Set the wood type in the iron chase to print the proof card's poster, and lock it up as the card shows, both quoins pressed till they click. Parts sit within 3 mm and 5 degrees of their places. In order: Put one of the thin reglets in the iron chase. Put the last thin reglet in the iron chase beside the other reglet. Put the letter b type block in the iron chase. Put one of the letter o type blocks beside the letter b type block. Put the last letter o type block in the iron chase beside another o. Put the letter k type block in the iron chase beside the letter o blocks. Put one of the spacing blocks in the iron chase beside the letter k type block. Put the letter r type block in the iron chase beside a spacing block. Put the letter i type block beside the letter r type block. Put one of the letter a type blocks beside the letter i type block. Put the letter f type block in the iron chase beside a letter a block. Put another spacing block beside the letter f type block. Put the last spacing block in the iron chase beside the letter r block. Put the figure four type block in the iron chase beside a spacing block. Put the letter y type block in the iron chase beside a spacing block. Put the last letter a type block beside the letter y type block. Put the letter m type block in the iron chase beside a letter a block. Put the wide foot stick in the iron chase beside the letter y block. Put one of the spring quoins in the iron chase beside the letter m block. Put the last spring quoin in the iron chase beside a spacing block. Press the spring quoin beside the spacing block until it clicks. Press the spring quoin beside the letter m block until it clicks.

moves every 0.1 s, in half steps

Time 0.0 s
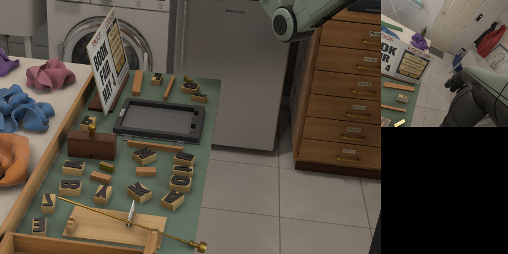C531 R521664732500600500412500547115t519487648i527625649m505626650r484626645e584660665

hold
Rm500498500
Ri497500500m500477498r500488501
Ri495500500m501448482r500451492
Ri493500499m502437455r502430465
Rm502455450r503442438
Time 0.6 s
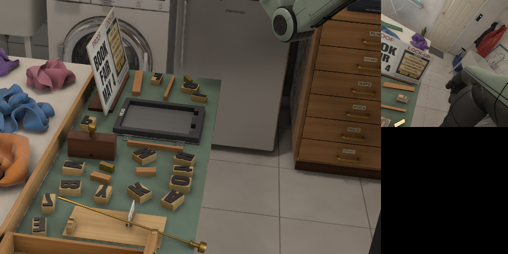C531 R521664732500600500412500547098t519487648i523624649m506583639r483590642e584660665

Rm502482466r503474446
hold
Rm500499493
Ri500501500m500499494
R499504499t500503501i500497500
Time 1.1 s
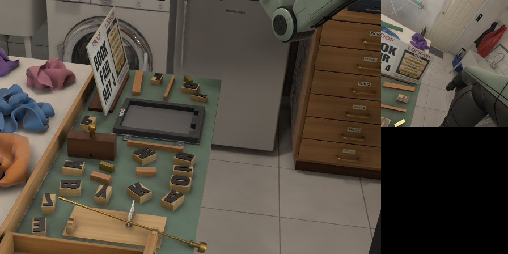C531 R521664732500600500412500547081t520487647i520621650m508553591r486548580e584660665

R496510496t500507501i500493500
R496516493t500510501i500491500
R494520492500498500500t500511500i500491500
R491524489500496500500t500510500i500490500
R488530486500496500500t500510500i500490500
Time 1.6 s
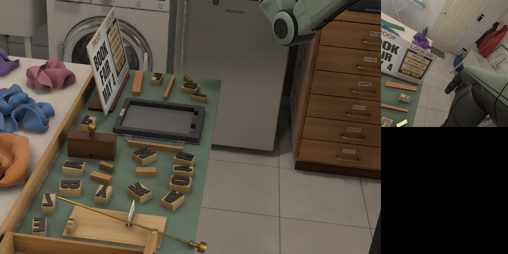C531 R519669730500600500411500546060t520501649i520607650m508552589r486548580e585663662

R487534485500496500500t500510500i500490500
R485538483500494500500t500511500i500490500
R484540482500492500500t500511500i500489500
R483540481501492501500t500510500i500489500
R483540478500492500500t500510500i500489500
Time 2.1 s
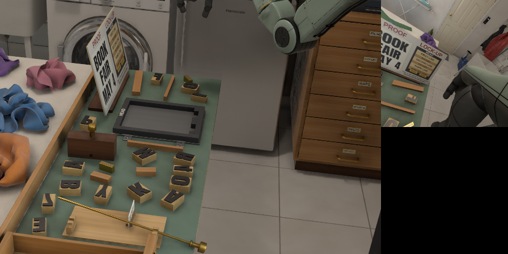C531 R516678726500600500409500541037t520516649i520592650m508552589r486548580e585667657

R483540478500490500500t500510500i501489500
R481538476500490500500t500510500i501489500
R481538476500490500500t500510500
R481538476501490501500t500510500i500495500
R480540478500490503500t500501500i500498500
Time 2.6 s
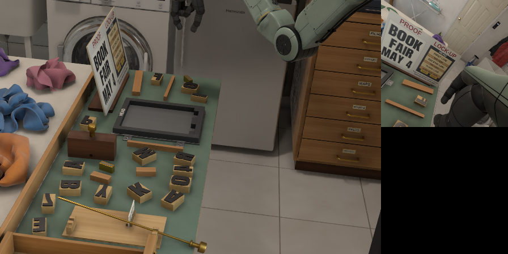C531 R510690719500600500405500531012t520533649i521576650m508552589r486548580e586670651

R481540476499490501500t501508497i502488497m500500499r500501498
R481538476500490500500t500501500i500498500m500501500r500501499
R481538479500492500500t500503500
R484542479500492500500m500500501
R485542481500492500500t500503499i500497499
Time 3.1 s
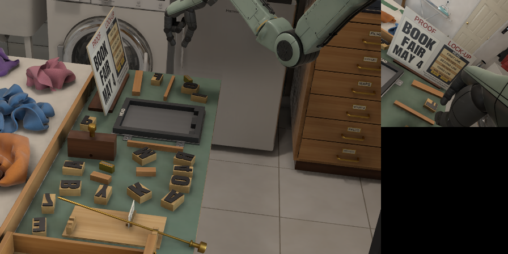C531 R505701713500600500403500522007t520537648i521573650m508553589r486549579e586672647

R485544483500494500500t501514496i502485495m500500497r500500498
R487544488501494501500t499500500i500501500m500501500r500500501
R490546487501494501500t500500501i500501501m500500501r500500501
R494544489t500504499i500497499m500500498r500500498
R494542492500498500500t501512497i502488496
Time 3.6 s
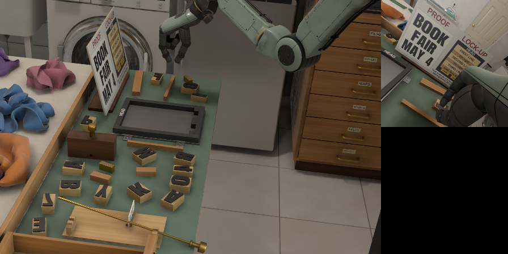C531 R502713709500600500402500517000t520541648i522569649m508553589r486549580e587673644

R494538494t499496501i499506501m500500501r500499501
R496534496501498501500m500500502
R498532496m500500502
R500530497m500500501
R500526500
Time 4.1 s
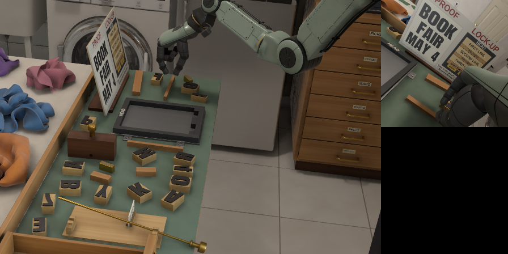C531 R501724708500600501401500516004t519539648i521572650m508553589r486548580e587674643

R500522500
R500518500
R500514500
R501510499
hold
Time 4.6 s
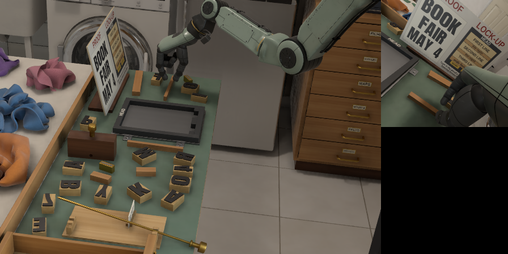C531 R501728708500600501401500516005t519539648i521572650m508553590r486548580e587674643

R500500500
hold
hold
R500510500497498500500
R497522500
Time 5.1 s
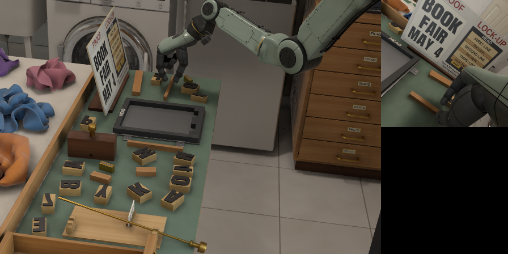C531 R501729708500600500401500515005t519539648i521572650m508553590r486548580e587674643

R497530500
R499530499
R499522499
R500512500
hold
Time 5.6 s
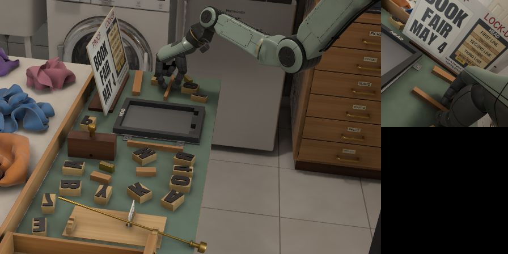C531 R500736708500600499401500515005t519539648i521572650m508553590r486548580e587674644

hold
Rt500502500
Rt500504500i500497500
Rt500504500
Rt500504500i500497500
Rt500504500i500497500
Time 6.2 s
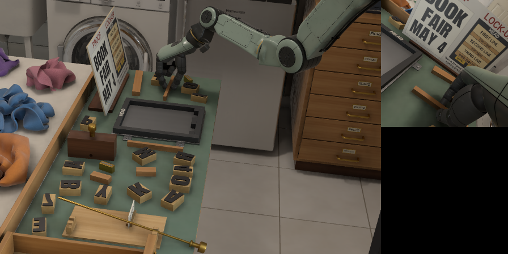C531 R500736708500600499401500515000t519543649i521570650m508553590r486548580e587674644

Rt500499500i500500501
Rt501504499i501496499m500500499r500501499
Rt501508497i501491497m500499496r500500497
Rt501512496i502489495r500500496
Ri502490496m500500496
Rt502512496i502489496m500500496r500500496
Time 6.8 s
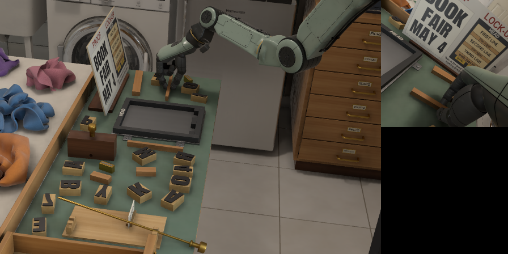C531 R500736708500600499401500515000t519545648i522568649m508552585r486548576e587674644

Rt502511497m500500496
Rm500500496r500501497
R500498500m500500496r500501497
R500490500
R501478496m500500497r500501497
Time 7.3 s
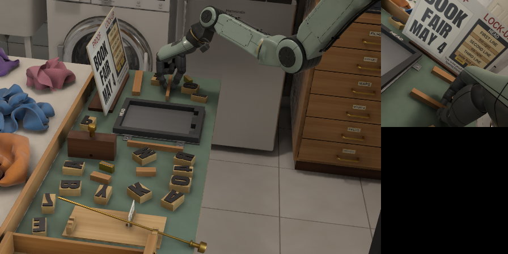C531 R500736708500600499401500515000t519545648i522568650m508552580r486549571e587674643

R501458484500496500500
R501444465500494500500m500501498r500501498
R500448428500490500500
R501462395500484500500m500501498r500502498
R502476380499480499500
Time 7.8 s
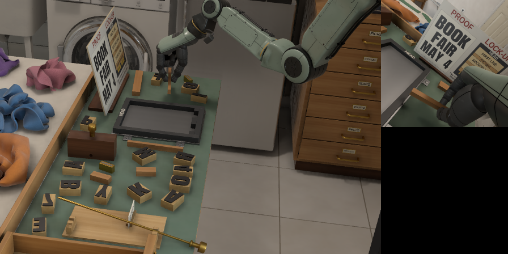C531 R500723693499600500400499507000t519545648i522568650m508554576r486551568e591678635

R503486375499480499500
R503494375499480499500
R503500381499480499500
R502508394497482500500
R501518412497486500500
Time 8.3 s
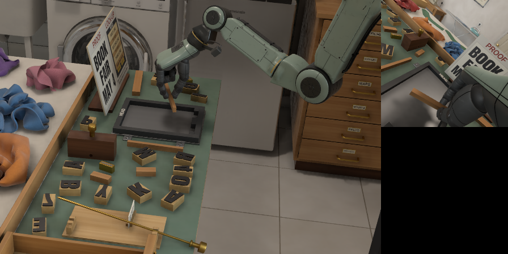C531 R501721661500600501401500489000t519545648i522568650m508554575r486552567e599684620

R502530443497492500500
R501534473497496500500
R501524490
hold
hold
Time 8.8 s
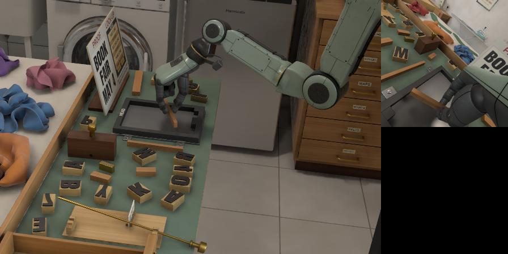C531 R501727652500600499401500485000t519545648i522568650m508554575r486552567e602685617

hold
R499506504499508499500
R497514506497516497500
R499518501
R500520500500506500500
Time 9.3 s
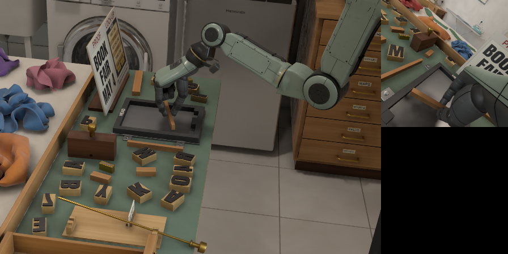C531 R501730653501600498400501493000t519545648i522568650m508554575r486552567e602685616

R500516500500512500500
R501512499500522500500
R501508499501530501500
R501506499501532501500
R500502500500524500500
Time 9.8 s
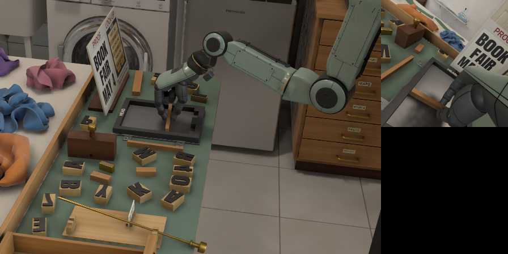C531 R501733653500600498401501514000t519545648i522568650m508554575r486552567e606686613

R501502499500514500500t503511497
R500502500
R500504500501498499500
R500502500501496499500
Rt502508497i501491497
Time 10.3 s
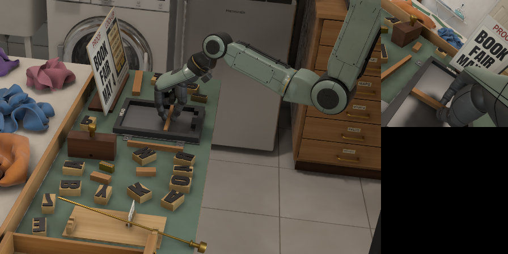C531 R501734653501600498402501519000t520545648i522569650m508554575r486552567e607686612

Rt500503499i500497499
Rt500499500i500501500
hold
Rt500499500i500501500
hold
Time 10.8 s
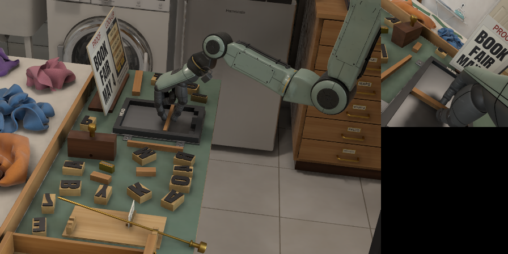C531 R501734653501600498402501519000t519543648i522571650m508554575r486552567e607686612

Rt501498500i500501500
Ri500501500
Rt500499500
Rt500498500m500500502r500498505
Ri500501500m500499508r500499506
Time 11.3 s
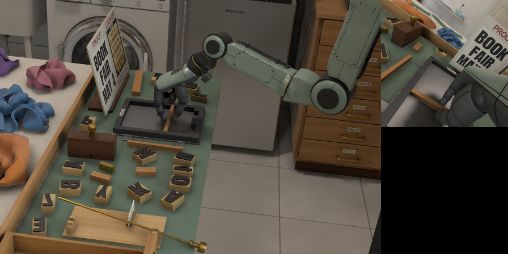C531 R501734653501600498402501519003t520540648i522572650m508554577r486551570e607686612

Rm500499506r500499506
Ri499501500m500499509r500499506
Rm500500506r500499505
R500494500m500500506r500498505
R500486500
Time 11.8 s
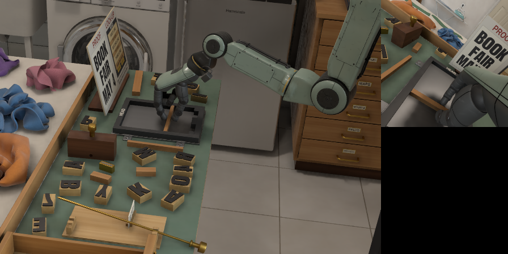C531 R501733653501600498402501519004t520540648i521573650m508552588r486549579e607686612

R500478500
R500472500500498500500
R497466489500484500500
R492462473500466500500
R489472456500446500500
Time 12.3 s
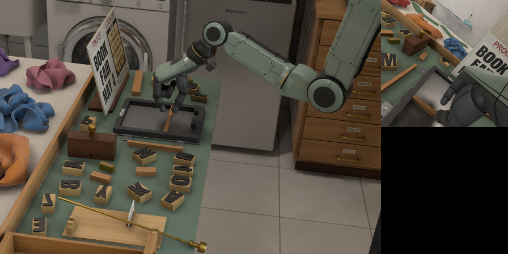C531 R500724649501600499400501501004t520540648i521573650m508552589r486548579e604686614

R486484445500430500500
R485492441500424500500
R485496441499422499500
R485498438497422500500
R485500438497422500500
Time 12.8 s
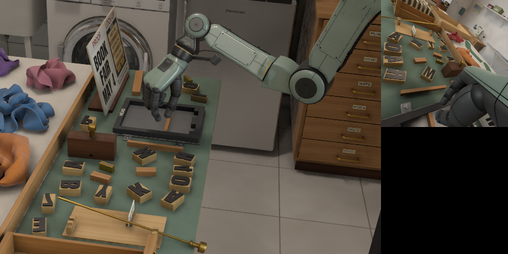C531 R496723633501600501425501434004t520540648i521573650m508552589r486548579e593683619

R486502439497422500500
R485502441497424500500
R486508448499432501500
R489514456499444501500
R492520468499460499500
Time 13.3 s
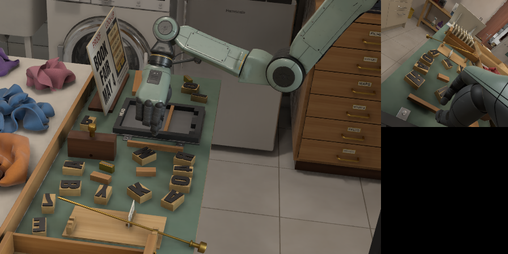C531 R493725619500600501478500402004t520540648i521573650m508552589r486548579e577676621

R495524479499474499500
R500518489
hold
R500500500500500500500
hold
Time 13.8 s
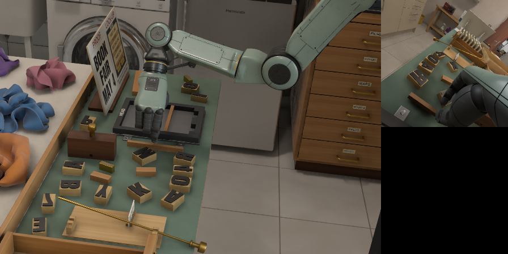C531 R492728617500600500486500401004t520540648i521573650m508552589r486548579e573675621

R500502500
R500514500
R500528503500498500500
R500532503
R500528500
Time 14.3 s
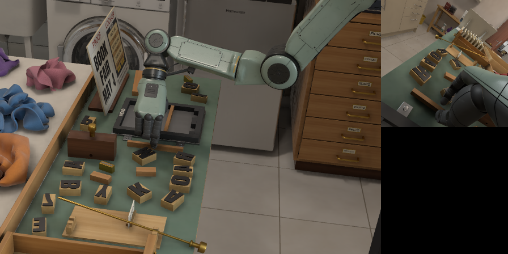C531 R492734617500600500487500401004t520540648i521573650m508552589r486548579e572674621

R500518500
R501508499
hold
hold
Rt500501500
Rt500504500i501496500
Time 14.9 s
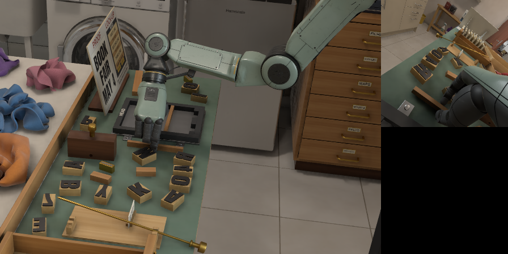C531 R492736617500600500487500401003t520540648i521573650m508552589r486548579e573674621

hold
Rt500504500
Rt500499500i500498500
Rt500503499i500496499
Rt501508497i501492497m500500497r500500497
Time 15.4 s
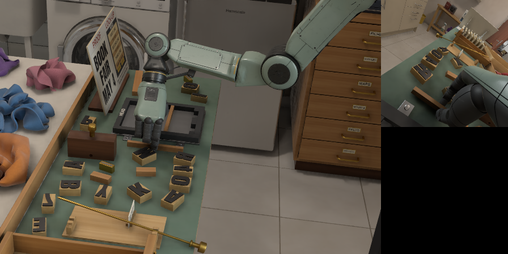C531 R492736617500600500487500401000t520543648i522569650m508552589r486548579e573674621

Rt501513496i502489496m500500496r500500496
hold
Rm500500496r500500497
Rm500500496r500500497
Rm500500496r500501497
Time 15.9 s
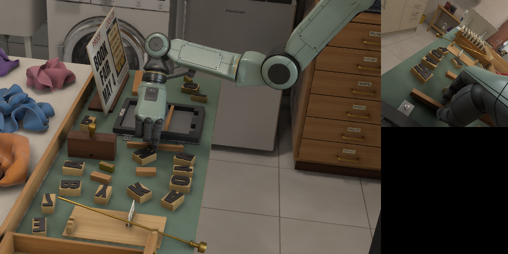C531 R492736617500600500487500401000t519544648i522568649m508553582r486548573e573674621

Rm500500496r500501497
R500498500m500500496r500501497
R500490500
R500480503500502500500m500501497r500501497
R497464514500514500500
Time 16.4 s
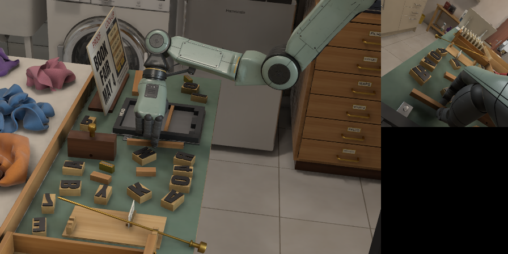C531 R492732617500600500485500401000t519544648i522568649m508553577r486550569e573675621

R494452530500528500500
R490458551500548500500r500502499
R486472570500566500500
R485484577500576500500
R483488578500578500500
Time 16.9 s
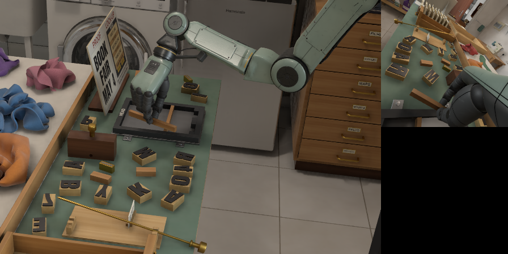C531 R489724634501600500434500425000t519544648i522568649m508554576r486552568e580678624

R483492578500578500500
R482496577501574501500
R484502568501566501500
R489508558501558501500
R492520540503542500500
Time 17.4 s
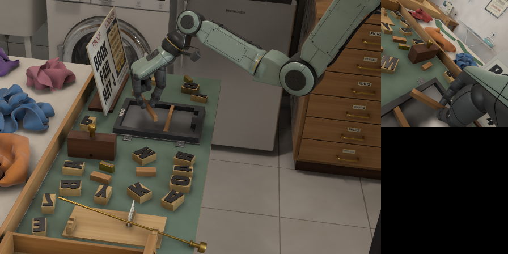C531 R485723651501600498403500474000t519544648i522568649m508554576r486552568e587680624

R495526523504524501500
R497520511503510503500t503511497
R500508503501504501500
hold
hold
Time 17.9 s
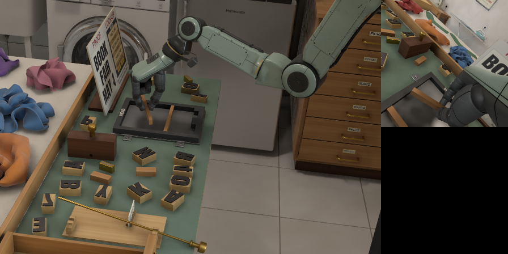C531 R484727654500600500401500485000t520544648i522568650m508554576r486552568e588681623

R500506503499504501500
R500514503497510503500
R501520501
R501522499501504501500
R501518499501512501500
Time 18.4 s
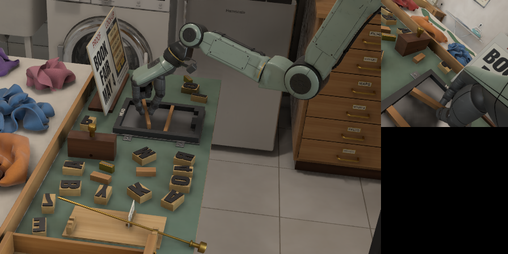C531 R484732655498600499400498492000t520544648i522568650m508554576r486552568e590681622

R500512500500522500500
R500506500500530500500
R501504499500534500500
R501504499501526501500
R500502500501514501500
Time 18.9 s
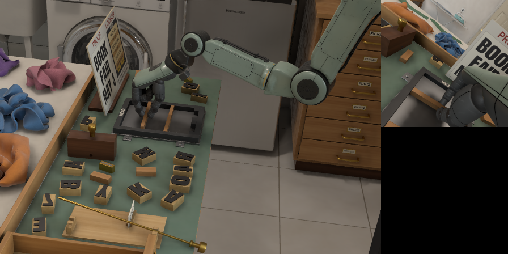C531 R485733655498600499401498516000t520544648i522568650m508554576r486552568e594683618

R500504500500504500500
R500504500500496500500
hold
Rt502508498i501493498
Rt500503499i500497499
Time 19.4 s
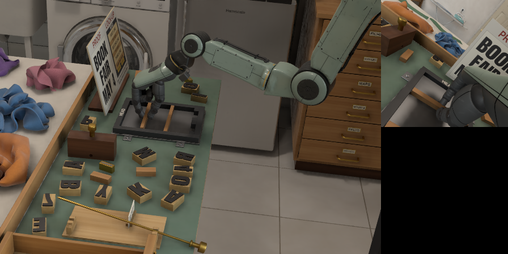C531 R484734655498600499401498516000t520544648i522569650m508554576r486552568e594683618

Rt500499500i500500499
Ri500501500
Rt500499500
Ri500501500
Rt501499500i500501500
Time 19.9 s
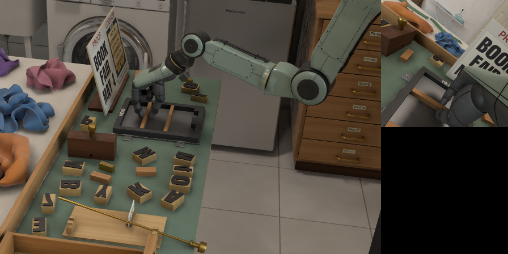C531 R485734655498600499401498516001t520542648i522570650m508554576r486552568e594683618

hold
Rt500499500
Rt499498500m500499505r500498505
Ri499501500r500499506
Ri499502500m500497506r500499506
Rt500499500m500500507r500499506
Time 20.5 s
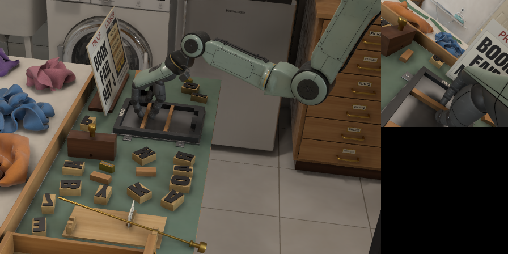C531 R485734655498600499401498516003t520540648i521572650m508551582r486550574e594683618

Rr500498505
R500494500m499502504r500498504
R500486500m499500503
R500478500m500500502
R500472503500498500500t500497500i500503500m500500502r500500501
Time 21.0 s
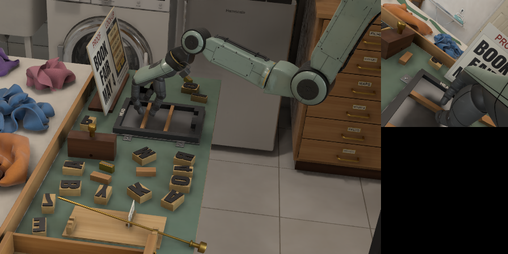C531 R485730655498600499401498516004t520539648i521573650m508552589r486548579e594683618

R498466523504490496500t500494500i499506500
R494462547510482493500t500493500i499507500
R486472578515478493500
R484488604517480494500
R483498614516484498500
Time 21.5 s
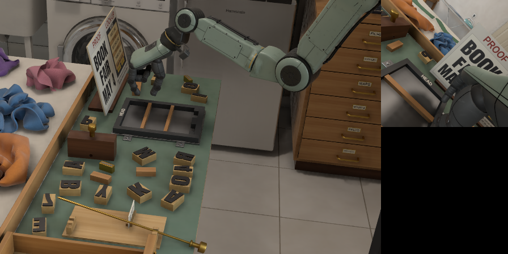C531 R482724672502600510400502501015t519532648i520580650m508553590r486548580e584678627

R483502616516486501500
R484504615516490501500
R483506614516494501500
R481510601514500503500
R481512584510504504500
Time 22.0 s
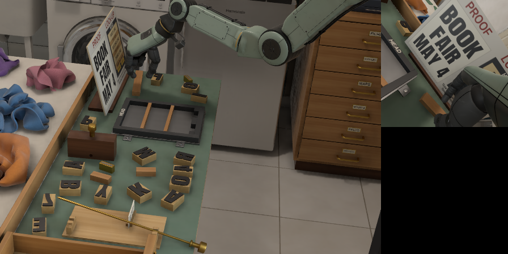C531 R477725703500597523400502493016t519532648i520580650m508553590r486548580e574668643

R481512560507508504500
R482512539504512504500
R489510517503510503500
hold
hold
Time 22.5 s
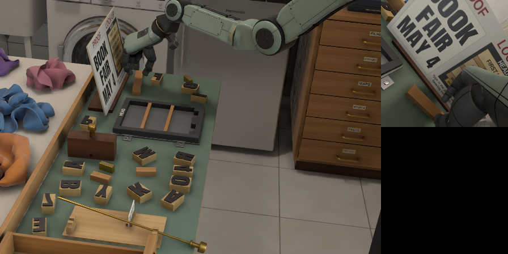C531 R474728713500597526400500500016t519532648i520580650m508553590r486548580e569663648

hold
R501516499
R501530499
R499532499
R499528499
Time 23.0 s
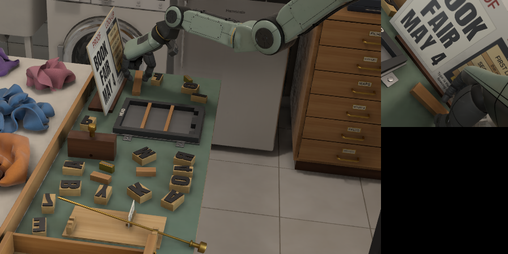C531 R474733713500597526400500500016t519532648i520580650m508553590r486548580e569663648

R500518500
R500506500
R500500500
Rt500502500i500499500
Rt500505500i500496500
hold
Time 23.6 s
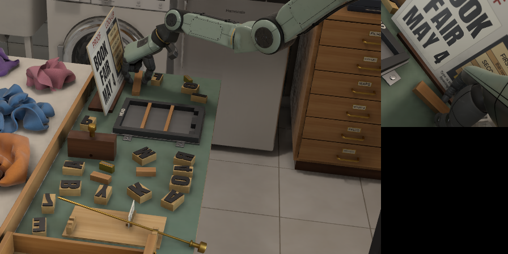C531 R474736713500597526400500500012t519535648i521578650m508553590r486548580e569663648

Rt500504500i500496500
Rt500499500i500499500
Rt501506498i501494498m500500498r500500499
Rt501513496i502487496m500499496r500500496
Rt502517495i503484495
Rm500500496r500500496
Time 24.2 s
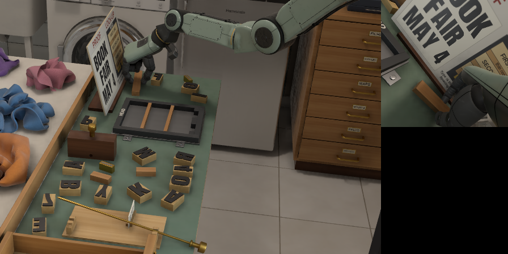C531 R474736713500597526400500500008t520537648i521576649m508552586r486548576e569663648

Rm500500496r500500497
Rm500500496r500500497
Rm500500496r500501497
Rm500500496r500501497
R500498500
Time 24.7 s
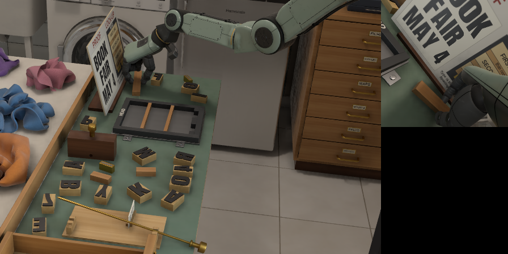C531 R474736713500597526400500500008t520537648i522576650m508552581r486549572e569663648

R500490500m500500497r500501497
R501482499
R511470488499504507500m500501498r500501498
R521460478496508513500
R526470475499512504500m500502499r500502499
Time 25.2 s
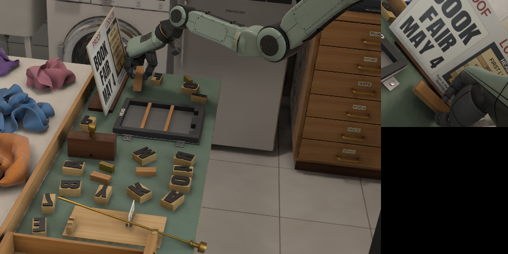C531 R476729710496597525400495503008t520537648i522576650m508553577r486550568e574668644

R524490478501516490500
R514504486501512490500
R504504496501504496500
R501502499500500497500
hold
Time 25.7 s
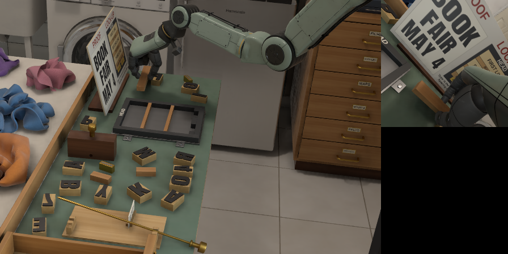C531 R480728707502597526401499511009t520537648i522576650m508554576r486552568e576671640

hold
hold
R500512500500502503500
R500524500500504506500
R501528499500504503500
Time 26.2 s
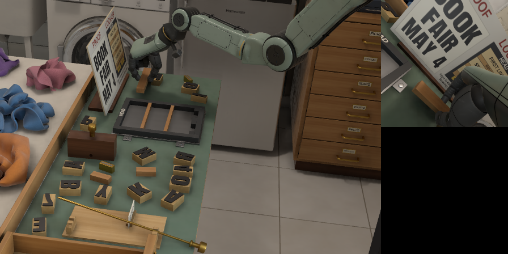C531 R480731707501597526401498512009t520537648i522576650m508554576r486552568e577671640

R501524499
R500518500
R500512500
hold
R500502500
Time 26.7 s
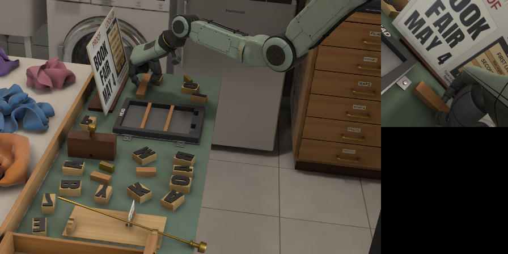C531 R480735707501597526401498513009t520537648i522576650m508554576r486552568e576671640

hold
Rt502512497i501489497
Rt501504499i500496499
Rt500499500i500501500
hold
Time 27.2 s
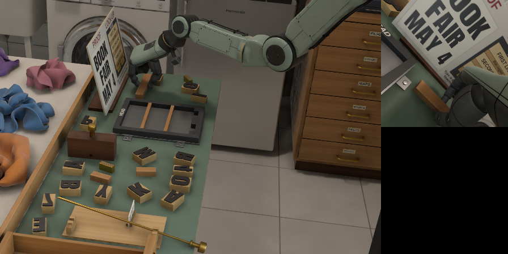C531 R480735707501597526401498513011t520536648i521577650m508554576r486552568e576671640

Rt500499500
Rt500499500i500501500
hold
Rt500499500
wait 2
R501494499t500499500i500501500m500499506r500498505
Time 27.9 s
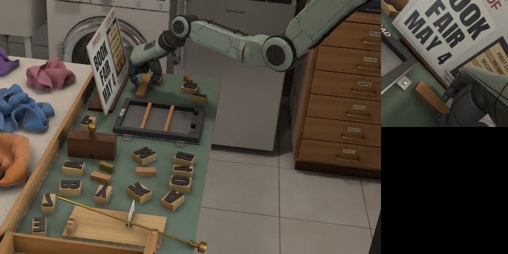C531 R480735707501597526401498513013t520534648i521578650m508554576r486552568e576671640

R501486499t500498500i499502500m500498509r500497508
R500478500m500498509r500497508
R498470496500498500500t500500501i499499500m500500508r500498508
R494462477500492497500t500504500i500496500m500500505
R486458451498484493500t500504500
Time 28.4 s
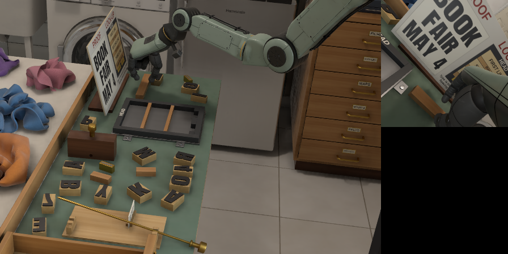C531 R479728705501597526401498510013t520534649i520579650m508552589r486548579e577672639

R481458418498474493500t500501500i500499500
R478462393500468494500t500505499i500496499m500500499r500501499
R478468382500466494500t500500501i500499500m500500501r500501500
R479474380500464497500t500501500i500498500m499500500
R480478379499464499500t500507498i501492498m500500498r500500498
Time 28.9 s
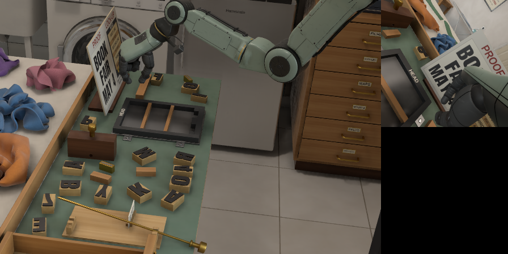C531 R473718677498596527402503481008t520537649i521576650m508552589r486549580e577675630

R482482377499464499500t500501500i500501500m500501500r500499500
R483482376499464499500t500498501i500502501m500500501
R486484376500464500500t500496501r500500501
R486486376500466500500
R486488376499466499500
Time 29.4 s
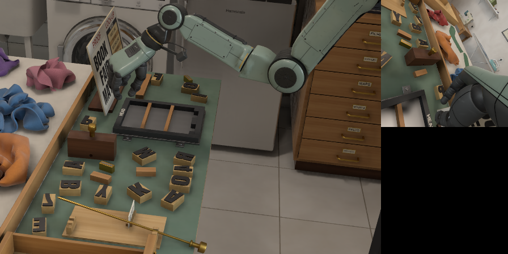C531 R469714646490596526412504452007t520537649i521575650m508552590r486548580e578677620

R487490377497464500500
R489492376499464501500
R490498374499466501500
R492502376497466500500
R492512379496464502500
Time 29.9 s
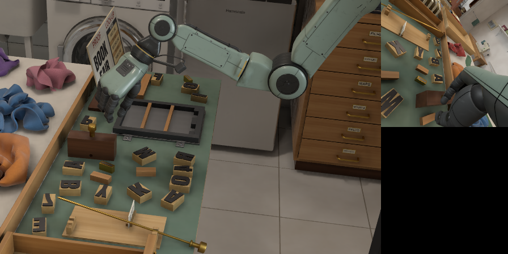C531 R466712611482596521432504426008t520537649i521575650m508552590r486548580e575677611

R490524386496466502500
R491542411496472502500
R492558439494478500500
R495560473494486500500
R496548499
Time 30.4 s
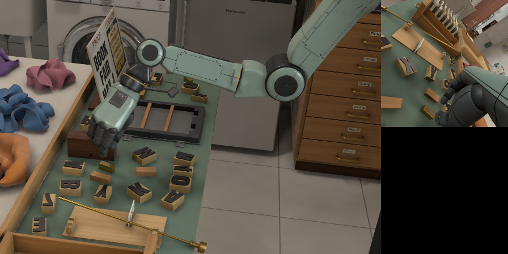C531 R464723587477596513454501411008t520537649i521575650m508552590r486548580e572675607

R497526506
R499508504
hold
hold
R500514503499498499500
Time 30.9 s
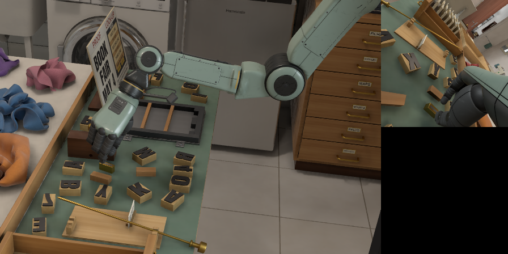C531 R463728587476596512455500411008t520537649i521575650m508552590r486548580e572675607

R500528503
R499530501
R500528500
R501518499
R501508499
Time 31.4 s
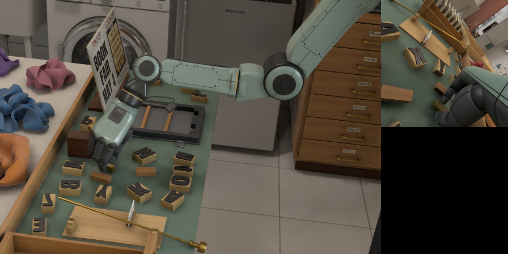C531 R463735587477597511456500410008t520537649i521575650m508552590r486548580e571675607

hold
hold
Rt500502500i500498500
Rt500505500i500495500
Ri500495500
Rt500504500i501494500
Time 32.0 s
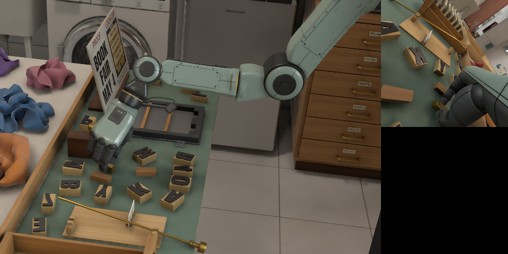C531 R463735587477597511456500410003t520540649i521572651m508552590r486548580e571675607

Rt500501500i500498500
Rt500506498i501493497m500500499r500500499
Rt501512496i502488495m500500496r500500496
Rt502515495i503485495
Rm500500496r500500496
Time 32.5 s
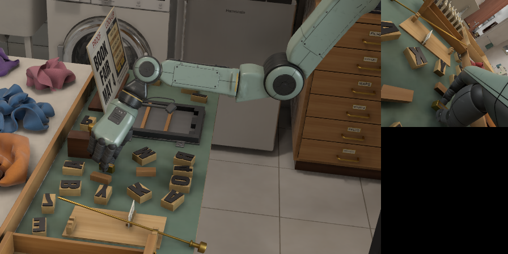C531 R463735587477597511456500410000t520542648i522570650m508552586r486549576e571675607

Ri502486495m500500496r500500497
Rm500500496r500500497
Rm500500496r500501497
hold
R500498500m500500496r500501497
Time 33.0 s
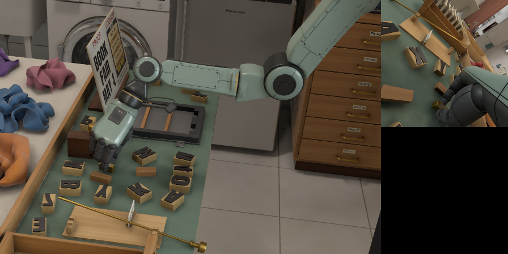C531 R463735587477597511456500410000t520542648i522569650m508553581r486549572e571675607

R500490500
R500482500501502499500m500500497r500501497
R503476497507514498500m500501498
R504474493513530498500
R507478493511544497500m500501499r500501499
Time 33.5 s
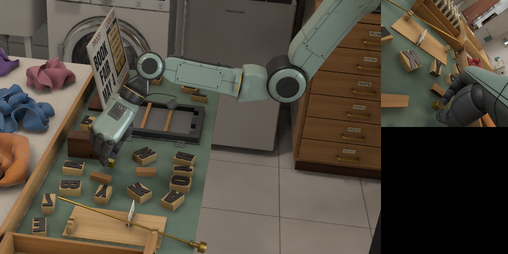C531 R464731587479596516449503414000t520542648i522569650m508553577r486551568e573676605

R510482496506554497500
R511486497503558500500
R513490498500558503500
R514490497499558504500
R517490497499558504500
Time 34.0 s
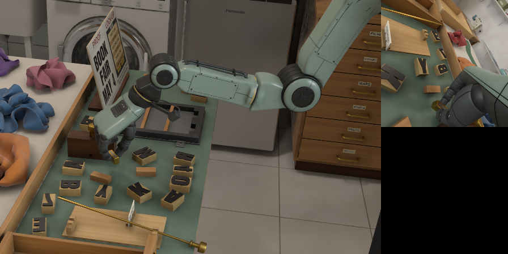C531 R467727587492596527413506451001t520542648i522569650m508554576r486551567e581679600

R517490497497558506500
R517494497497556506500
R517498497500552506500
R513506498500542503500
R508516500499528501500
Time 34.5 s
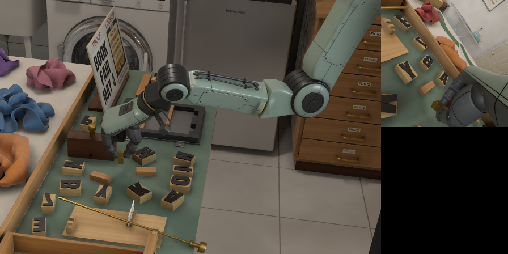C531 R472726586502597526400501505001t520542648i522569650m508554576r486551567e584680596

R503512500500514500500
hold
R500500500
hold
hold
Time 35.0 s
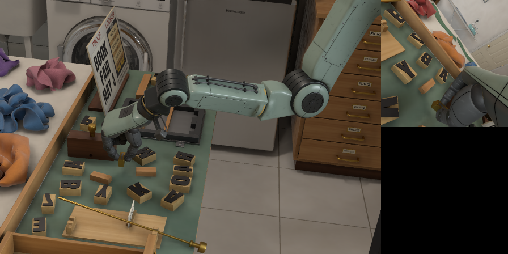C531 R473727586503597526401500511001t520542648i522569650m508554576r486551567e584680596

R501510499502502504500
R501522499503506508500
R501528499503506508500
R501524499
R501520501500500500500
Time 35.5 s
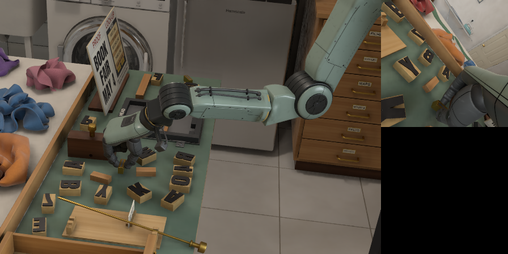C531 R473733586500596527401496514001t520542648i522569650m508554576r486551567e586681595

R500514500
R500508500
hold
hold
Rt503512496i502488496
Rt501505499i501495499
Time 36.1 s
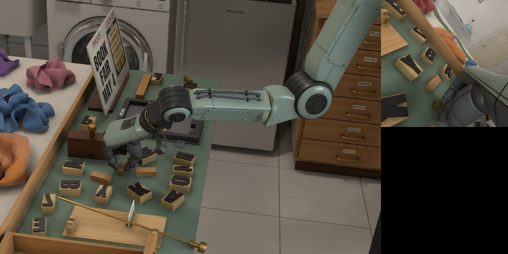C531 R473735586500596527401496514001t520542648i522569650m508554576r486551567e586681595

Rt499500500i500501500
Rt500499500
hold
Rt500499500i500500499
Rt500498500i499502500
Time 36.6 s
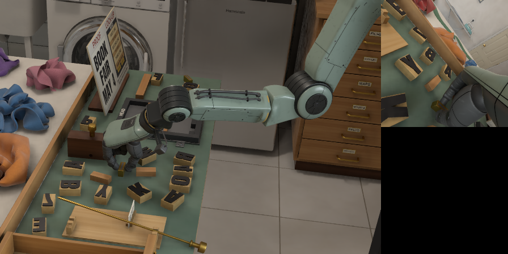C531 R473735586500596527401496514004t520540649i522571650m508554576r486551567e586681595

Rt500498500i499503500
hold
Rm500500502r500498504
Ri500501500m500501505r500497507
Ri500501500m500499505r500497508
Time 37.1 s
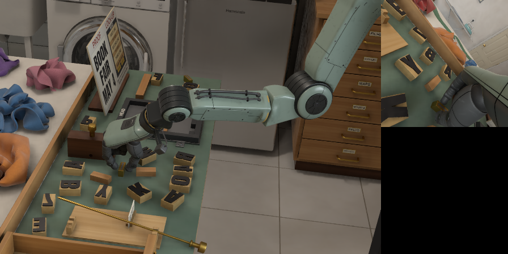C531 R473735586500596527401496514007t519538648i521574650m508554578r486549571e586681595

Rt500499500m500499509r500499507
Rm500499505r500500505
Rm500501504
Rm500500503
R500494500m500500503r500500501
R500488500
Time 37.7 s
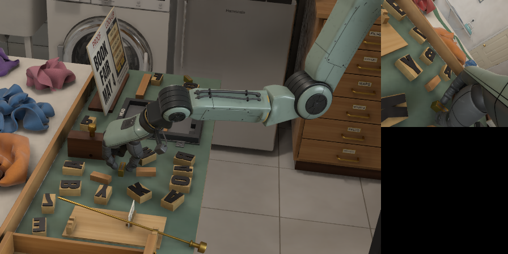C531 R473734586500596527401496514008t519537648i521575650m508553588r486548579e586681595

R500480500m500500502
R500474500t500498500i499502500
R492466500499498501500t500495500i499505500
R477462500494498503500t500492500i499508500
R452468501487496505500t500490500i499510500
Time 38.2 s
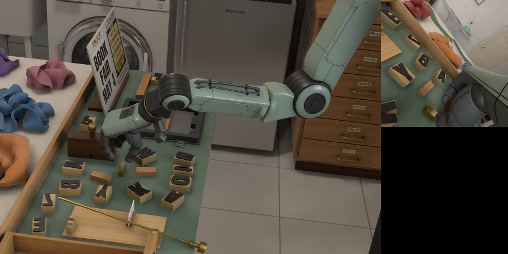C531 R471726586498597525401495513015t519532649i520580650m508553590r486548580e584680595

R428478500482492507500t500489500i499511500
R417488500479490510500t500490500i499510500
R417494500478490512500i500507500
R425498500479492510500
R439504500483494509500
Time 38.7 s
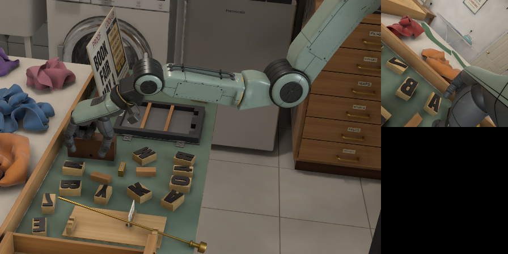C531 R451723585490599508401490507034t519520649i519593650m508553590r486548580e570674597

R459514499489494506500
R477522500493496504500
R490518499
hold
hold
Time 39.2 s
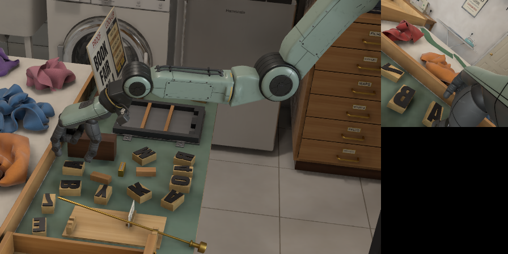C531 R442727584487599501401487504035t519519649i520594650m508553590r486548580e565671598

R501500501
hold
R500512500
R500526500500498500500
R500532503
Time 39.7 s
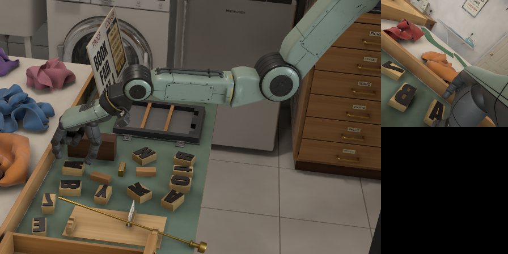C531 R442729584487599500401487504035t519519649i520594650m508553590r486548580e565671599

R500530503
R500520500
R500510500
hold
hold
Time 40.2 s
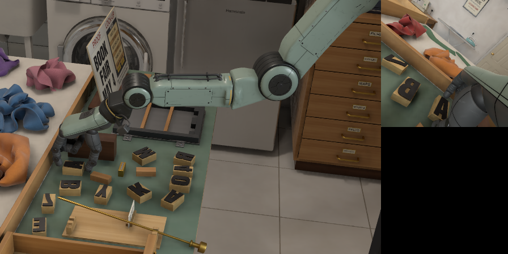C531 R442734585486599500401486504035t519519649i520594650m508553590r486548580e565671599

Rt501502500i500499500
Rt501505500i500495500
Rt500506500
Ri500495500
Rt500501500i500497500
Rt501505499i501493499m500499497r500500498
Rt501511498i501488498m500499496r500500496
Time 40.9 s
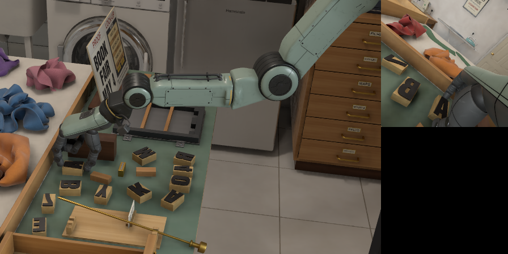C531 R442734585486599500401486504030t519523649i520590650m508553590r486548580e565671599

Rt501512498i502488498
Rt500513498i501487498m500500496r500500496
Rm500500496r500500497
Rm500500496r500500497
Rt501513498m500500496r500501497
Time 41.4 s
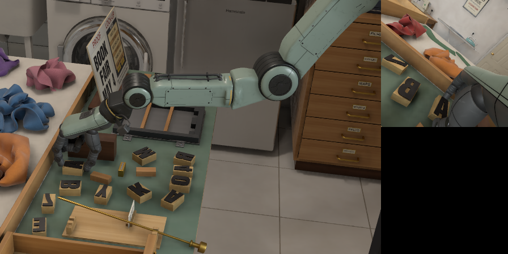C531 R442734585486599500401486504028t519524648i519588650m508552582r486548573e565671599

hold
Rm500500496r500501497
R500492500
R503482500m500501497r500501497
R513462504499500501500
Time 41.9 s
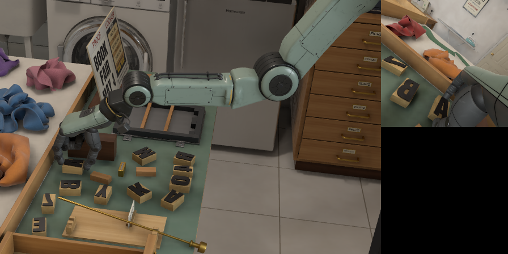C531 R442733585486599500401486504028t519524648i519588650m508552577r486550569e565671599

R527444509
R546436516m500501499r500502499
R561442523503500500500
R571448527503502500500
R586458535506504500500
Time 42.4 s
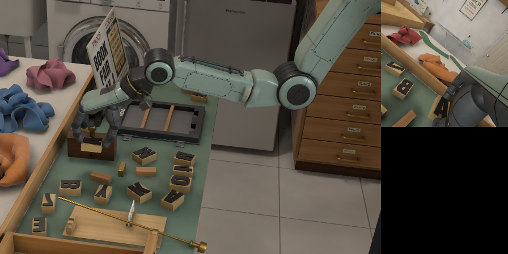C531 R454718589485599501401485504029t519524649i519588650m508554575r486552567e579679601

R599468545506504500500
R606482554506504500500
R607494564506504500500
R602510570504506498500
R593526573503506497500
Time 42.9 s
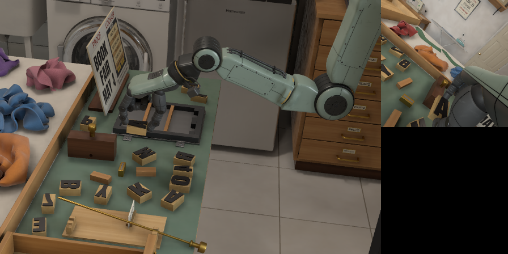C531 R484713605483598506402483508029t519524649i519588650m508554575r486552567e606686605

R572544566498504496500
R551556554493504496500
R529554536493502496500
R512544520494502497500
R503526508
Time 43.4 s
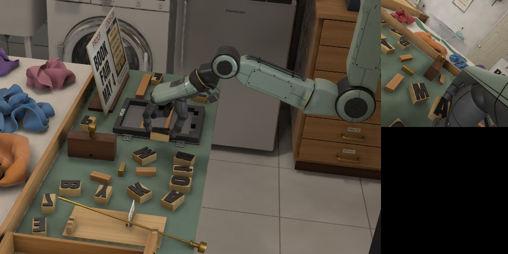C531 R496726618486599502402486511029t519524649i519588650m508554575r486552567e619687606

hold
R500500500500500500500
R500498500
hold
R500502500
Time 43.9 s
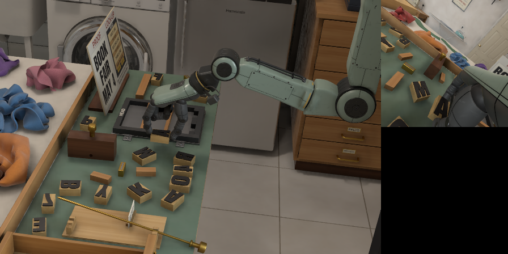C531 R497727618486599501402486511029t519524649i519588650m508554575r486552567e619687605

R501512499500500497500
R501522499
R500526500500500497500
R500526500
R500518500
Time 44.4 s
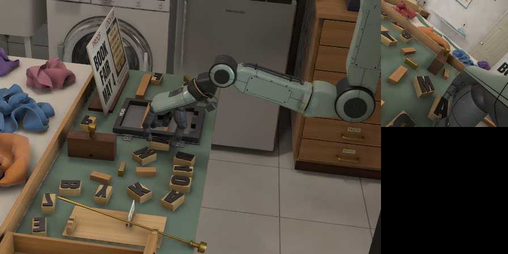C531 R497733618488599501401488511029t519524649i519588650m508554575r486552567e619687606

R500512500
hold
R500502500
hold
Rt501510499i502491499
Rt500503500i500497500
Rt500499500i499500500
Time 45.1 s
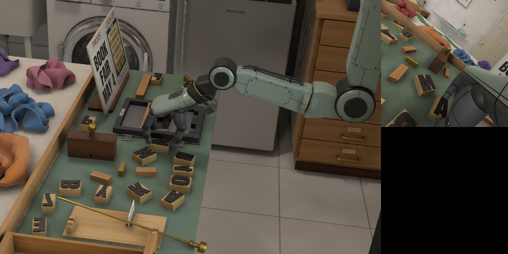C531 R497734618488599501401488511029t519523649i520589650m508554575r486552567e619687606

Ri500501500
Rt500499500
Ri500501500
Rt500497500i500503500
hold
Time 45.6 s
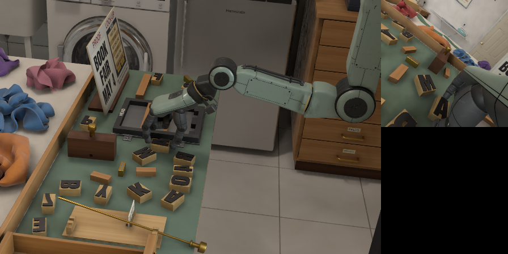C531 R497734618488599501401488511033t519521649i519591650m508554575r486552567e619687606

Rm500499502r500499502
Rm500499507r500497507
Rr500497508
R500494500m500500507r500498508
R500488500m500500507r500499505
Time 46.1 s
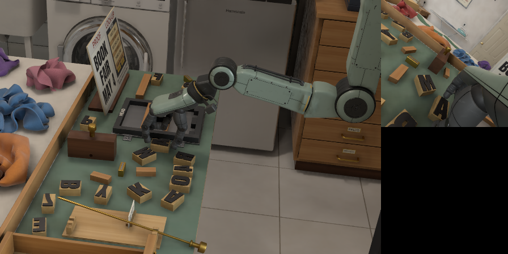C531 R497734618488599501401488511035t519519649i519593650m508553582r486549575e619687606

R500478500m500500506r500500504
R500472500
R500472500m500500502
R500478500
R500486500
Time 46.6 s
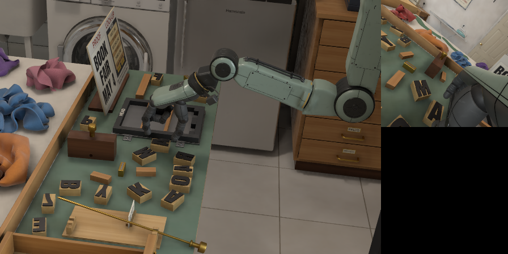C531 R497727618488599501401488511035t519519649i519593650m508553589r486549579e618687606

hold
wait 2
Rt500499500i500502500
Rt500492501i500510501
Rt500481501i500520501
Rt500474499i500522499
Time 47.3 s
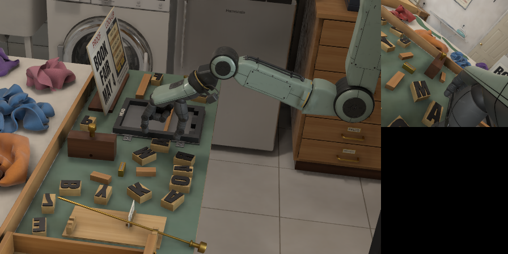C531 R497727618488599501401488511050t519510650i519605651m508553590r486549580e618687606

Rt501477498i501520497
hold
Rt500494499
hold
hold
hold
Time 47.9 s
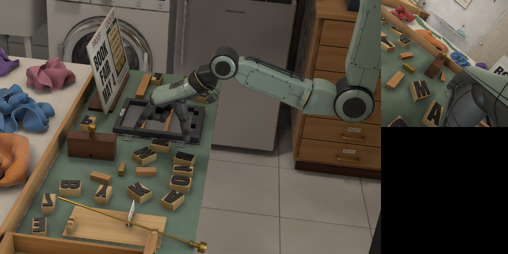C531 R497727618488599501401488511083t519487647i520625648m508553590r486549580e618687606

R495492487500498500500t500507501i499492501
R489482471499494499500t500511501i499489501
R481480454496490499500t500513501i500488501
R472484440491490497500t500511500i500490500
R462490430487488496500t500510500i500490500
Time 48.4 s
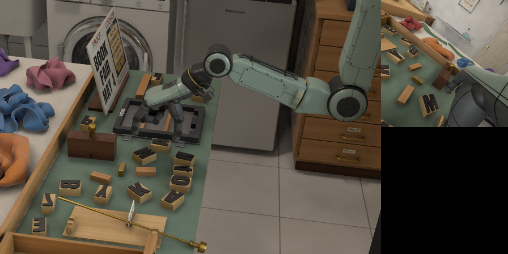C531 R492723606490599496401490505059t520503649i519608650m508553590r486549580e613687606

R453492425486488497500t500510499i500490496
R448496428484490499500t500510496i500489491
R442496431484490499500t501511488i502490486
R439496433484490499500t502511482i501496492
R435498435486492497500t501506487i501497492
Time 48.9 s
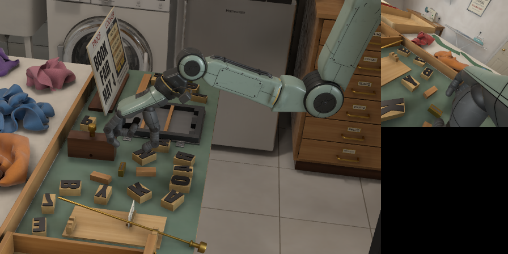C531 R476722586493598482400492496033t521521633i521593637m508553590r486549580e597684605

R431500439486494497500t501503492i500499498
R428500442487494499500i501498495
R425502445490496499500t500500499
R424504449491498497500t501500500
R427510452493498496500t500500501
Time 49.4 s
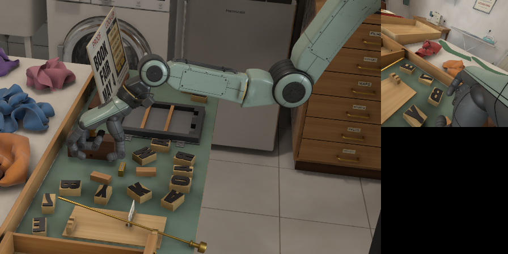C531 R456723569498596472400496492030t522522629i522591631m508553590r486549580e575677601

R431516459497500497500t499500500
R443524467500502497500t499500500
R457528475501502499500
R471528486504502498500
R484524493504502498500
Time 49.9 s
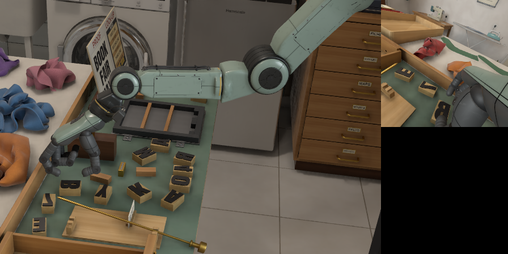C531 R444730562502596473400500492030t521522630i522591631m508553590r486549580e558666597

R493516499503502500500
R499506501501502501500
hold
hold
R501510501
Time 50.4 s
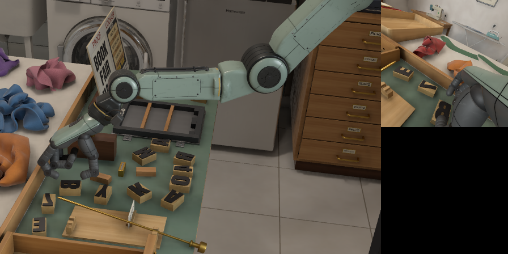C531 R444731562501597474400500493030t521522630i522591631m508553590r486549580e557665596

R500522503500498500500
R500524503
R499518501
R500512500
R500506500
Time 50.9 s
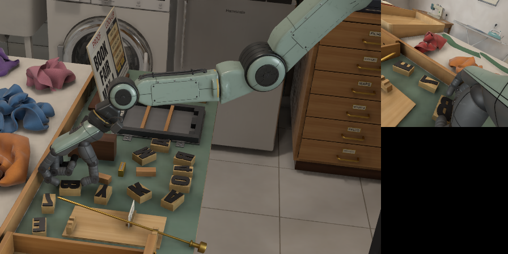C531 R444736562502597474400500492030t521522630i522591631m508553590r486549580e555664596

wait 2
Rt500501499i500498500
Rt501504499i501495500
hold
Rt501503500i501495500
Rt500501500i500497499m500500499
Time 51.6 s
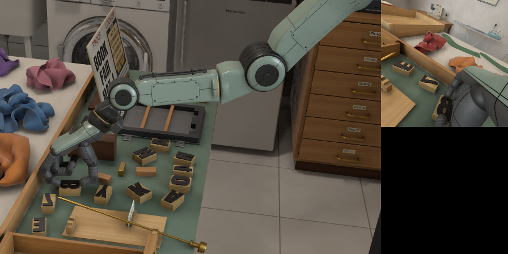C531 R443736562502597474400500492027t522524629i523588631m508553590r486549580e555664596

Rt499504499i500495498m500500496r500500497
Rt500507498i501493497
Rm500500496r500500496
Rt500508497i501491497m500500496r500500497
Rm500500496r500500497
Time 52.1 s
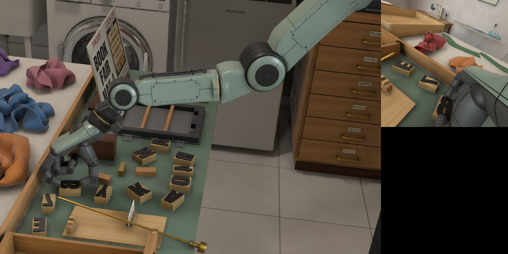C531 R444736562502597474400500492027t522524629i522587631m508553584r486549575e555664596

Rm500500496r500500497
Rm500500496r500501497
R500492500
R501480501m500500497r500501497
R504460507502502507500
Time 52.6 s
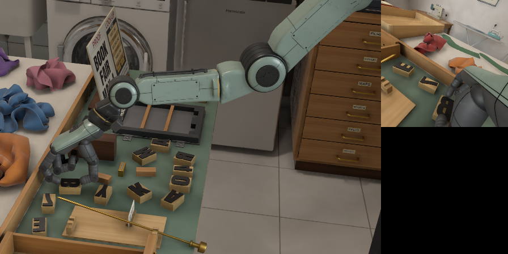C531 R444735562502597474400500492027t522524629i522588631m508553579r486550571e556665596

R512442514503506514500m500501498r500501497
R520434528503508514500
R526434545505508513500
R531436557503510511500
R537442574503510508500
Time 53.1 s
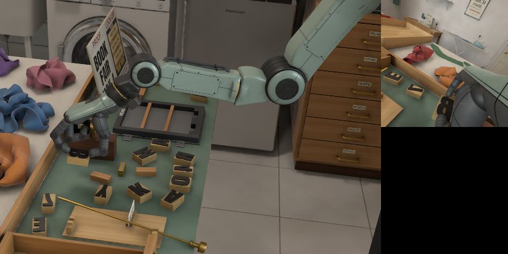C531 R449717572487597478401487500027t522524629i522588631m508554576r486551568e571675600

R543450594504510507500
R546462605503510503500
R545472609500510500500
R542482615501508499500
R541490617501506496500
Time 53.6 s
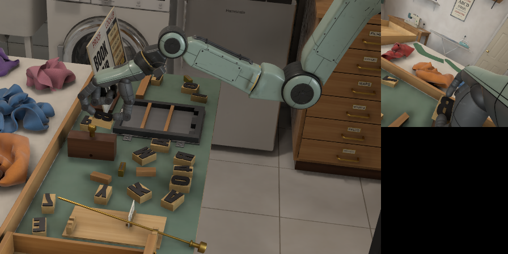C531 R461707601482596481402483509027t522524629i522588631m508554576r486551568e584681608

R538496617500506494500
R536502618500506494500
R534508618498504493500
R531514618497504492500
R528520618497504492500
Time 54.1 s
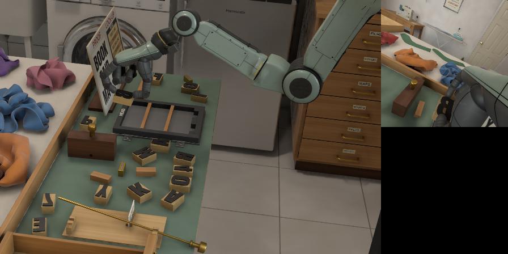C531 R471708633486597480402488514027t522524629i522588631m508554576r486551568e587681617

R527528617498502490500
R524536614497500492500
R519544607494500492500
R513550590494498492500
R509552569496496493500
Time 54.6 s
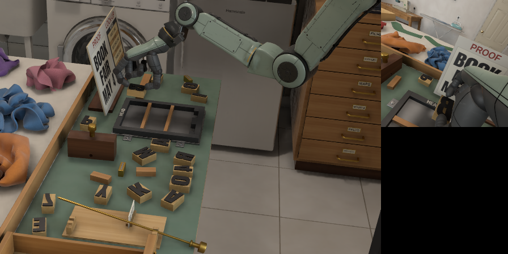C531 R477719662494597475401497514027t522524629i522588631m508554576r486551568e582677630

R504550545496496496500
R500540523497498497500
R500520506
R501504501
hold
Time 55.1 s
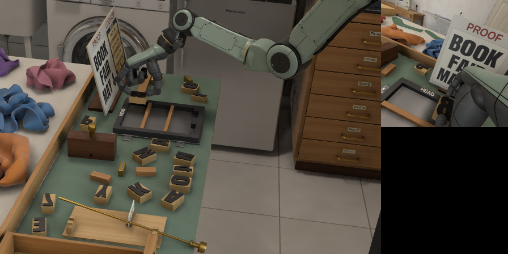C531 R477727669497596472401500511027t522524629i522588631m508554576r486551568e579674635

hold
R500504500501498501500
R499510501501496501500
R500518500
R500522500
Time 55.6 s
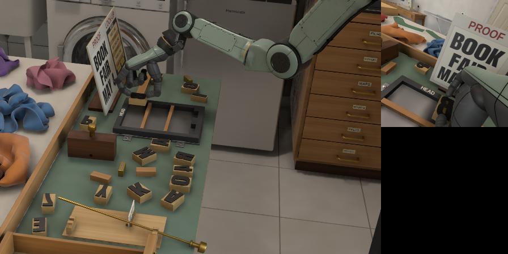C531 R477729669497596473400499510027t522524629i522588631m508554576r486551568e579674635

R500526500
R499524501
R497514503
R496504504
R496502504
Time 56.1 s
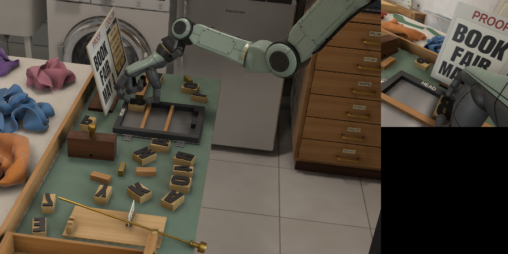C531 R477734669497596473400499510027t522524629i522588631m508554576r486551568e578673636

R497500503
hold
R499500501t499506498i501493498r500501500
Rt500502499i501497499r500501500
Rt500499500i500501500r500499500
Rr500499500
R499500501t499498500i499502500
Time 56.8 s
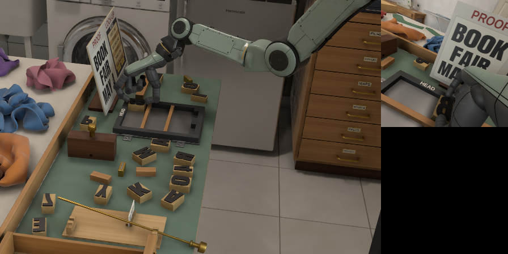C531 R476734670497596473400499510029t522523629i522588631m508554576r486551568e578673636

hold
Ri500502500
Rm500499505r500499504
R501500499m500498508r500499506
Rm500498509r500499506
Rm500500507r500499507
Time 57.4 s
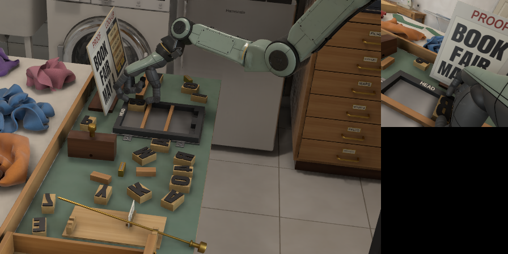C531 R476734670497596473400499510030t521522629i522590631m508552583r486550573e578673636

Ri500499499m500501505r500499506
hold
R501498501
R501490501
R503478500i500501501
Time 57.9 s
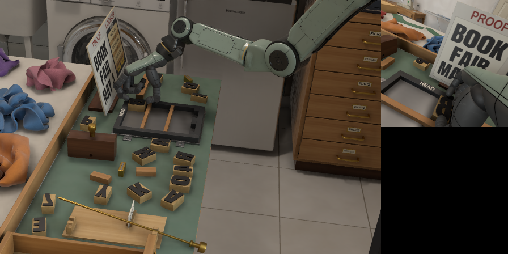C531 R477734670497596473400499510030t521522629i522589630m508553589r486548579e578673636

R513460510
R527450526500502500500
R552458550500508500500
R575474569501510499500
R588488579500510497500
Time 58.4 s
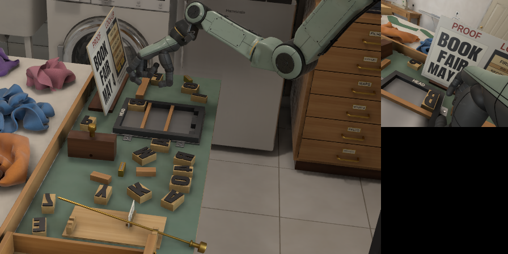C531 R488723680495596474401499515030t521522629i522590631m508553589r486548579e584675637

R591496582499512499500
R589502580499512499500
R587508577501510499500
R575516569501508499500
R561526555500508497500
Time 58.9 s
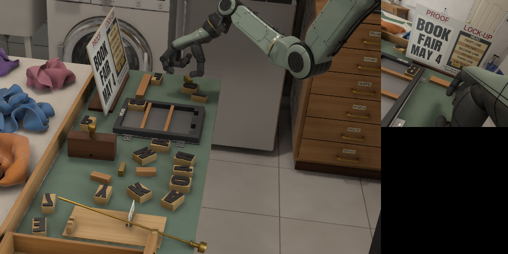C531 R511725701492596475403499525030t521522629i522590631m508553589r486548579e594677642

R538532536
R519534518501502499500
R507522507
hold
hold
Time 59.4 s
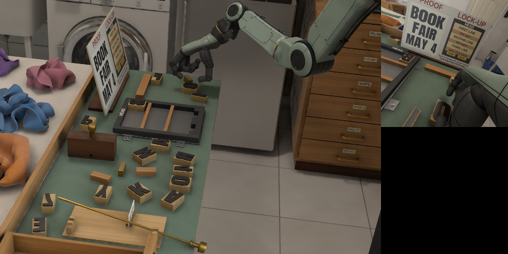C531 R517731707493596475404500527030t521522629i522590631m508553589r486548579e596677644

R501510499
R501520499
R500524497
R499520499
R500512500
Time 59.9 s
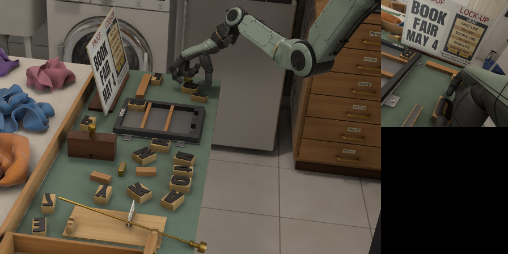C531 R517735706493597475404500527030t521522629i522590631m508553589r486548579e596677644

R500506500
hold
hold
Rt501502499i500498499
Rt501505499i501495499
hold
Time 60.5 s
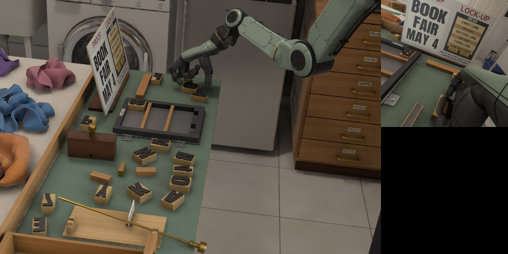C531 R517736706493597475404500527027t522524629i522588630m508553589r486548579e596677644

Rt500501500i500499500
Rt500503499i500498499
Rt500505499i500495499m500500497r500500497
Rt501508498i501492498m500500496r500500496
hold
Rm500500496r500500497
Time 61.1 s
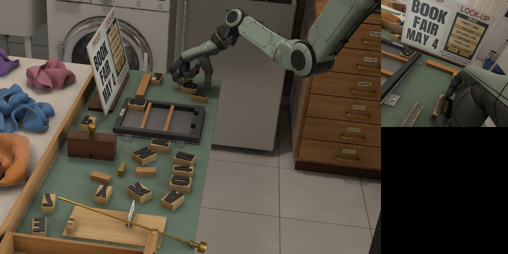C531 R517736706493597475404500527027t522525629i522588630m508553585r486548576e596677644

Rt500508498m500500496r500500497
Rm500500496r500500497
R500498500m500500496r500501497
R500492500m500500496r500501497
R499480499
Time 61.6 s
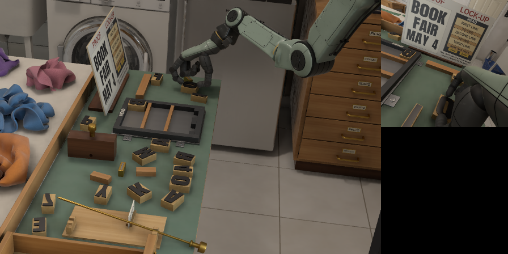C531 R517735706493597475404500527027t522525629i522588631m508553578r486550571e596677644

R494460492m500501497r500501497
R484444482500498500500
R462446456500496500500
R441456432499494499500r500502499
R429470418499492499500
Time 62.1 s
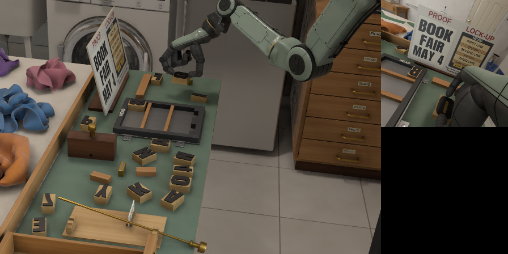C531 R507722695494597475403500524027t522525629i522588631m508554576r486552568e594678640

R425480414499490501500
R423488413499490501500
R425492414497490500500
R425496414497492500500
R426500418497492503500
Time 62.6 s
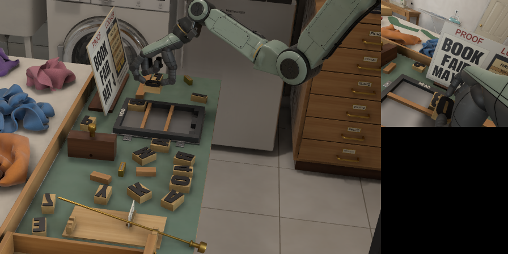C531 R488720673497596473401501516027t522525629i522588631m508554576r486552567e586677633

R436512428499492501500
R451524442499494501500
R468532464
R487534485
R497522497
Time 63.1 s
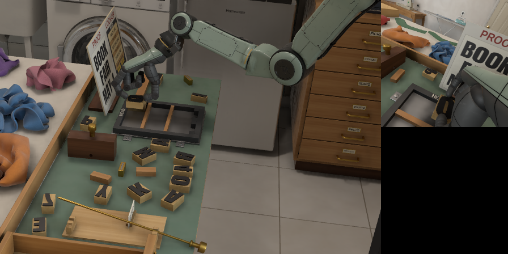C531 R476727659497596472401501511027t522525629i522588631m508554576r486552567e581676630

hold
hold
hold
R501506499500498500500
R503512500499496501500
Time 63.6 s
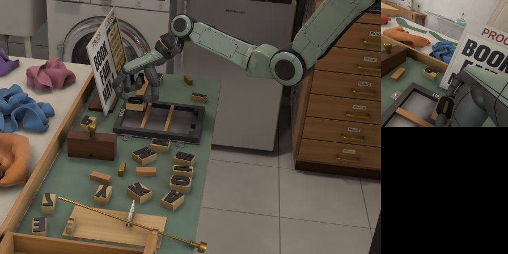C531 R476728659497596472401500510027t522525629i522588631m508554576r486552567e581676630

R501518501
R499522501
R500524500
R500524500
R497516503
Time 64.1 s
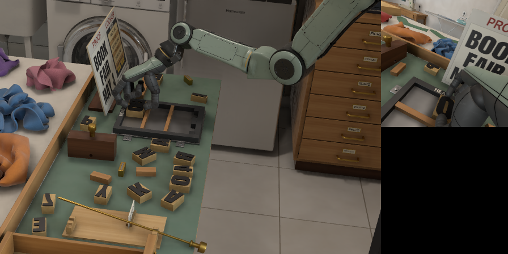C531 R476734659497596471400500510027t522525629i522588631m508554576r486552567e581676631

R496506504
R497502506
hold
R499498501
Rt500506498i501494498
Rt500502499i500498499
R499500501t500499500i500501500
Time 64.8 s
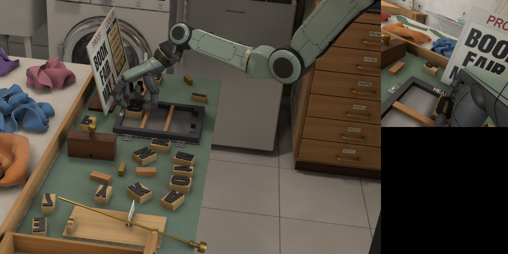C531 R476735660497596472400500510028t523524629i522588630m508554576r486552567e580675631

hold
Rt500499500i500502500
Rt500498500
hold
Rm500499504r500498503
R501500499t499500500m500500507r500497507
Rm500500507r500497508
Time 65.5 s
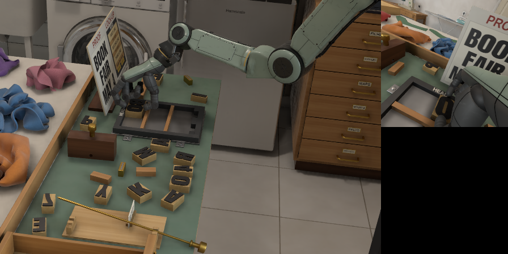C531 R475735660497596472400500510031t522522629i522590630m508553580r486550571e580675631

Rm500500507r500499507
Rm500499506r500499505
Rm500499505
R501498501r500500502
R501488501
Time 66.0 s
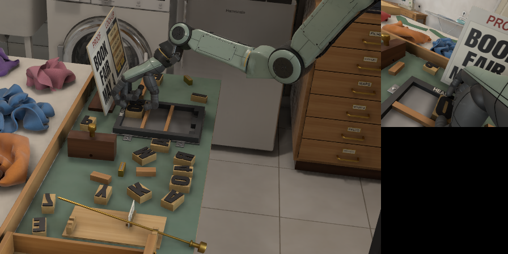C531 R476735660497596472400500510030t522522629i522590630m508552589r486548579e580675631

R501476499
R505458486
R512442470
R524446440501502499500
R536456410
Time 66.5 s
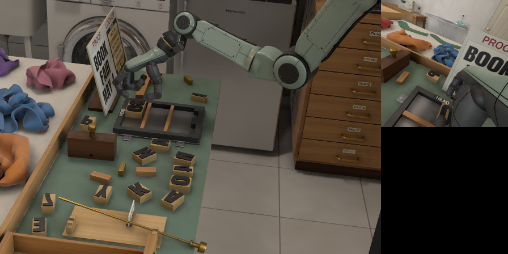C531 R478723654496596473401499511030t522522629i522590630m508552589r486549580e584679626

R543472392
R544484384500500500500
R546492383
R546496383499500499500
R546500383499502499500
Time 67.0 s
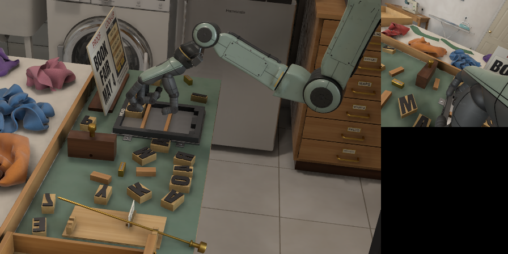C531 R490718626496596474401499512030t522522629i522590630m508552589r486549580e602685611

R547502384
R547504384499500499500
R547506384499500499500
R544510387500500500500
R543518392
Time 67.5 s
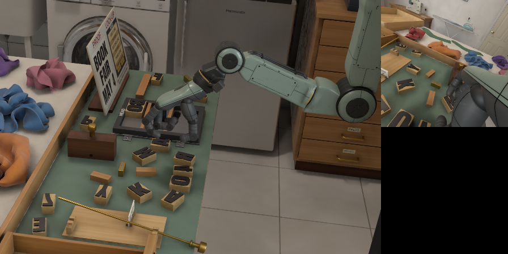C531 R503719594496597475401499514030t522522629i522590630m508552589r486549580e620687605

R538530406499502499500
R531540424
R520546450
R508546477
R501530493
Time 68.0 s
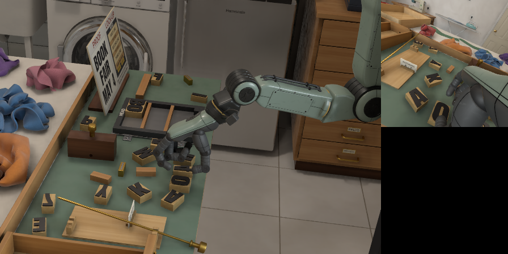C531 R511729573496597475401500515030t522522629i522590630m508552589r486549580e626687607

hold
hold
R501510501
R500520503500498500500
R499522501
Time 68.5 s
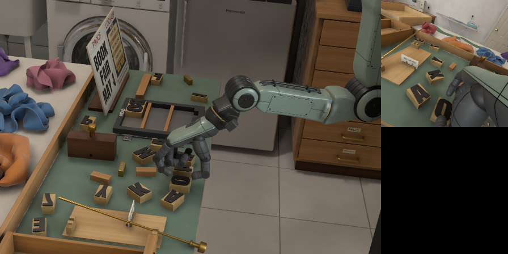C531 R511733573497597475401500514030t522522629i522590630m508552589r486549580e627687607

R499518499
R499512499
R500506500
hold
hold
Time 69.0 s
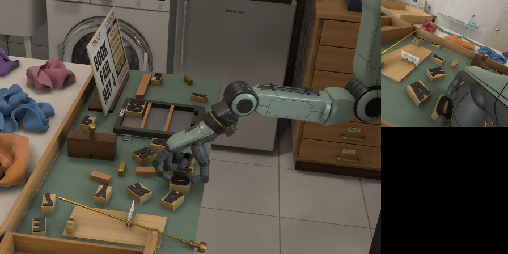C531 R511736573497597475401500514030t522522629i522590630m508552589r486549580e627687607

Rt500502500i500498500
Rt500505500i500495500
hold
Rt500499500i500499500
Rt500501500i500497499m500500499r500500499
R500502500t500504499i501495498m500500496r500500496
hold
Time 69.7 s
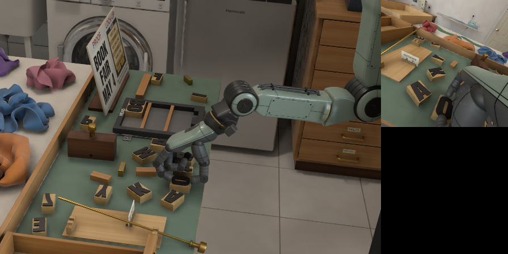C531 R511736573496597475401500514027t522524630i522587630m508552588r486549578e627687607

Rt501507498i501493499m500500496r500500496
Ri501493498m500500496r500500497
Rt501508498i501492498m500500496r500500497
Rt500508497i501491497m500500496r500501497
R500500500
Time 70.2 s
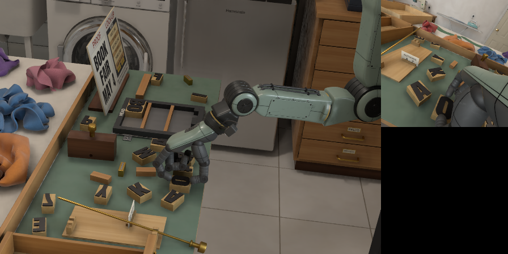C531 R511736573496597475401500514027t522524630i522587631m508552581r486549572e627687607

R500492500m500500496r500501497
R500480500
R496460507m500501497r500501497
R490442519
R478436546
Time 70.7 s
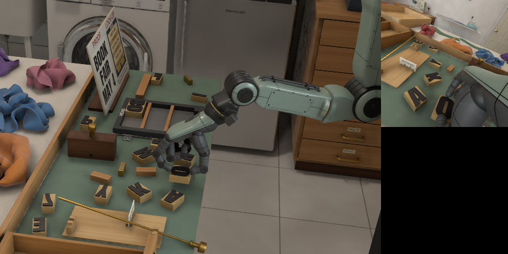C531 R510730574496597474401500514027t522524630i522587631m508553577r486550569e626687607

R465444574500498500500
R455458593
R453474601
R451484606500500500500
R450488604
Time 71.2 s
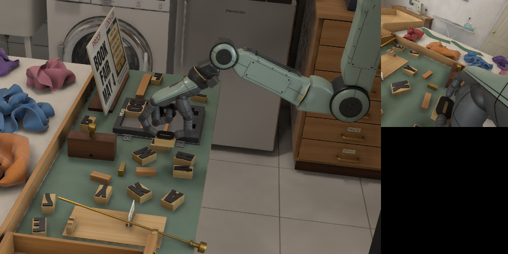C531 R498718600497596473401500513027t522524630i522587631m508553576r486551568e613687606

R451490603500500500500
R451494603
R451496606500500500500
R453498604
R451504603501500501500
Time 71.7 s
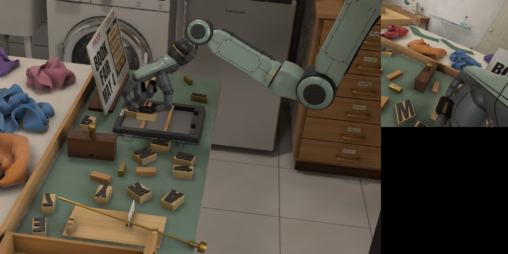C531 R484716629497596472401500512027t522524630i522587631m508553576r486551568e594683615

R454512597501498501500
R464524581
R472538561
R482542536
R492536514
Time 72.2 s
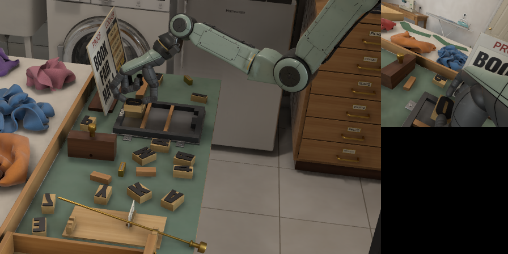C531 R475724649497596472401500510027t522524630i522587631m508553576r486551568e583678625

R499522501
R501508499
hold
hold
R500504500501500501500
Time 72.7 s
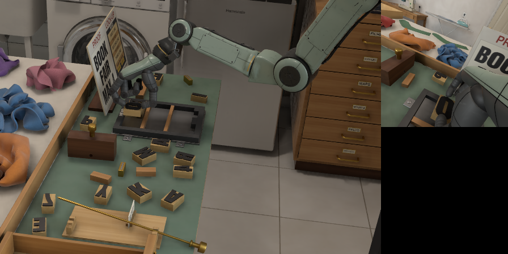C531 R475727649497596472401500511027t522524630i522587631m508553576r486551568e583678625

R500510500
R501518499
R501524499
R500526500
R499524501
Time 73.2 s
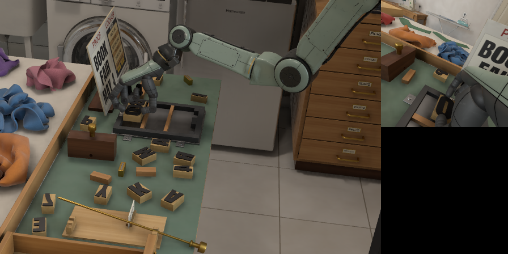C531 R475732649496596473401499511027t522524630i522587631m508553576r486551568e583678625

R499516504503500500500
R497506506
R497500503
R497498503
hold
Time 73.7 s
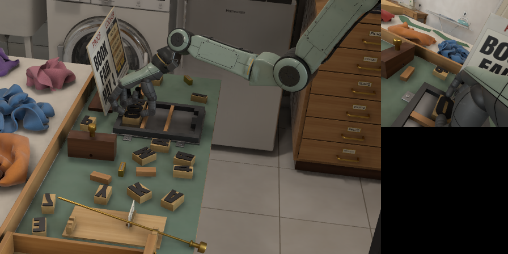C531 R474734650497596474401499511027t522524630i522587631m508553576r486551568e582678625

R499500501t499506498i501493498r500501499
Rt500502499i501498499r500501500
Rt500499500i500501500r500499500
Rr500499501
Rt500498500
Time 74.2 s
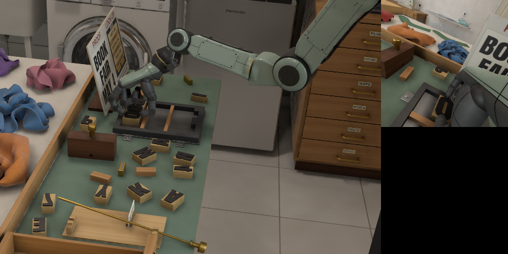C531 R474734650496597474401499511029t522523630i522588631m508553576r486550568e582678626

Ri500502500
Rm500500502r500500502
R501500499m500499507r500498506
R503500500t500500499m500498509r500498507
Rt499501499m500499508r500499507
Rm500500506r500500505
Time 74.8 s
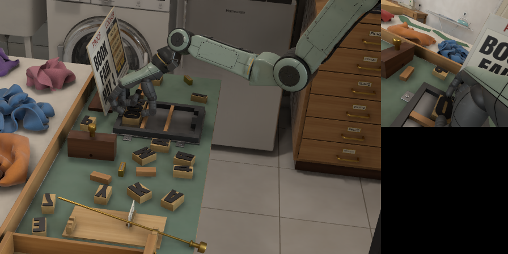C531 R474734650496597474401499511029t522522629i522590631m508552586r486549577e583678625

hold
Rm500501502r500500502
R500498500
R500488500
R500476497t501501500i500498500m499500501
R501458487500496500500t501505500i500495500
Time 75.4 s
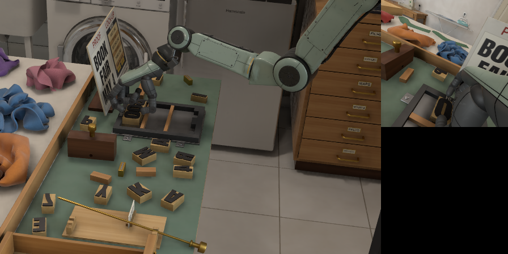C531 R474732650496597474401499511029t522523629i522589631m508553589r486549579e583678625

R504444470500492500500i500495500
R507446438499482499500t500504500
R512458406499474499500t500501499i500498499m500500499
R513472388499468499500t500499500i500499500m501500500
R513484382499466499500i500499500
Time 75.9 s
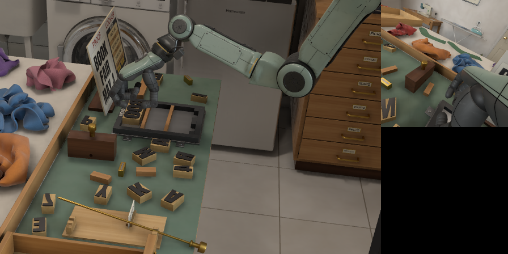C531 R477719631501597474400499492022t522528628i523584630m508552589r486549579e584680620

R514492381499466499500t500502500i500497499m500500499r500500499
R514496381499466499500t500502500i500501500m499500500r500500501
R513498379500466500500t500501500i500501500r500500501
R513500379499466501500m500500501
R513504379497466500500
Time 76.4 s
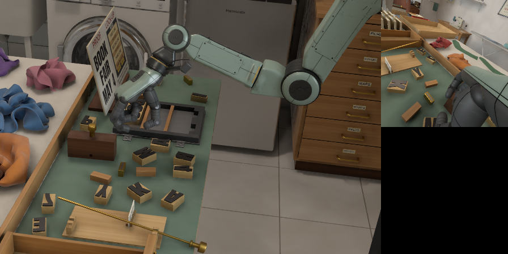C531 R481718598509597477408499461021t522529628i523584630m507552589r486549580e585681612

R513506379499466499500
R514512381499466499500
R515520387499468499500
R512532404497474500500
R507542426499480501500
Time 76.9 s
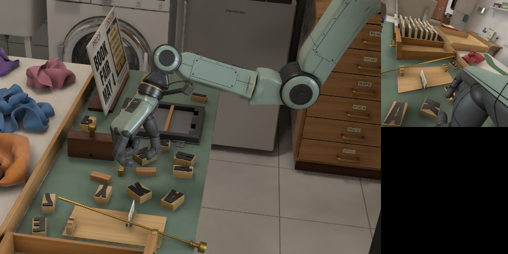C531 R485723567517597481424500435021t522528628i523584630m508552590r486549580e581679604

R505546457499488501500
R502542480497494500500
R500526494
hold
hold
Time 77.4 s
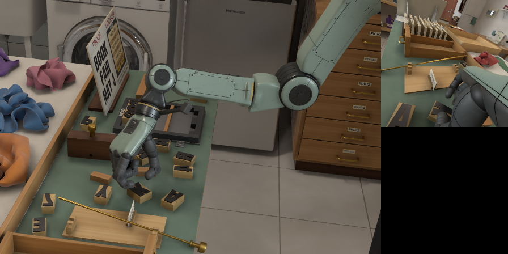C531 R486731561518597481428500431021t522528628i523584630m508552590r486549580e580679603

hold
R501510501
R503520503500498500500
R503524500
R500520500
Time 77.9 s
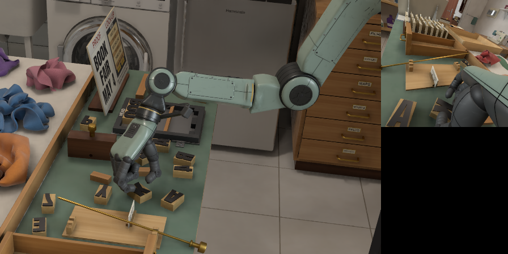C531 R486734561518597481429500430021t522528628i523584630m508552590r486549580e580679603

R500512500
R500506500
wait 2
Rt500501500i500499500
Rt500505500i500495500
hold
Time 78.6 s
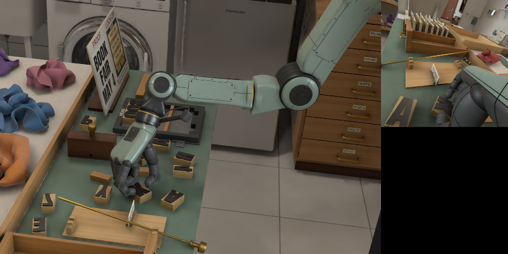C531 R486736561518597481428500430018t522530629i523582631m508552590r486549580e580679603

Ri501495500
Rt500501499i500498499m500500499r500500499
Rt500504498i501495498m500500496r500500496
Rt500507497i501493496
Ri501493497m500500496r500500496
Rt500508498i501492497m500500496r500500497
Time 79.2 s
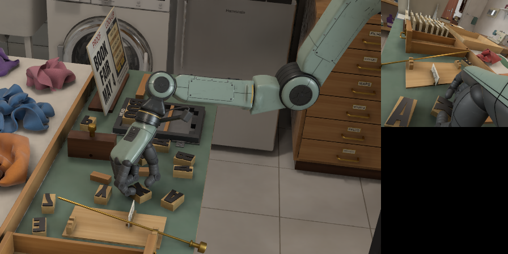C531 R486736561518597481428500430018t522530629i523582631m508552586r486549576e580679603

Rt501508498m500500496r500500497
Rm500500496r500501497
R500500500
R500492500m500500496r500501497
R500480503500502500500
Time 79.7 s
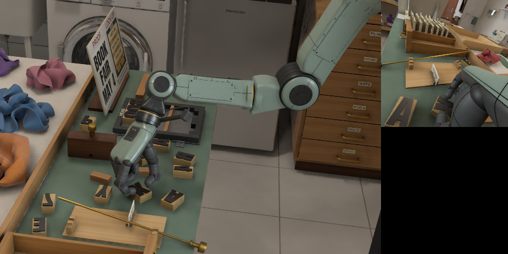C531 R486736561518597481428500430018t523530629i523581631m508553580r486550571e580679603

R499458510500510500500t500508497m500501497r500501497
R498440523500520500500
R494438552500544500500
R492450578500566500500m500501499r500501499
R491466588499576499500
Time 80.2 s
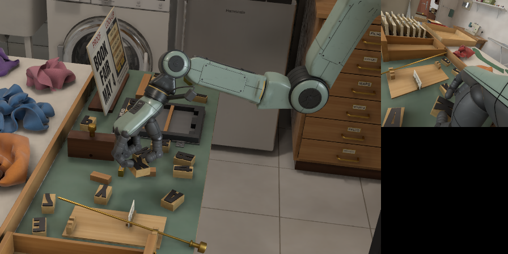C531 R484722572511597476410499457018t522530629i523581631m508554576r486551568e588682605

R491478588499578499500
R488486585500578500500
R486492584501578501500
R489494584503576500500
R490496582501574499500
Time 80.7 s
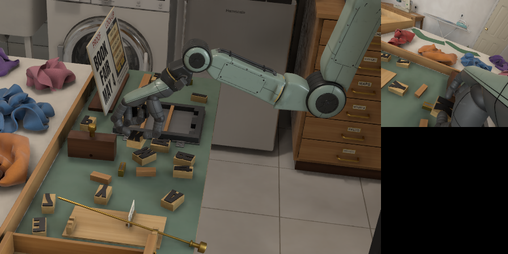C531 R481718595492596474404500529019t522530629i523581631m508554576r486552568e599685606

R488496582501576501500
R488498582503576500500
R488498582503578500500
R486500584503580500500
R486504584503580500500
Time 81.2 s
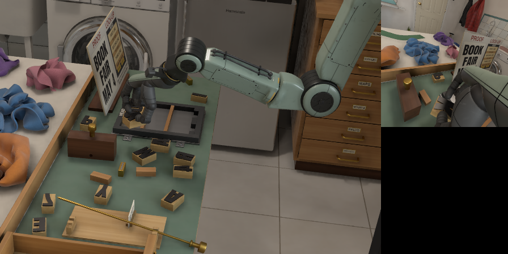C531 R477717616477596483443500582019t522530629i523581631m508554576r486552568e593684605

R485508582501578499500
R486518575501572499500
R489530567503562500500
R492540545503544500500
R496542524501524499500
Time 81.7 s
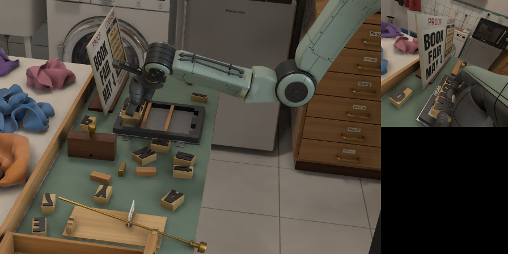C531 R473723638471596502507501600019t522530629i523581631m508554576r486552568e577678606

R499530510501510499500
hold
hold
R500504500500498497500
R499512501
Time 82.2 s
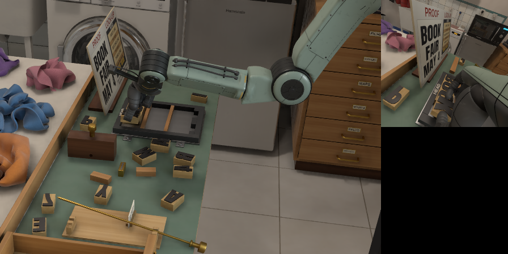C531 R473727639473596503511500599019t522530629i523581631m508554576r486552568e576677606

R499514501499500499500
R500512503
R500506506
R502502507
R502504504
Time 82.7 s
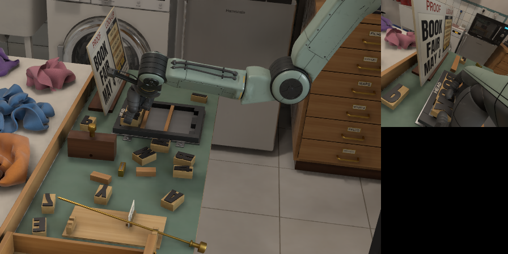C531 R473730641473596503511501599019t522530629i523581631m508554576r486552568e575677606

R501508501
R500508500
R501508499
hold
hold
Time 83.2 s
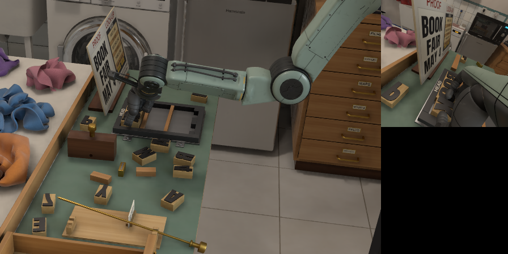C531 R473732641473596503511501599019t522530629i523581631m508554576r486552568e575677606

hold
R499506499
R499510499
R500508500
R499504501
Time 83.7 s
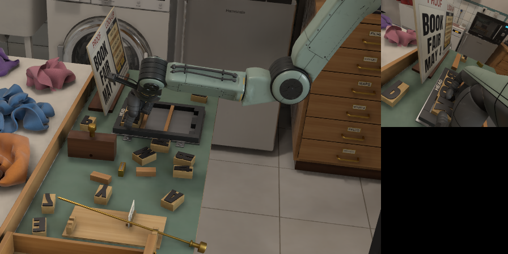C531 R473733641473596503511501599019t522530629i523581631m508554576r486552568e575677606

R496502502
R494500500
hold
Rt501506498i501494498
R500500500t500502499i500498499
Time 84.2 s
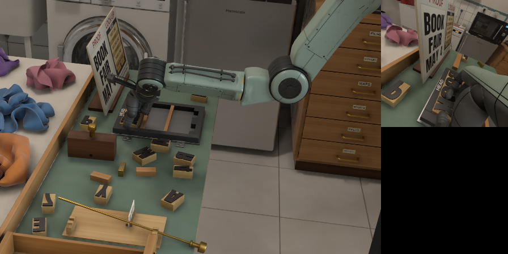C531 R472734641473596503511501599019t522530629i523581631m508554576r486552568e574677606

Rt500499500i500501500
hold
Rt500498500i500501500
Rt500499500i500502500m500499504r500498504
Rm500500507r500499506
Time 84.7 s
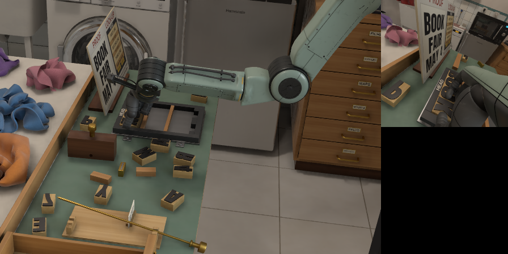C531 R472734641473596503511501599021t522529629i523582631m508554576r486552568e574677606

Rm500500507r500499506
Rm500500507r500499506
Rm500499506r500499505
Rm500499505r500499504
R500498500
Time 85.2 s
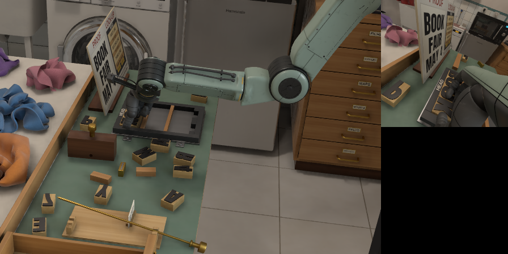C531 R472734641473596503511501599021t522528629i523584631m508553588r486549578e574677606

R500490500
R501476499500496500500t500502500i500498500r500500501
R506458494497482500500t500505500i500495500
R510448487497464500500
R511452474499446499500i501495500
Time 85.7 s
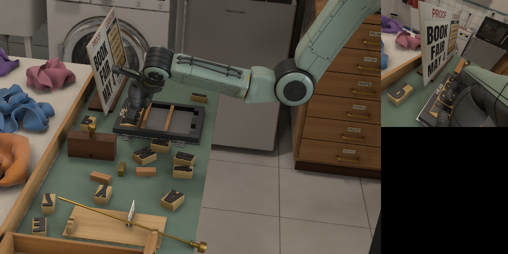C531 R473727639473596499501502600016t522532629i523581631m508553589r486549580e580679607

R509462464500432497500t500502500i501495500
R508472457501428499500
R505480455501428499500t500502500i500498500
R502486452503428497500t500503500
R499490449504430498500t500500499i500498499
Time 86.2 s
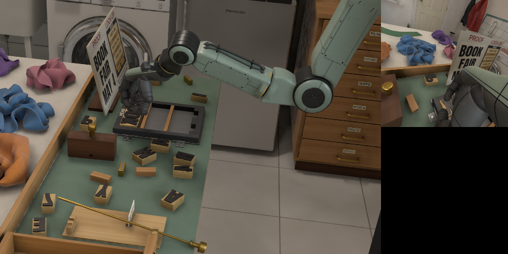C531 R475718626483597484435501576009t522536629i524575631m508553589r486549580e591683608

R499492446503430500500i500500499
R497494445503428500500t500500499
R495496442503426500500t500502499i500498499m500500499r500500499
R492498439503426500500t501505499i501495499m500500496r500500496
R490500438504426501500t501506498i501493498
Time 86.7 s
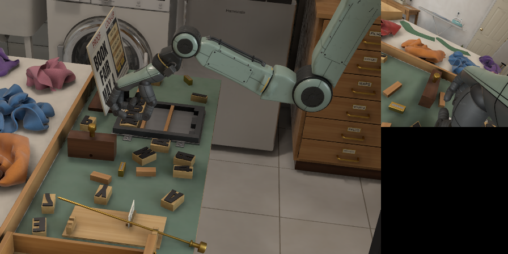C531 R475716611496598482402499517006t522538628i524573629m508553587r486549578e590683609

R489504437503424503500t500500501i500502501m500500502r500500502
R484504435503422503500i499505502m500500503
R482508432504422504500r500500503
R476510430503420506500m500500501
R474516431503422506500
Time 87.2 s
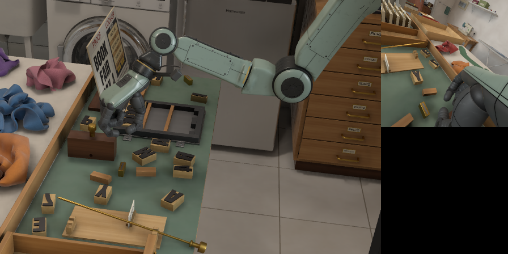C531 R471718592504599488416497446007t522538629i524575631m508553589r486549580e576677610

R473520436504428504500
R473526444504438504500
R474532455503450506500
R477538464504460504500
R480540469506468506500
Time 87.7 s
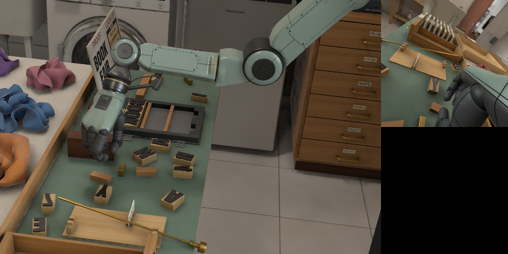C531 R464726579504600496458498409007t522537629i524575631m508553589r486549580e555665608

R483542481506482506500
R490534490506492503500
R497516497
hold
hold
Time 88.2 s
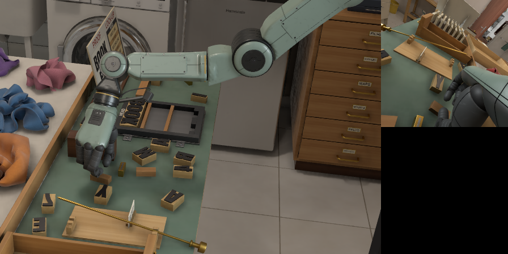C531 R461733576502600500466500406007t522537629i524575631m508553589r486549580e550660606

hold
R499510499
R499520499499500501500
R500524500
R500520500
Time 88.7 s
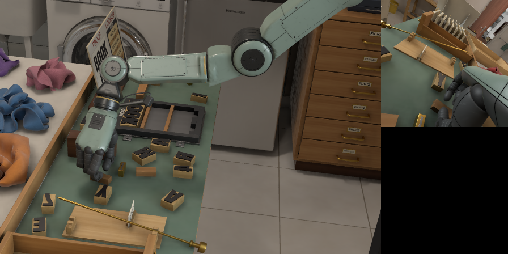C531 R461737576502600499466500406007t522537629i524575631m508553589r486549580e549659606

R500512500
R500506500
hold
hold
Rt500502500i500498500
Rt500506500i501495500
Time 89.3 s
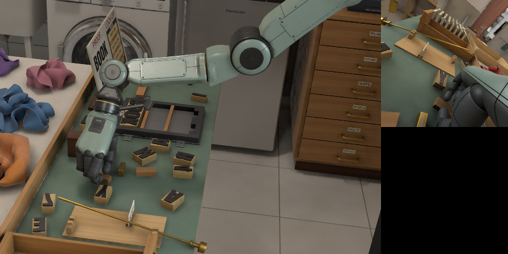C531 R461738576501600499466500406007t522538629i524575631m508553589r486549580e548658606

Rt500505500
Rt500499500i500499500
Rt500501498i500497498m500500499r500500499
Rt501505497i501494497m500500496r500500496
Rt501507496i501493496
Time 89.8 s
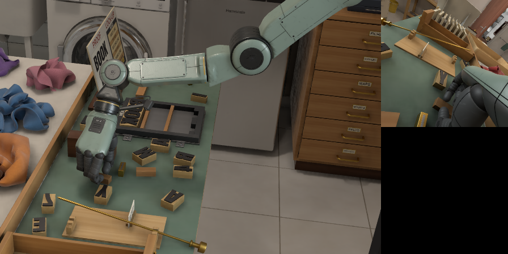C531 R461738576501600499466500406005t522539629i524573631m508553587r486549577e548658606

Rm500500496r500500496
Rt501508497i501493497m500500496r500500497
Rm500500496r500500497
Rm500500496r500501497
hold
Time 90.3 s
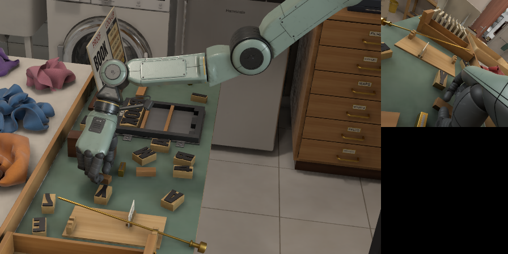C531 R461738576501600499466500406005t522539629i524573631m508553580r486549572e548658606

R500492500m500500496r500501497
R501480501
R507460507501498501500m500501497r500501497
R519444515501494501500
R531432538499490501500
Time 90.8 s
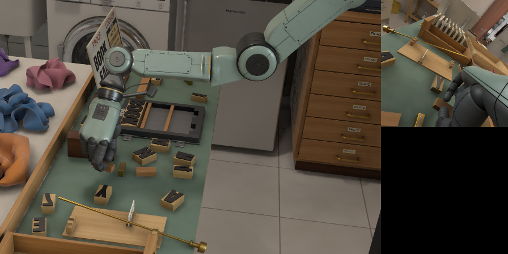C531 R463730577500600500468500405005t522539629i524573631m508554576r486551569e553662607

R541432561499488501500r500501499
R548446580499488501500
R553462592497488500500
R553478598499488499500
R553488601499486499500
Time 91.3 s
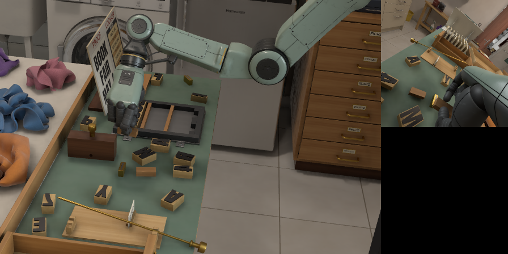C531 R477716602497600498480497402005t522539629i524573631m508554576r486552568e563669616

R553498604499488499500
R552506602500488497500
R549516599501490496500
R544524595500492494500
R533536581501494493500
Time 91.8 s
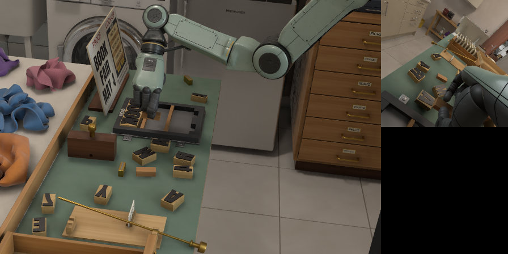C531 R490720629499600497489496401005t522539629i524573631m508554576r486552568e568670627

R520544563504496493500
R506544539506500494500
R496536518506502494500
R496520507
hold
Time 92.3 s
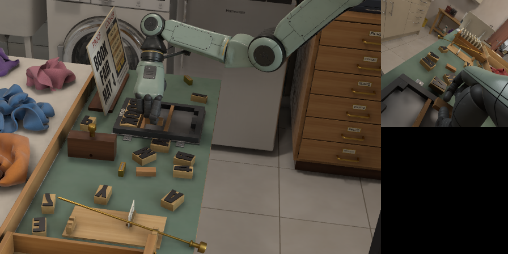C531 R491729637504600499489500401005t522539629i524573631m508554576r486552568e565667631

hold
hold
R501504499
R500510500500500503500
R500516500
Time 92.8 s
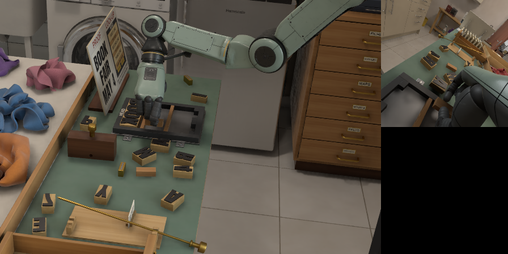C531 R492731637502600500489500401005t522539629i524573631m508554576r486552568e566668631

R500522500
R497522500
R497516500
R496510499
R493506499
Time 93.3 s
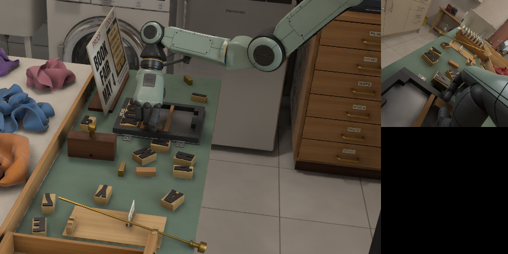C531 R491735636502600500489500401005t522539629i524573631m508554576r486552568e565667631

R490502499
R489498497
R491498497
R494500497
hold
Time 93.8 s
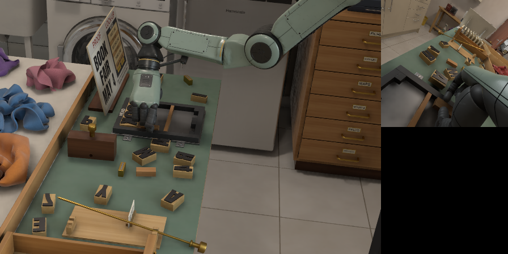C531 R489736636502600500489500401005t523539629i524572631m508554576r486552568e563666632

Rt500506497i501495497
Rt500502499i500498499
Rt500499500i500501500
hold
R500500500t500499500i500502500
Rt500499500i500502500
hold
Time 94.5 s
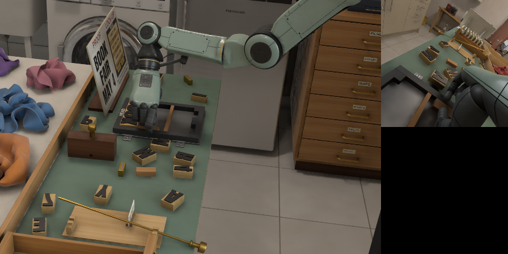C531 R488736636502600500489500401008t523537629i524574631m508554576r486552568e562666632

Rt499500500m500499506r500498505
Rt500501500m500498509r500499506
Rm500498509r500499506
Rm500500507r500499506
Rr500498505
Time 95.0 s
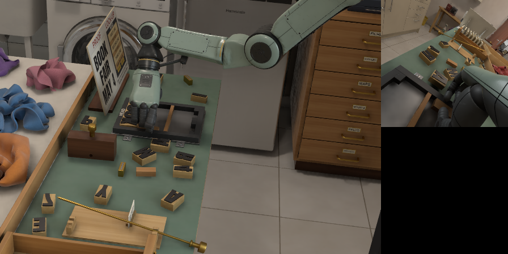C531 R488736636502600500489500401006t523538629i524575631m508552588r486549576e562666632

Rm500501503r500499504
R501498501
R501488501
R501478499t500498500i500502500r500500501
R510464484499504499500t500495500i499505500
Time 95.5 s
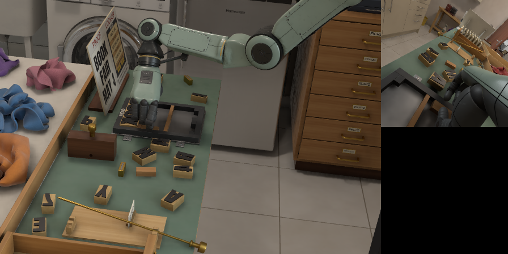C531 R489732636502600500488500401008t523537629i524576631m508552589r486549580e563666631

R523454467498506496500t500493500i499507500
R540464444500510494500
R554480424498514493500
R563492411497516492500
R567498404497516492500
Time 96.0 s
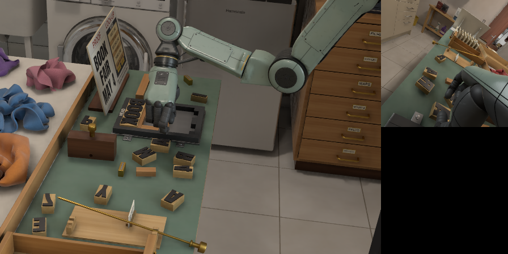C531 R501725619507600499478500402017t523531629i523582631m508552590r486549580e578677621

R563506411497516492500
R555514422497514492500
R538524445496510493500
R521532470
R510526487497502497500
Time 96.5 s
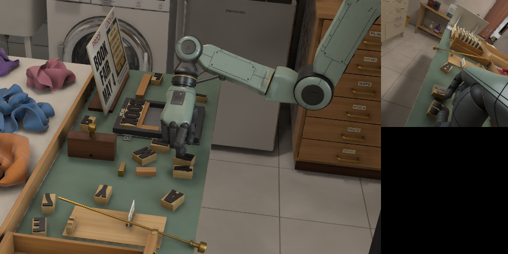C531 R514730601513599496468500405017t523531629i523582631m508552590r486549580e593683612

hold
R500502500500500500500
hold
hold
R500506500
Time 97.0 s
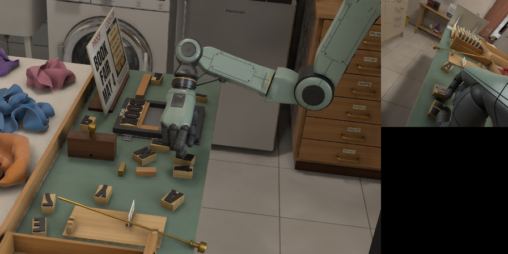C531 R514731601513599496467500405017t523531629i523582631m508552590r486549580e594684612

R500518500
R501522501
R500520500
R500516500
R500508500
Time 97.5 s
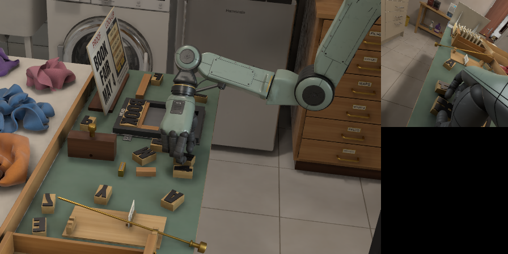C531 R514736601513599496467500405017t523531629i523582631m508552590r486549580e594684612

hold
Rt500501500i500499500
R500500500t499505500i500495500
Ri501494500
Rt500502500i500498500
R500502500t500501498i500497498m500500499r500500499
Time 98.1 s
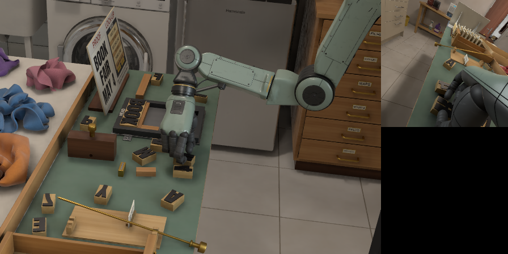C531 R514736601513599496467500405015t522533630i523580632m508552590r486549580e594684612

Rt501504497i501495497m500500496r500500496
Rt501507496i501492496
Ri501493497m500500496r500500496
Rt500508497i501492497m500500496r500500497
Rm500500496r500500497
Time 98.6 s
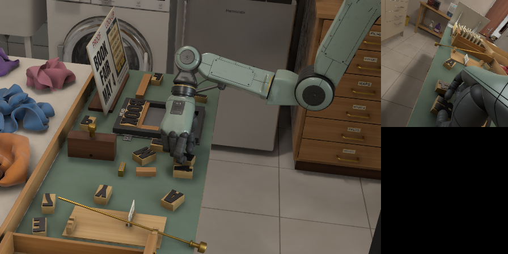C531 R514736601513599496467500405015t522532629i523580631m508553583r486549574e594684612

Rt501508497m500500496r500501497
hold
R500494500m500500496r500501497
R500484500
R496470507501506499500m500501497r500501497
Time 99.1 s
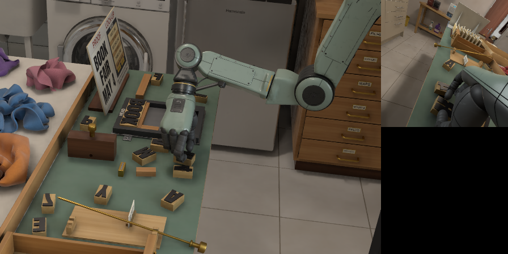C531 R514734601513599496467500406015t523532629i523579631m508553578r486550570e594684612

R490456519504512498500
R477460544504510498500
R459474574m500501499r500501499
R448486592499498499500
R444492596497492497500
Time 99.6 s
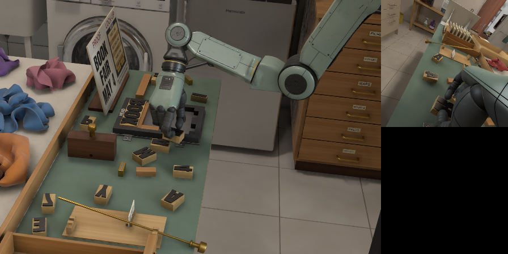C531 R506727616514599496462502407016t523532629i523579631m508554576r486551568e584680619

R447494593499486499500
R452492587499484499500
R458494576500482500500
R463496564500478500500
R471502550500478500500
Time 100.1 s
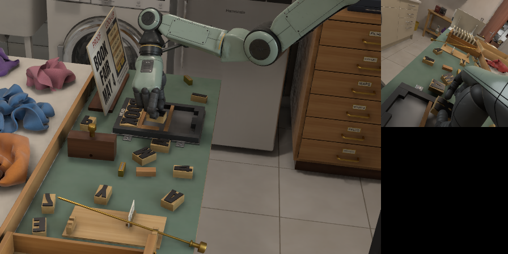C531 R492725640516599496480499402016t523532629i523579631m508554576r486552568e562665634

R482508530501482501500
R492510514501486501500
R497504503501492501500
R500500500
hold
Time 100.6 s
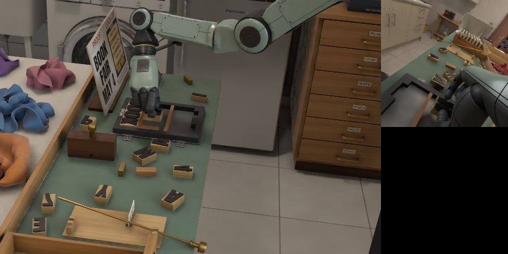C531 R490727643516599498489500401016t523532629i523579631m508554576r486552568e555658638

hold
R500506503501500501500
R500512503
R501518501
R500522500
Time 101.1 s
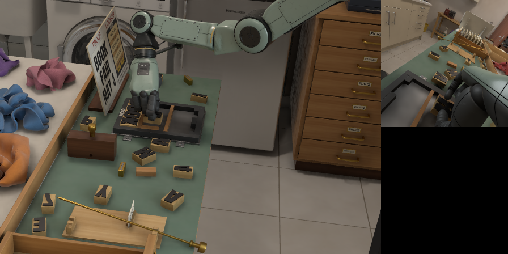C531 R491730644515599499489500401016t523532629i523579631m508554576r486552568e555658638

R499524499
R499524499
R497516497
R496506496
R496500496
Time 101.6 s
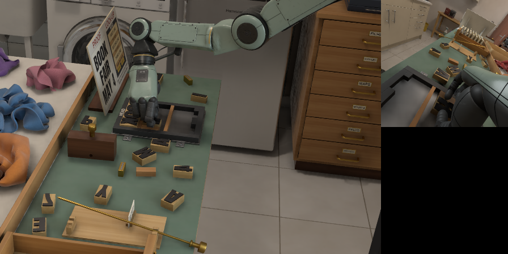C531 R490735643515599499489500401016t523532629i523579631m508554576r486552568e553656638

R497500497
hold
Rt500506498i501494498
Rt500502499i500498499
Rt500499500i500501500
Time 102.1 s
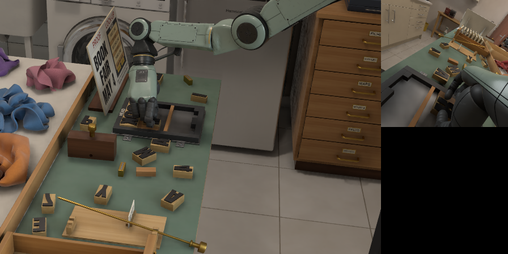C531 R490735643515599499489500401016t523532629i523579631m508554576r486552568e553656638

hold
Rt500498500i500502500
Rt500499500m500499502r500499502
Rm500499506r500498506
Rm500500507r500497508
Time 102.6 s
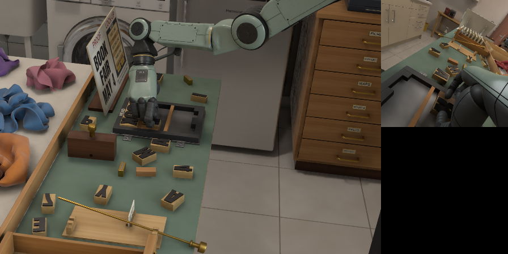C531 R489735643515599499489500401018t522530629i523581631m508553580r486550572e553656638

R499500501m500500507r500498508
Rt500501500m500500507r500499505
Rm500499506r500500503
Rr500500502
hold
R501498501
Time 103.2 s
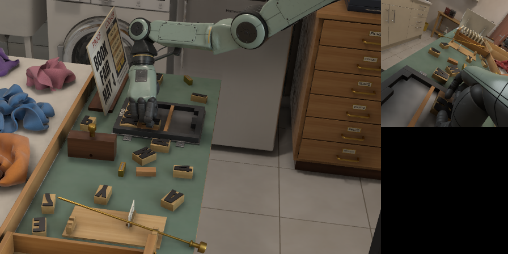C531 R489735643515599499489500401017t523531629i523581631m508553589r486548579e553655638

R501488501
R501478501500502500500t500498500i500502500
R507462510501512499500t500495500i499505500
R517452522500526497500t499491501i499508500
R533460543497544497500t499493500
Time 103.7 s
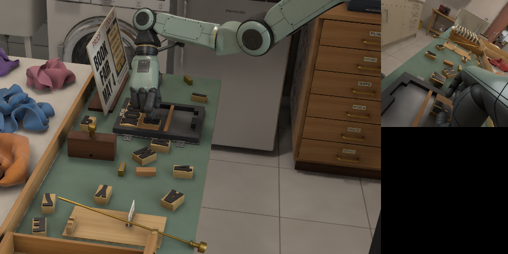C531 R490728645515599498482501402022t522528629i522585631m508553589r486548580e559661638

R544474561497560497500
R550486570498570496500t500499500
R552492572497574494500
R554498571496574496500
R552500572497574497500
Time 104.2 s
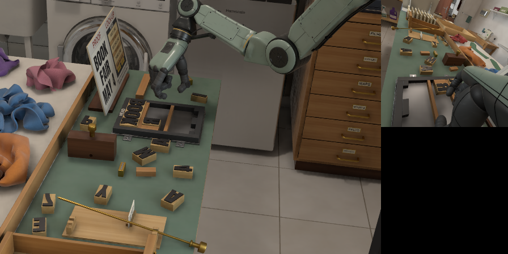C531 R504722663513598485424500435030t522522629i522590631m508553589r486548580e581673639

R554502571497574497500
R554502571496572499500
R554506571496572499500
R551510568496572499500
R545520560497564500500
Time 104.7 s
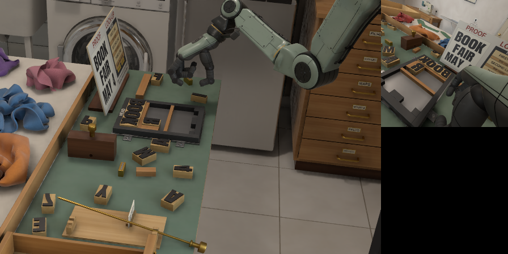C531 R518723682500597475400500499030t522522629i522590631m508553589r486548580e599681633

R541528550499552499500
R528534535500536500500
R513536518500520500500
R504526507
hold
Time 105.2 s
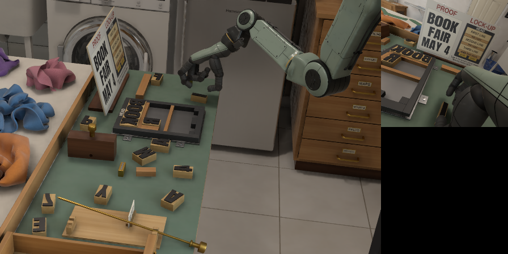C531 R524730690493596474404500528030t522522629i522590631m508553589r486548580e605683629

R500502500503500500500
R500500500
hold
R500508500
R501520501
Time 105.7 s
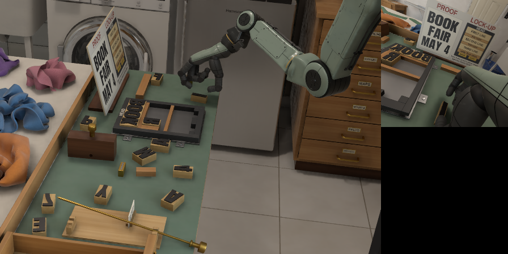C531 R524732690493597475404500528030t522522629i522590631m508553589r486548580e605683628

R501524501
R500520500
R500514500
hold
R500502500
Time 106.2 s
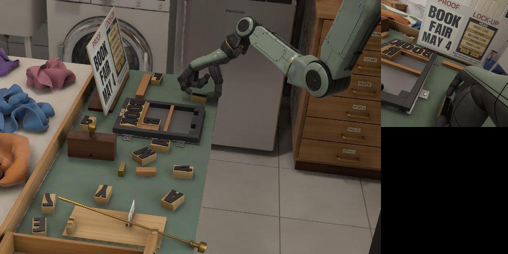C531 R524736691493597475404500528030t522522629i522590631m508553589r486548580e605683628

Rt500501499i500499499
Rt500505499i500495499
Ri500495500
Rt500501500i500495500
Ri500498499
Rt501504499i501496498m500500497r500500497
Rt500507498i501493497m500500496r500500496
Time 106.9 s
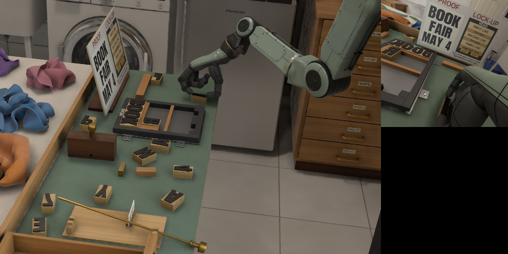C531 R524736691493597475404500528027t522524629i522588630m508553588r486548579e605683628

Ri501493498
Rt500508498i501491498m500500496r500500497
Rm500500496r500500497
Rm500500496r500500497
R500500500m500500496r500501497
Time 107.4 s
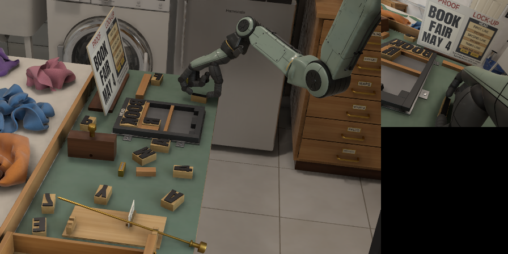C531 R524736691493597475404500528027t522524629i522587631m508553582r486548574e605683628

R500494500m500500496r500501497
R499482499
R493462490500498500500m500501497r500501497
R483444478
R459446453500494500500
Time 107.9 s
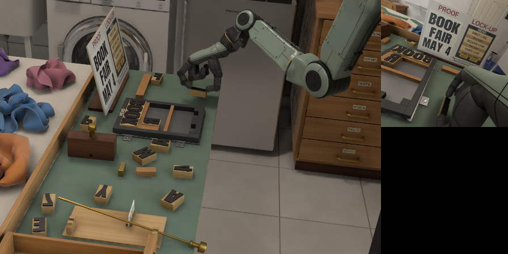C531 R522728688493597476404500527027t522524629i522587631m508554576r486550569e605683628

R439458428497490500500r500502499
R427474414497490500500
R423484410497490500500
R423490407497488500500
R424494408499488501500
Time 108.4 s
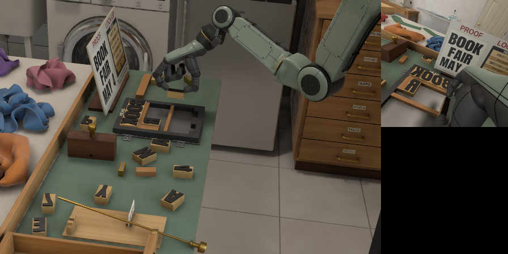C531 R503721665496596474402501517027t522524629i522587631m508554576r486552568e599683623

R433504419499492501500
R445514433497494503500
R464526457497494503500
R481534479
R493524493
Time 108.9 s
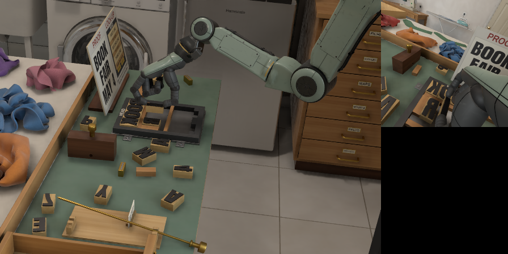C531 R490726649497596473401501511027t522524629i522587631m508554576r486552568e595683621

hold
hold
R501506501
R503512503
R501518501
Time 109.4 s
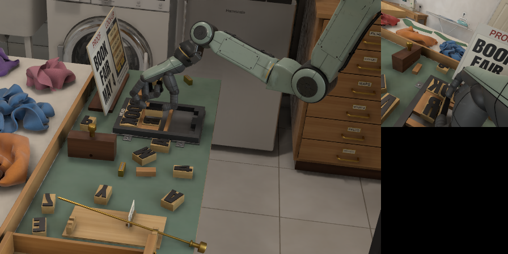C531 R490728649497596472401500511027t522524629i522587631m508554576r486552568e595683621

R500522500
R501522499
R501520499
R497514497
R494506497
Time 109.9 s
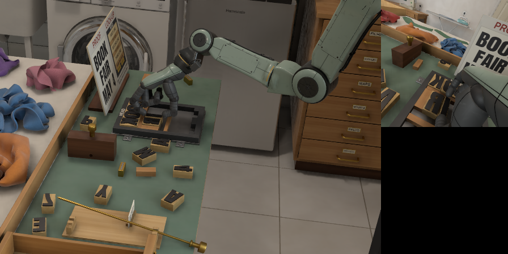C531 R490734649497596472401500511027t522524629i522587631m508554576r486552568e595683621

R496500499
R497500497
hold
Rt500506498i501494498
Rt500502499i500498499
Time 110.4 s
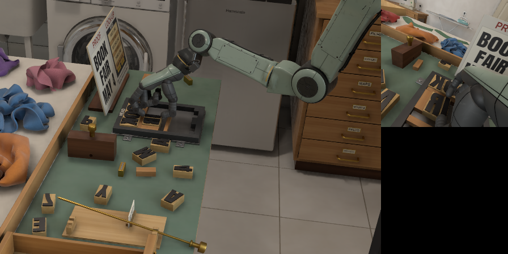C531 R489734649497596472401500511027t522524629i522587631m508554576r486552568e595683621

Rt500499500i500501500
hold
Rt500498500i500501500
Rt500498500i500502500m500499503r500499503
Rt500499500m500500507r500497507
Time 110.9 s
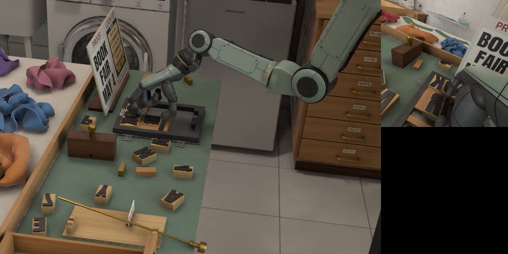C531 R489734648497596472401500511030t522522629i522589631m508553577r486552568e595683621

Rm500500507r500497508
Rt500501499m500500507r500498507
Rm500499506r500499505
Rm500499505r500500503
hold
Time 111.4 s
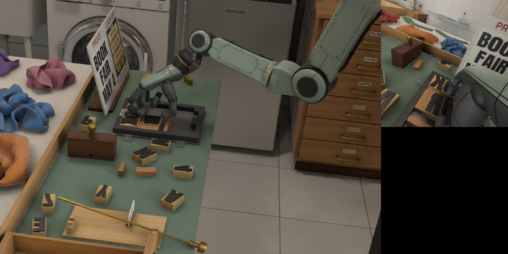C531 R489734649497596472401500511029t522523629i522590631m508552589r486548579e595683621

Rr500500501
R501498499m500500501
R501488499
R501478496t500499501
R505468477501500499500
R510464452
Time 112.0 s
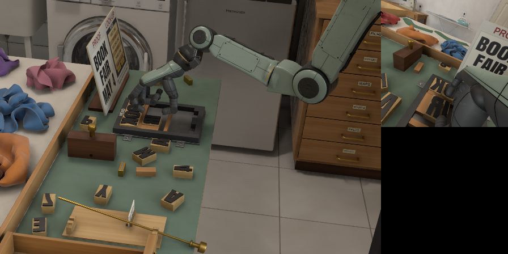C531 R490730646497596473401500511030t521522629i522590631m508552590r486548580e596683619

R517476419
R523490395501500501500
R523502395
R519510410500500500500
R513522440
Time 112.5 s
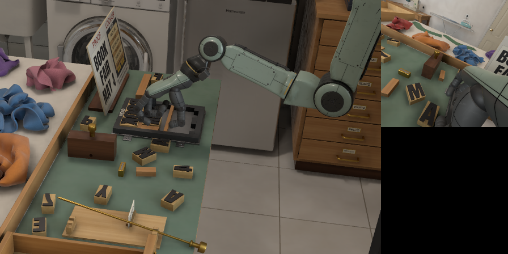C531 R495727621496597475401499512030t521522629i522590631m508552590r486548580e608686609

R508528466500500500500
R503518486
R501508496
hold
hold
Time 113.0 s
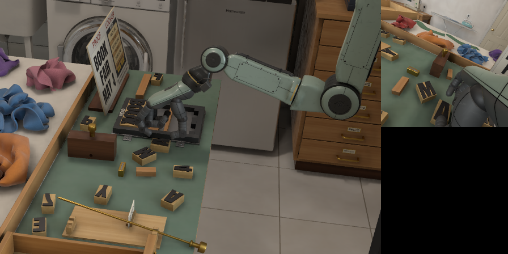C531 R496731617496597475401499512030t522522629i522590631m508552590r486548580e611687608

R500510503
R500520503499498499500
R500522500
R499518499
R501512499
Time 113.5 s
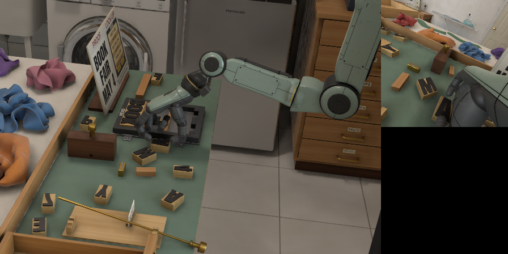C531 R496736617497597474401500511030t522522629i522590631m508552590r486548580e611687608

R501506499
R500504500
hold
hold
Rt500502499i500499499
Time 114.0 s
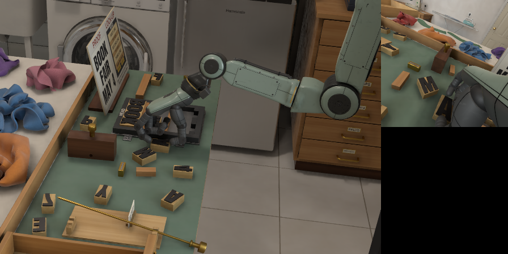C531 R496737617497597474401500511030t522522629i522590631m508552590r486548580e611687608

Rt501505499i501495499
hold
Rt500499500i500499500
Rt500501500i500498500m500500499r500500499
Rt500504499i500495498m500500496r500500497
Rt500507499i501493498r500500496
Rm500500496r500500496
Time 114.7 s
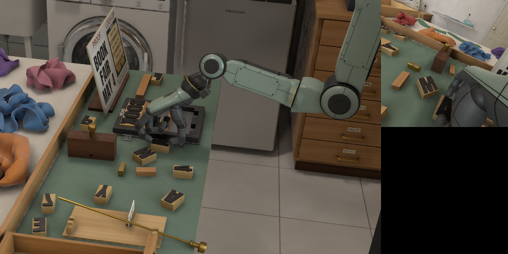C531 R496736617497597474401500511027t522524629i522587630m508552586r486548577e611687608

R500500500t500508498i501491498m500500496r500500497
Rm500500496r500500497
Rm500500496r500501497
R500500500
R500492500m500500496r500501497
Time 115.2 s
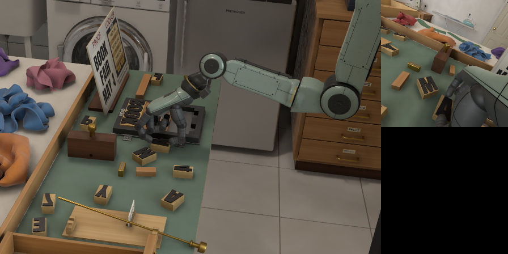C531 R496736617497597474401500511027t522524630i522587631m508552581r486549572e611687608

R500480503
R499462513m500501497r500501497
R495450531
R491454564
R486466595499500499500m500501499r500502499
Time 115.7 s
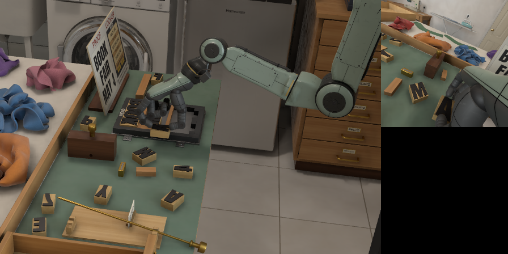C531 R496727622497597474401500511027t522524630i522587631m508553577r486550568e607686610

R484478609497500500500
R484486609
R487496598
R489504581500500500500
R494516552
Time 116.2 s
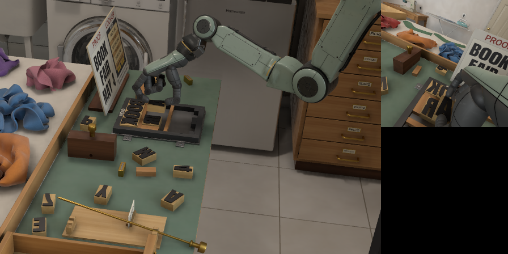C531 R491724652497596472401500511028t522524630i522587631m508554576r486552568e595683622

R495524528
R497518511
hold
hold
hold
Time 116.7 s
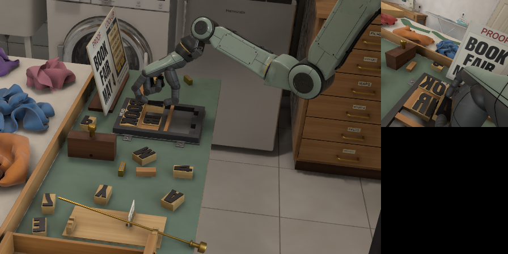C531 R491727656497596472401500511028t522524630i522587631m508554576r486552568e593682624

R501504499
R501510499499498499500
R500518500
R500522500
R500522500
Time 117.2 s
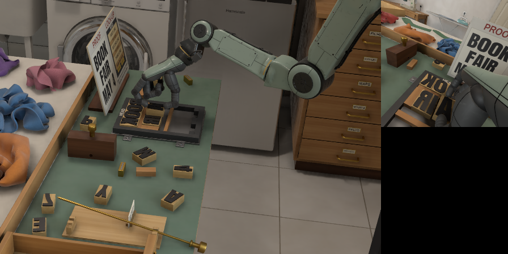C531 R491730656498596472401500510028t522524630i522587631m508554576r486552568e593682624

R499520499
R497512497
R497506497
R496500499
R496498499
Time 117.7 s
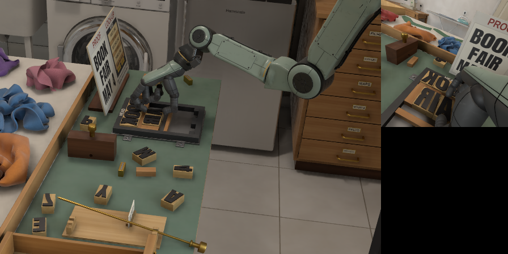C531 R490734655498596472401500510028t522524630i522587631m508554576r486552568e593682624

R499500499
Rt500506498i501494498
Rt500502499i500498499
Rt500499500i500501500
hold
Rt500498500i500501500
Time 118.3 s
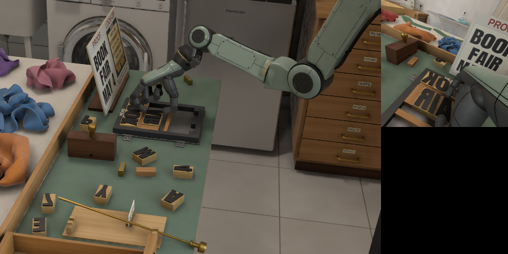C531 R490734655497596472401500510029t522523630i522588631m508554576r486552568e593682624

Ri500502500m500499504r500498503
Rm500498508r500497507
Rt500500499m500498509r500497508
Rm500500507r500499507
Rm500500505r500500505
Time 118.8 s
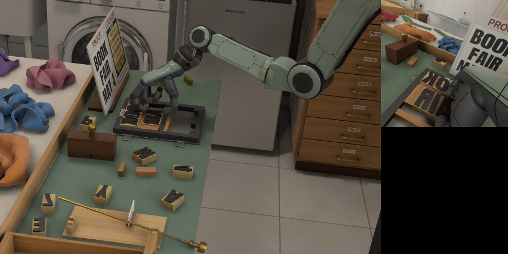C531 R490734655497596472401500510030t522522629i522590631m508552585r486549575e593682624

Rm500500504r500500503
R501500499
Rr500500501
hold
hold
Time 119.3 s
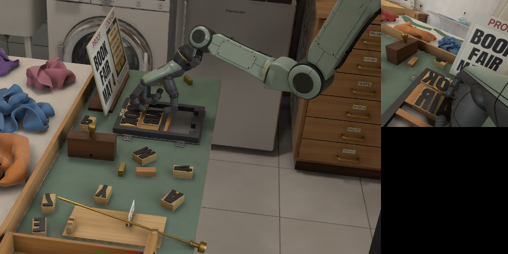C531 R490734655497596472401500510030t522522629i522590631m508552589r486549579e593682624

R500488500
R500476503500502500500t500500501i500501500
R502458518500512500500
R502446538500528500500
R500454569501552499500
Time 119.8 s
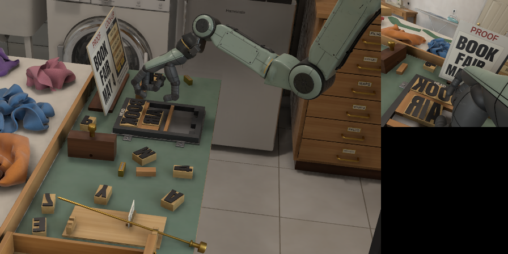C531 R490725659494596472402500521030t522522630i522590631m508552589r486549580e594682624

R501472595501570499500
R501486603503576500500
R501494600503574500500
R499496596503572500500
R499500593501572499500
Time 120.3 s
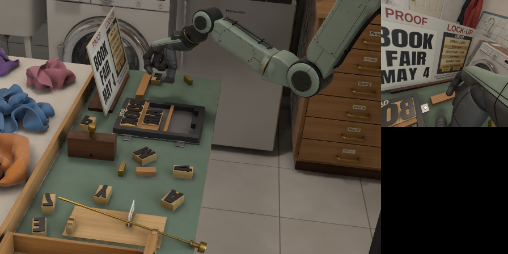C531 R490721689478596483443501582030t522522630i522591631m508552589r486549580e593681625

R498502595503572497500
R498506595504574498500
R498510592504572498500
R498520584503564497500
R497528572503556497500
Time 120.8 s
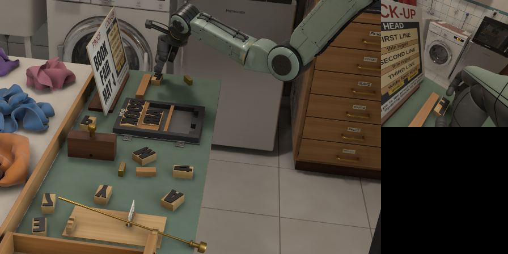C531 R489723712473596499500501600030t522522630i522591631m508552589r486549580e579675633

R498536548503538497500
R498540526503520497500
R500528508501508499500
hold
hold
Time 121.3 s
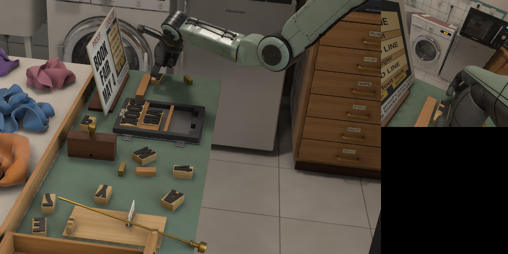C531 R489731720474597504519500598030t522522630i522591631m508552589r486549580e573670638

hold
R501512501
R501522501
R500522500
R500520500
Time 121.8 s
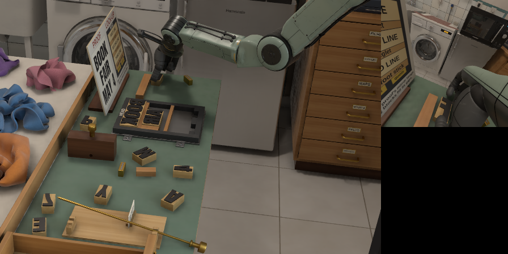C531 R489735720475597504519500598030t522522630i522591631m508552589r486549580e572670638

R500514500
hold
R500502500
Rt500501499i500498499
Rt500505499i500495500
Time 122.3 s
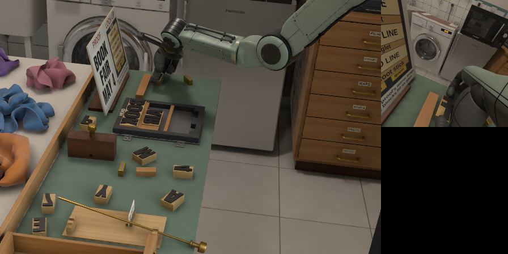C531 R489737720475597505519500598029t522523629i522589630m508552589r486549580e572669638

hold
Rt500502500i500495500
Rt500501500i500498499
Rt501504499i501495498m500500497r500500497
Rt500507498i501493497m500500496
R500500500m500500496r500500496
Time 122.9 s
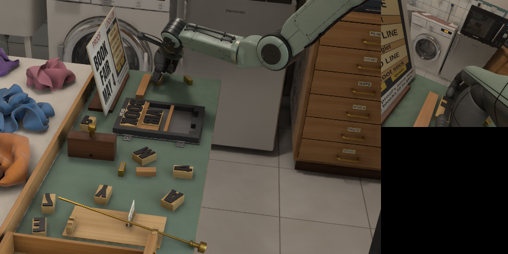C531 R489736720475597505519500598027t522524629i522587630m508552587r486549577e572669638

Rt500508497i501491497m500500496r500500497
Rm500500496r500500497
Rm500500496r500500497
R500498500m500500496r500501497
R500492500
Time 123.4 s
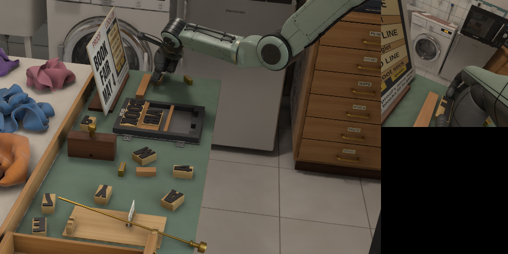C531 R489736720475597505519500598027t522524629i522587630m508552580r486549572e572669638

R501480499501498499500m500500497r500501497
R508462491501486496500
R515450478498472493500m500501498r500501497
R515458461500456494500
R510472446501442496500
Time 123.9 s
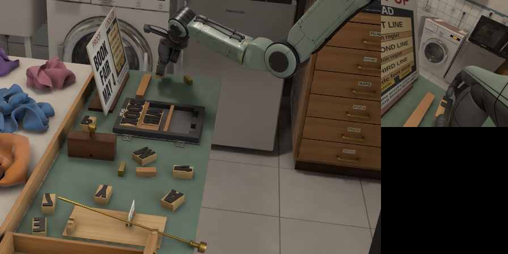C531 R492727715478598500498499600027t522524629i522587631m508553577r486551568e579674634

R507482438501436499500m500501499r500501499
R504486435500436500500
R504490429500436500500
R501492424500432503500
R498494421499432504500
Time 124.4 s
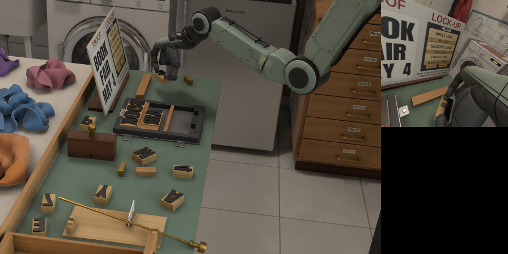C531 R493723698482598491446498584028t522524629i522587631m508554576r486552567e592681627

R498494415496430504500
R498494410494428503500
R494498408493430502500
R492506412492434500500
R491516428490446499500
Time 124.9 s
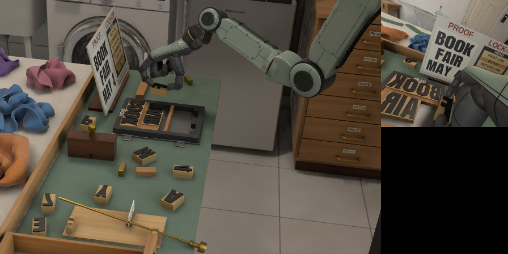C531 R493722673490597479406498533028t522524629i522587631m508554576r486552567e594682626

R491528455490466499500
R492528479493484499500
R497516492496494499500
hold
hold
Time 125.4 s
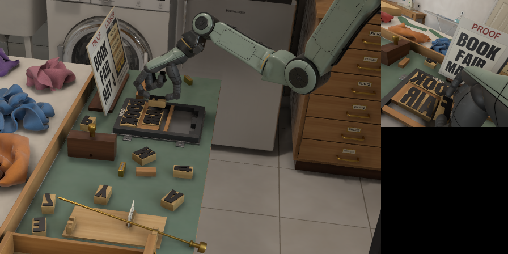C531 R492727664497596473401500511028t522524629i522587631m508554576r486552567e591681628

hold
R500504500497500500500
R501510501
R501518501
R500522500
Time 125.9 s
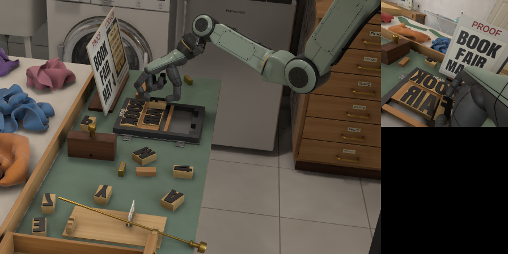C531 R492730664497596471401500511028t522524629i522587631m508554576r486552567e591680628

R499522499
R500520497
R497512497
R497506497
R496500496
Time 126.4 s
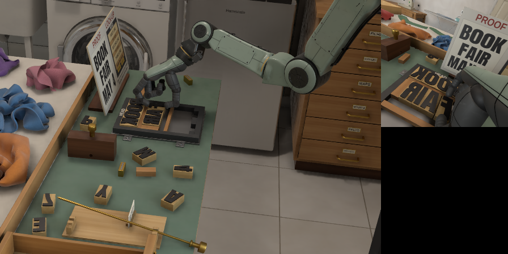C531 R492734664497596472401500511028t522524629i522587631m508554576r486552567e591680628

hold
R497500500
Rt500506498i501493498
Rt500502499i500498499
Rt500499500i500501500
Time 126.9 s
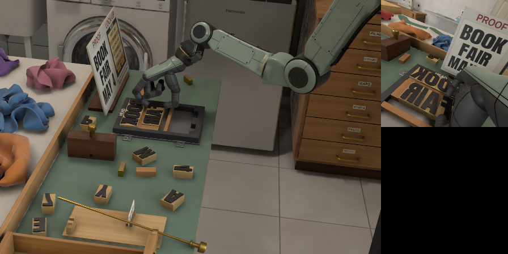C531 R491734663497596472401500511028t522524629i522587631m508554576r486552567e591680628

hold
Rt500498500i500501500
Ri500502500m500500501r500500501
Rm500499504r500498504
R501500499m500498508r500497507
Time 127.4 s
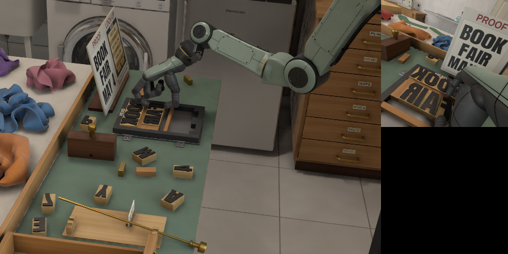C531 R491734663497596472401500511031t522522629i522590630m508554577r486551569e591680628

Rm500498509r500497508
Rm500500507r500499507
Rm500501505r500500505
Rt500501499
Rm500500502
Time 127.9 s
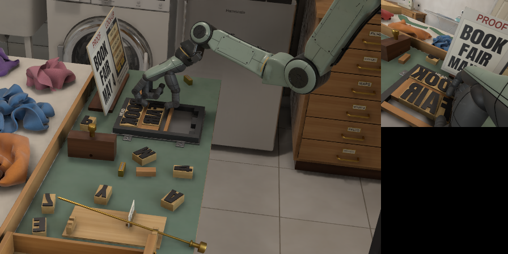C531 R491734663497596472401500511030t522523629i522590630m508553589r486549579e591680628

R501498501r500500501
R501488501
R498480496t500499501
R484478476498504496500
R465480455497506494500
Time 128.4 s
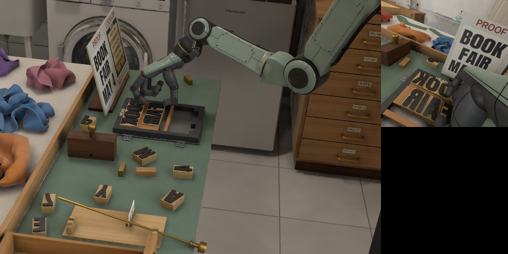C531 R490730661498596471401501513030t522522629i522590630m508552589r486549580e591680627

R445484433500502494500
R433492417503498497500
R429498410504494501500
R430500408504490501500
R432500410503488503500
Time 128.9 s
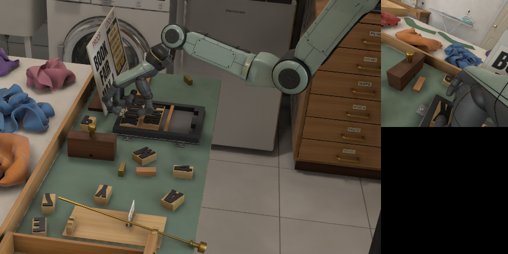C531 R472728639501596473401504509030t522522629i522590630m508552589r486549580e581678622

R434504412503486506500
R443506421503486506500
R455510432502486504500
R471516450499488504500
R482518469497490503500
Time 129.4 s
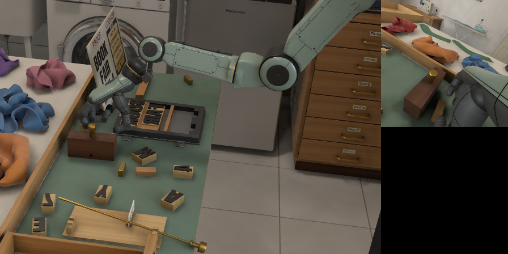C531 R458732618502597475400501496030t522522629i522590630m508552589r486549580e571674618

R494514486
hold
hold
hold
R500510500
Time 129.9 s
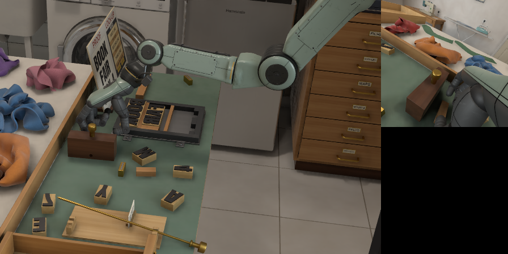C531 R457733617502597474400500494030t522522629i522590630m508552589r486549580e570673618

R500522500
R499524501
R500520500
R500512500
R500506500
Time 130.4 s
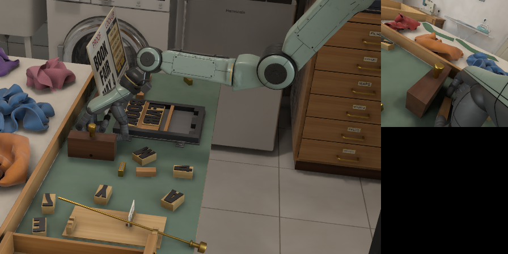C531 R457738617502597474400500494030t522522629i522590630m508552589r486549580e569673618

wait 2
Rt500502499i500498500
Rt500505499i500495500
hold
Rt500502500i500498500
Rt500503499i501497499r500500499
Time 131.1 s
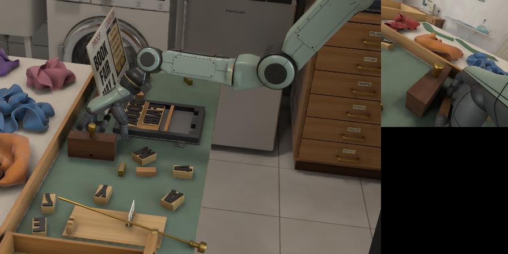C531 R457738617501597474400500494027t522524629i522588631m508552589r486549580e569673618

Rt500506499i501494498m500500497r500500496
Rt500508498i501492497m500500496
Rr500500496
Ri501491497m500500496r500500497
Rm500500496r500500497
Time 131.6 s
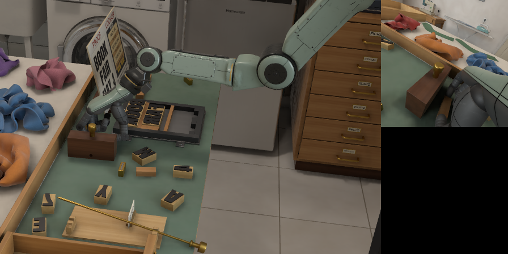C531 R457738617502597474400500494027t522524629i522588631m508553584r486549574e569673618

Rm500500496r500501497
Rm500500496r500501497
R500492500
R503482503499502501500m500500497r500501497
R510466515496512499500m500501497r500501497
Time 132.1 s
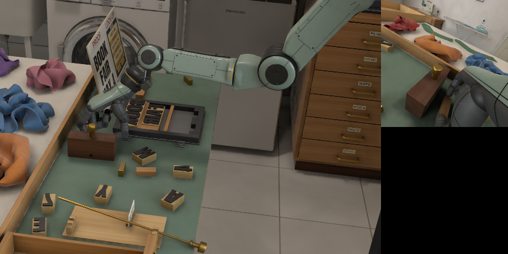C531 R457736617501597474400500495027t522524629i522588631m508553579r486550570e570673618

R521456534493520493500
R537458560493522493500m500501498r500501498
R551470582494524492500
R559480592496520493500
R560486596497514494500
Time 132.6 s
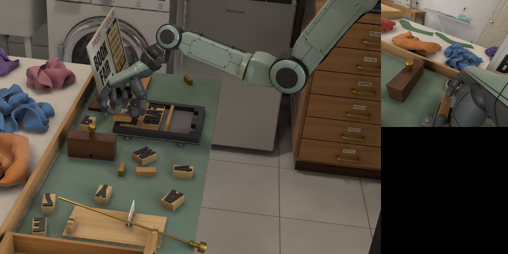C531 R470726637500595468402506516027t522524629i522588631m508554576r486551567e579677621

R561490595498510496500
R561490595501508496500
R563490593
R561494589503500500500
R554502579504494504500
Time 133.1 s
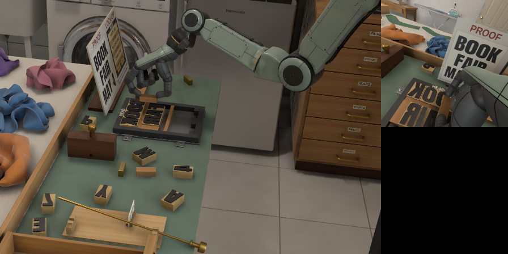C531 R487724662499595469402506521027t522524629i522588631m508554576r486551567e587679628

R547512564506490506500
R529522542504488507500
R515526519503488508500
R506518508502492504500
hold
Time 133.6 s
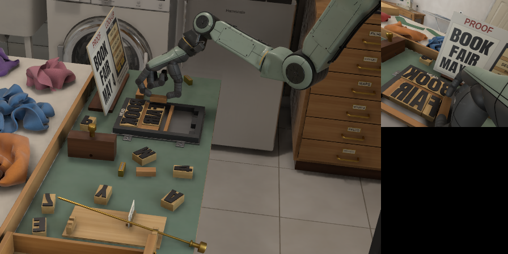C531 R493729670497596472401500512027t522524629i522588631m508554576r486551567e590679631

hold
hold
R500504500
R500508500
R500510500
R500510500
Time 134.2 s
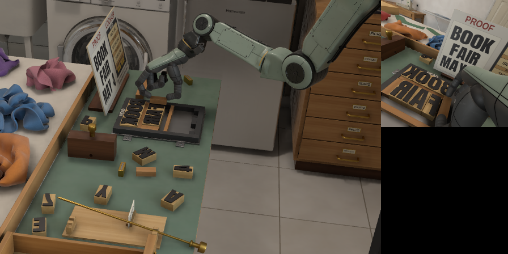C531 R493731671497596472401500512027t522524629i522588631m508554576r486551567e590679631

R500508494
R500504492
R500504494
R500506497
R500508500
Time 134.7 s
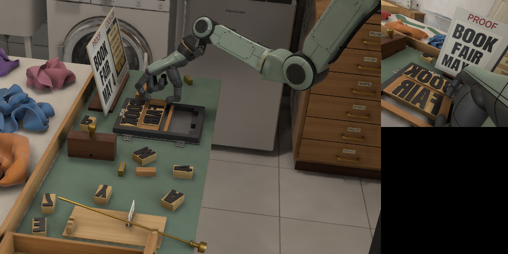C531 R493732669497596472401500512027t522524629i522588631m508554576r486551567e590679631

R500508503
R500506503
R499502501501500501500
R496500502
R494502500
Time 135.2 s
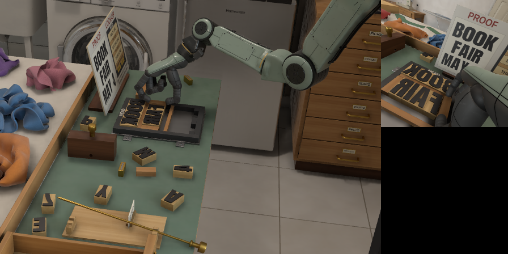C531 R492734670496596472401500512027t522524629i522588631m508554576r486551567e590679631

hold
R497500500
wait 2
Rt500505499i500496499
Rt500501500i500500501
Rt500499500i500501500
hold
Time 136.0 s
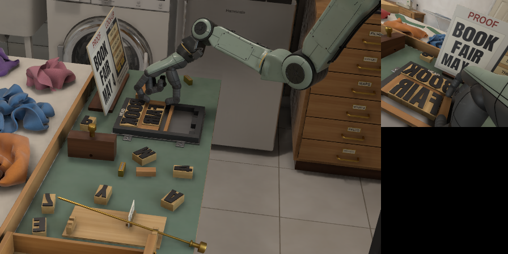C531 R492734670496596472401500512028t522523630i522588631m508554576r486551567e590679631

Rt500498500i500502500
Ri500502500
Rm500500501r500500501
Rt500500499m500499506r500498506
Rm500498509r500497508
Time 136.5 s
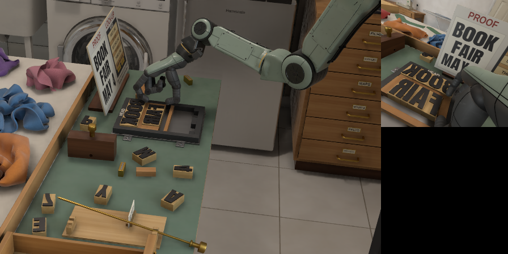C531 R491734670496596472401500512030t522522629i522590631m508553580r486550571e589679631

R501500499i500500499m500498509r500497508
R503500500m500500507r500499506
Rr500500504
Rm500501503
Rr500500502
Rt500501500r500500501
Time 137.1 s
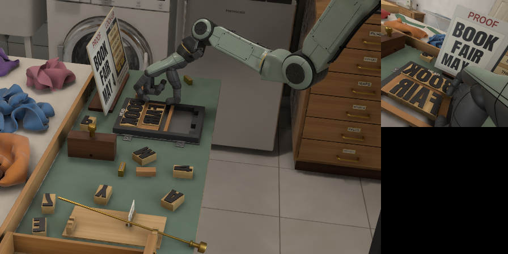C531 R492734670496596472401500512030t522522629i522590630m508553589r486548579e590679631

R500494500
R500484500
R500468492500504500500t500503500i500497500
R500448480499510499500t500506500i501493500
R499444458497520500500t500509500i501491501
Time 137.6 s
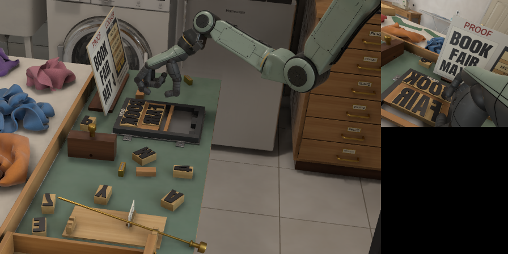C531 R492725667495596472402500518023t522527629i523585630m508553589r486548580e591680629

R500456428497532500500t500511500i501490501
R501470407497540500500i500495500
R501482407496542502500t500505500i501495500
R500492411497542503500t500495499i500497499m500500499
R500498414497540500500t500494500i500498500m499500500
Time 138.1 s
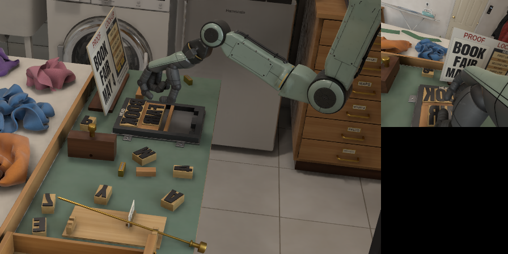C531 R491719643483595474415500553012t522534628i524576630m508553589r486548580e604686613

R500500417497538500500t500499500i500499500m500500501
R498500418497538503500t500503500m500500501
R500502417497538503500t500505500
R500502417497536503500t500501499i500498499
R498504418497536503500t501503498i501496498m500500497r500501498
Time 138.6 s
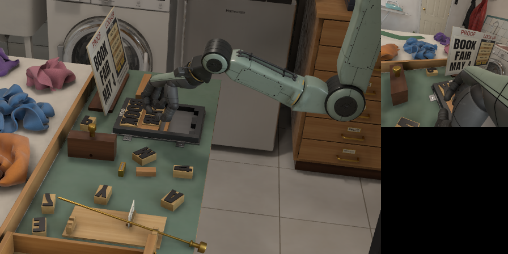C531 R491719620473594481440499580009t522536628i524574630m508552590r486548580e612687606

R498504418496538502500t500502500i500501500m499500500r500501500
R498506415496540502500t500501500i500499500m500500499
R498512410497542503500t499500501i499502501m500500502r500499501
R498518407499542501500
R497526411499540501500m500500501
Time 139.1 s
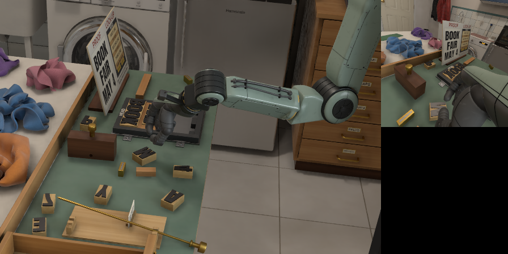C531 R490722596464593492476499597007t522537628i524575630m508552590r486548580e604686601

R495540421497536500500
R499548443497526500500
R499546472499512499500
R501534490499504499500
hold
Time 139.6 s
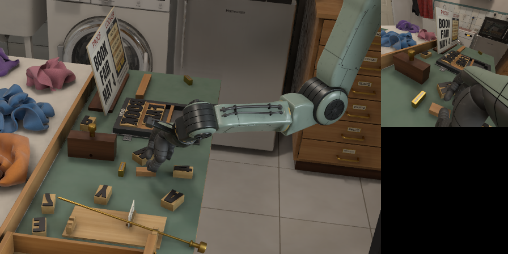C531 R490733586462593498493499600007t522537628i524575631m508552590r486548580e595684594

R500502500
hold
hold
R500510500
R501520501
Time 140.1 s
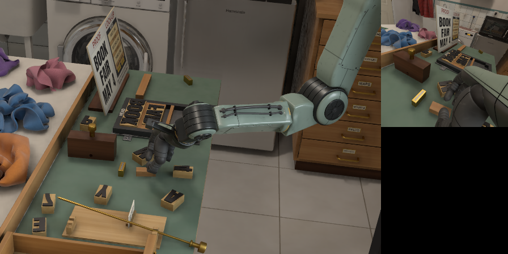C531 R490734586462593497492500600007t522537628i524575631m508552590r486548580e595684594

R500522503
R500520500
R499514499
R500506500
hold
Rt500502500i500498500
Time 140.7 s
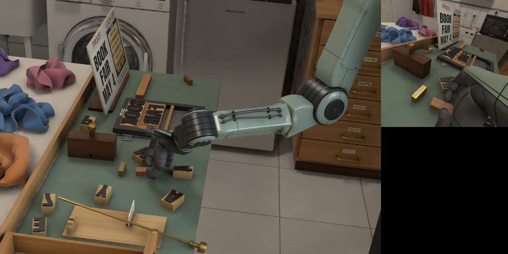C531 R490738586462593497492500600007t522537628i524575631m508552590r486548580e595684594

R500500500t501505500i501495500
hold
Rt500500501i500498500
Rt500501499i500497498m500500499
Rt501504497i501495497m500500496r500500497
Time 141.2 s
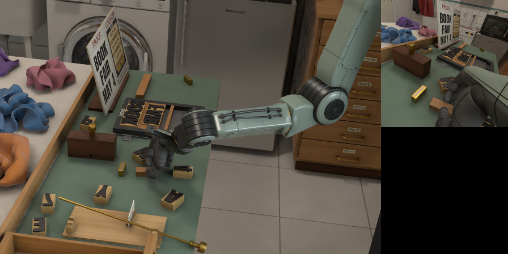C531 R490738586462593497492500600004t522539629i524573631m508552589r486548580e595684594

Rt501507496i502493496r500500496
Ri501494497m500500496
Rt501508497i501493497m500500496r500500496
Rm500500496
Rt500508496m500500496r500501497
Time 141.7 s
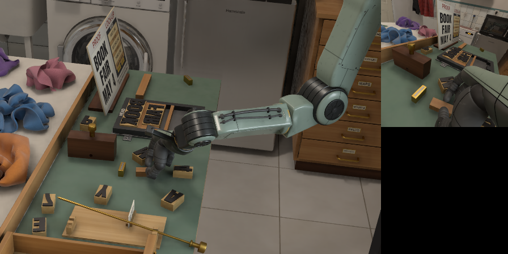C531 R490738586462593497492500600004t523539629i524572631m508552583r486548574e595684594

Rm500500496r500501497
R500492500
R501480501t501508496m500500497r500501497
R504460510
R508448524500502500500m500501498r500501498
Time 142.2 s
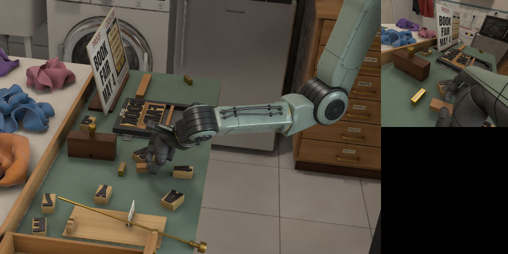C531 R490733587462593497492500600004t522539629i524573631m508553577r486550569e596684594

R518448553500506500500
R529456583500508500500m500501499r500502499
R536470598500510500500
R538482605500510500500
R538488605501510501500
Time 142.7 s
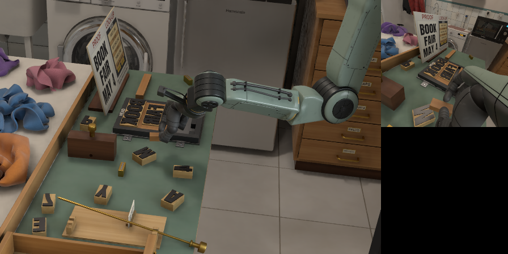C531 R498723609462593499499501600005t522539629i524573631m508554576r486552568e605686601

R538492605501512501500
R538498605501512501500
R538504602501512501500
R532514588503510503500
R526524569503508503500
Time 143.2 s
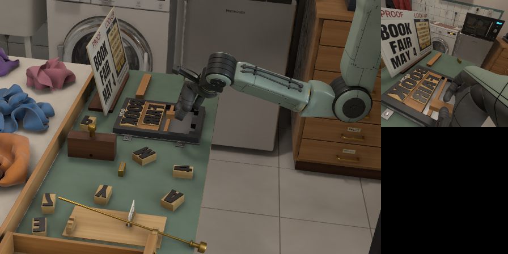C531 R508723636461592502508501600005t522539629i524573631m508554576r486552568e616687605

R516532543503506500500
R508534521
R502522507
hold
hold
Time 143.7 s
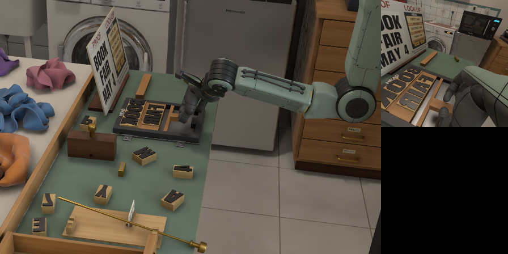C531 R510729643461592504511500599005t522539629i524573631m508554576r486552568e618687605

R501506499500504503500
R501512499500506503500
R501518499
R500522500
R497526500
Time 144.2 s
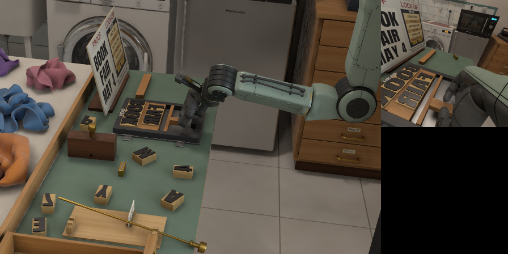C531 R510733642460591505514500599005t522539629i524573631m508554576r486552568e619687605

R496524502
R494516500
R493506502
R492502500
R490500502
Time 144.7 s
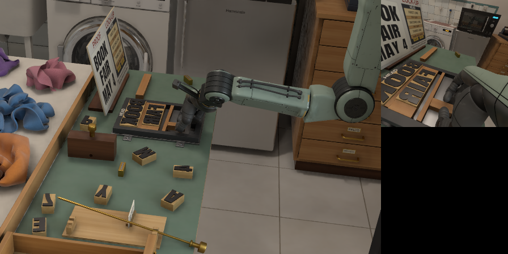C531 R508736643460591505514500599005t522539629i524573631m508554576r486552568e617687606

R490498502
R492500500
R492500500
R493500502
R496500502
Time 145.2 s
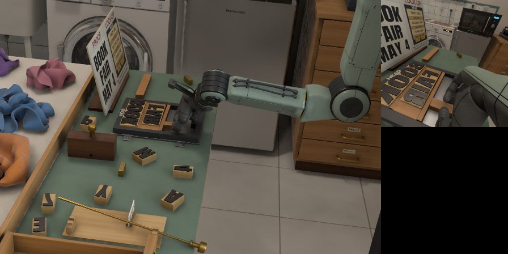C531 R506736643460591505514500599005t522539629i524573631m508554576r486552568e615687606

R497500500
hold
Rt502506497i501494497
Rt500502499i500498499
Rt500499500i500501500
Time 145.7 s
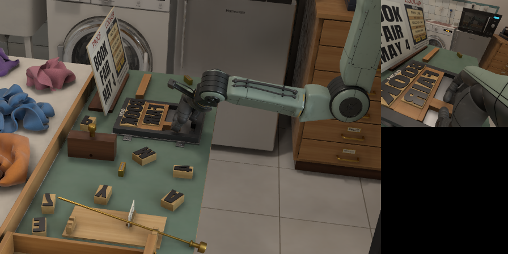C531 R506736643460591505514500599005t522539629i524573631m508554576r486552568e614687606

hold
Rt500499500i500502500
Rm500499504r500498504
Rm500500507r500497507
Rm500500507r500497508
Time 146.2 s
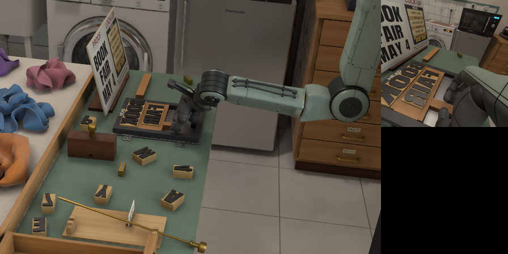C531 R505736643460591505514500599007t522538629i524575631m508553580r486550572e614687606

Rm500500507r500499506
R500498500m500499506r500500505
R500488500m500499505r500500503
R500476497t500499500i499502500
R501460484t500496500i499504500
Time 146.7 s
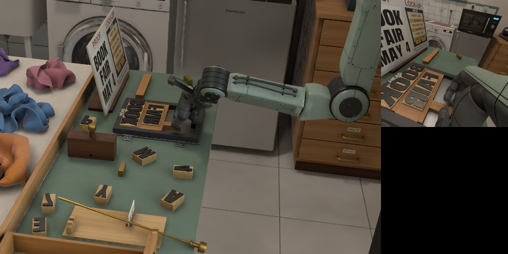C531 R506734643460592505514500599007t522538629i524575631m508552589r486548579e614687606

R503448465
R507454429499496499500
R511470397500494497500
R512482381500494497500
R510492377500494497500
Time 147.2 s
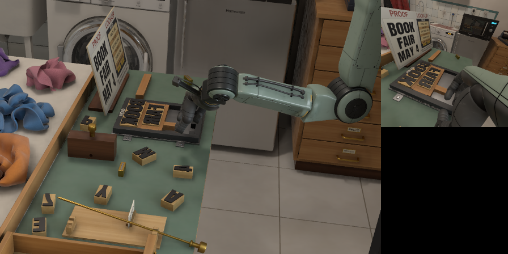C531 R508723618461592505510499599012t522534629i523579631m508552589r486548579e614687604

R510498377500494497500
R513504379497494497500
R512514395497494497500
R508524414
R506534442497496497500
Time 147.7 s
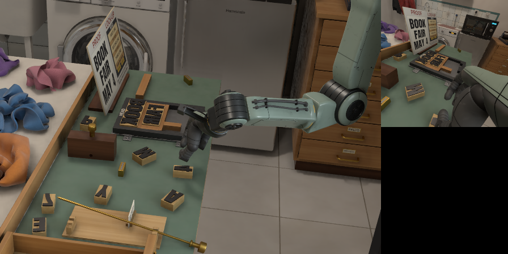C531 R511727590462592503506499600012t522534629i523579631m508552589r486548579e609686600

R502538472
R501524490
R501508499
hold
hold
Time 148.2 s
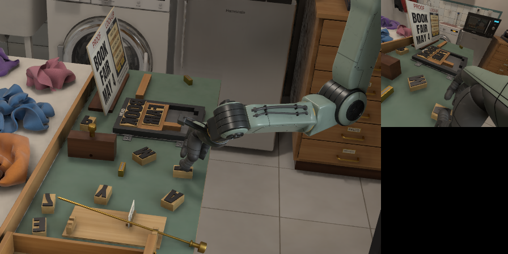C531 R512731588462593502505500600012t522534629i523579631m508552589r486548579e609686599

R501510499
R501520499
R500522500
R500520500
R500514500
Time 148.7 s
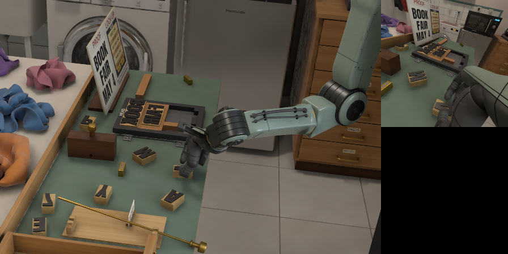C531 R512736587462593502505500600012t522534629i523579631m508552589r486548579e609686599

hold
R500502500
Rt500502500i500498500
Rt500505500i500494500
hold
Rt500500499i500499499
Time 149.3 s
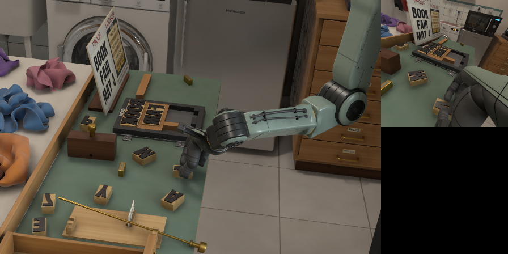C531 R512736587462593502505500600010t522535630i523577632m508552589r486548579e609686599

Rt501503498i501496497m500500499r500500499
Rt501506497i501494496m500500496r500500496
Rt501508497i501493497
Rm500500496r500500496
Ri502492497m500500496r500500497
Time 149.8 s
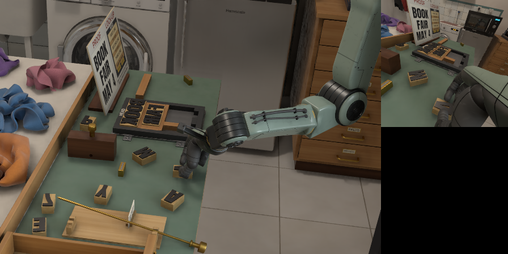C531 R512736587462593502505500600010t522535629i523576631m508552585r486549575e609686599

Rm500500496r500500497
Ri501492497m500500496r500501497
R500498500
R500492500m500500496r500501497
R499480501
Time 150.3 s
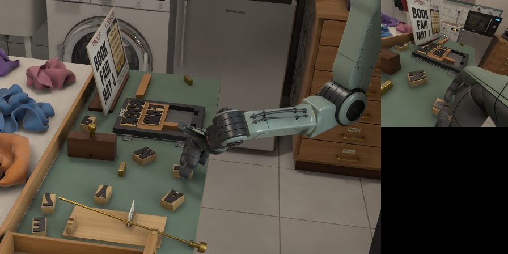C531 R512736587462593502505500600010t522535629i523576631m508552579r486550571e609686599

R497462511m500501497r500501497
R496448527
R493450560500502500500
R485460591501504501500
R481474606501504501500
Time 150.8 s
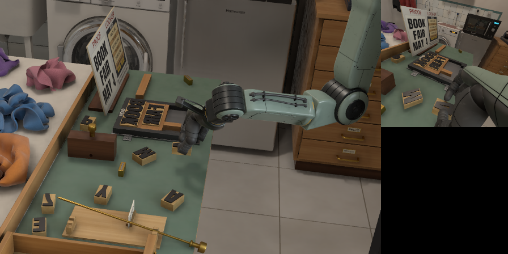C531 R509724600462593502506500600011t522535629i523576631m508553576r486551568e611687602

R481484612501504501500
R481490612501506501500
R482496608502506504500
R485506594
R489514578503504503500
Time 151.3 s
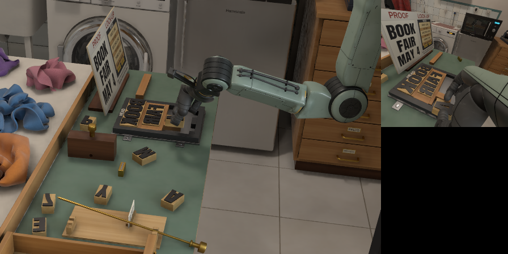C531 R504722629461592503510501600011t522535629i523576631m508553576r486551568e612687605

R493524551
R495530526
R497522509
hold
hold
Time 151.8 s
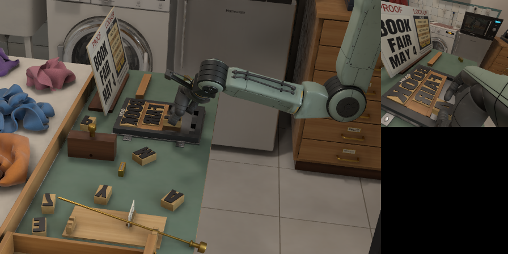C531 R503727637461592504511500599011t522535629i523576631m508553576r486551568e612687605

hold
R501506499
R501512499499498501500
R500518500
R500522500
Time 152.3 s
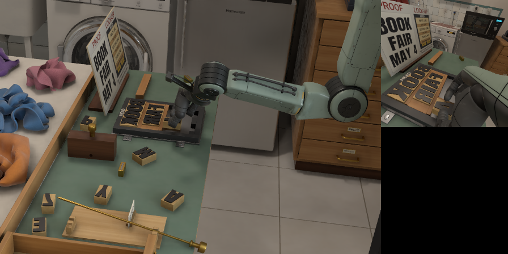C531 R503729637460592503510501599011t522535629i523576631m508553576r486551568e613687605

R500526500
R499524499
R500516497
R497506497
R497502497
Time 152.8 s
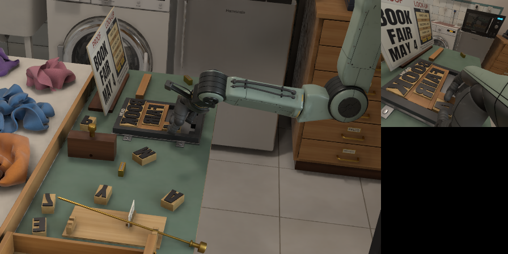C531 R503734636460592503510501599011t522535629i523576631m508553576r486551568e612687605

R496500496
hold
Rt501506497i501494497r500501500
Rt500502499i500498499
Rt500499500i500501500r500499500
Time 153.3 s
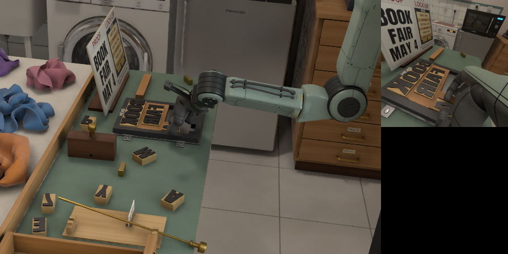C531 R502735636460592503510501599011t522535629i523576631m508553576r486551568e612687605

Rr500499500
Rt500498500i500501500
Rt500498500i500501500
Rt500499500
R501500501i500501500m500499504r500499503
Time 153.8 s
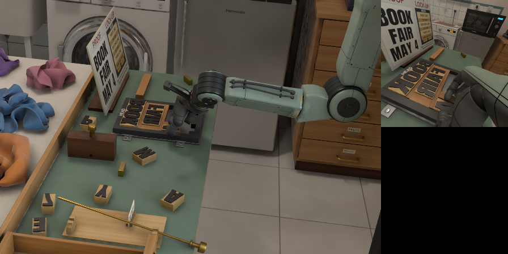C531 R502735636460592503510501599014t522533629i523578631m508553576r486550568e612687605

Rt500501500m500500507r500499506
Rm500500507r500498507
Rm500500507r500499507
Ri500500499m500500506r500500506
Rm500500505r500500504
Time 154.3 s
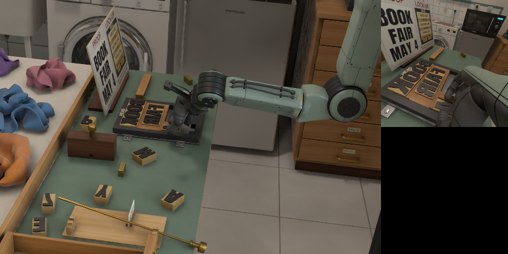C531 R502735636460592503510501599013t522534629i523579631m508552587r486548578e612687605

R500498500
R500490500
R500476500t500498500i500502500
R494458492499494499500
R487444476499486499500
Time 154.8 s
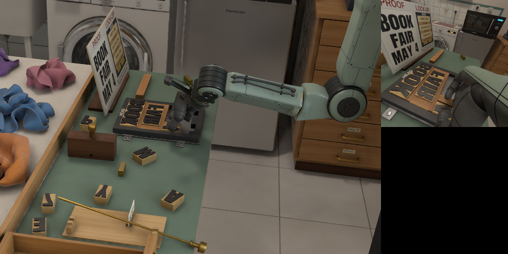C531 R502729635460592502508501600015t522533629i523580630m508553589r487548579e612687605

R472446448500470497500
R459456422501454496500
R450470405501446496500
R447482399500444494500
R445490398501442496500
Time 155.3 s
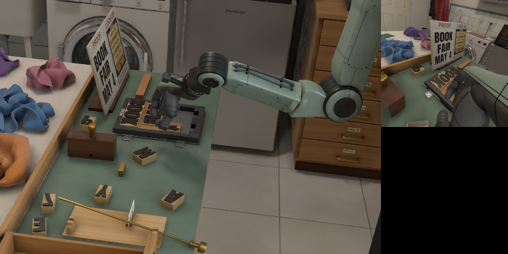C531 R491719613467593488468501595015t522532629i523581630m508553589r487548579e607686604

R445494398501440496500
R447498396501440496500
R445500395503440497500
R445504395503440497500
R445506395503442497500
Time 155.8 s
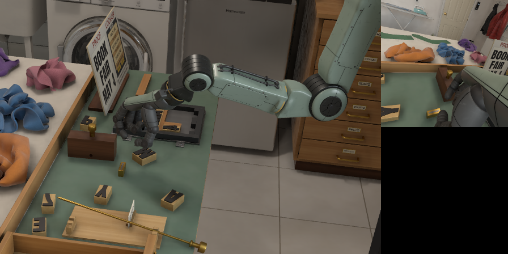C531 R478718587480595477425500566015t522532629i523581630m508553589r487548579e596684600

R445512398504442498500
R448520401503444500500
R457532417501454499500
R468542438500466500500
R481546462500480503500
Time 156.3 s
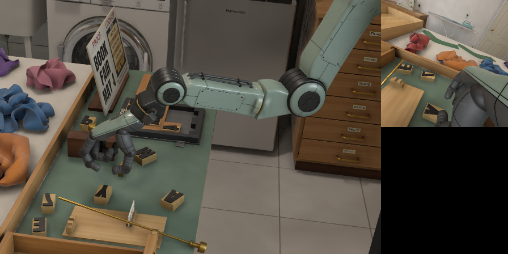C531 R465725559495597475402501520016t522532629i523581630m508553589r487548579e581679595

R493540485499490501500
R500524497
hold
R500502500
R500502500
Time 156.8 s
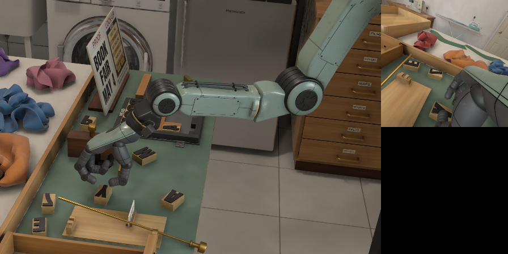C531 R464731557496597474401500516016t522532629i523581630m508553589r487548579e579678594

R500504500
R500512500
R500520500
R500522500
R500520500
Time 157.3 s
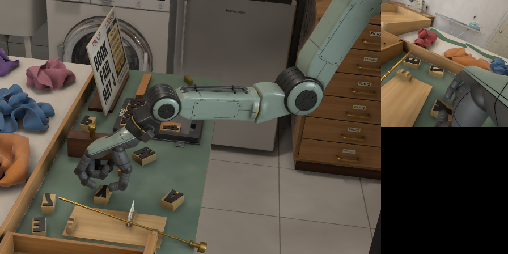C531 R464735557496597474401500516015t522532629i523581630m508553589r487548579e579678594

R500512500501500501500
R501506501
hold
hold
Rt500502500i500498500
Rt500505500i500495500
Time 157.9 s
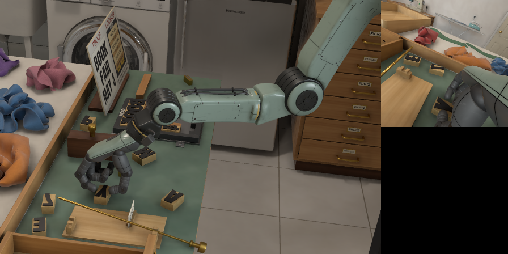C531 R464737557496597475401500516015t522532629i523581630m508553589r487548579e580678594

hold
Rt500500499i500499500
Rt501502498i501497498m500500499r500500499
Rt501505497i501495497m500500496r500500497
Rt501507497i501493497r500500496
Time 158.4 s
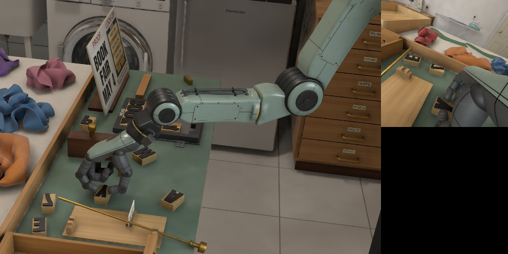C531 R464737557496597475401500516013t522534629i524578630m508553588r487548578e580678594

Rm500500496r500500496
Rt500508497m500500496r500500497
Rm500500496r500500497
Rm500500496r500501497
R500498500
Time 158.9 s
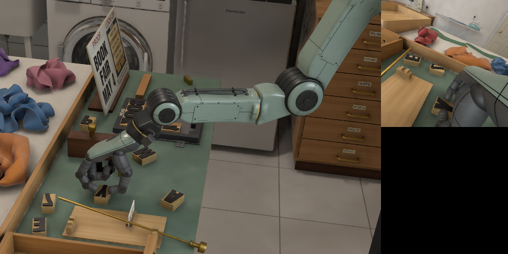C531 R464737557496597475401500516013t522534629i523578630m508553581r487549572e580678594

R500490500i501492497m500500496r500501497
R501480501500502500500
R506460508500504500500m500501497r500501497
R510442521500510500500
R522438552499524499500
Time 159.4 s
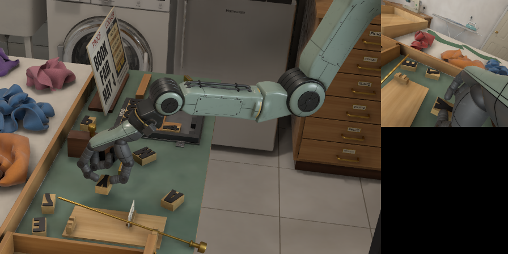C531 R465728560494597475402499520013t522534629i523578631m508554577r486550568e582679595

R537444580499538499500t501508497m500500499r500502499
R547458598500546500500
R549472605500550500500
R549484608499550499500
R549490608501552499500
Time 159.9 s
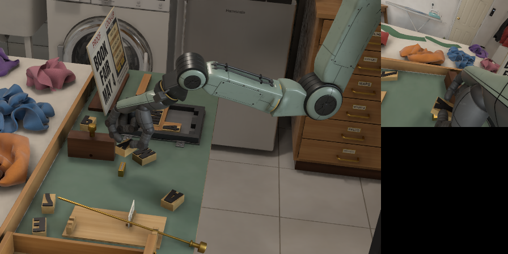C531 R475718583485596477416499555013t522534629i523578631m508554576r486552567e595684601

R550492609501552499500
R550492609501552499500
R549496608501552499500
R549498608501552499500
R550500609501554499500
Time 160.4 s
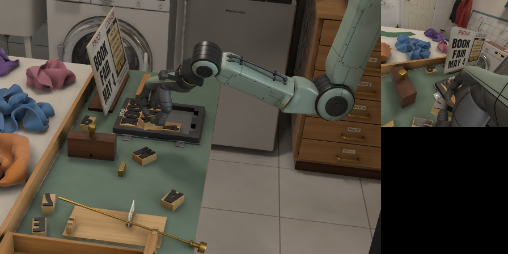C531 R489716613476596486452500588013t522534629i523578631m508554576r486552567e604686604

R550504609501554499500
R549508608503552500500
R546514602503550500500
R540528588501542499500
R530540570501534499500
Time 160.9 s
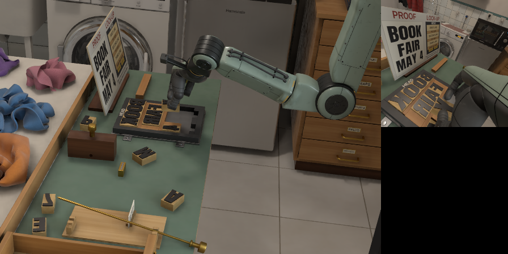C531 R501718642472596499498501600013t522534629i523578631m508554576r486552567e606686607

R519544543503522500500
R507538518503510500500
R503524506
hold
hold
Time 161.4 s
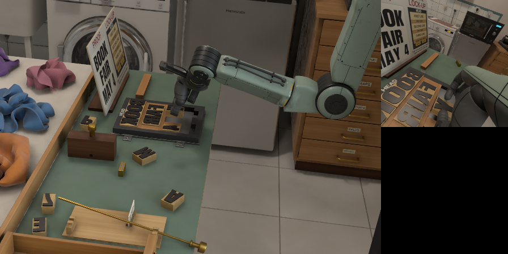C531 R505727650472596503511500599013t522534629i523578631m508554576r486552567e606686607

hold
R501504499
R501510499
R503518500
R503524500
R501526499
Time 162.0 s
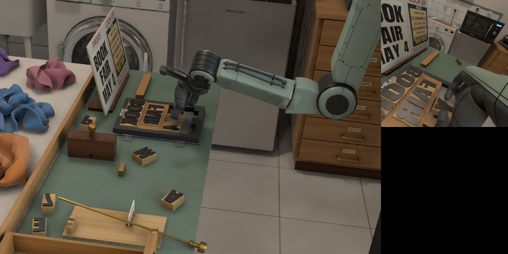C531 R505731650472596503511500599013t522534629i523578631m508554576r486552567e607686607

R497524497
R497516494
R497504494
R496500493
R497500492
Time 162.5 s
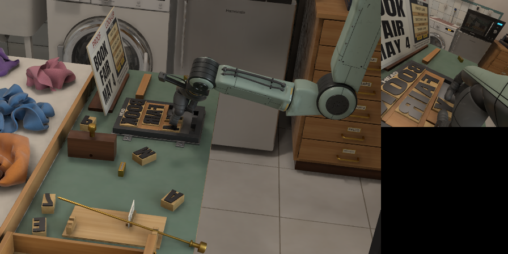C531 R504734649472596504511500599013t522534629i523578631m508554576r486552567e607686607

R498500493
R498500496
hold
Rt500506498i501494498
Rt500502499i500498499
Rt500499500i500501500
hold
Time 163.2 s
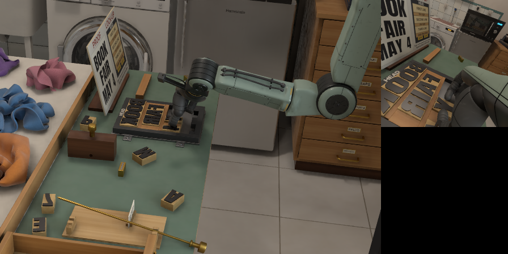C531 R504734648472596504511500599013t522534629i523578631m508554576r486552567e606686607

R499500501t500498500i500501500
Rt500499500
Ri500501500m500499502r500499502
Rm500499507r500498506
Rm500498509r500499506
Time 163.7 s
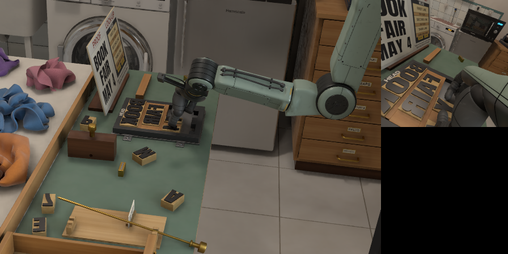C531 R504734648472596503511500599015t522533629i523580631m508553578r487551570e606686607

R500498500m500499508r500499507
R500490500m500500506r500499506
R501476499499498499500t500498500i500501500m500501504r500498505
R503458489499490499500t500495500i499505500m500501503
R501444473500478500500t500492500i499508499
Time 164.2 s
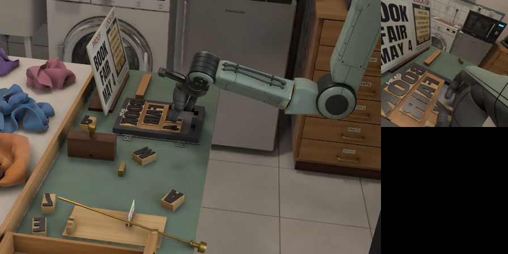C531 R504729647472596502508500600018t522530629i523582631m508552589r487549579e607686607

R503448448501454499500t500492501i499508500r500500501
R501458424500432500500
R502472414500424500500
R501484412500422500500
R500492411499422499500
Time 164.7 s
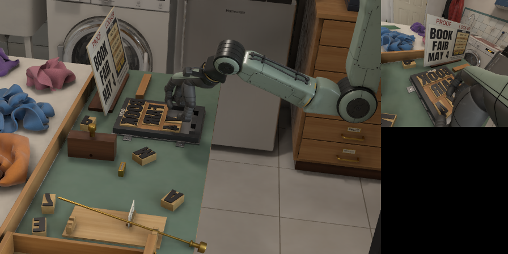C531 R505719626477596488450499587030t522523630i522590631m508553589r487549580e620687605

R500494411497422500500
R500496411499422501500
R501498409499422501500
R499498408497422500500
R498500410497420500500
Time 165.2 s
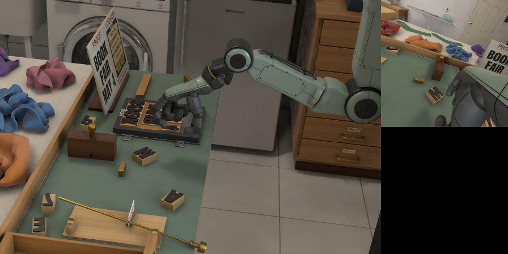C531 R506718601492597476405500530030t522523630i522590631m508553589r487549580e623687605

R497502408497420500500
R497502408497422500500
R498504407497422500500
R498508407497422497500
R498514407497422497500
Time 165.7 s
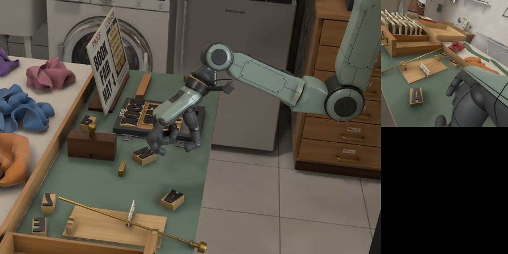C531 R506719576511597478410500457030t522523630i522590631m508553589r487549580e608686605

R499518408497424500500
R500530419497434500500
R500540434499446499500
R502544458499466499500
R501540482497484500500
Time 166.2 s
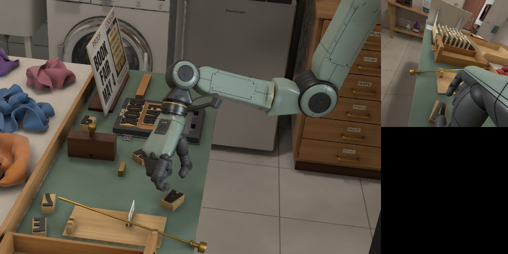C531 R507728557522597487446501416030t522523630i522590631m508553589r487549580e591683602

R500524494
hold
hold
hold
R500512500
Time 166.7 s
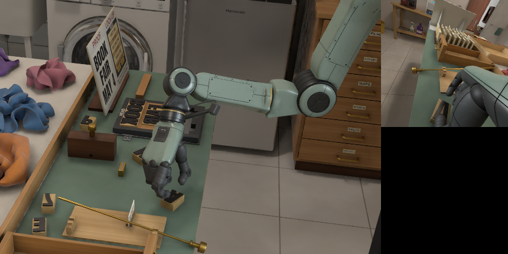C531 R507731556522597486448500414030t522523630i522590631m508553589r487549580e591683602

R499522499
R501524499
R500518500
R500512500
R500506500
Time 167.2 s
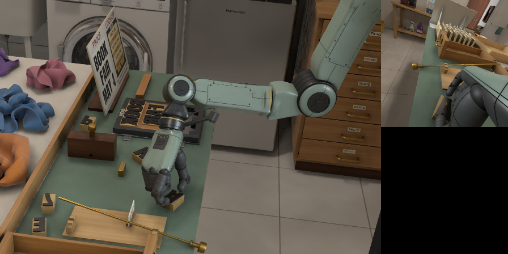C531 R507736556522597486448500414030t522523630i522590631m508553589r487549580e591683602

hold
hold
Rt500501499i500499500
Rt500504499i500495500
Rt500504499
Rt499500500i500499500
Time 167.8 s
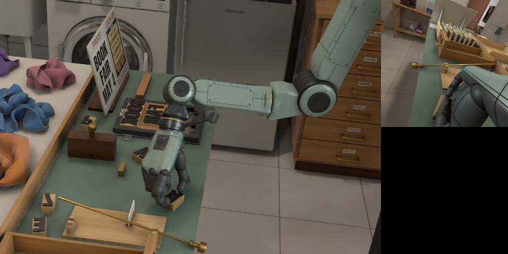C531 R507736556522597486448500415027t522524629i522588631m508553589r487549580e591683602

Rt500503499i501497499r500500499
Rt500506498i501494497m500500496r500500496
Rt501509497i501492497
Rt501508498m500500496r500500496
Rm500500496r500500497
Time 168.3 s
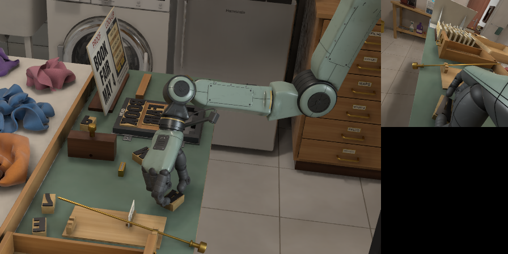C531 R507736556522597486448500415027t522524629i522588631m508553585r487549575e591683602

Rm500500496r500500497
Rm500500496r500501497
hold
R500492500m500500496r500501497
R499480501
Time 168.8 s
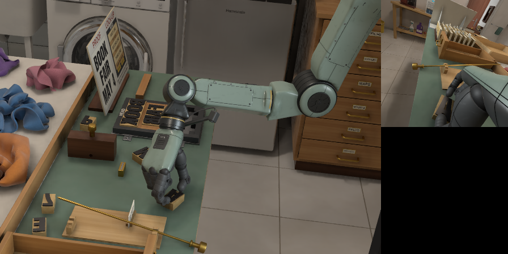C531 R507736556522597486448500415027t523524629i522588631m508553579r486550571e591683602

R500458508501502499500m500501497r500501497
R500442523501508499500
R501438557500518500500
R500444589500528500500m500501499r500501499
R501458609499534499500
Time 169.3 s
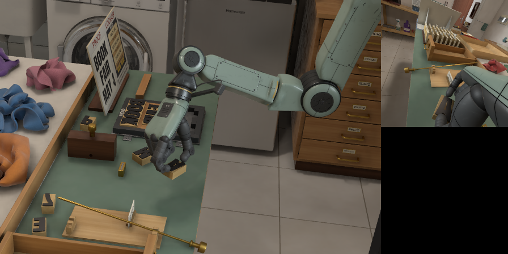C531 R506720570519597483434500424028t523524629i522588631m508554576r486551568e595684605

R502474616500536497500
R501484617500538497500
R500488619501538499500
R500492619501538499500
R500494619501538499500
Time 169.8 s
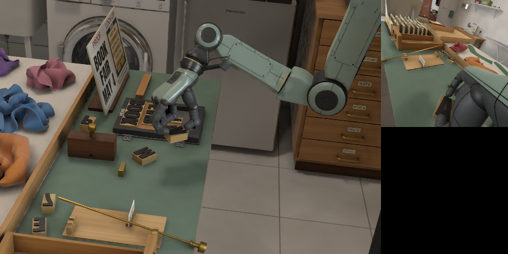C531 R507716599513596476414500450028t523524629i522588631m508555576r486552568e602686610

R501496620501538499500
R501498620501538499500
R501500620501538499500
R500502622503540500500
R500508619501538501500
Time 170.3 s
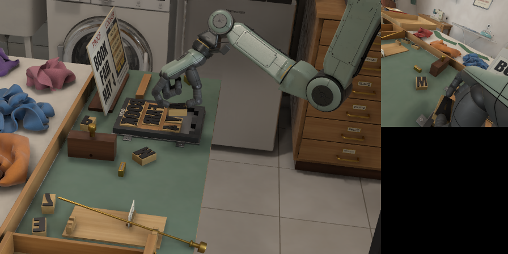C531 R507716632504596472401500485028t523524629i522588631m508555576r486552568e604685615

R500516613500536500500
R501530598501532499500
R500540575503526500500
R501544545503516500500
R500540520
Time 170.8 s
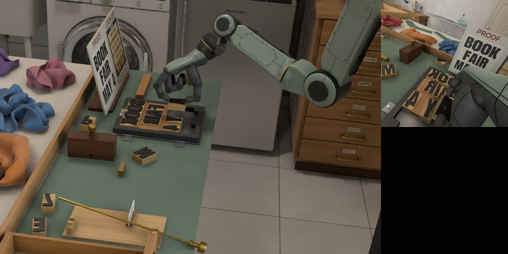C531 R507725656497596471401500511028t523524629i522588631m508555576r486552568e604685619

R499524507503502500500
hold
hold
hold
R501506501
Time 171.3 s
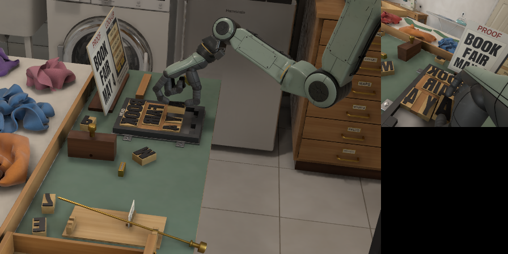C531 R506727656497596472401500511028t523524629i522588631m508555576r486552568e604685619

R501512501501498501500
R501518501
R499522501500500500500
R499522499
R499520499
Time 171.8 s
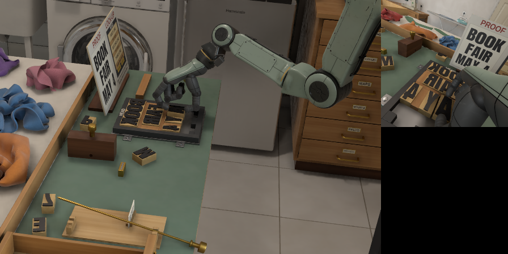C531 R506733656497596473401500510028t523524629i522588631m508555576r486552568e604685618

R499512499
R497506497
R496502496
R494500497
hold
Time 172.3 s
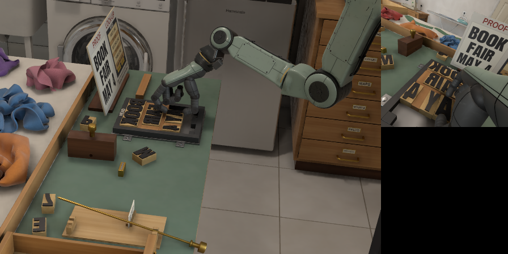C531 R505734656497596473401500510028t523524629i522587631m508555576r486552568e604685618

R500498500t500506498i501494499
Rt500502499i500498499
Rt500499500i500501500
hold
Rt500498500i500501500
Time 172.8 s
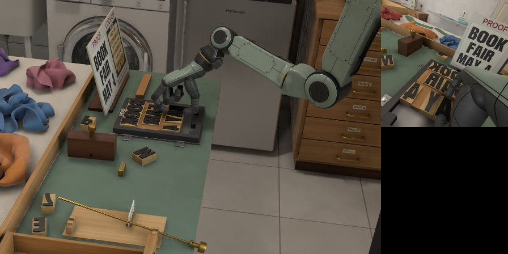C531 R505734656497596473401500511029t523523629i522588631m508555576r486552568e604685618

Ri500502500m500499504r500499503
Rm500498508r500497507
Rm500498509r500497508
Rt499500500m500499508r500499507
R503500500m500500505r500500505
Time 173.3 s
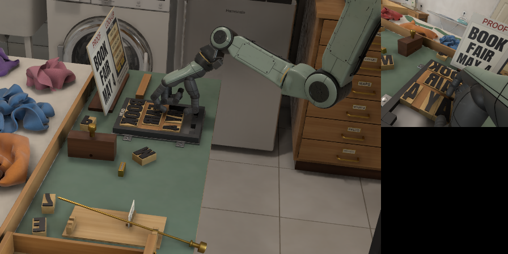C531 R505734656497596473401500511030t522522629i522590631m508552587r487549577e604685618

Rm500500503
R500500500m500500502r500500502
hold
R500498500
R500490500
R500478497t500501500i500498500
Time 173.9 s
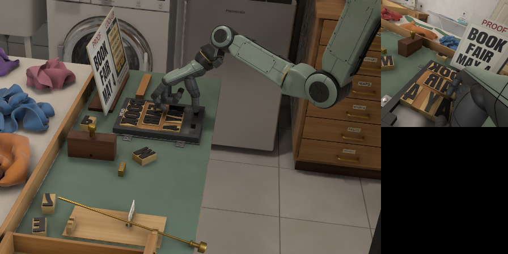C531 R506733656497596473401500511030t522522629i522590631m508552589r486549580e604685618

R494460483500506500500t500505500i500496500
R486450462500514500500t500502500i500498500r500500499
R477462434500524500500t500499500i500499500r500499500
R470476413500532500500t500501500i500498500r500500501
R468488406500534500500t501503499i501497499r501500500
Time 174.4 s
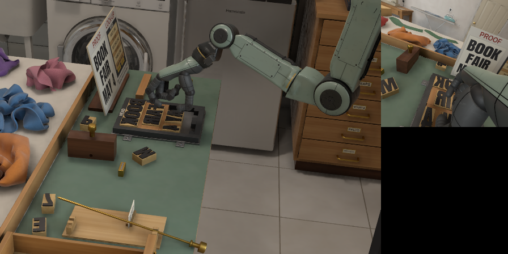C531 R500723640492596474405500531025t522525629i522586631m508552589r487548580e609686612

R467494410500532500500t501506498i501495498m500500497r500500497
R468498414500532500500t500500499i500499500m500501500r500500499
R470502416500532500500t500499500i499502501m500500501r500500501
R470504416501532501500r500500502
R468508414500532500500i500501500
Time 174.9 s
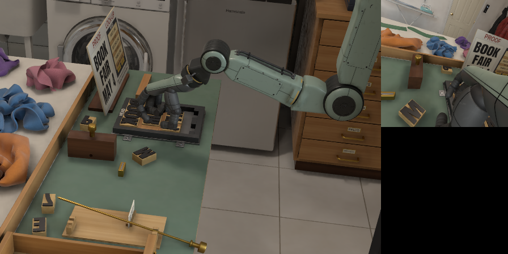C531 R492723618485597479417500556023t522527628i522585630m508552589r487548580e611687606

R469518417500530500500
R473528427500526500500
R483536454499518501500
R492534479499508501500
R498518493
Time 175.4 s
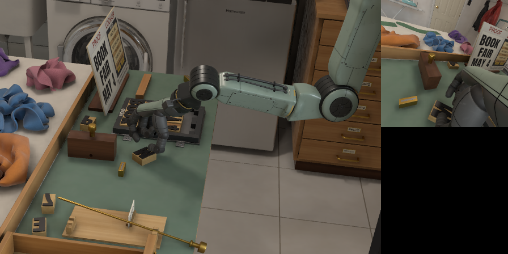C531 R486731602481597483431499572023t522527628i522585630m508552590r487548580e606686604

R500504500
R501500501499500499500
hold
hold
R499512501
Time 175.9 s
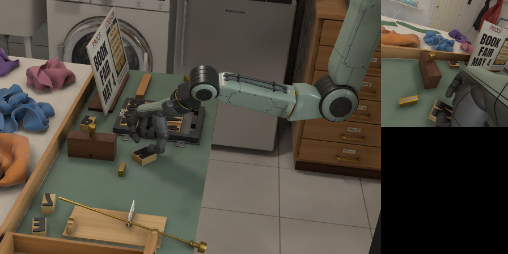C531 R486731602481597482431500572023t522527628i522585630m508552590r487548580e606686604

R499522501
R501522501
R500518500
R500514500
R500506500
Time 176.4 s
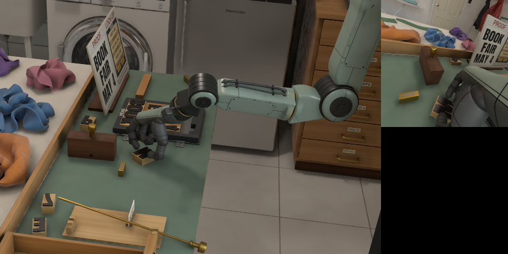C531 R486736603482597482431500572023t522527628i522585630m508552590r487548580e606686604

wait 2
Rt500503500i500497500
Rt500505500i500495500
hold
Rt500499500i500499500
R500502500t500502499i500497499m500500499r500500499
Rt500505498i501494497m500499496r500500496
Rt500507498i501493497
Rm500500496r500500496
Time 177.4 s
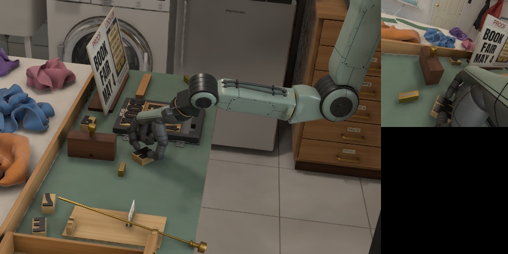C531 R486736603481597482431500572020t522529629i523583630m508551586r487548576e606686604

Rt500508498i501492497m500500496r500500497
Rm500500496r500500497
Rm500500496r500500497
Rm500500496r500501497
hold
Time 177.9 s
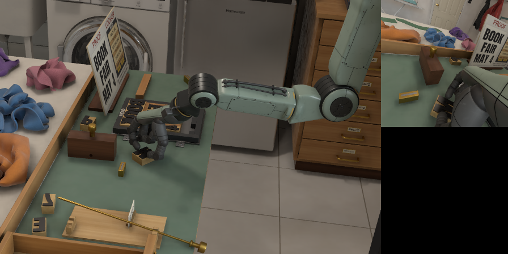C531 R486736603482597482431500572020t522529629i523583630m508552581r487548572e606686604

R500496500m500501497r500501497
R500488500
R502470507501502501500
R506446517501506501500t501508497m500502498r500502499
R515438542500516500500
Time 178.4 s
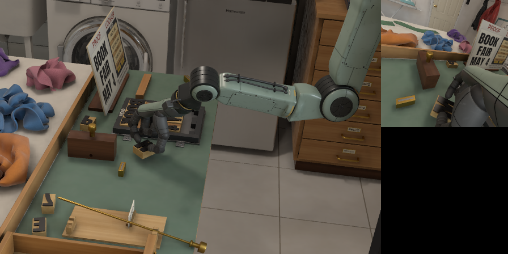C531 R486732604481597483432499573020t522529629i523583630m508553577r487550569e606686604

R526446577499530499500
R535460603500542500500
R539474612500546500500
R539484615500546500500
R539490618500548500500
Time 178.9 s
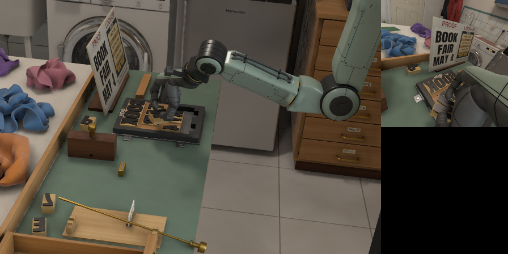C531 R495719631475596490463500593021t522529629i523583630m508555575r487552568e608686606

R539494618501548501500
R538498617503548500500
R536508607501544499500
R530522593503538500500
R523532569503528500500
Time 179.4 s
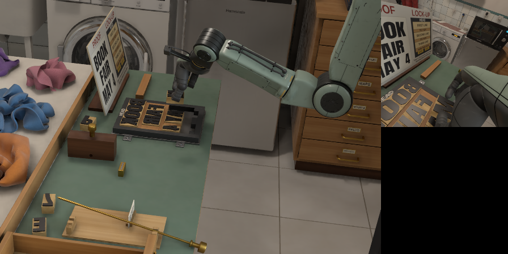C531 R505721662472596501504500600021t522529629i523583630m508555575r487552568e605686609

R514538538503516500500
R505532515
R502516504501502499500
R500502500500502500500
R500500500
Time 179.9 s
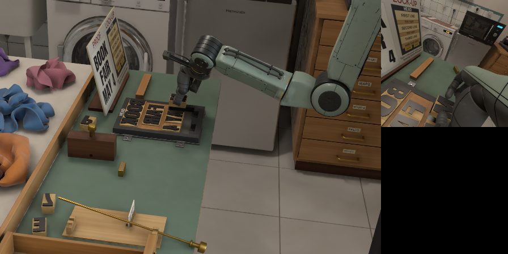C531 R507727667472596503511500599021t522529629i523583630m508555575r487552568e605686610

hold
R501504499
R500508497499498499500
R500510497
R500512500
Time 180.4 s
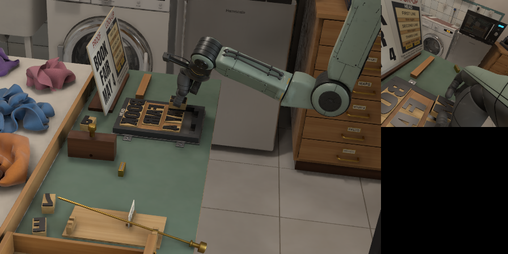C531 R507728667473596503511500599021t522529629i523583630m508555575r487552568e605686610

R500510497
R500504494
R500502492
R500506494
R500508500
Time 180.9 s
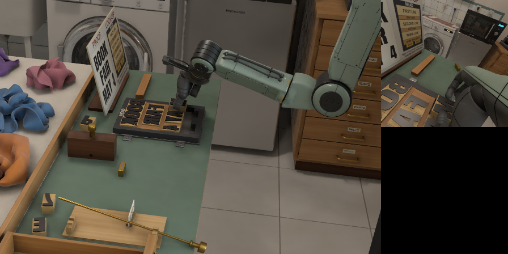C531 R507730666473596503511500599021t522529629i523583630m508555575r487552568e605686609

R500510500
R500506500
R500502500
hold
hold
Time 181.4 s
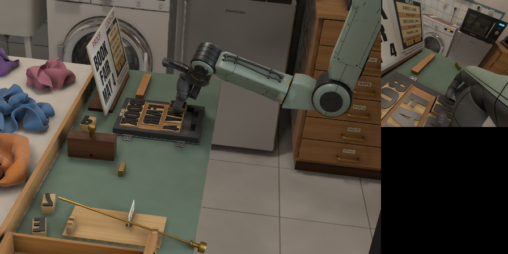C531 R507732666473596503511500599021t523529629i523583630m508555575r487552568e606686609

R500504500
R500510500
R499510501
R499506501
R497502500
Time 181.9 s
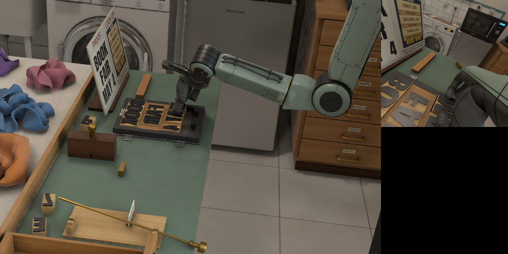C531 R507734666473596503511500599021t523529629i523583630m508555575r487552568e605686609

R494500500
hold
Rt500506498i501494498
Rt500502499i500498499
Rt500499500i500501500
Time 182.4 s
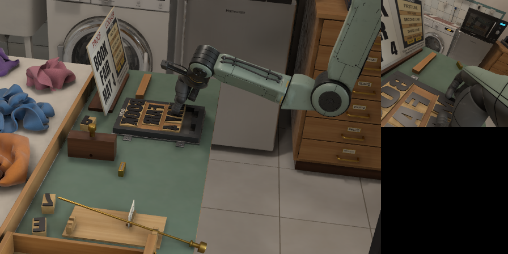C531 R506734666473596503511500599021t522529629i523583631m508555575r487552568e605686610

hold
Rt500498500i500501500
Rt500499500i500501500m500499505r500499504
Ri500501500m500499507r500499506
R500498500m500500507r500499506
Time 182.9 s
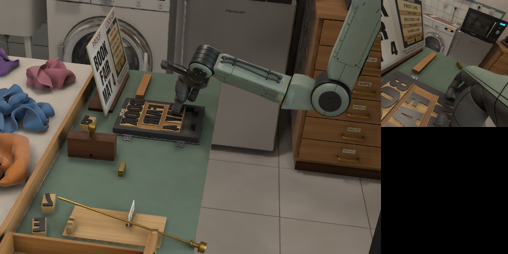C531 R506734666473596503511500599023t522527629i523585631m508553581r487550573e605686610

R500490500m500500507r500499506
R499478501500498500500t500502500i500498500m500499508r500498506
R493466513500488497500t500505500i501495500
R485460524500474494500
R475468537501460493500i501495500
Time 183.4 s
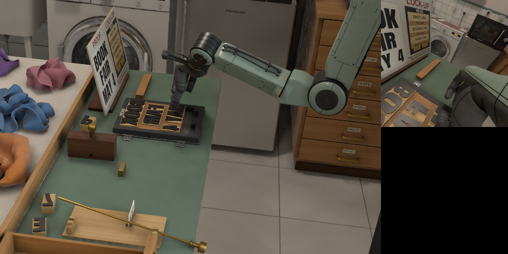C531 R503726669475597499497500600016t522532629i523580631m508552590r487548579e603686611

R470482549501450493500t500502500i500497500
R466490553501446493500
R466494553503446491500t500502500
R466498550504446493500t500500499i500498499m500500499
R466500550506444494500t500499500i500499500
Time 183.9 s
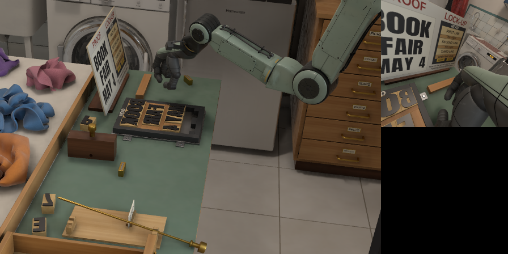C531 R495724683487599491447501585012t522534628i523577630m508552589r487548580e595683619

R466500550506444494500t500499500
R464502552507444496500t500503499i500498499m500500499r500500499
R464504552507444496500t500502500i500501500m500500501r500500501
R466506550507444496500
R467506549508444497500r500500501
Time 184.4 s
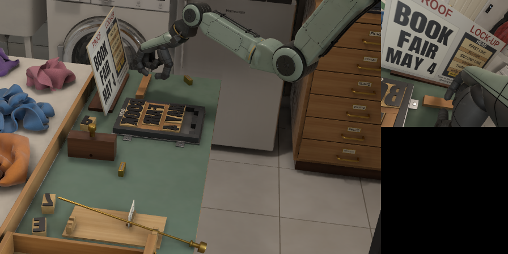C531 R486725696496600492413501550011t522535628i523577630m508552590r487548580e583676635

R468512547508448497500
R473518543507454498500
R478526532506462500500
R486532520504476501500
R493528510501490501500
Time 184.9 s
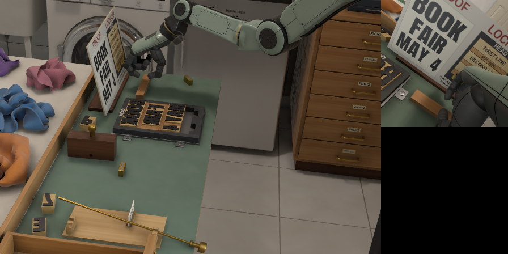C531 R480731706500600498401500513011t522535629i523578630m508552590r487548580e572664650

R499514501501496501500
hold
hold
hold
R500512500500502500500
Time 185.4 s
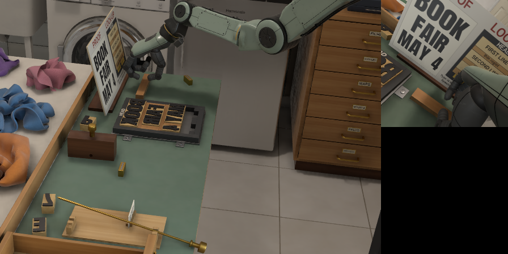C531 R479733707499600499401500511011t522535629i523578630m508552590r487548580e572663650

R500522503
R499524501
R500520500
R500512500
R500506500
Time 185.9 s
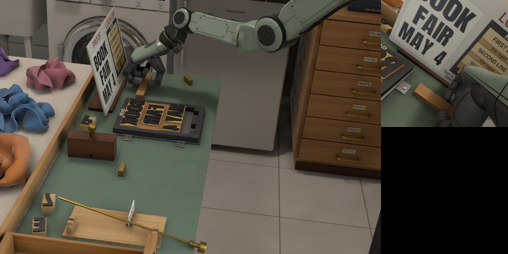C531 R479738707500600498401500512011t522535629i523578630m508552590r487548580e571662651

R500502500500500500500
R500500500
hold
Rt500502500i500498500
Rt500505500i500495500
hold
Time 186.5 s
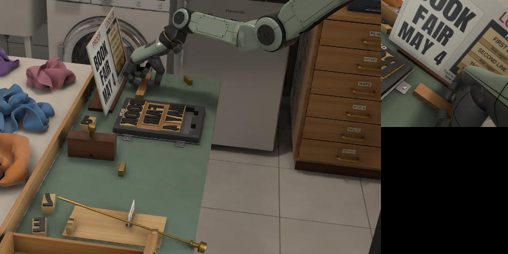C531 R479738707500600498401500512008t522537629i523576631m508552590r487548580e571662652

Rt500498500i500499500
Rt501502498i501497498m500500498r500500498
Rt501506496i502493496m500499496r500500496
Rt501510496i502491496
Rm500500496r500500496
Rt500510496i501490496m500500496r500500497
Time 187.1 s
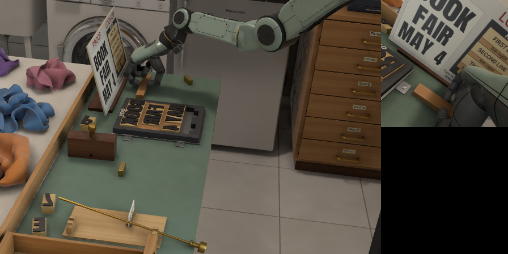C531 R479738707500600498401500512008t523537629i524575630m508552586r487548576e571662651

Rm500500496r500500497
Rm500500496r500500497
Rt501511495m500500496r500501497
R500492500m500500496r500501497
R501480499
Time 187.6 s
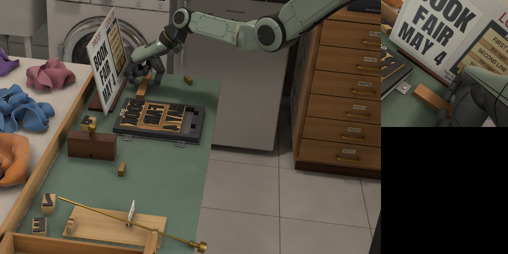C531 R479738707500600498401500512008t522537629i524575631m508552579r487549571e571662651

R507458490m500501498r500501497
R514442477
R526448458
R534462444499500499500m500501499r499502499
R540472436
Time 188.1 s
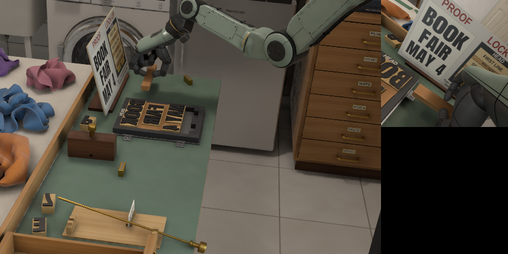C531 R484726700499600499401499512008t522537629i524575631m508553577r487550568e579671643

R545478424496500499500
R555486411
R562490401
R566492394497498500500
R567498392496498499500
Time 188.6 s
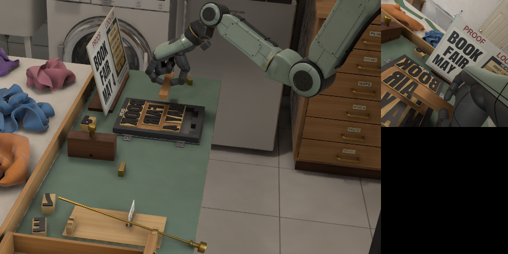C531 R500721674499600498401499512009t522537629i524575631m508554576r486552567e597683624

R566502394
R559512404
R551526418
R534536444496498499500
R516540471
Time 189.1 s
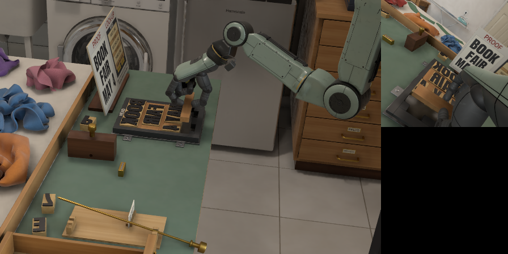C531 R515725651499600496401500512009t522537629i524575631m508554576r486552567e615687608

R505530489
R503514497
hold
hold
R500502500499502501500
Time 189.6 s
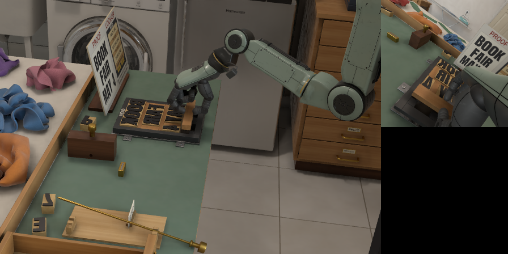C531 R515729649500600495401500511009t522537629i524575631m508554576r486552567e617687607

R499508501497504500500
R499510501
R497508500
R494506500
R493502502
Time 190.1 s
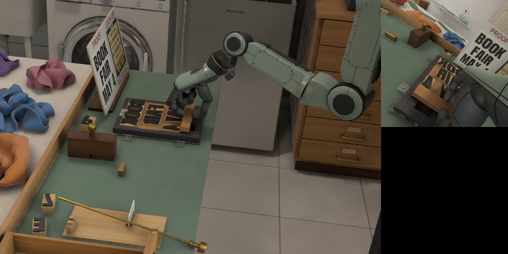C531 R515732650499600494401500513009t522537629i524575631m508554576r486552567e617687607

R494500500
R499502499
R500504500
R500506500
R502504504
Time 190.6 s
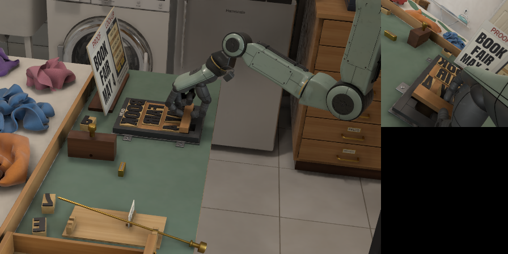C531 R514732650499600494401500513009t522537629i524575631m508554576r486552567e616687607

R502502507
R502502504501500501500
R500502500503500500500
R500504497504500498500
R500504497504500498500
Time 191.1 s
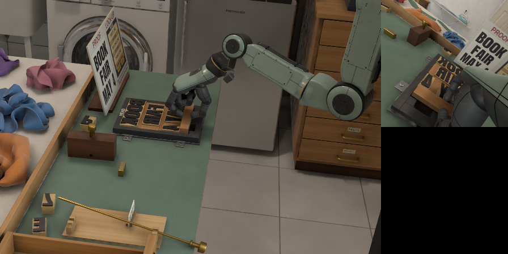C531 R514733650499600495401500513009t522537629i524575631m508554576r486552567e617687607

hold
hold
R500500500t501508497i501492496
Rt500503499i500497499
Rt500499500i500501500
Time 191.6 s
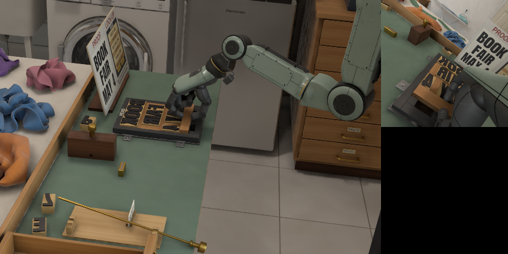C531 R514734650500600497401500513009t522536629i524575631m508554576r486552567e617687607

R500500500
Rt500499500i500502500
Ri500502500m500499504r500498503
Rm500499508r501497507
Rm500498509r501497508
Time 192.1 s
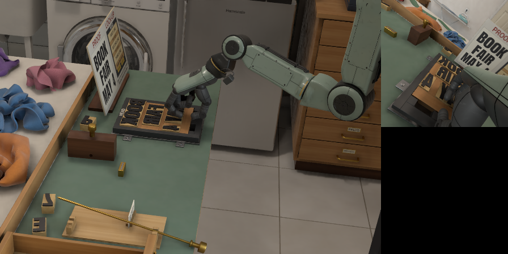C531 R514734650500600497401500513010t522536629i524577631m508552582r486549572e617687607

R500490500m500500507r500499507
R501476501t500499500i500501500m500500505r500500505
R502460513499504501500t500495500i499505500
R499450530499512501500t500492500i499507500m500500502r500500502
R500454561494524500500t500494500
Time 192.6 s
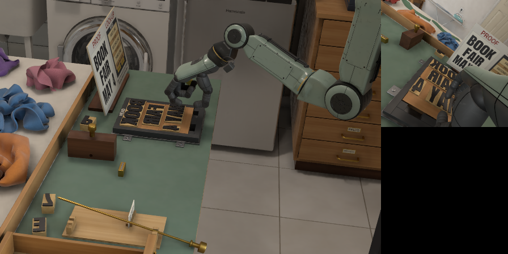C531 R514724655499600496402500520019t522529629i523583631m508552589r487549579e615687608

R501464592492534500500
R499478608492540503500
R500490613490542504500
R501496615490542504500
R502498613493542504500
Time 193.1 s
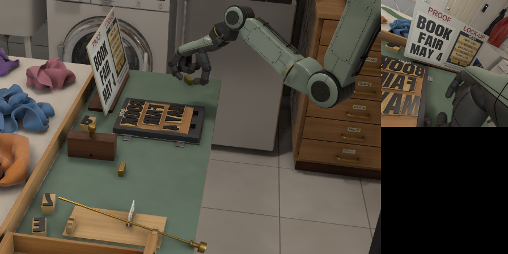C531 R514720685492599487417500555021t522528629i523584631m508552589r486549579e606685619

R502502613494544506500
R501506615494544506500
R501512612496542507500
R502518605496540507500
R503528586497534506500
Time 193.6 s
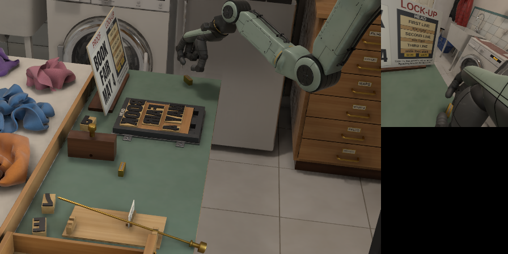C531 R514723715480597485444501583021t522528629i523585631m508552589r486549579e599681632

R500538566500526506500
R501542540503516503500
R499538516503508500500
R500524503
hold
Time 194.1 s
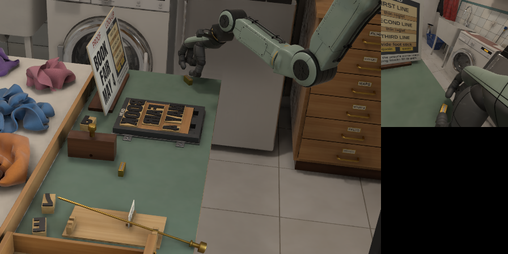C531 R514732723478597487453501588021t522528629i523585631m508552589r486549579e597680636

R500502497501500501500
hold
R500500500
R500502500
R500510500
R503520500
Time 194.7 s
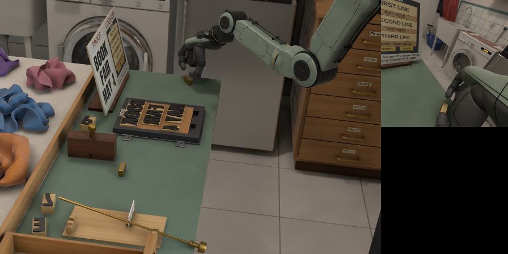C531 R514733722477597488453500588021t522528629i523585631m508552589r486549579e597680636

R503522500
R500520500
R500514500
R500506500
hold
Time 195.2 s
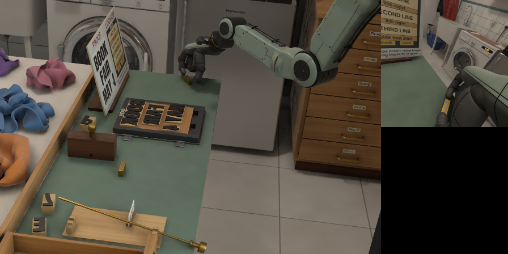C531 R515737722477597488453500588021t522528629i523585631m508552589r486549579e597680636

hold
Rt500504500i500496500
Rt500505500i500494500
Ri501495500
Rt500502499i500498499
Rt501505497i501495497m500500497r500500497
Rt501509496i502491495m500500496
Rm500500496r500500496
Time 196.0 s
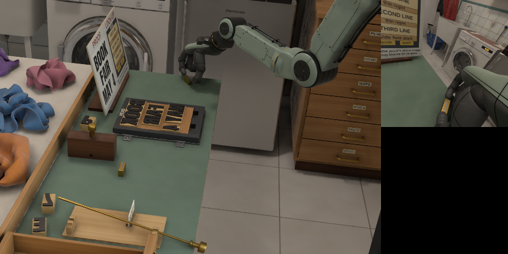C531 R515737722477597488453500588019t522529629i523582631m508552586r486549577e597680636

Rt501510497i502490496m500500496r500500497
Rm500500496r500500497
Rm500500496r500500497
Rm500500496r500501497
R500496500
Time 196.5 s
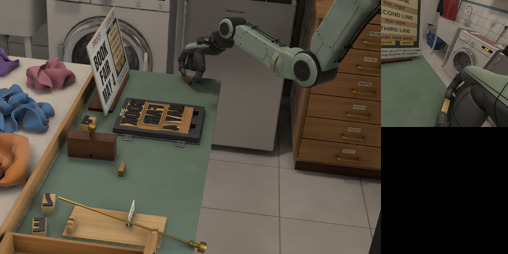C531 R515737722477597488453500588019t522529629i523582631m508552580r486549572e597680636

R500488500m500500497r500501497
R500470494500502500500
R501450484500504500500m500501498r500501497
R503444456497512500500
R505450422496522499500
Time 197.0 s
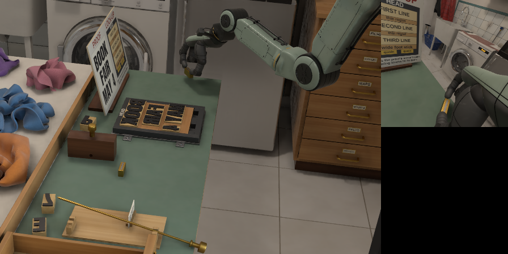C531 R515728718476596488457500590020t522529629i523582631m508553577r486551568e599681632

R509464398494528497500
R509476387493530499500
R509488384492532500500
R509494384490532499500
R509496384490532499500
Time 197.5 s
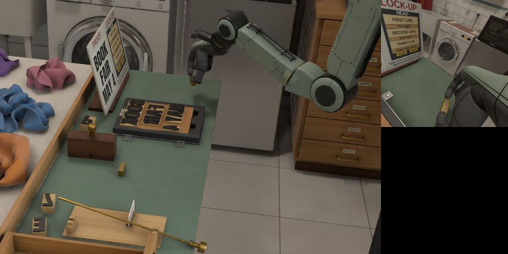C531 R517721691474596490482505598020t522529629i524582631m508553576r486551568e608686614

R509500384492532500500
R510510394493528499500
R508522411493522499500
R506532436494516500500
R502538466494510500500
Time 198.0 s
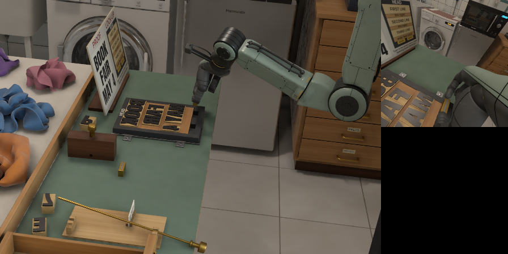C531 R520725662471595493510510599020t522529629i524582631m508553576r486551568e617687606

R500532486
hold
hold
R501500499500500500500
hold
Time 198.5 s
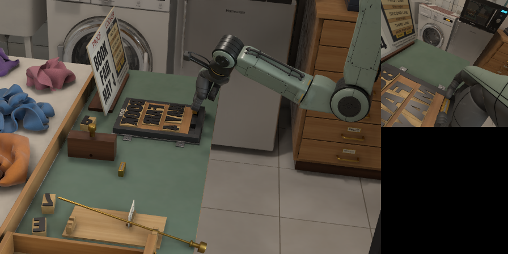C531 R520729660471595492511512599020t522529629i524582631m508553576r486551568e617687606

R500500500
R500502500i500491497m500501499r500501500
R501506499500500497500
R501510499498502496500
R500512500
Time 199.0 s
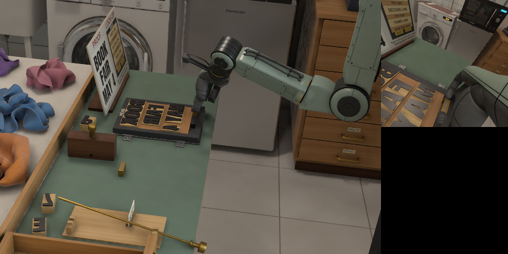C531 R520731660473596492513512598020t522529629i523582631m508554576r486552568e617687606

R500510503
R502504504
R503502503504500498500
R501502499510500498500
R500502494516500498500
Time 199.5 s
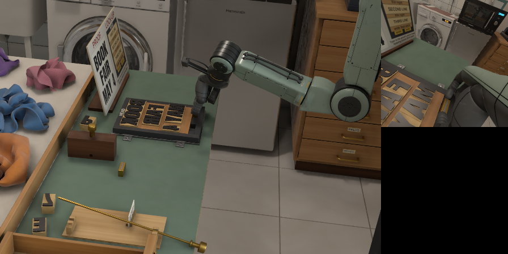C531 R520732660473596496513507599020t522529629i523582631m508554576r486552568e617687606

R500504494516500498500
R498502496511500500500
R500500497506500500500
hold
hold
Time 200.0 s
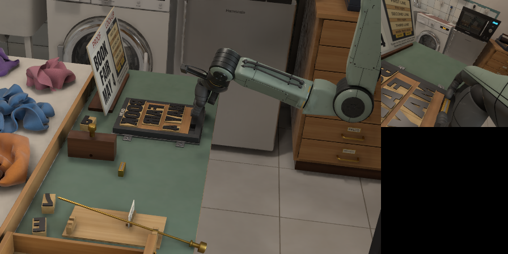C531 R520733660474597503512500599020t522529629i523582631m508554576r486552568e618687606

R500506500
R500512500
R500512500
R501508499
R501504499
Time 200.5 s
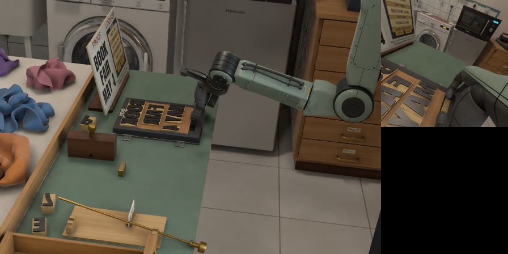C531 R520735660474597503513500599020t522529629i523582631m508554576r486552568e619687606

R500502500
hold
Rt501508497i501493497
Rt500503499i500498499
Rt500499500i500501500
hold
Rt500498500i500501500
Rt500498500i500502500
Rt500499500
Rm500499506r500498505
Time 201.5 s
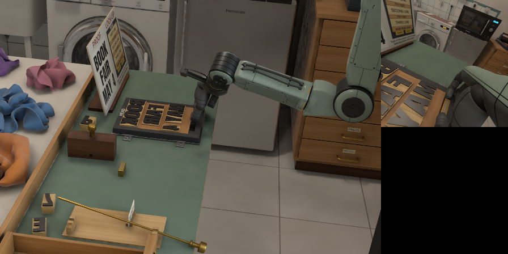C531 R520735660474597503513500599023t522527629i523585631m508554576r486552568e619687606

Rm500499507r500497508
Rm500500507r500497508
Rt500501499m500500507r500499506
Rm500499506r500500504
R500490500m500499505
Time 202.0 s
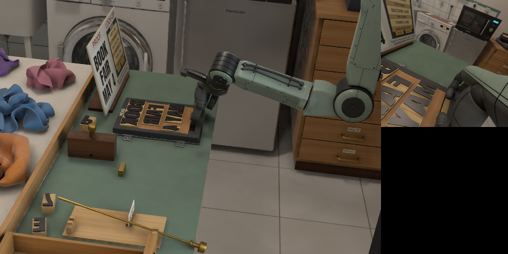C531 R520735660474597503513500599022t522528629i523585631m508553587r486548578e619687606

R498478496t500499500
R490462482499500499500t500499500r500500501
R477450464496502499500
R456460433
R440478407
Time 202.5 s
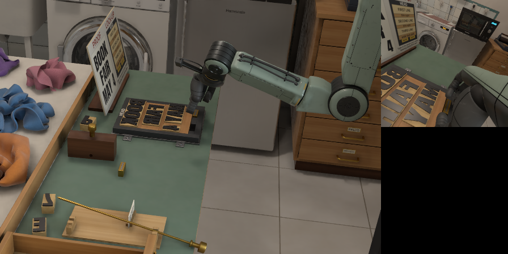C531 R517726654474597502514502599022t522527628i523585631m508552589r486549580e613687606

R434490392
R433494391500500500500
R431498390
R433500388500498500500
R433500388500496500500
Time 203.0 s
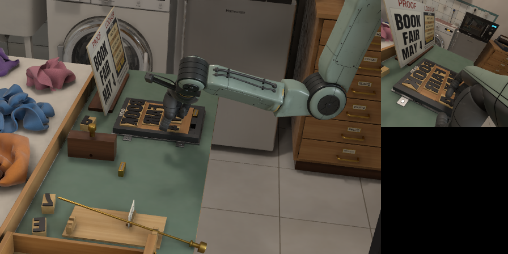C531 R497724622474597504514500599022t522527628i523585631m508552589r486549580e595684602

R433500391
R433502391500496500500
R433506394
R437514407499496501500
R445522425
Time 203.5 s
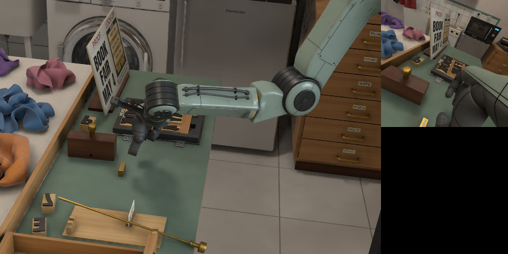C531 R479726593474596505511498599022t522527628i523585631m508552589r486549580e575675589

R461530454497496500500
R475532476497496500500
R489520492
R496506499497498500500
R501500501
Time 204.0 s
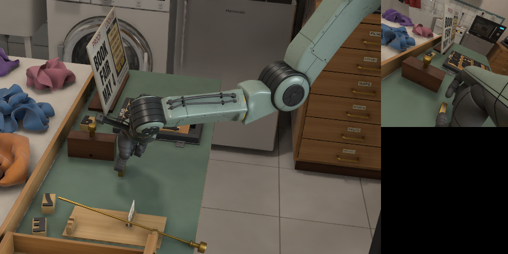C531 R472732586474597503509499600022t522527628i523585631m508552589r486549580e568671585

hold
R500502500
R499510501
R500520503499498501500
R500522503
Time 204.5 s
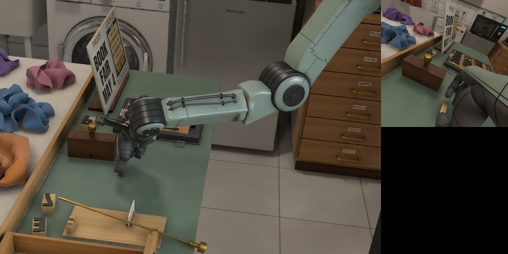C531 R472734586474597502508500600022t522527628i523585631m508552589r486549580e569671585

R500520503
R500512500
R500506500
R500502500
hold
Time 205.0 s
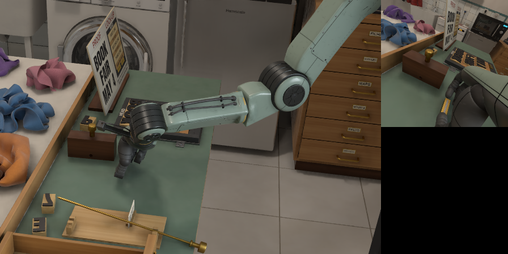C531 R472737586474596502508500600022t522527628i523585631m508552589r486549580e568671585

Rt500501500i500498499
Rt500505500i501494499
R500500500
Rt500502500i500500501
Rt500502499i500497499m500500499r500500499
Rt501505498i501494497m500500496r500500496
Rt501508497i502491496
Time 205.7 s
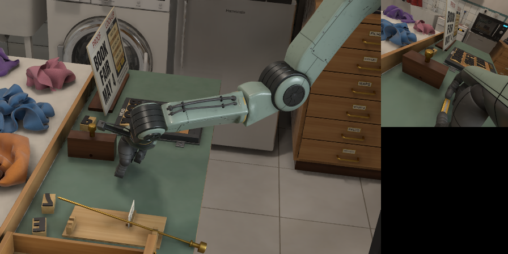C531 R472737586474596502508500600019t522529629i523582631m508552588r486549578e568671585

Rm500500496r500500496
Rt500509497i501490496m500500496r500500497
Rm500500496r500500497
Rm500500496r500501497
R500500500
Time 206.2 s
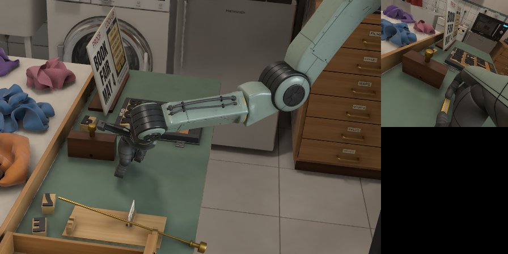C531 R472737586474596502508501600019t523529629i523582630m508553581r486549573e568671585

R500492500m500500496r500501497
R503482503501500499500
R516466515503498497500m500501497r500501497
R533456529501498496500
R548462548498498496500
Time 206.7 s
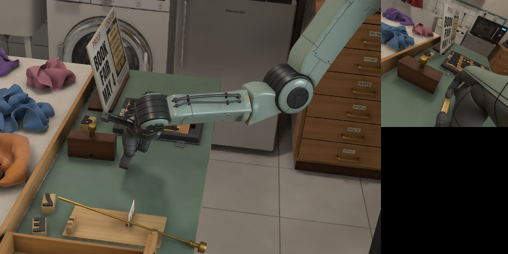C531 R476731589476597502507499600020t523529629i523582630m508553576r486551568e573674588

R558474567496498499500i502490497m500501499r500501499
R567484581494500500500
R573490589494502503500
R577494593493502504500
R580494593492502506500
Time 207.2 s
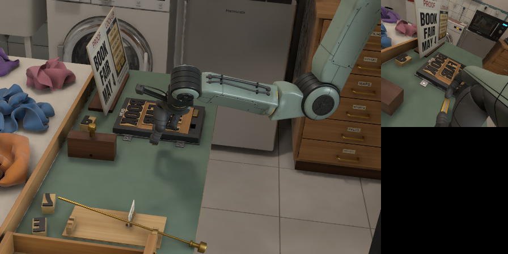C531 R495726611474597496506506600020t522529629i523582631m508554576r486552568e595684600

R580494593492502506500
R578496589493504504500
R571502582494504503500
R561508572497504503500
R544516556500506500500
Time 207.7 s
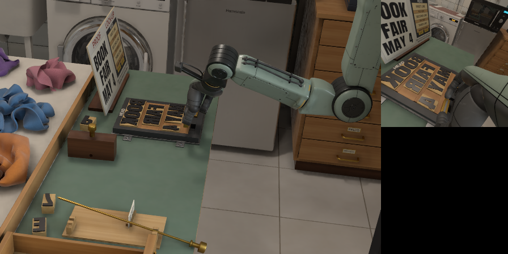C531 R515726635470595489508514599020t522529629i523582631m508554576r486552568e617687606

R523522539504506498500
R509520522
hold
hold
hold
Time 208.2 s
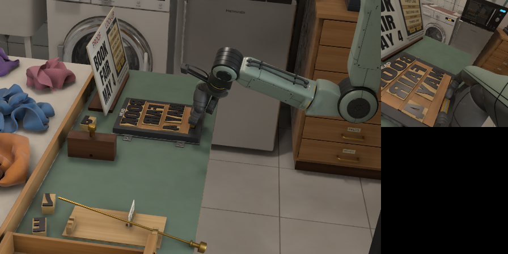C531 R518729640470595492511512599020t522529629i523582631m508554576r486552568e620687605

R500504500500502497500
R500510500501504496500
R500512500
R500510500
R501506501
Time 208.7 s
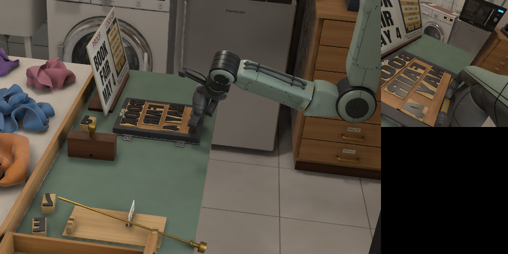C531 R518731640472596493513511599020t522529629i523582631m508554576r486552568e619687605

R502502504
R500502503504500498500
R499502499513500498500
R498504496516500498500
R500504494513500498500
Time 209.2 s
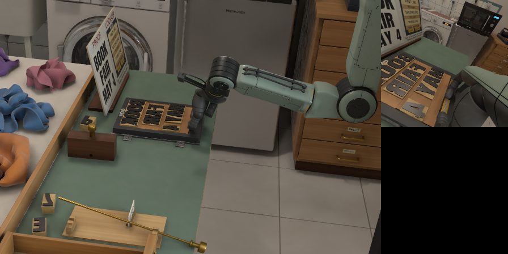C531 R518733641473596500513504599020t522529629i523582631m508554576r486552568e619687605

R500500497508500500500
hold
hold
R501506499
R501512499
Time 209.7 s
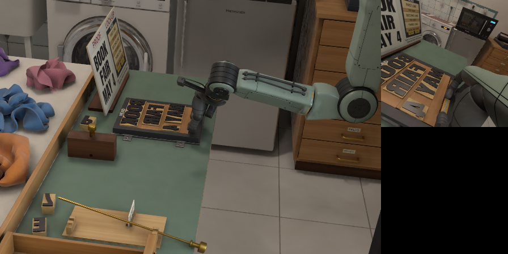C531 R518733640473596504513500599020t522529629i523582631m508554576r486552568e619687605

R500512500
R500508500
R500504500
R500502500
hold
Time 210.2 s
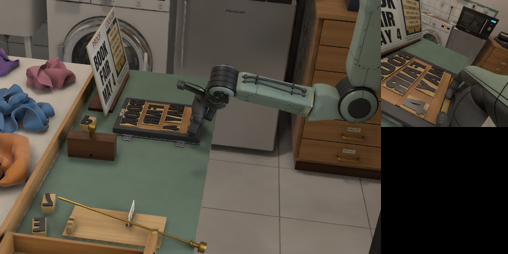C531 R518735640473596504513500599020t522529629i523582631m508554576r486552568e619687605

Rt501507498i501493497
Rt500502499i500497499
Rt500499500i500501500
hold
Rt500498500i500501500
Ri500502500
hold
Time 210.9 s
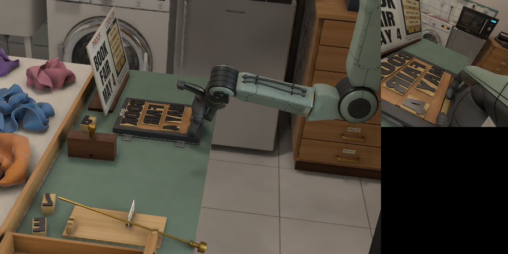C531 R518735640473596504513500599023t522527629i523584631m508554576r486552568e619687605

R500494500t500501500m500499506r500498505
R500486500i499501500m500498509r500499506
R500476500m500498509r500499506
R499468499i499500499m500500507r500499506
R500468500m500500505r500499505
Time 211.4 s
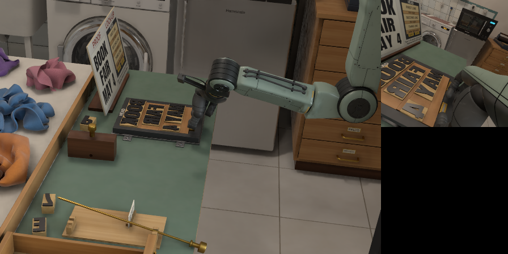C531 R518729640473596504513500599021t522528629i522585630m508552587r487549576e619687605

R500472500r500499504
R500484500
hold
Rr500500501
Rm500500501
Ri500500501
Rt516508503i499511505m499501507r500500502
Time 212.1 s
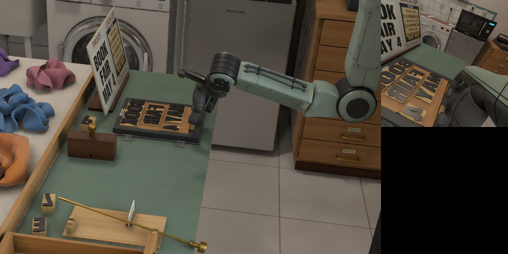C531 R518727640473596504513500599021t523528629i522585631m508552590r487549580e618687605

Rt543529500i500537510m498513537r500499519
Rt556552486i506565499m497564559r496531556
Rt541567468i509564486m498615532r492592554
Rt505568460i510544478m500613490r492616517
Rt487546470i507520484r496584483
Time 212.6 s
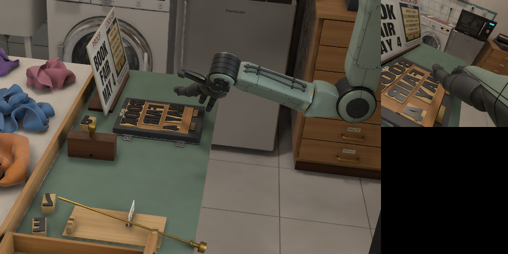C531 R518727640473596504513500599038t583613595i531666622m505673632r478651635e618687605

Rt489519486i504505495m501513490
Rt497499502i498488512m500491507r500511490
Rt497482513i490452531m499445525r501477514
Rt486466518i489417532m500395501r504421518
Rt471453509i494409515m502396461r507388479
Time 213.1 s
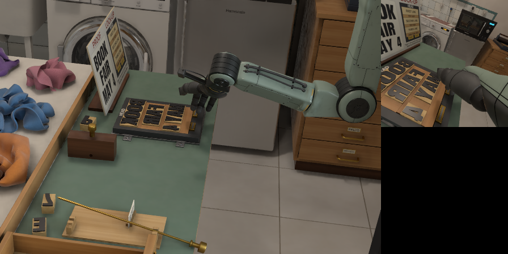C531 R518727640473596503513500599000t563597605i522604654m505590643r481609643e618687605

Rt462452495i499441501m503437445r507415440
Rt472466492i501476497
Rt484481494i500495499m501496490
Rt493496496i500497499m500499493r500500494
R500500500500500497500t498498499r500500498
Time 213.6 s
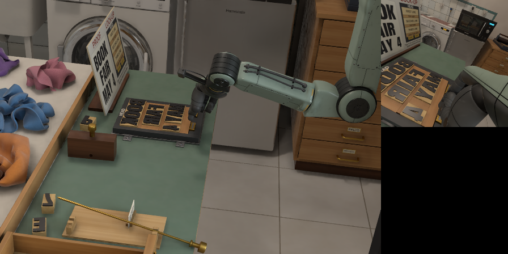C531 R518727640473596504513500599000t530555599i522562650m508553594r486548581e618687605

R501500501501494490500t498498498i501495499
R502498504501486482500
R502498504501482473500t498499498
R500500500501480470500
R500502497499482475500
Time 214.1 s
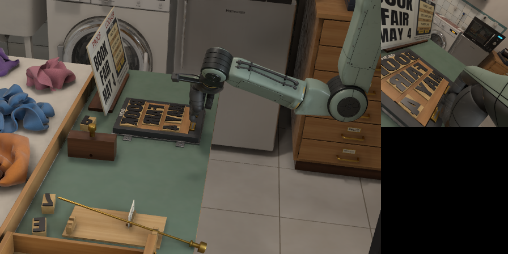C531 R519727640494600502498498600000t527552597i523557649m508553590r486548580e613687606

R501506499495488482500
R500512500497494492500
R500514500
R500516500
R500516500500500500500
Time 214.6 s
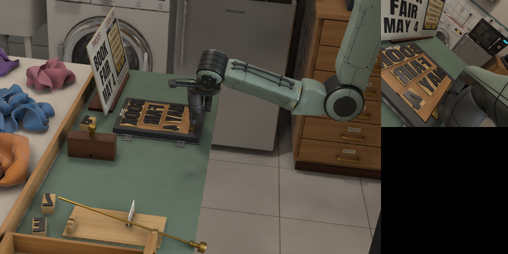C531 R519730640500600501494499600000t527552597i524556649m508553590r486548580e611687606

R500514500
R501520499i499502501
R500522497
R500522497i499503501
hold
hold
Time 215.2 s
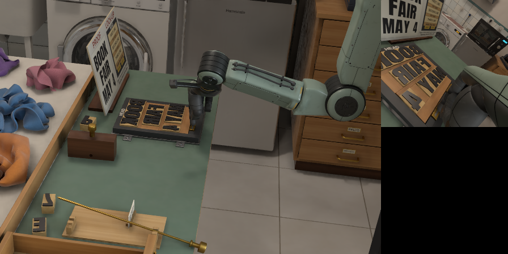C531 R520730641499600501494499600000t527553597i524555648m508553590r486548580e611687606

R498514496i499505502
R498504496
R500492497i499505502
R500482503
R502472527i500501500
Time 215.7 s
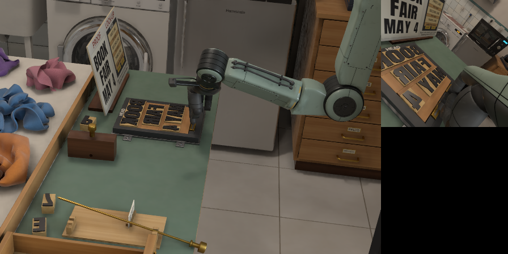C531 R519728640500600501494499600000t527553597i523560650m508553590r486548580e611687606

R508472552i500498499
R509484572
R507498579i501497499
R507512562i501497499
R505520538
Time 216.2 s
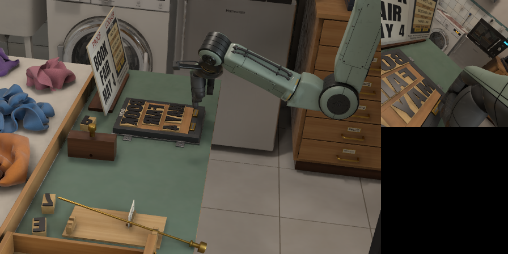C531 R521726658500600499494501600000t527553596i524557648m508553590r486548580e609687608

R503520517
R502518504i500499500
R500518500
R500516500i499501500
R500514500i499503501
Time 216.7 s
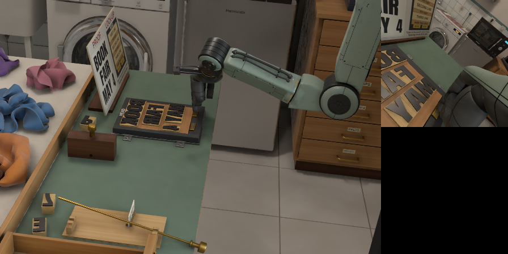C531 R522730660500600501494499600000t527553596i524554648m508553590r486548580e610687608

R501518499
R503520497
R503522497i499505502
hold
Ri499506502
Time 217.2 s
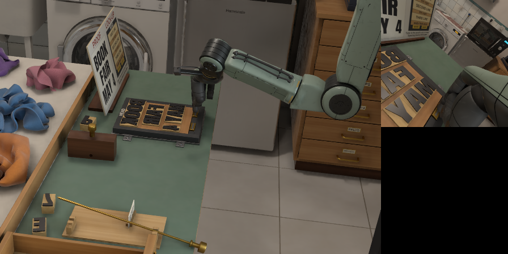C531 R522730661498600501494499600000t527553596i524554648m508553590r486548580e610687608

Ri499507502
hold
hold
R500512500
R500502500
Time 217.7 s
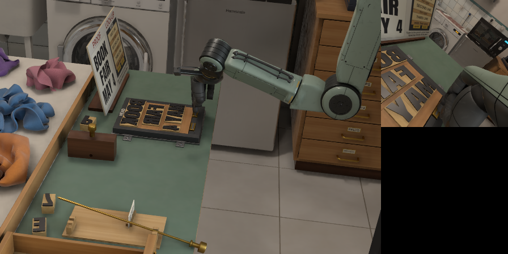C531 R522730660499600501494499600000t527552597i524555648m508553590r486548580e610687608

R500488500i499507502
R500470500i498508502
R501450499i499504501
R506436494499496499500i500501501
R512422484499490499500
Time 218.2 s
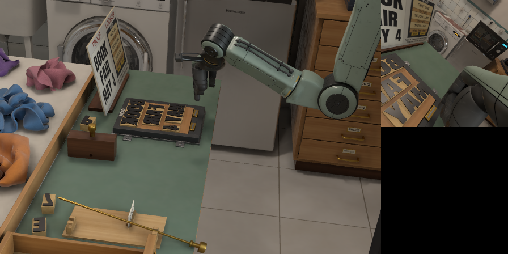C531 R523718659500600500491500600000t527553597i523558649m508553590r486548580e609686608

R521414473500484500500i500499500
R525420468500480500500
R523432470500482500500i500499500
R516448477499488499500
R511464486499492499500
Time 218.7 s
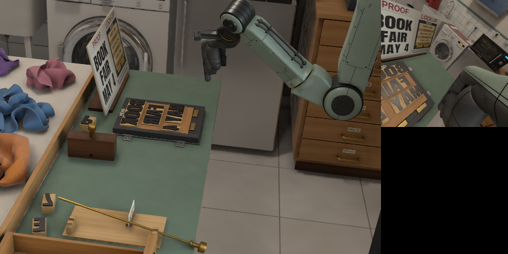C531 R528699652499600500477499597000t527553596i523558649m508553590r486548580e612687607

R503482494
hold
R500500500
hold
hold
Rt500501509i499510503m500500504r500500501
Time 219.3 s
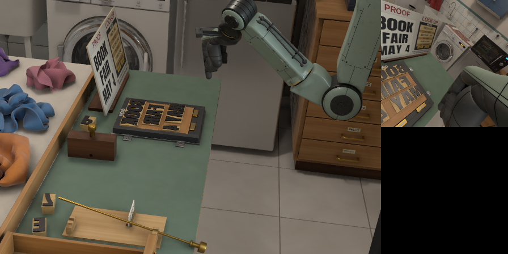C531 R528698651499600500476500597000t527553596i523558649m508553590r486548580e611687607

Rt498492533i498529505m499506526r500498515
Rt495465550i498551503m498533551r498513546
Rt493438539i503554498m497563551r497547561
Rt495445516i505538495m499558529r497576544
Rt498470500i504519496m500534507r500554518
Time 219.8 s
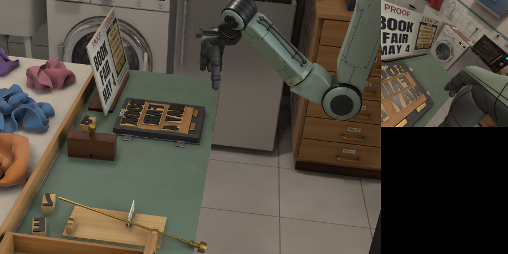C531 R528698652499600500476500597096t520498650i524617651m505608650r483593646e611687607

Rt499489498i503509498m500517500r501527501
Rr500513498
hold
hold
Rr500501500
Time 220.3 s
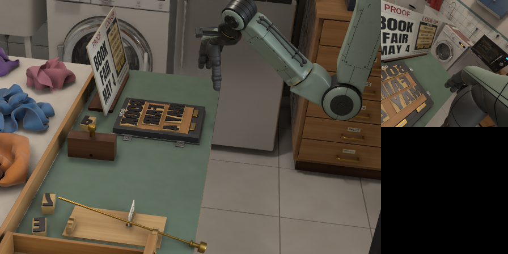C531 R528698652499600500476500597115t519488647i527625649m505625650r484626645e611687607

hold
hold
hold
hold
hold
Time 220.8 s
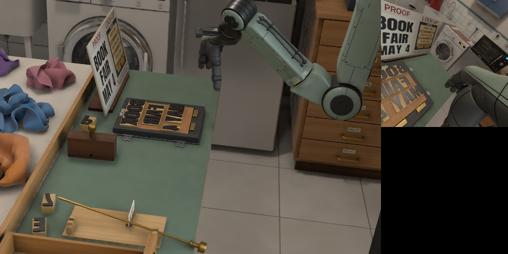C531 R528698652499600500476500597115t519487647i527625649m505625650r484626645e611687607

hold
hold
hold
hold
hold
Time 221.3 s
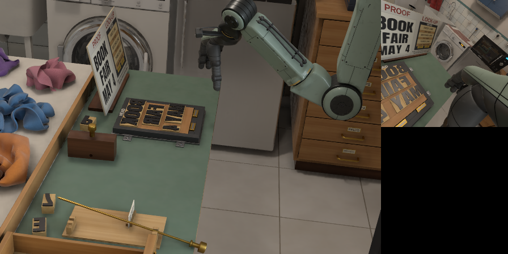C531 R528698652499600500476500597115t519487647i527625649m505625650r484626645e611687607

done
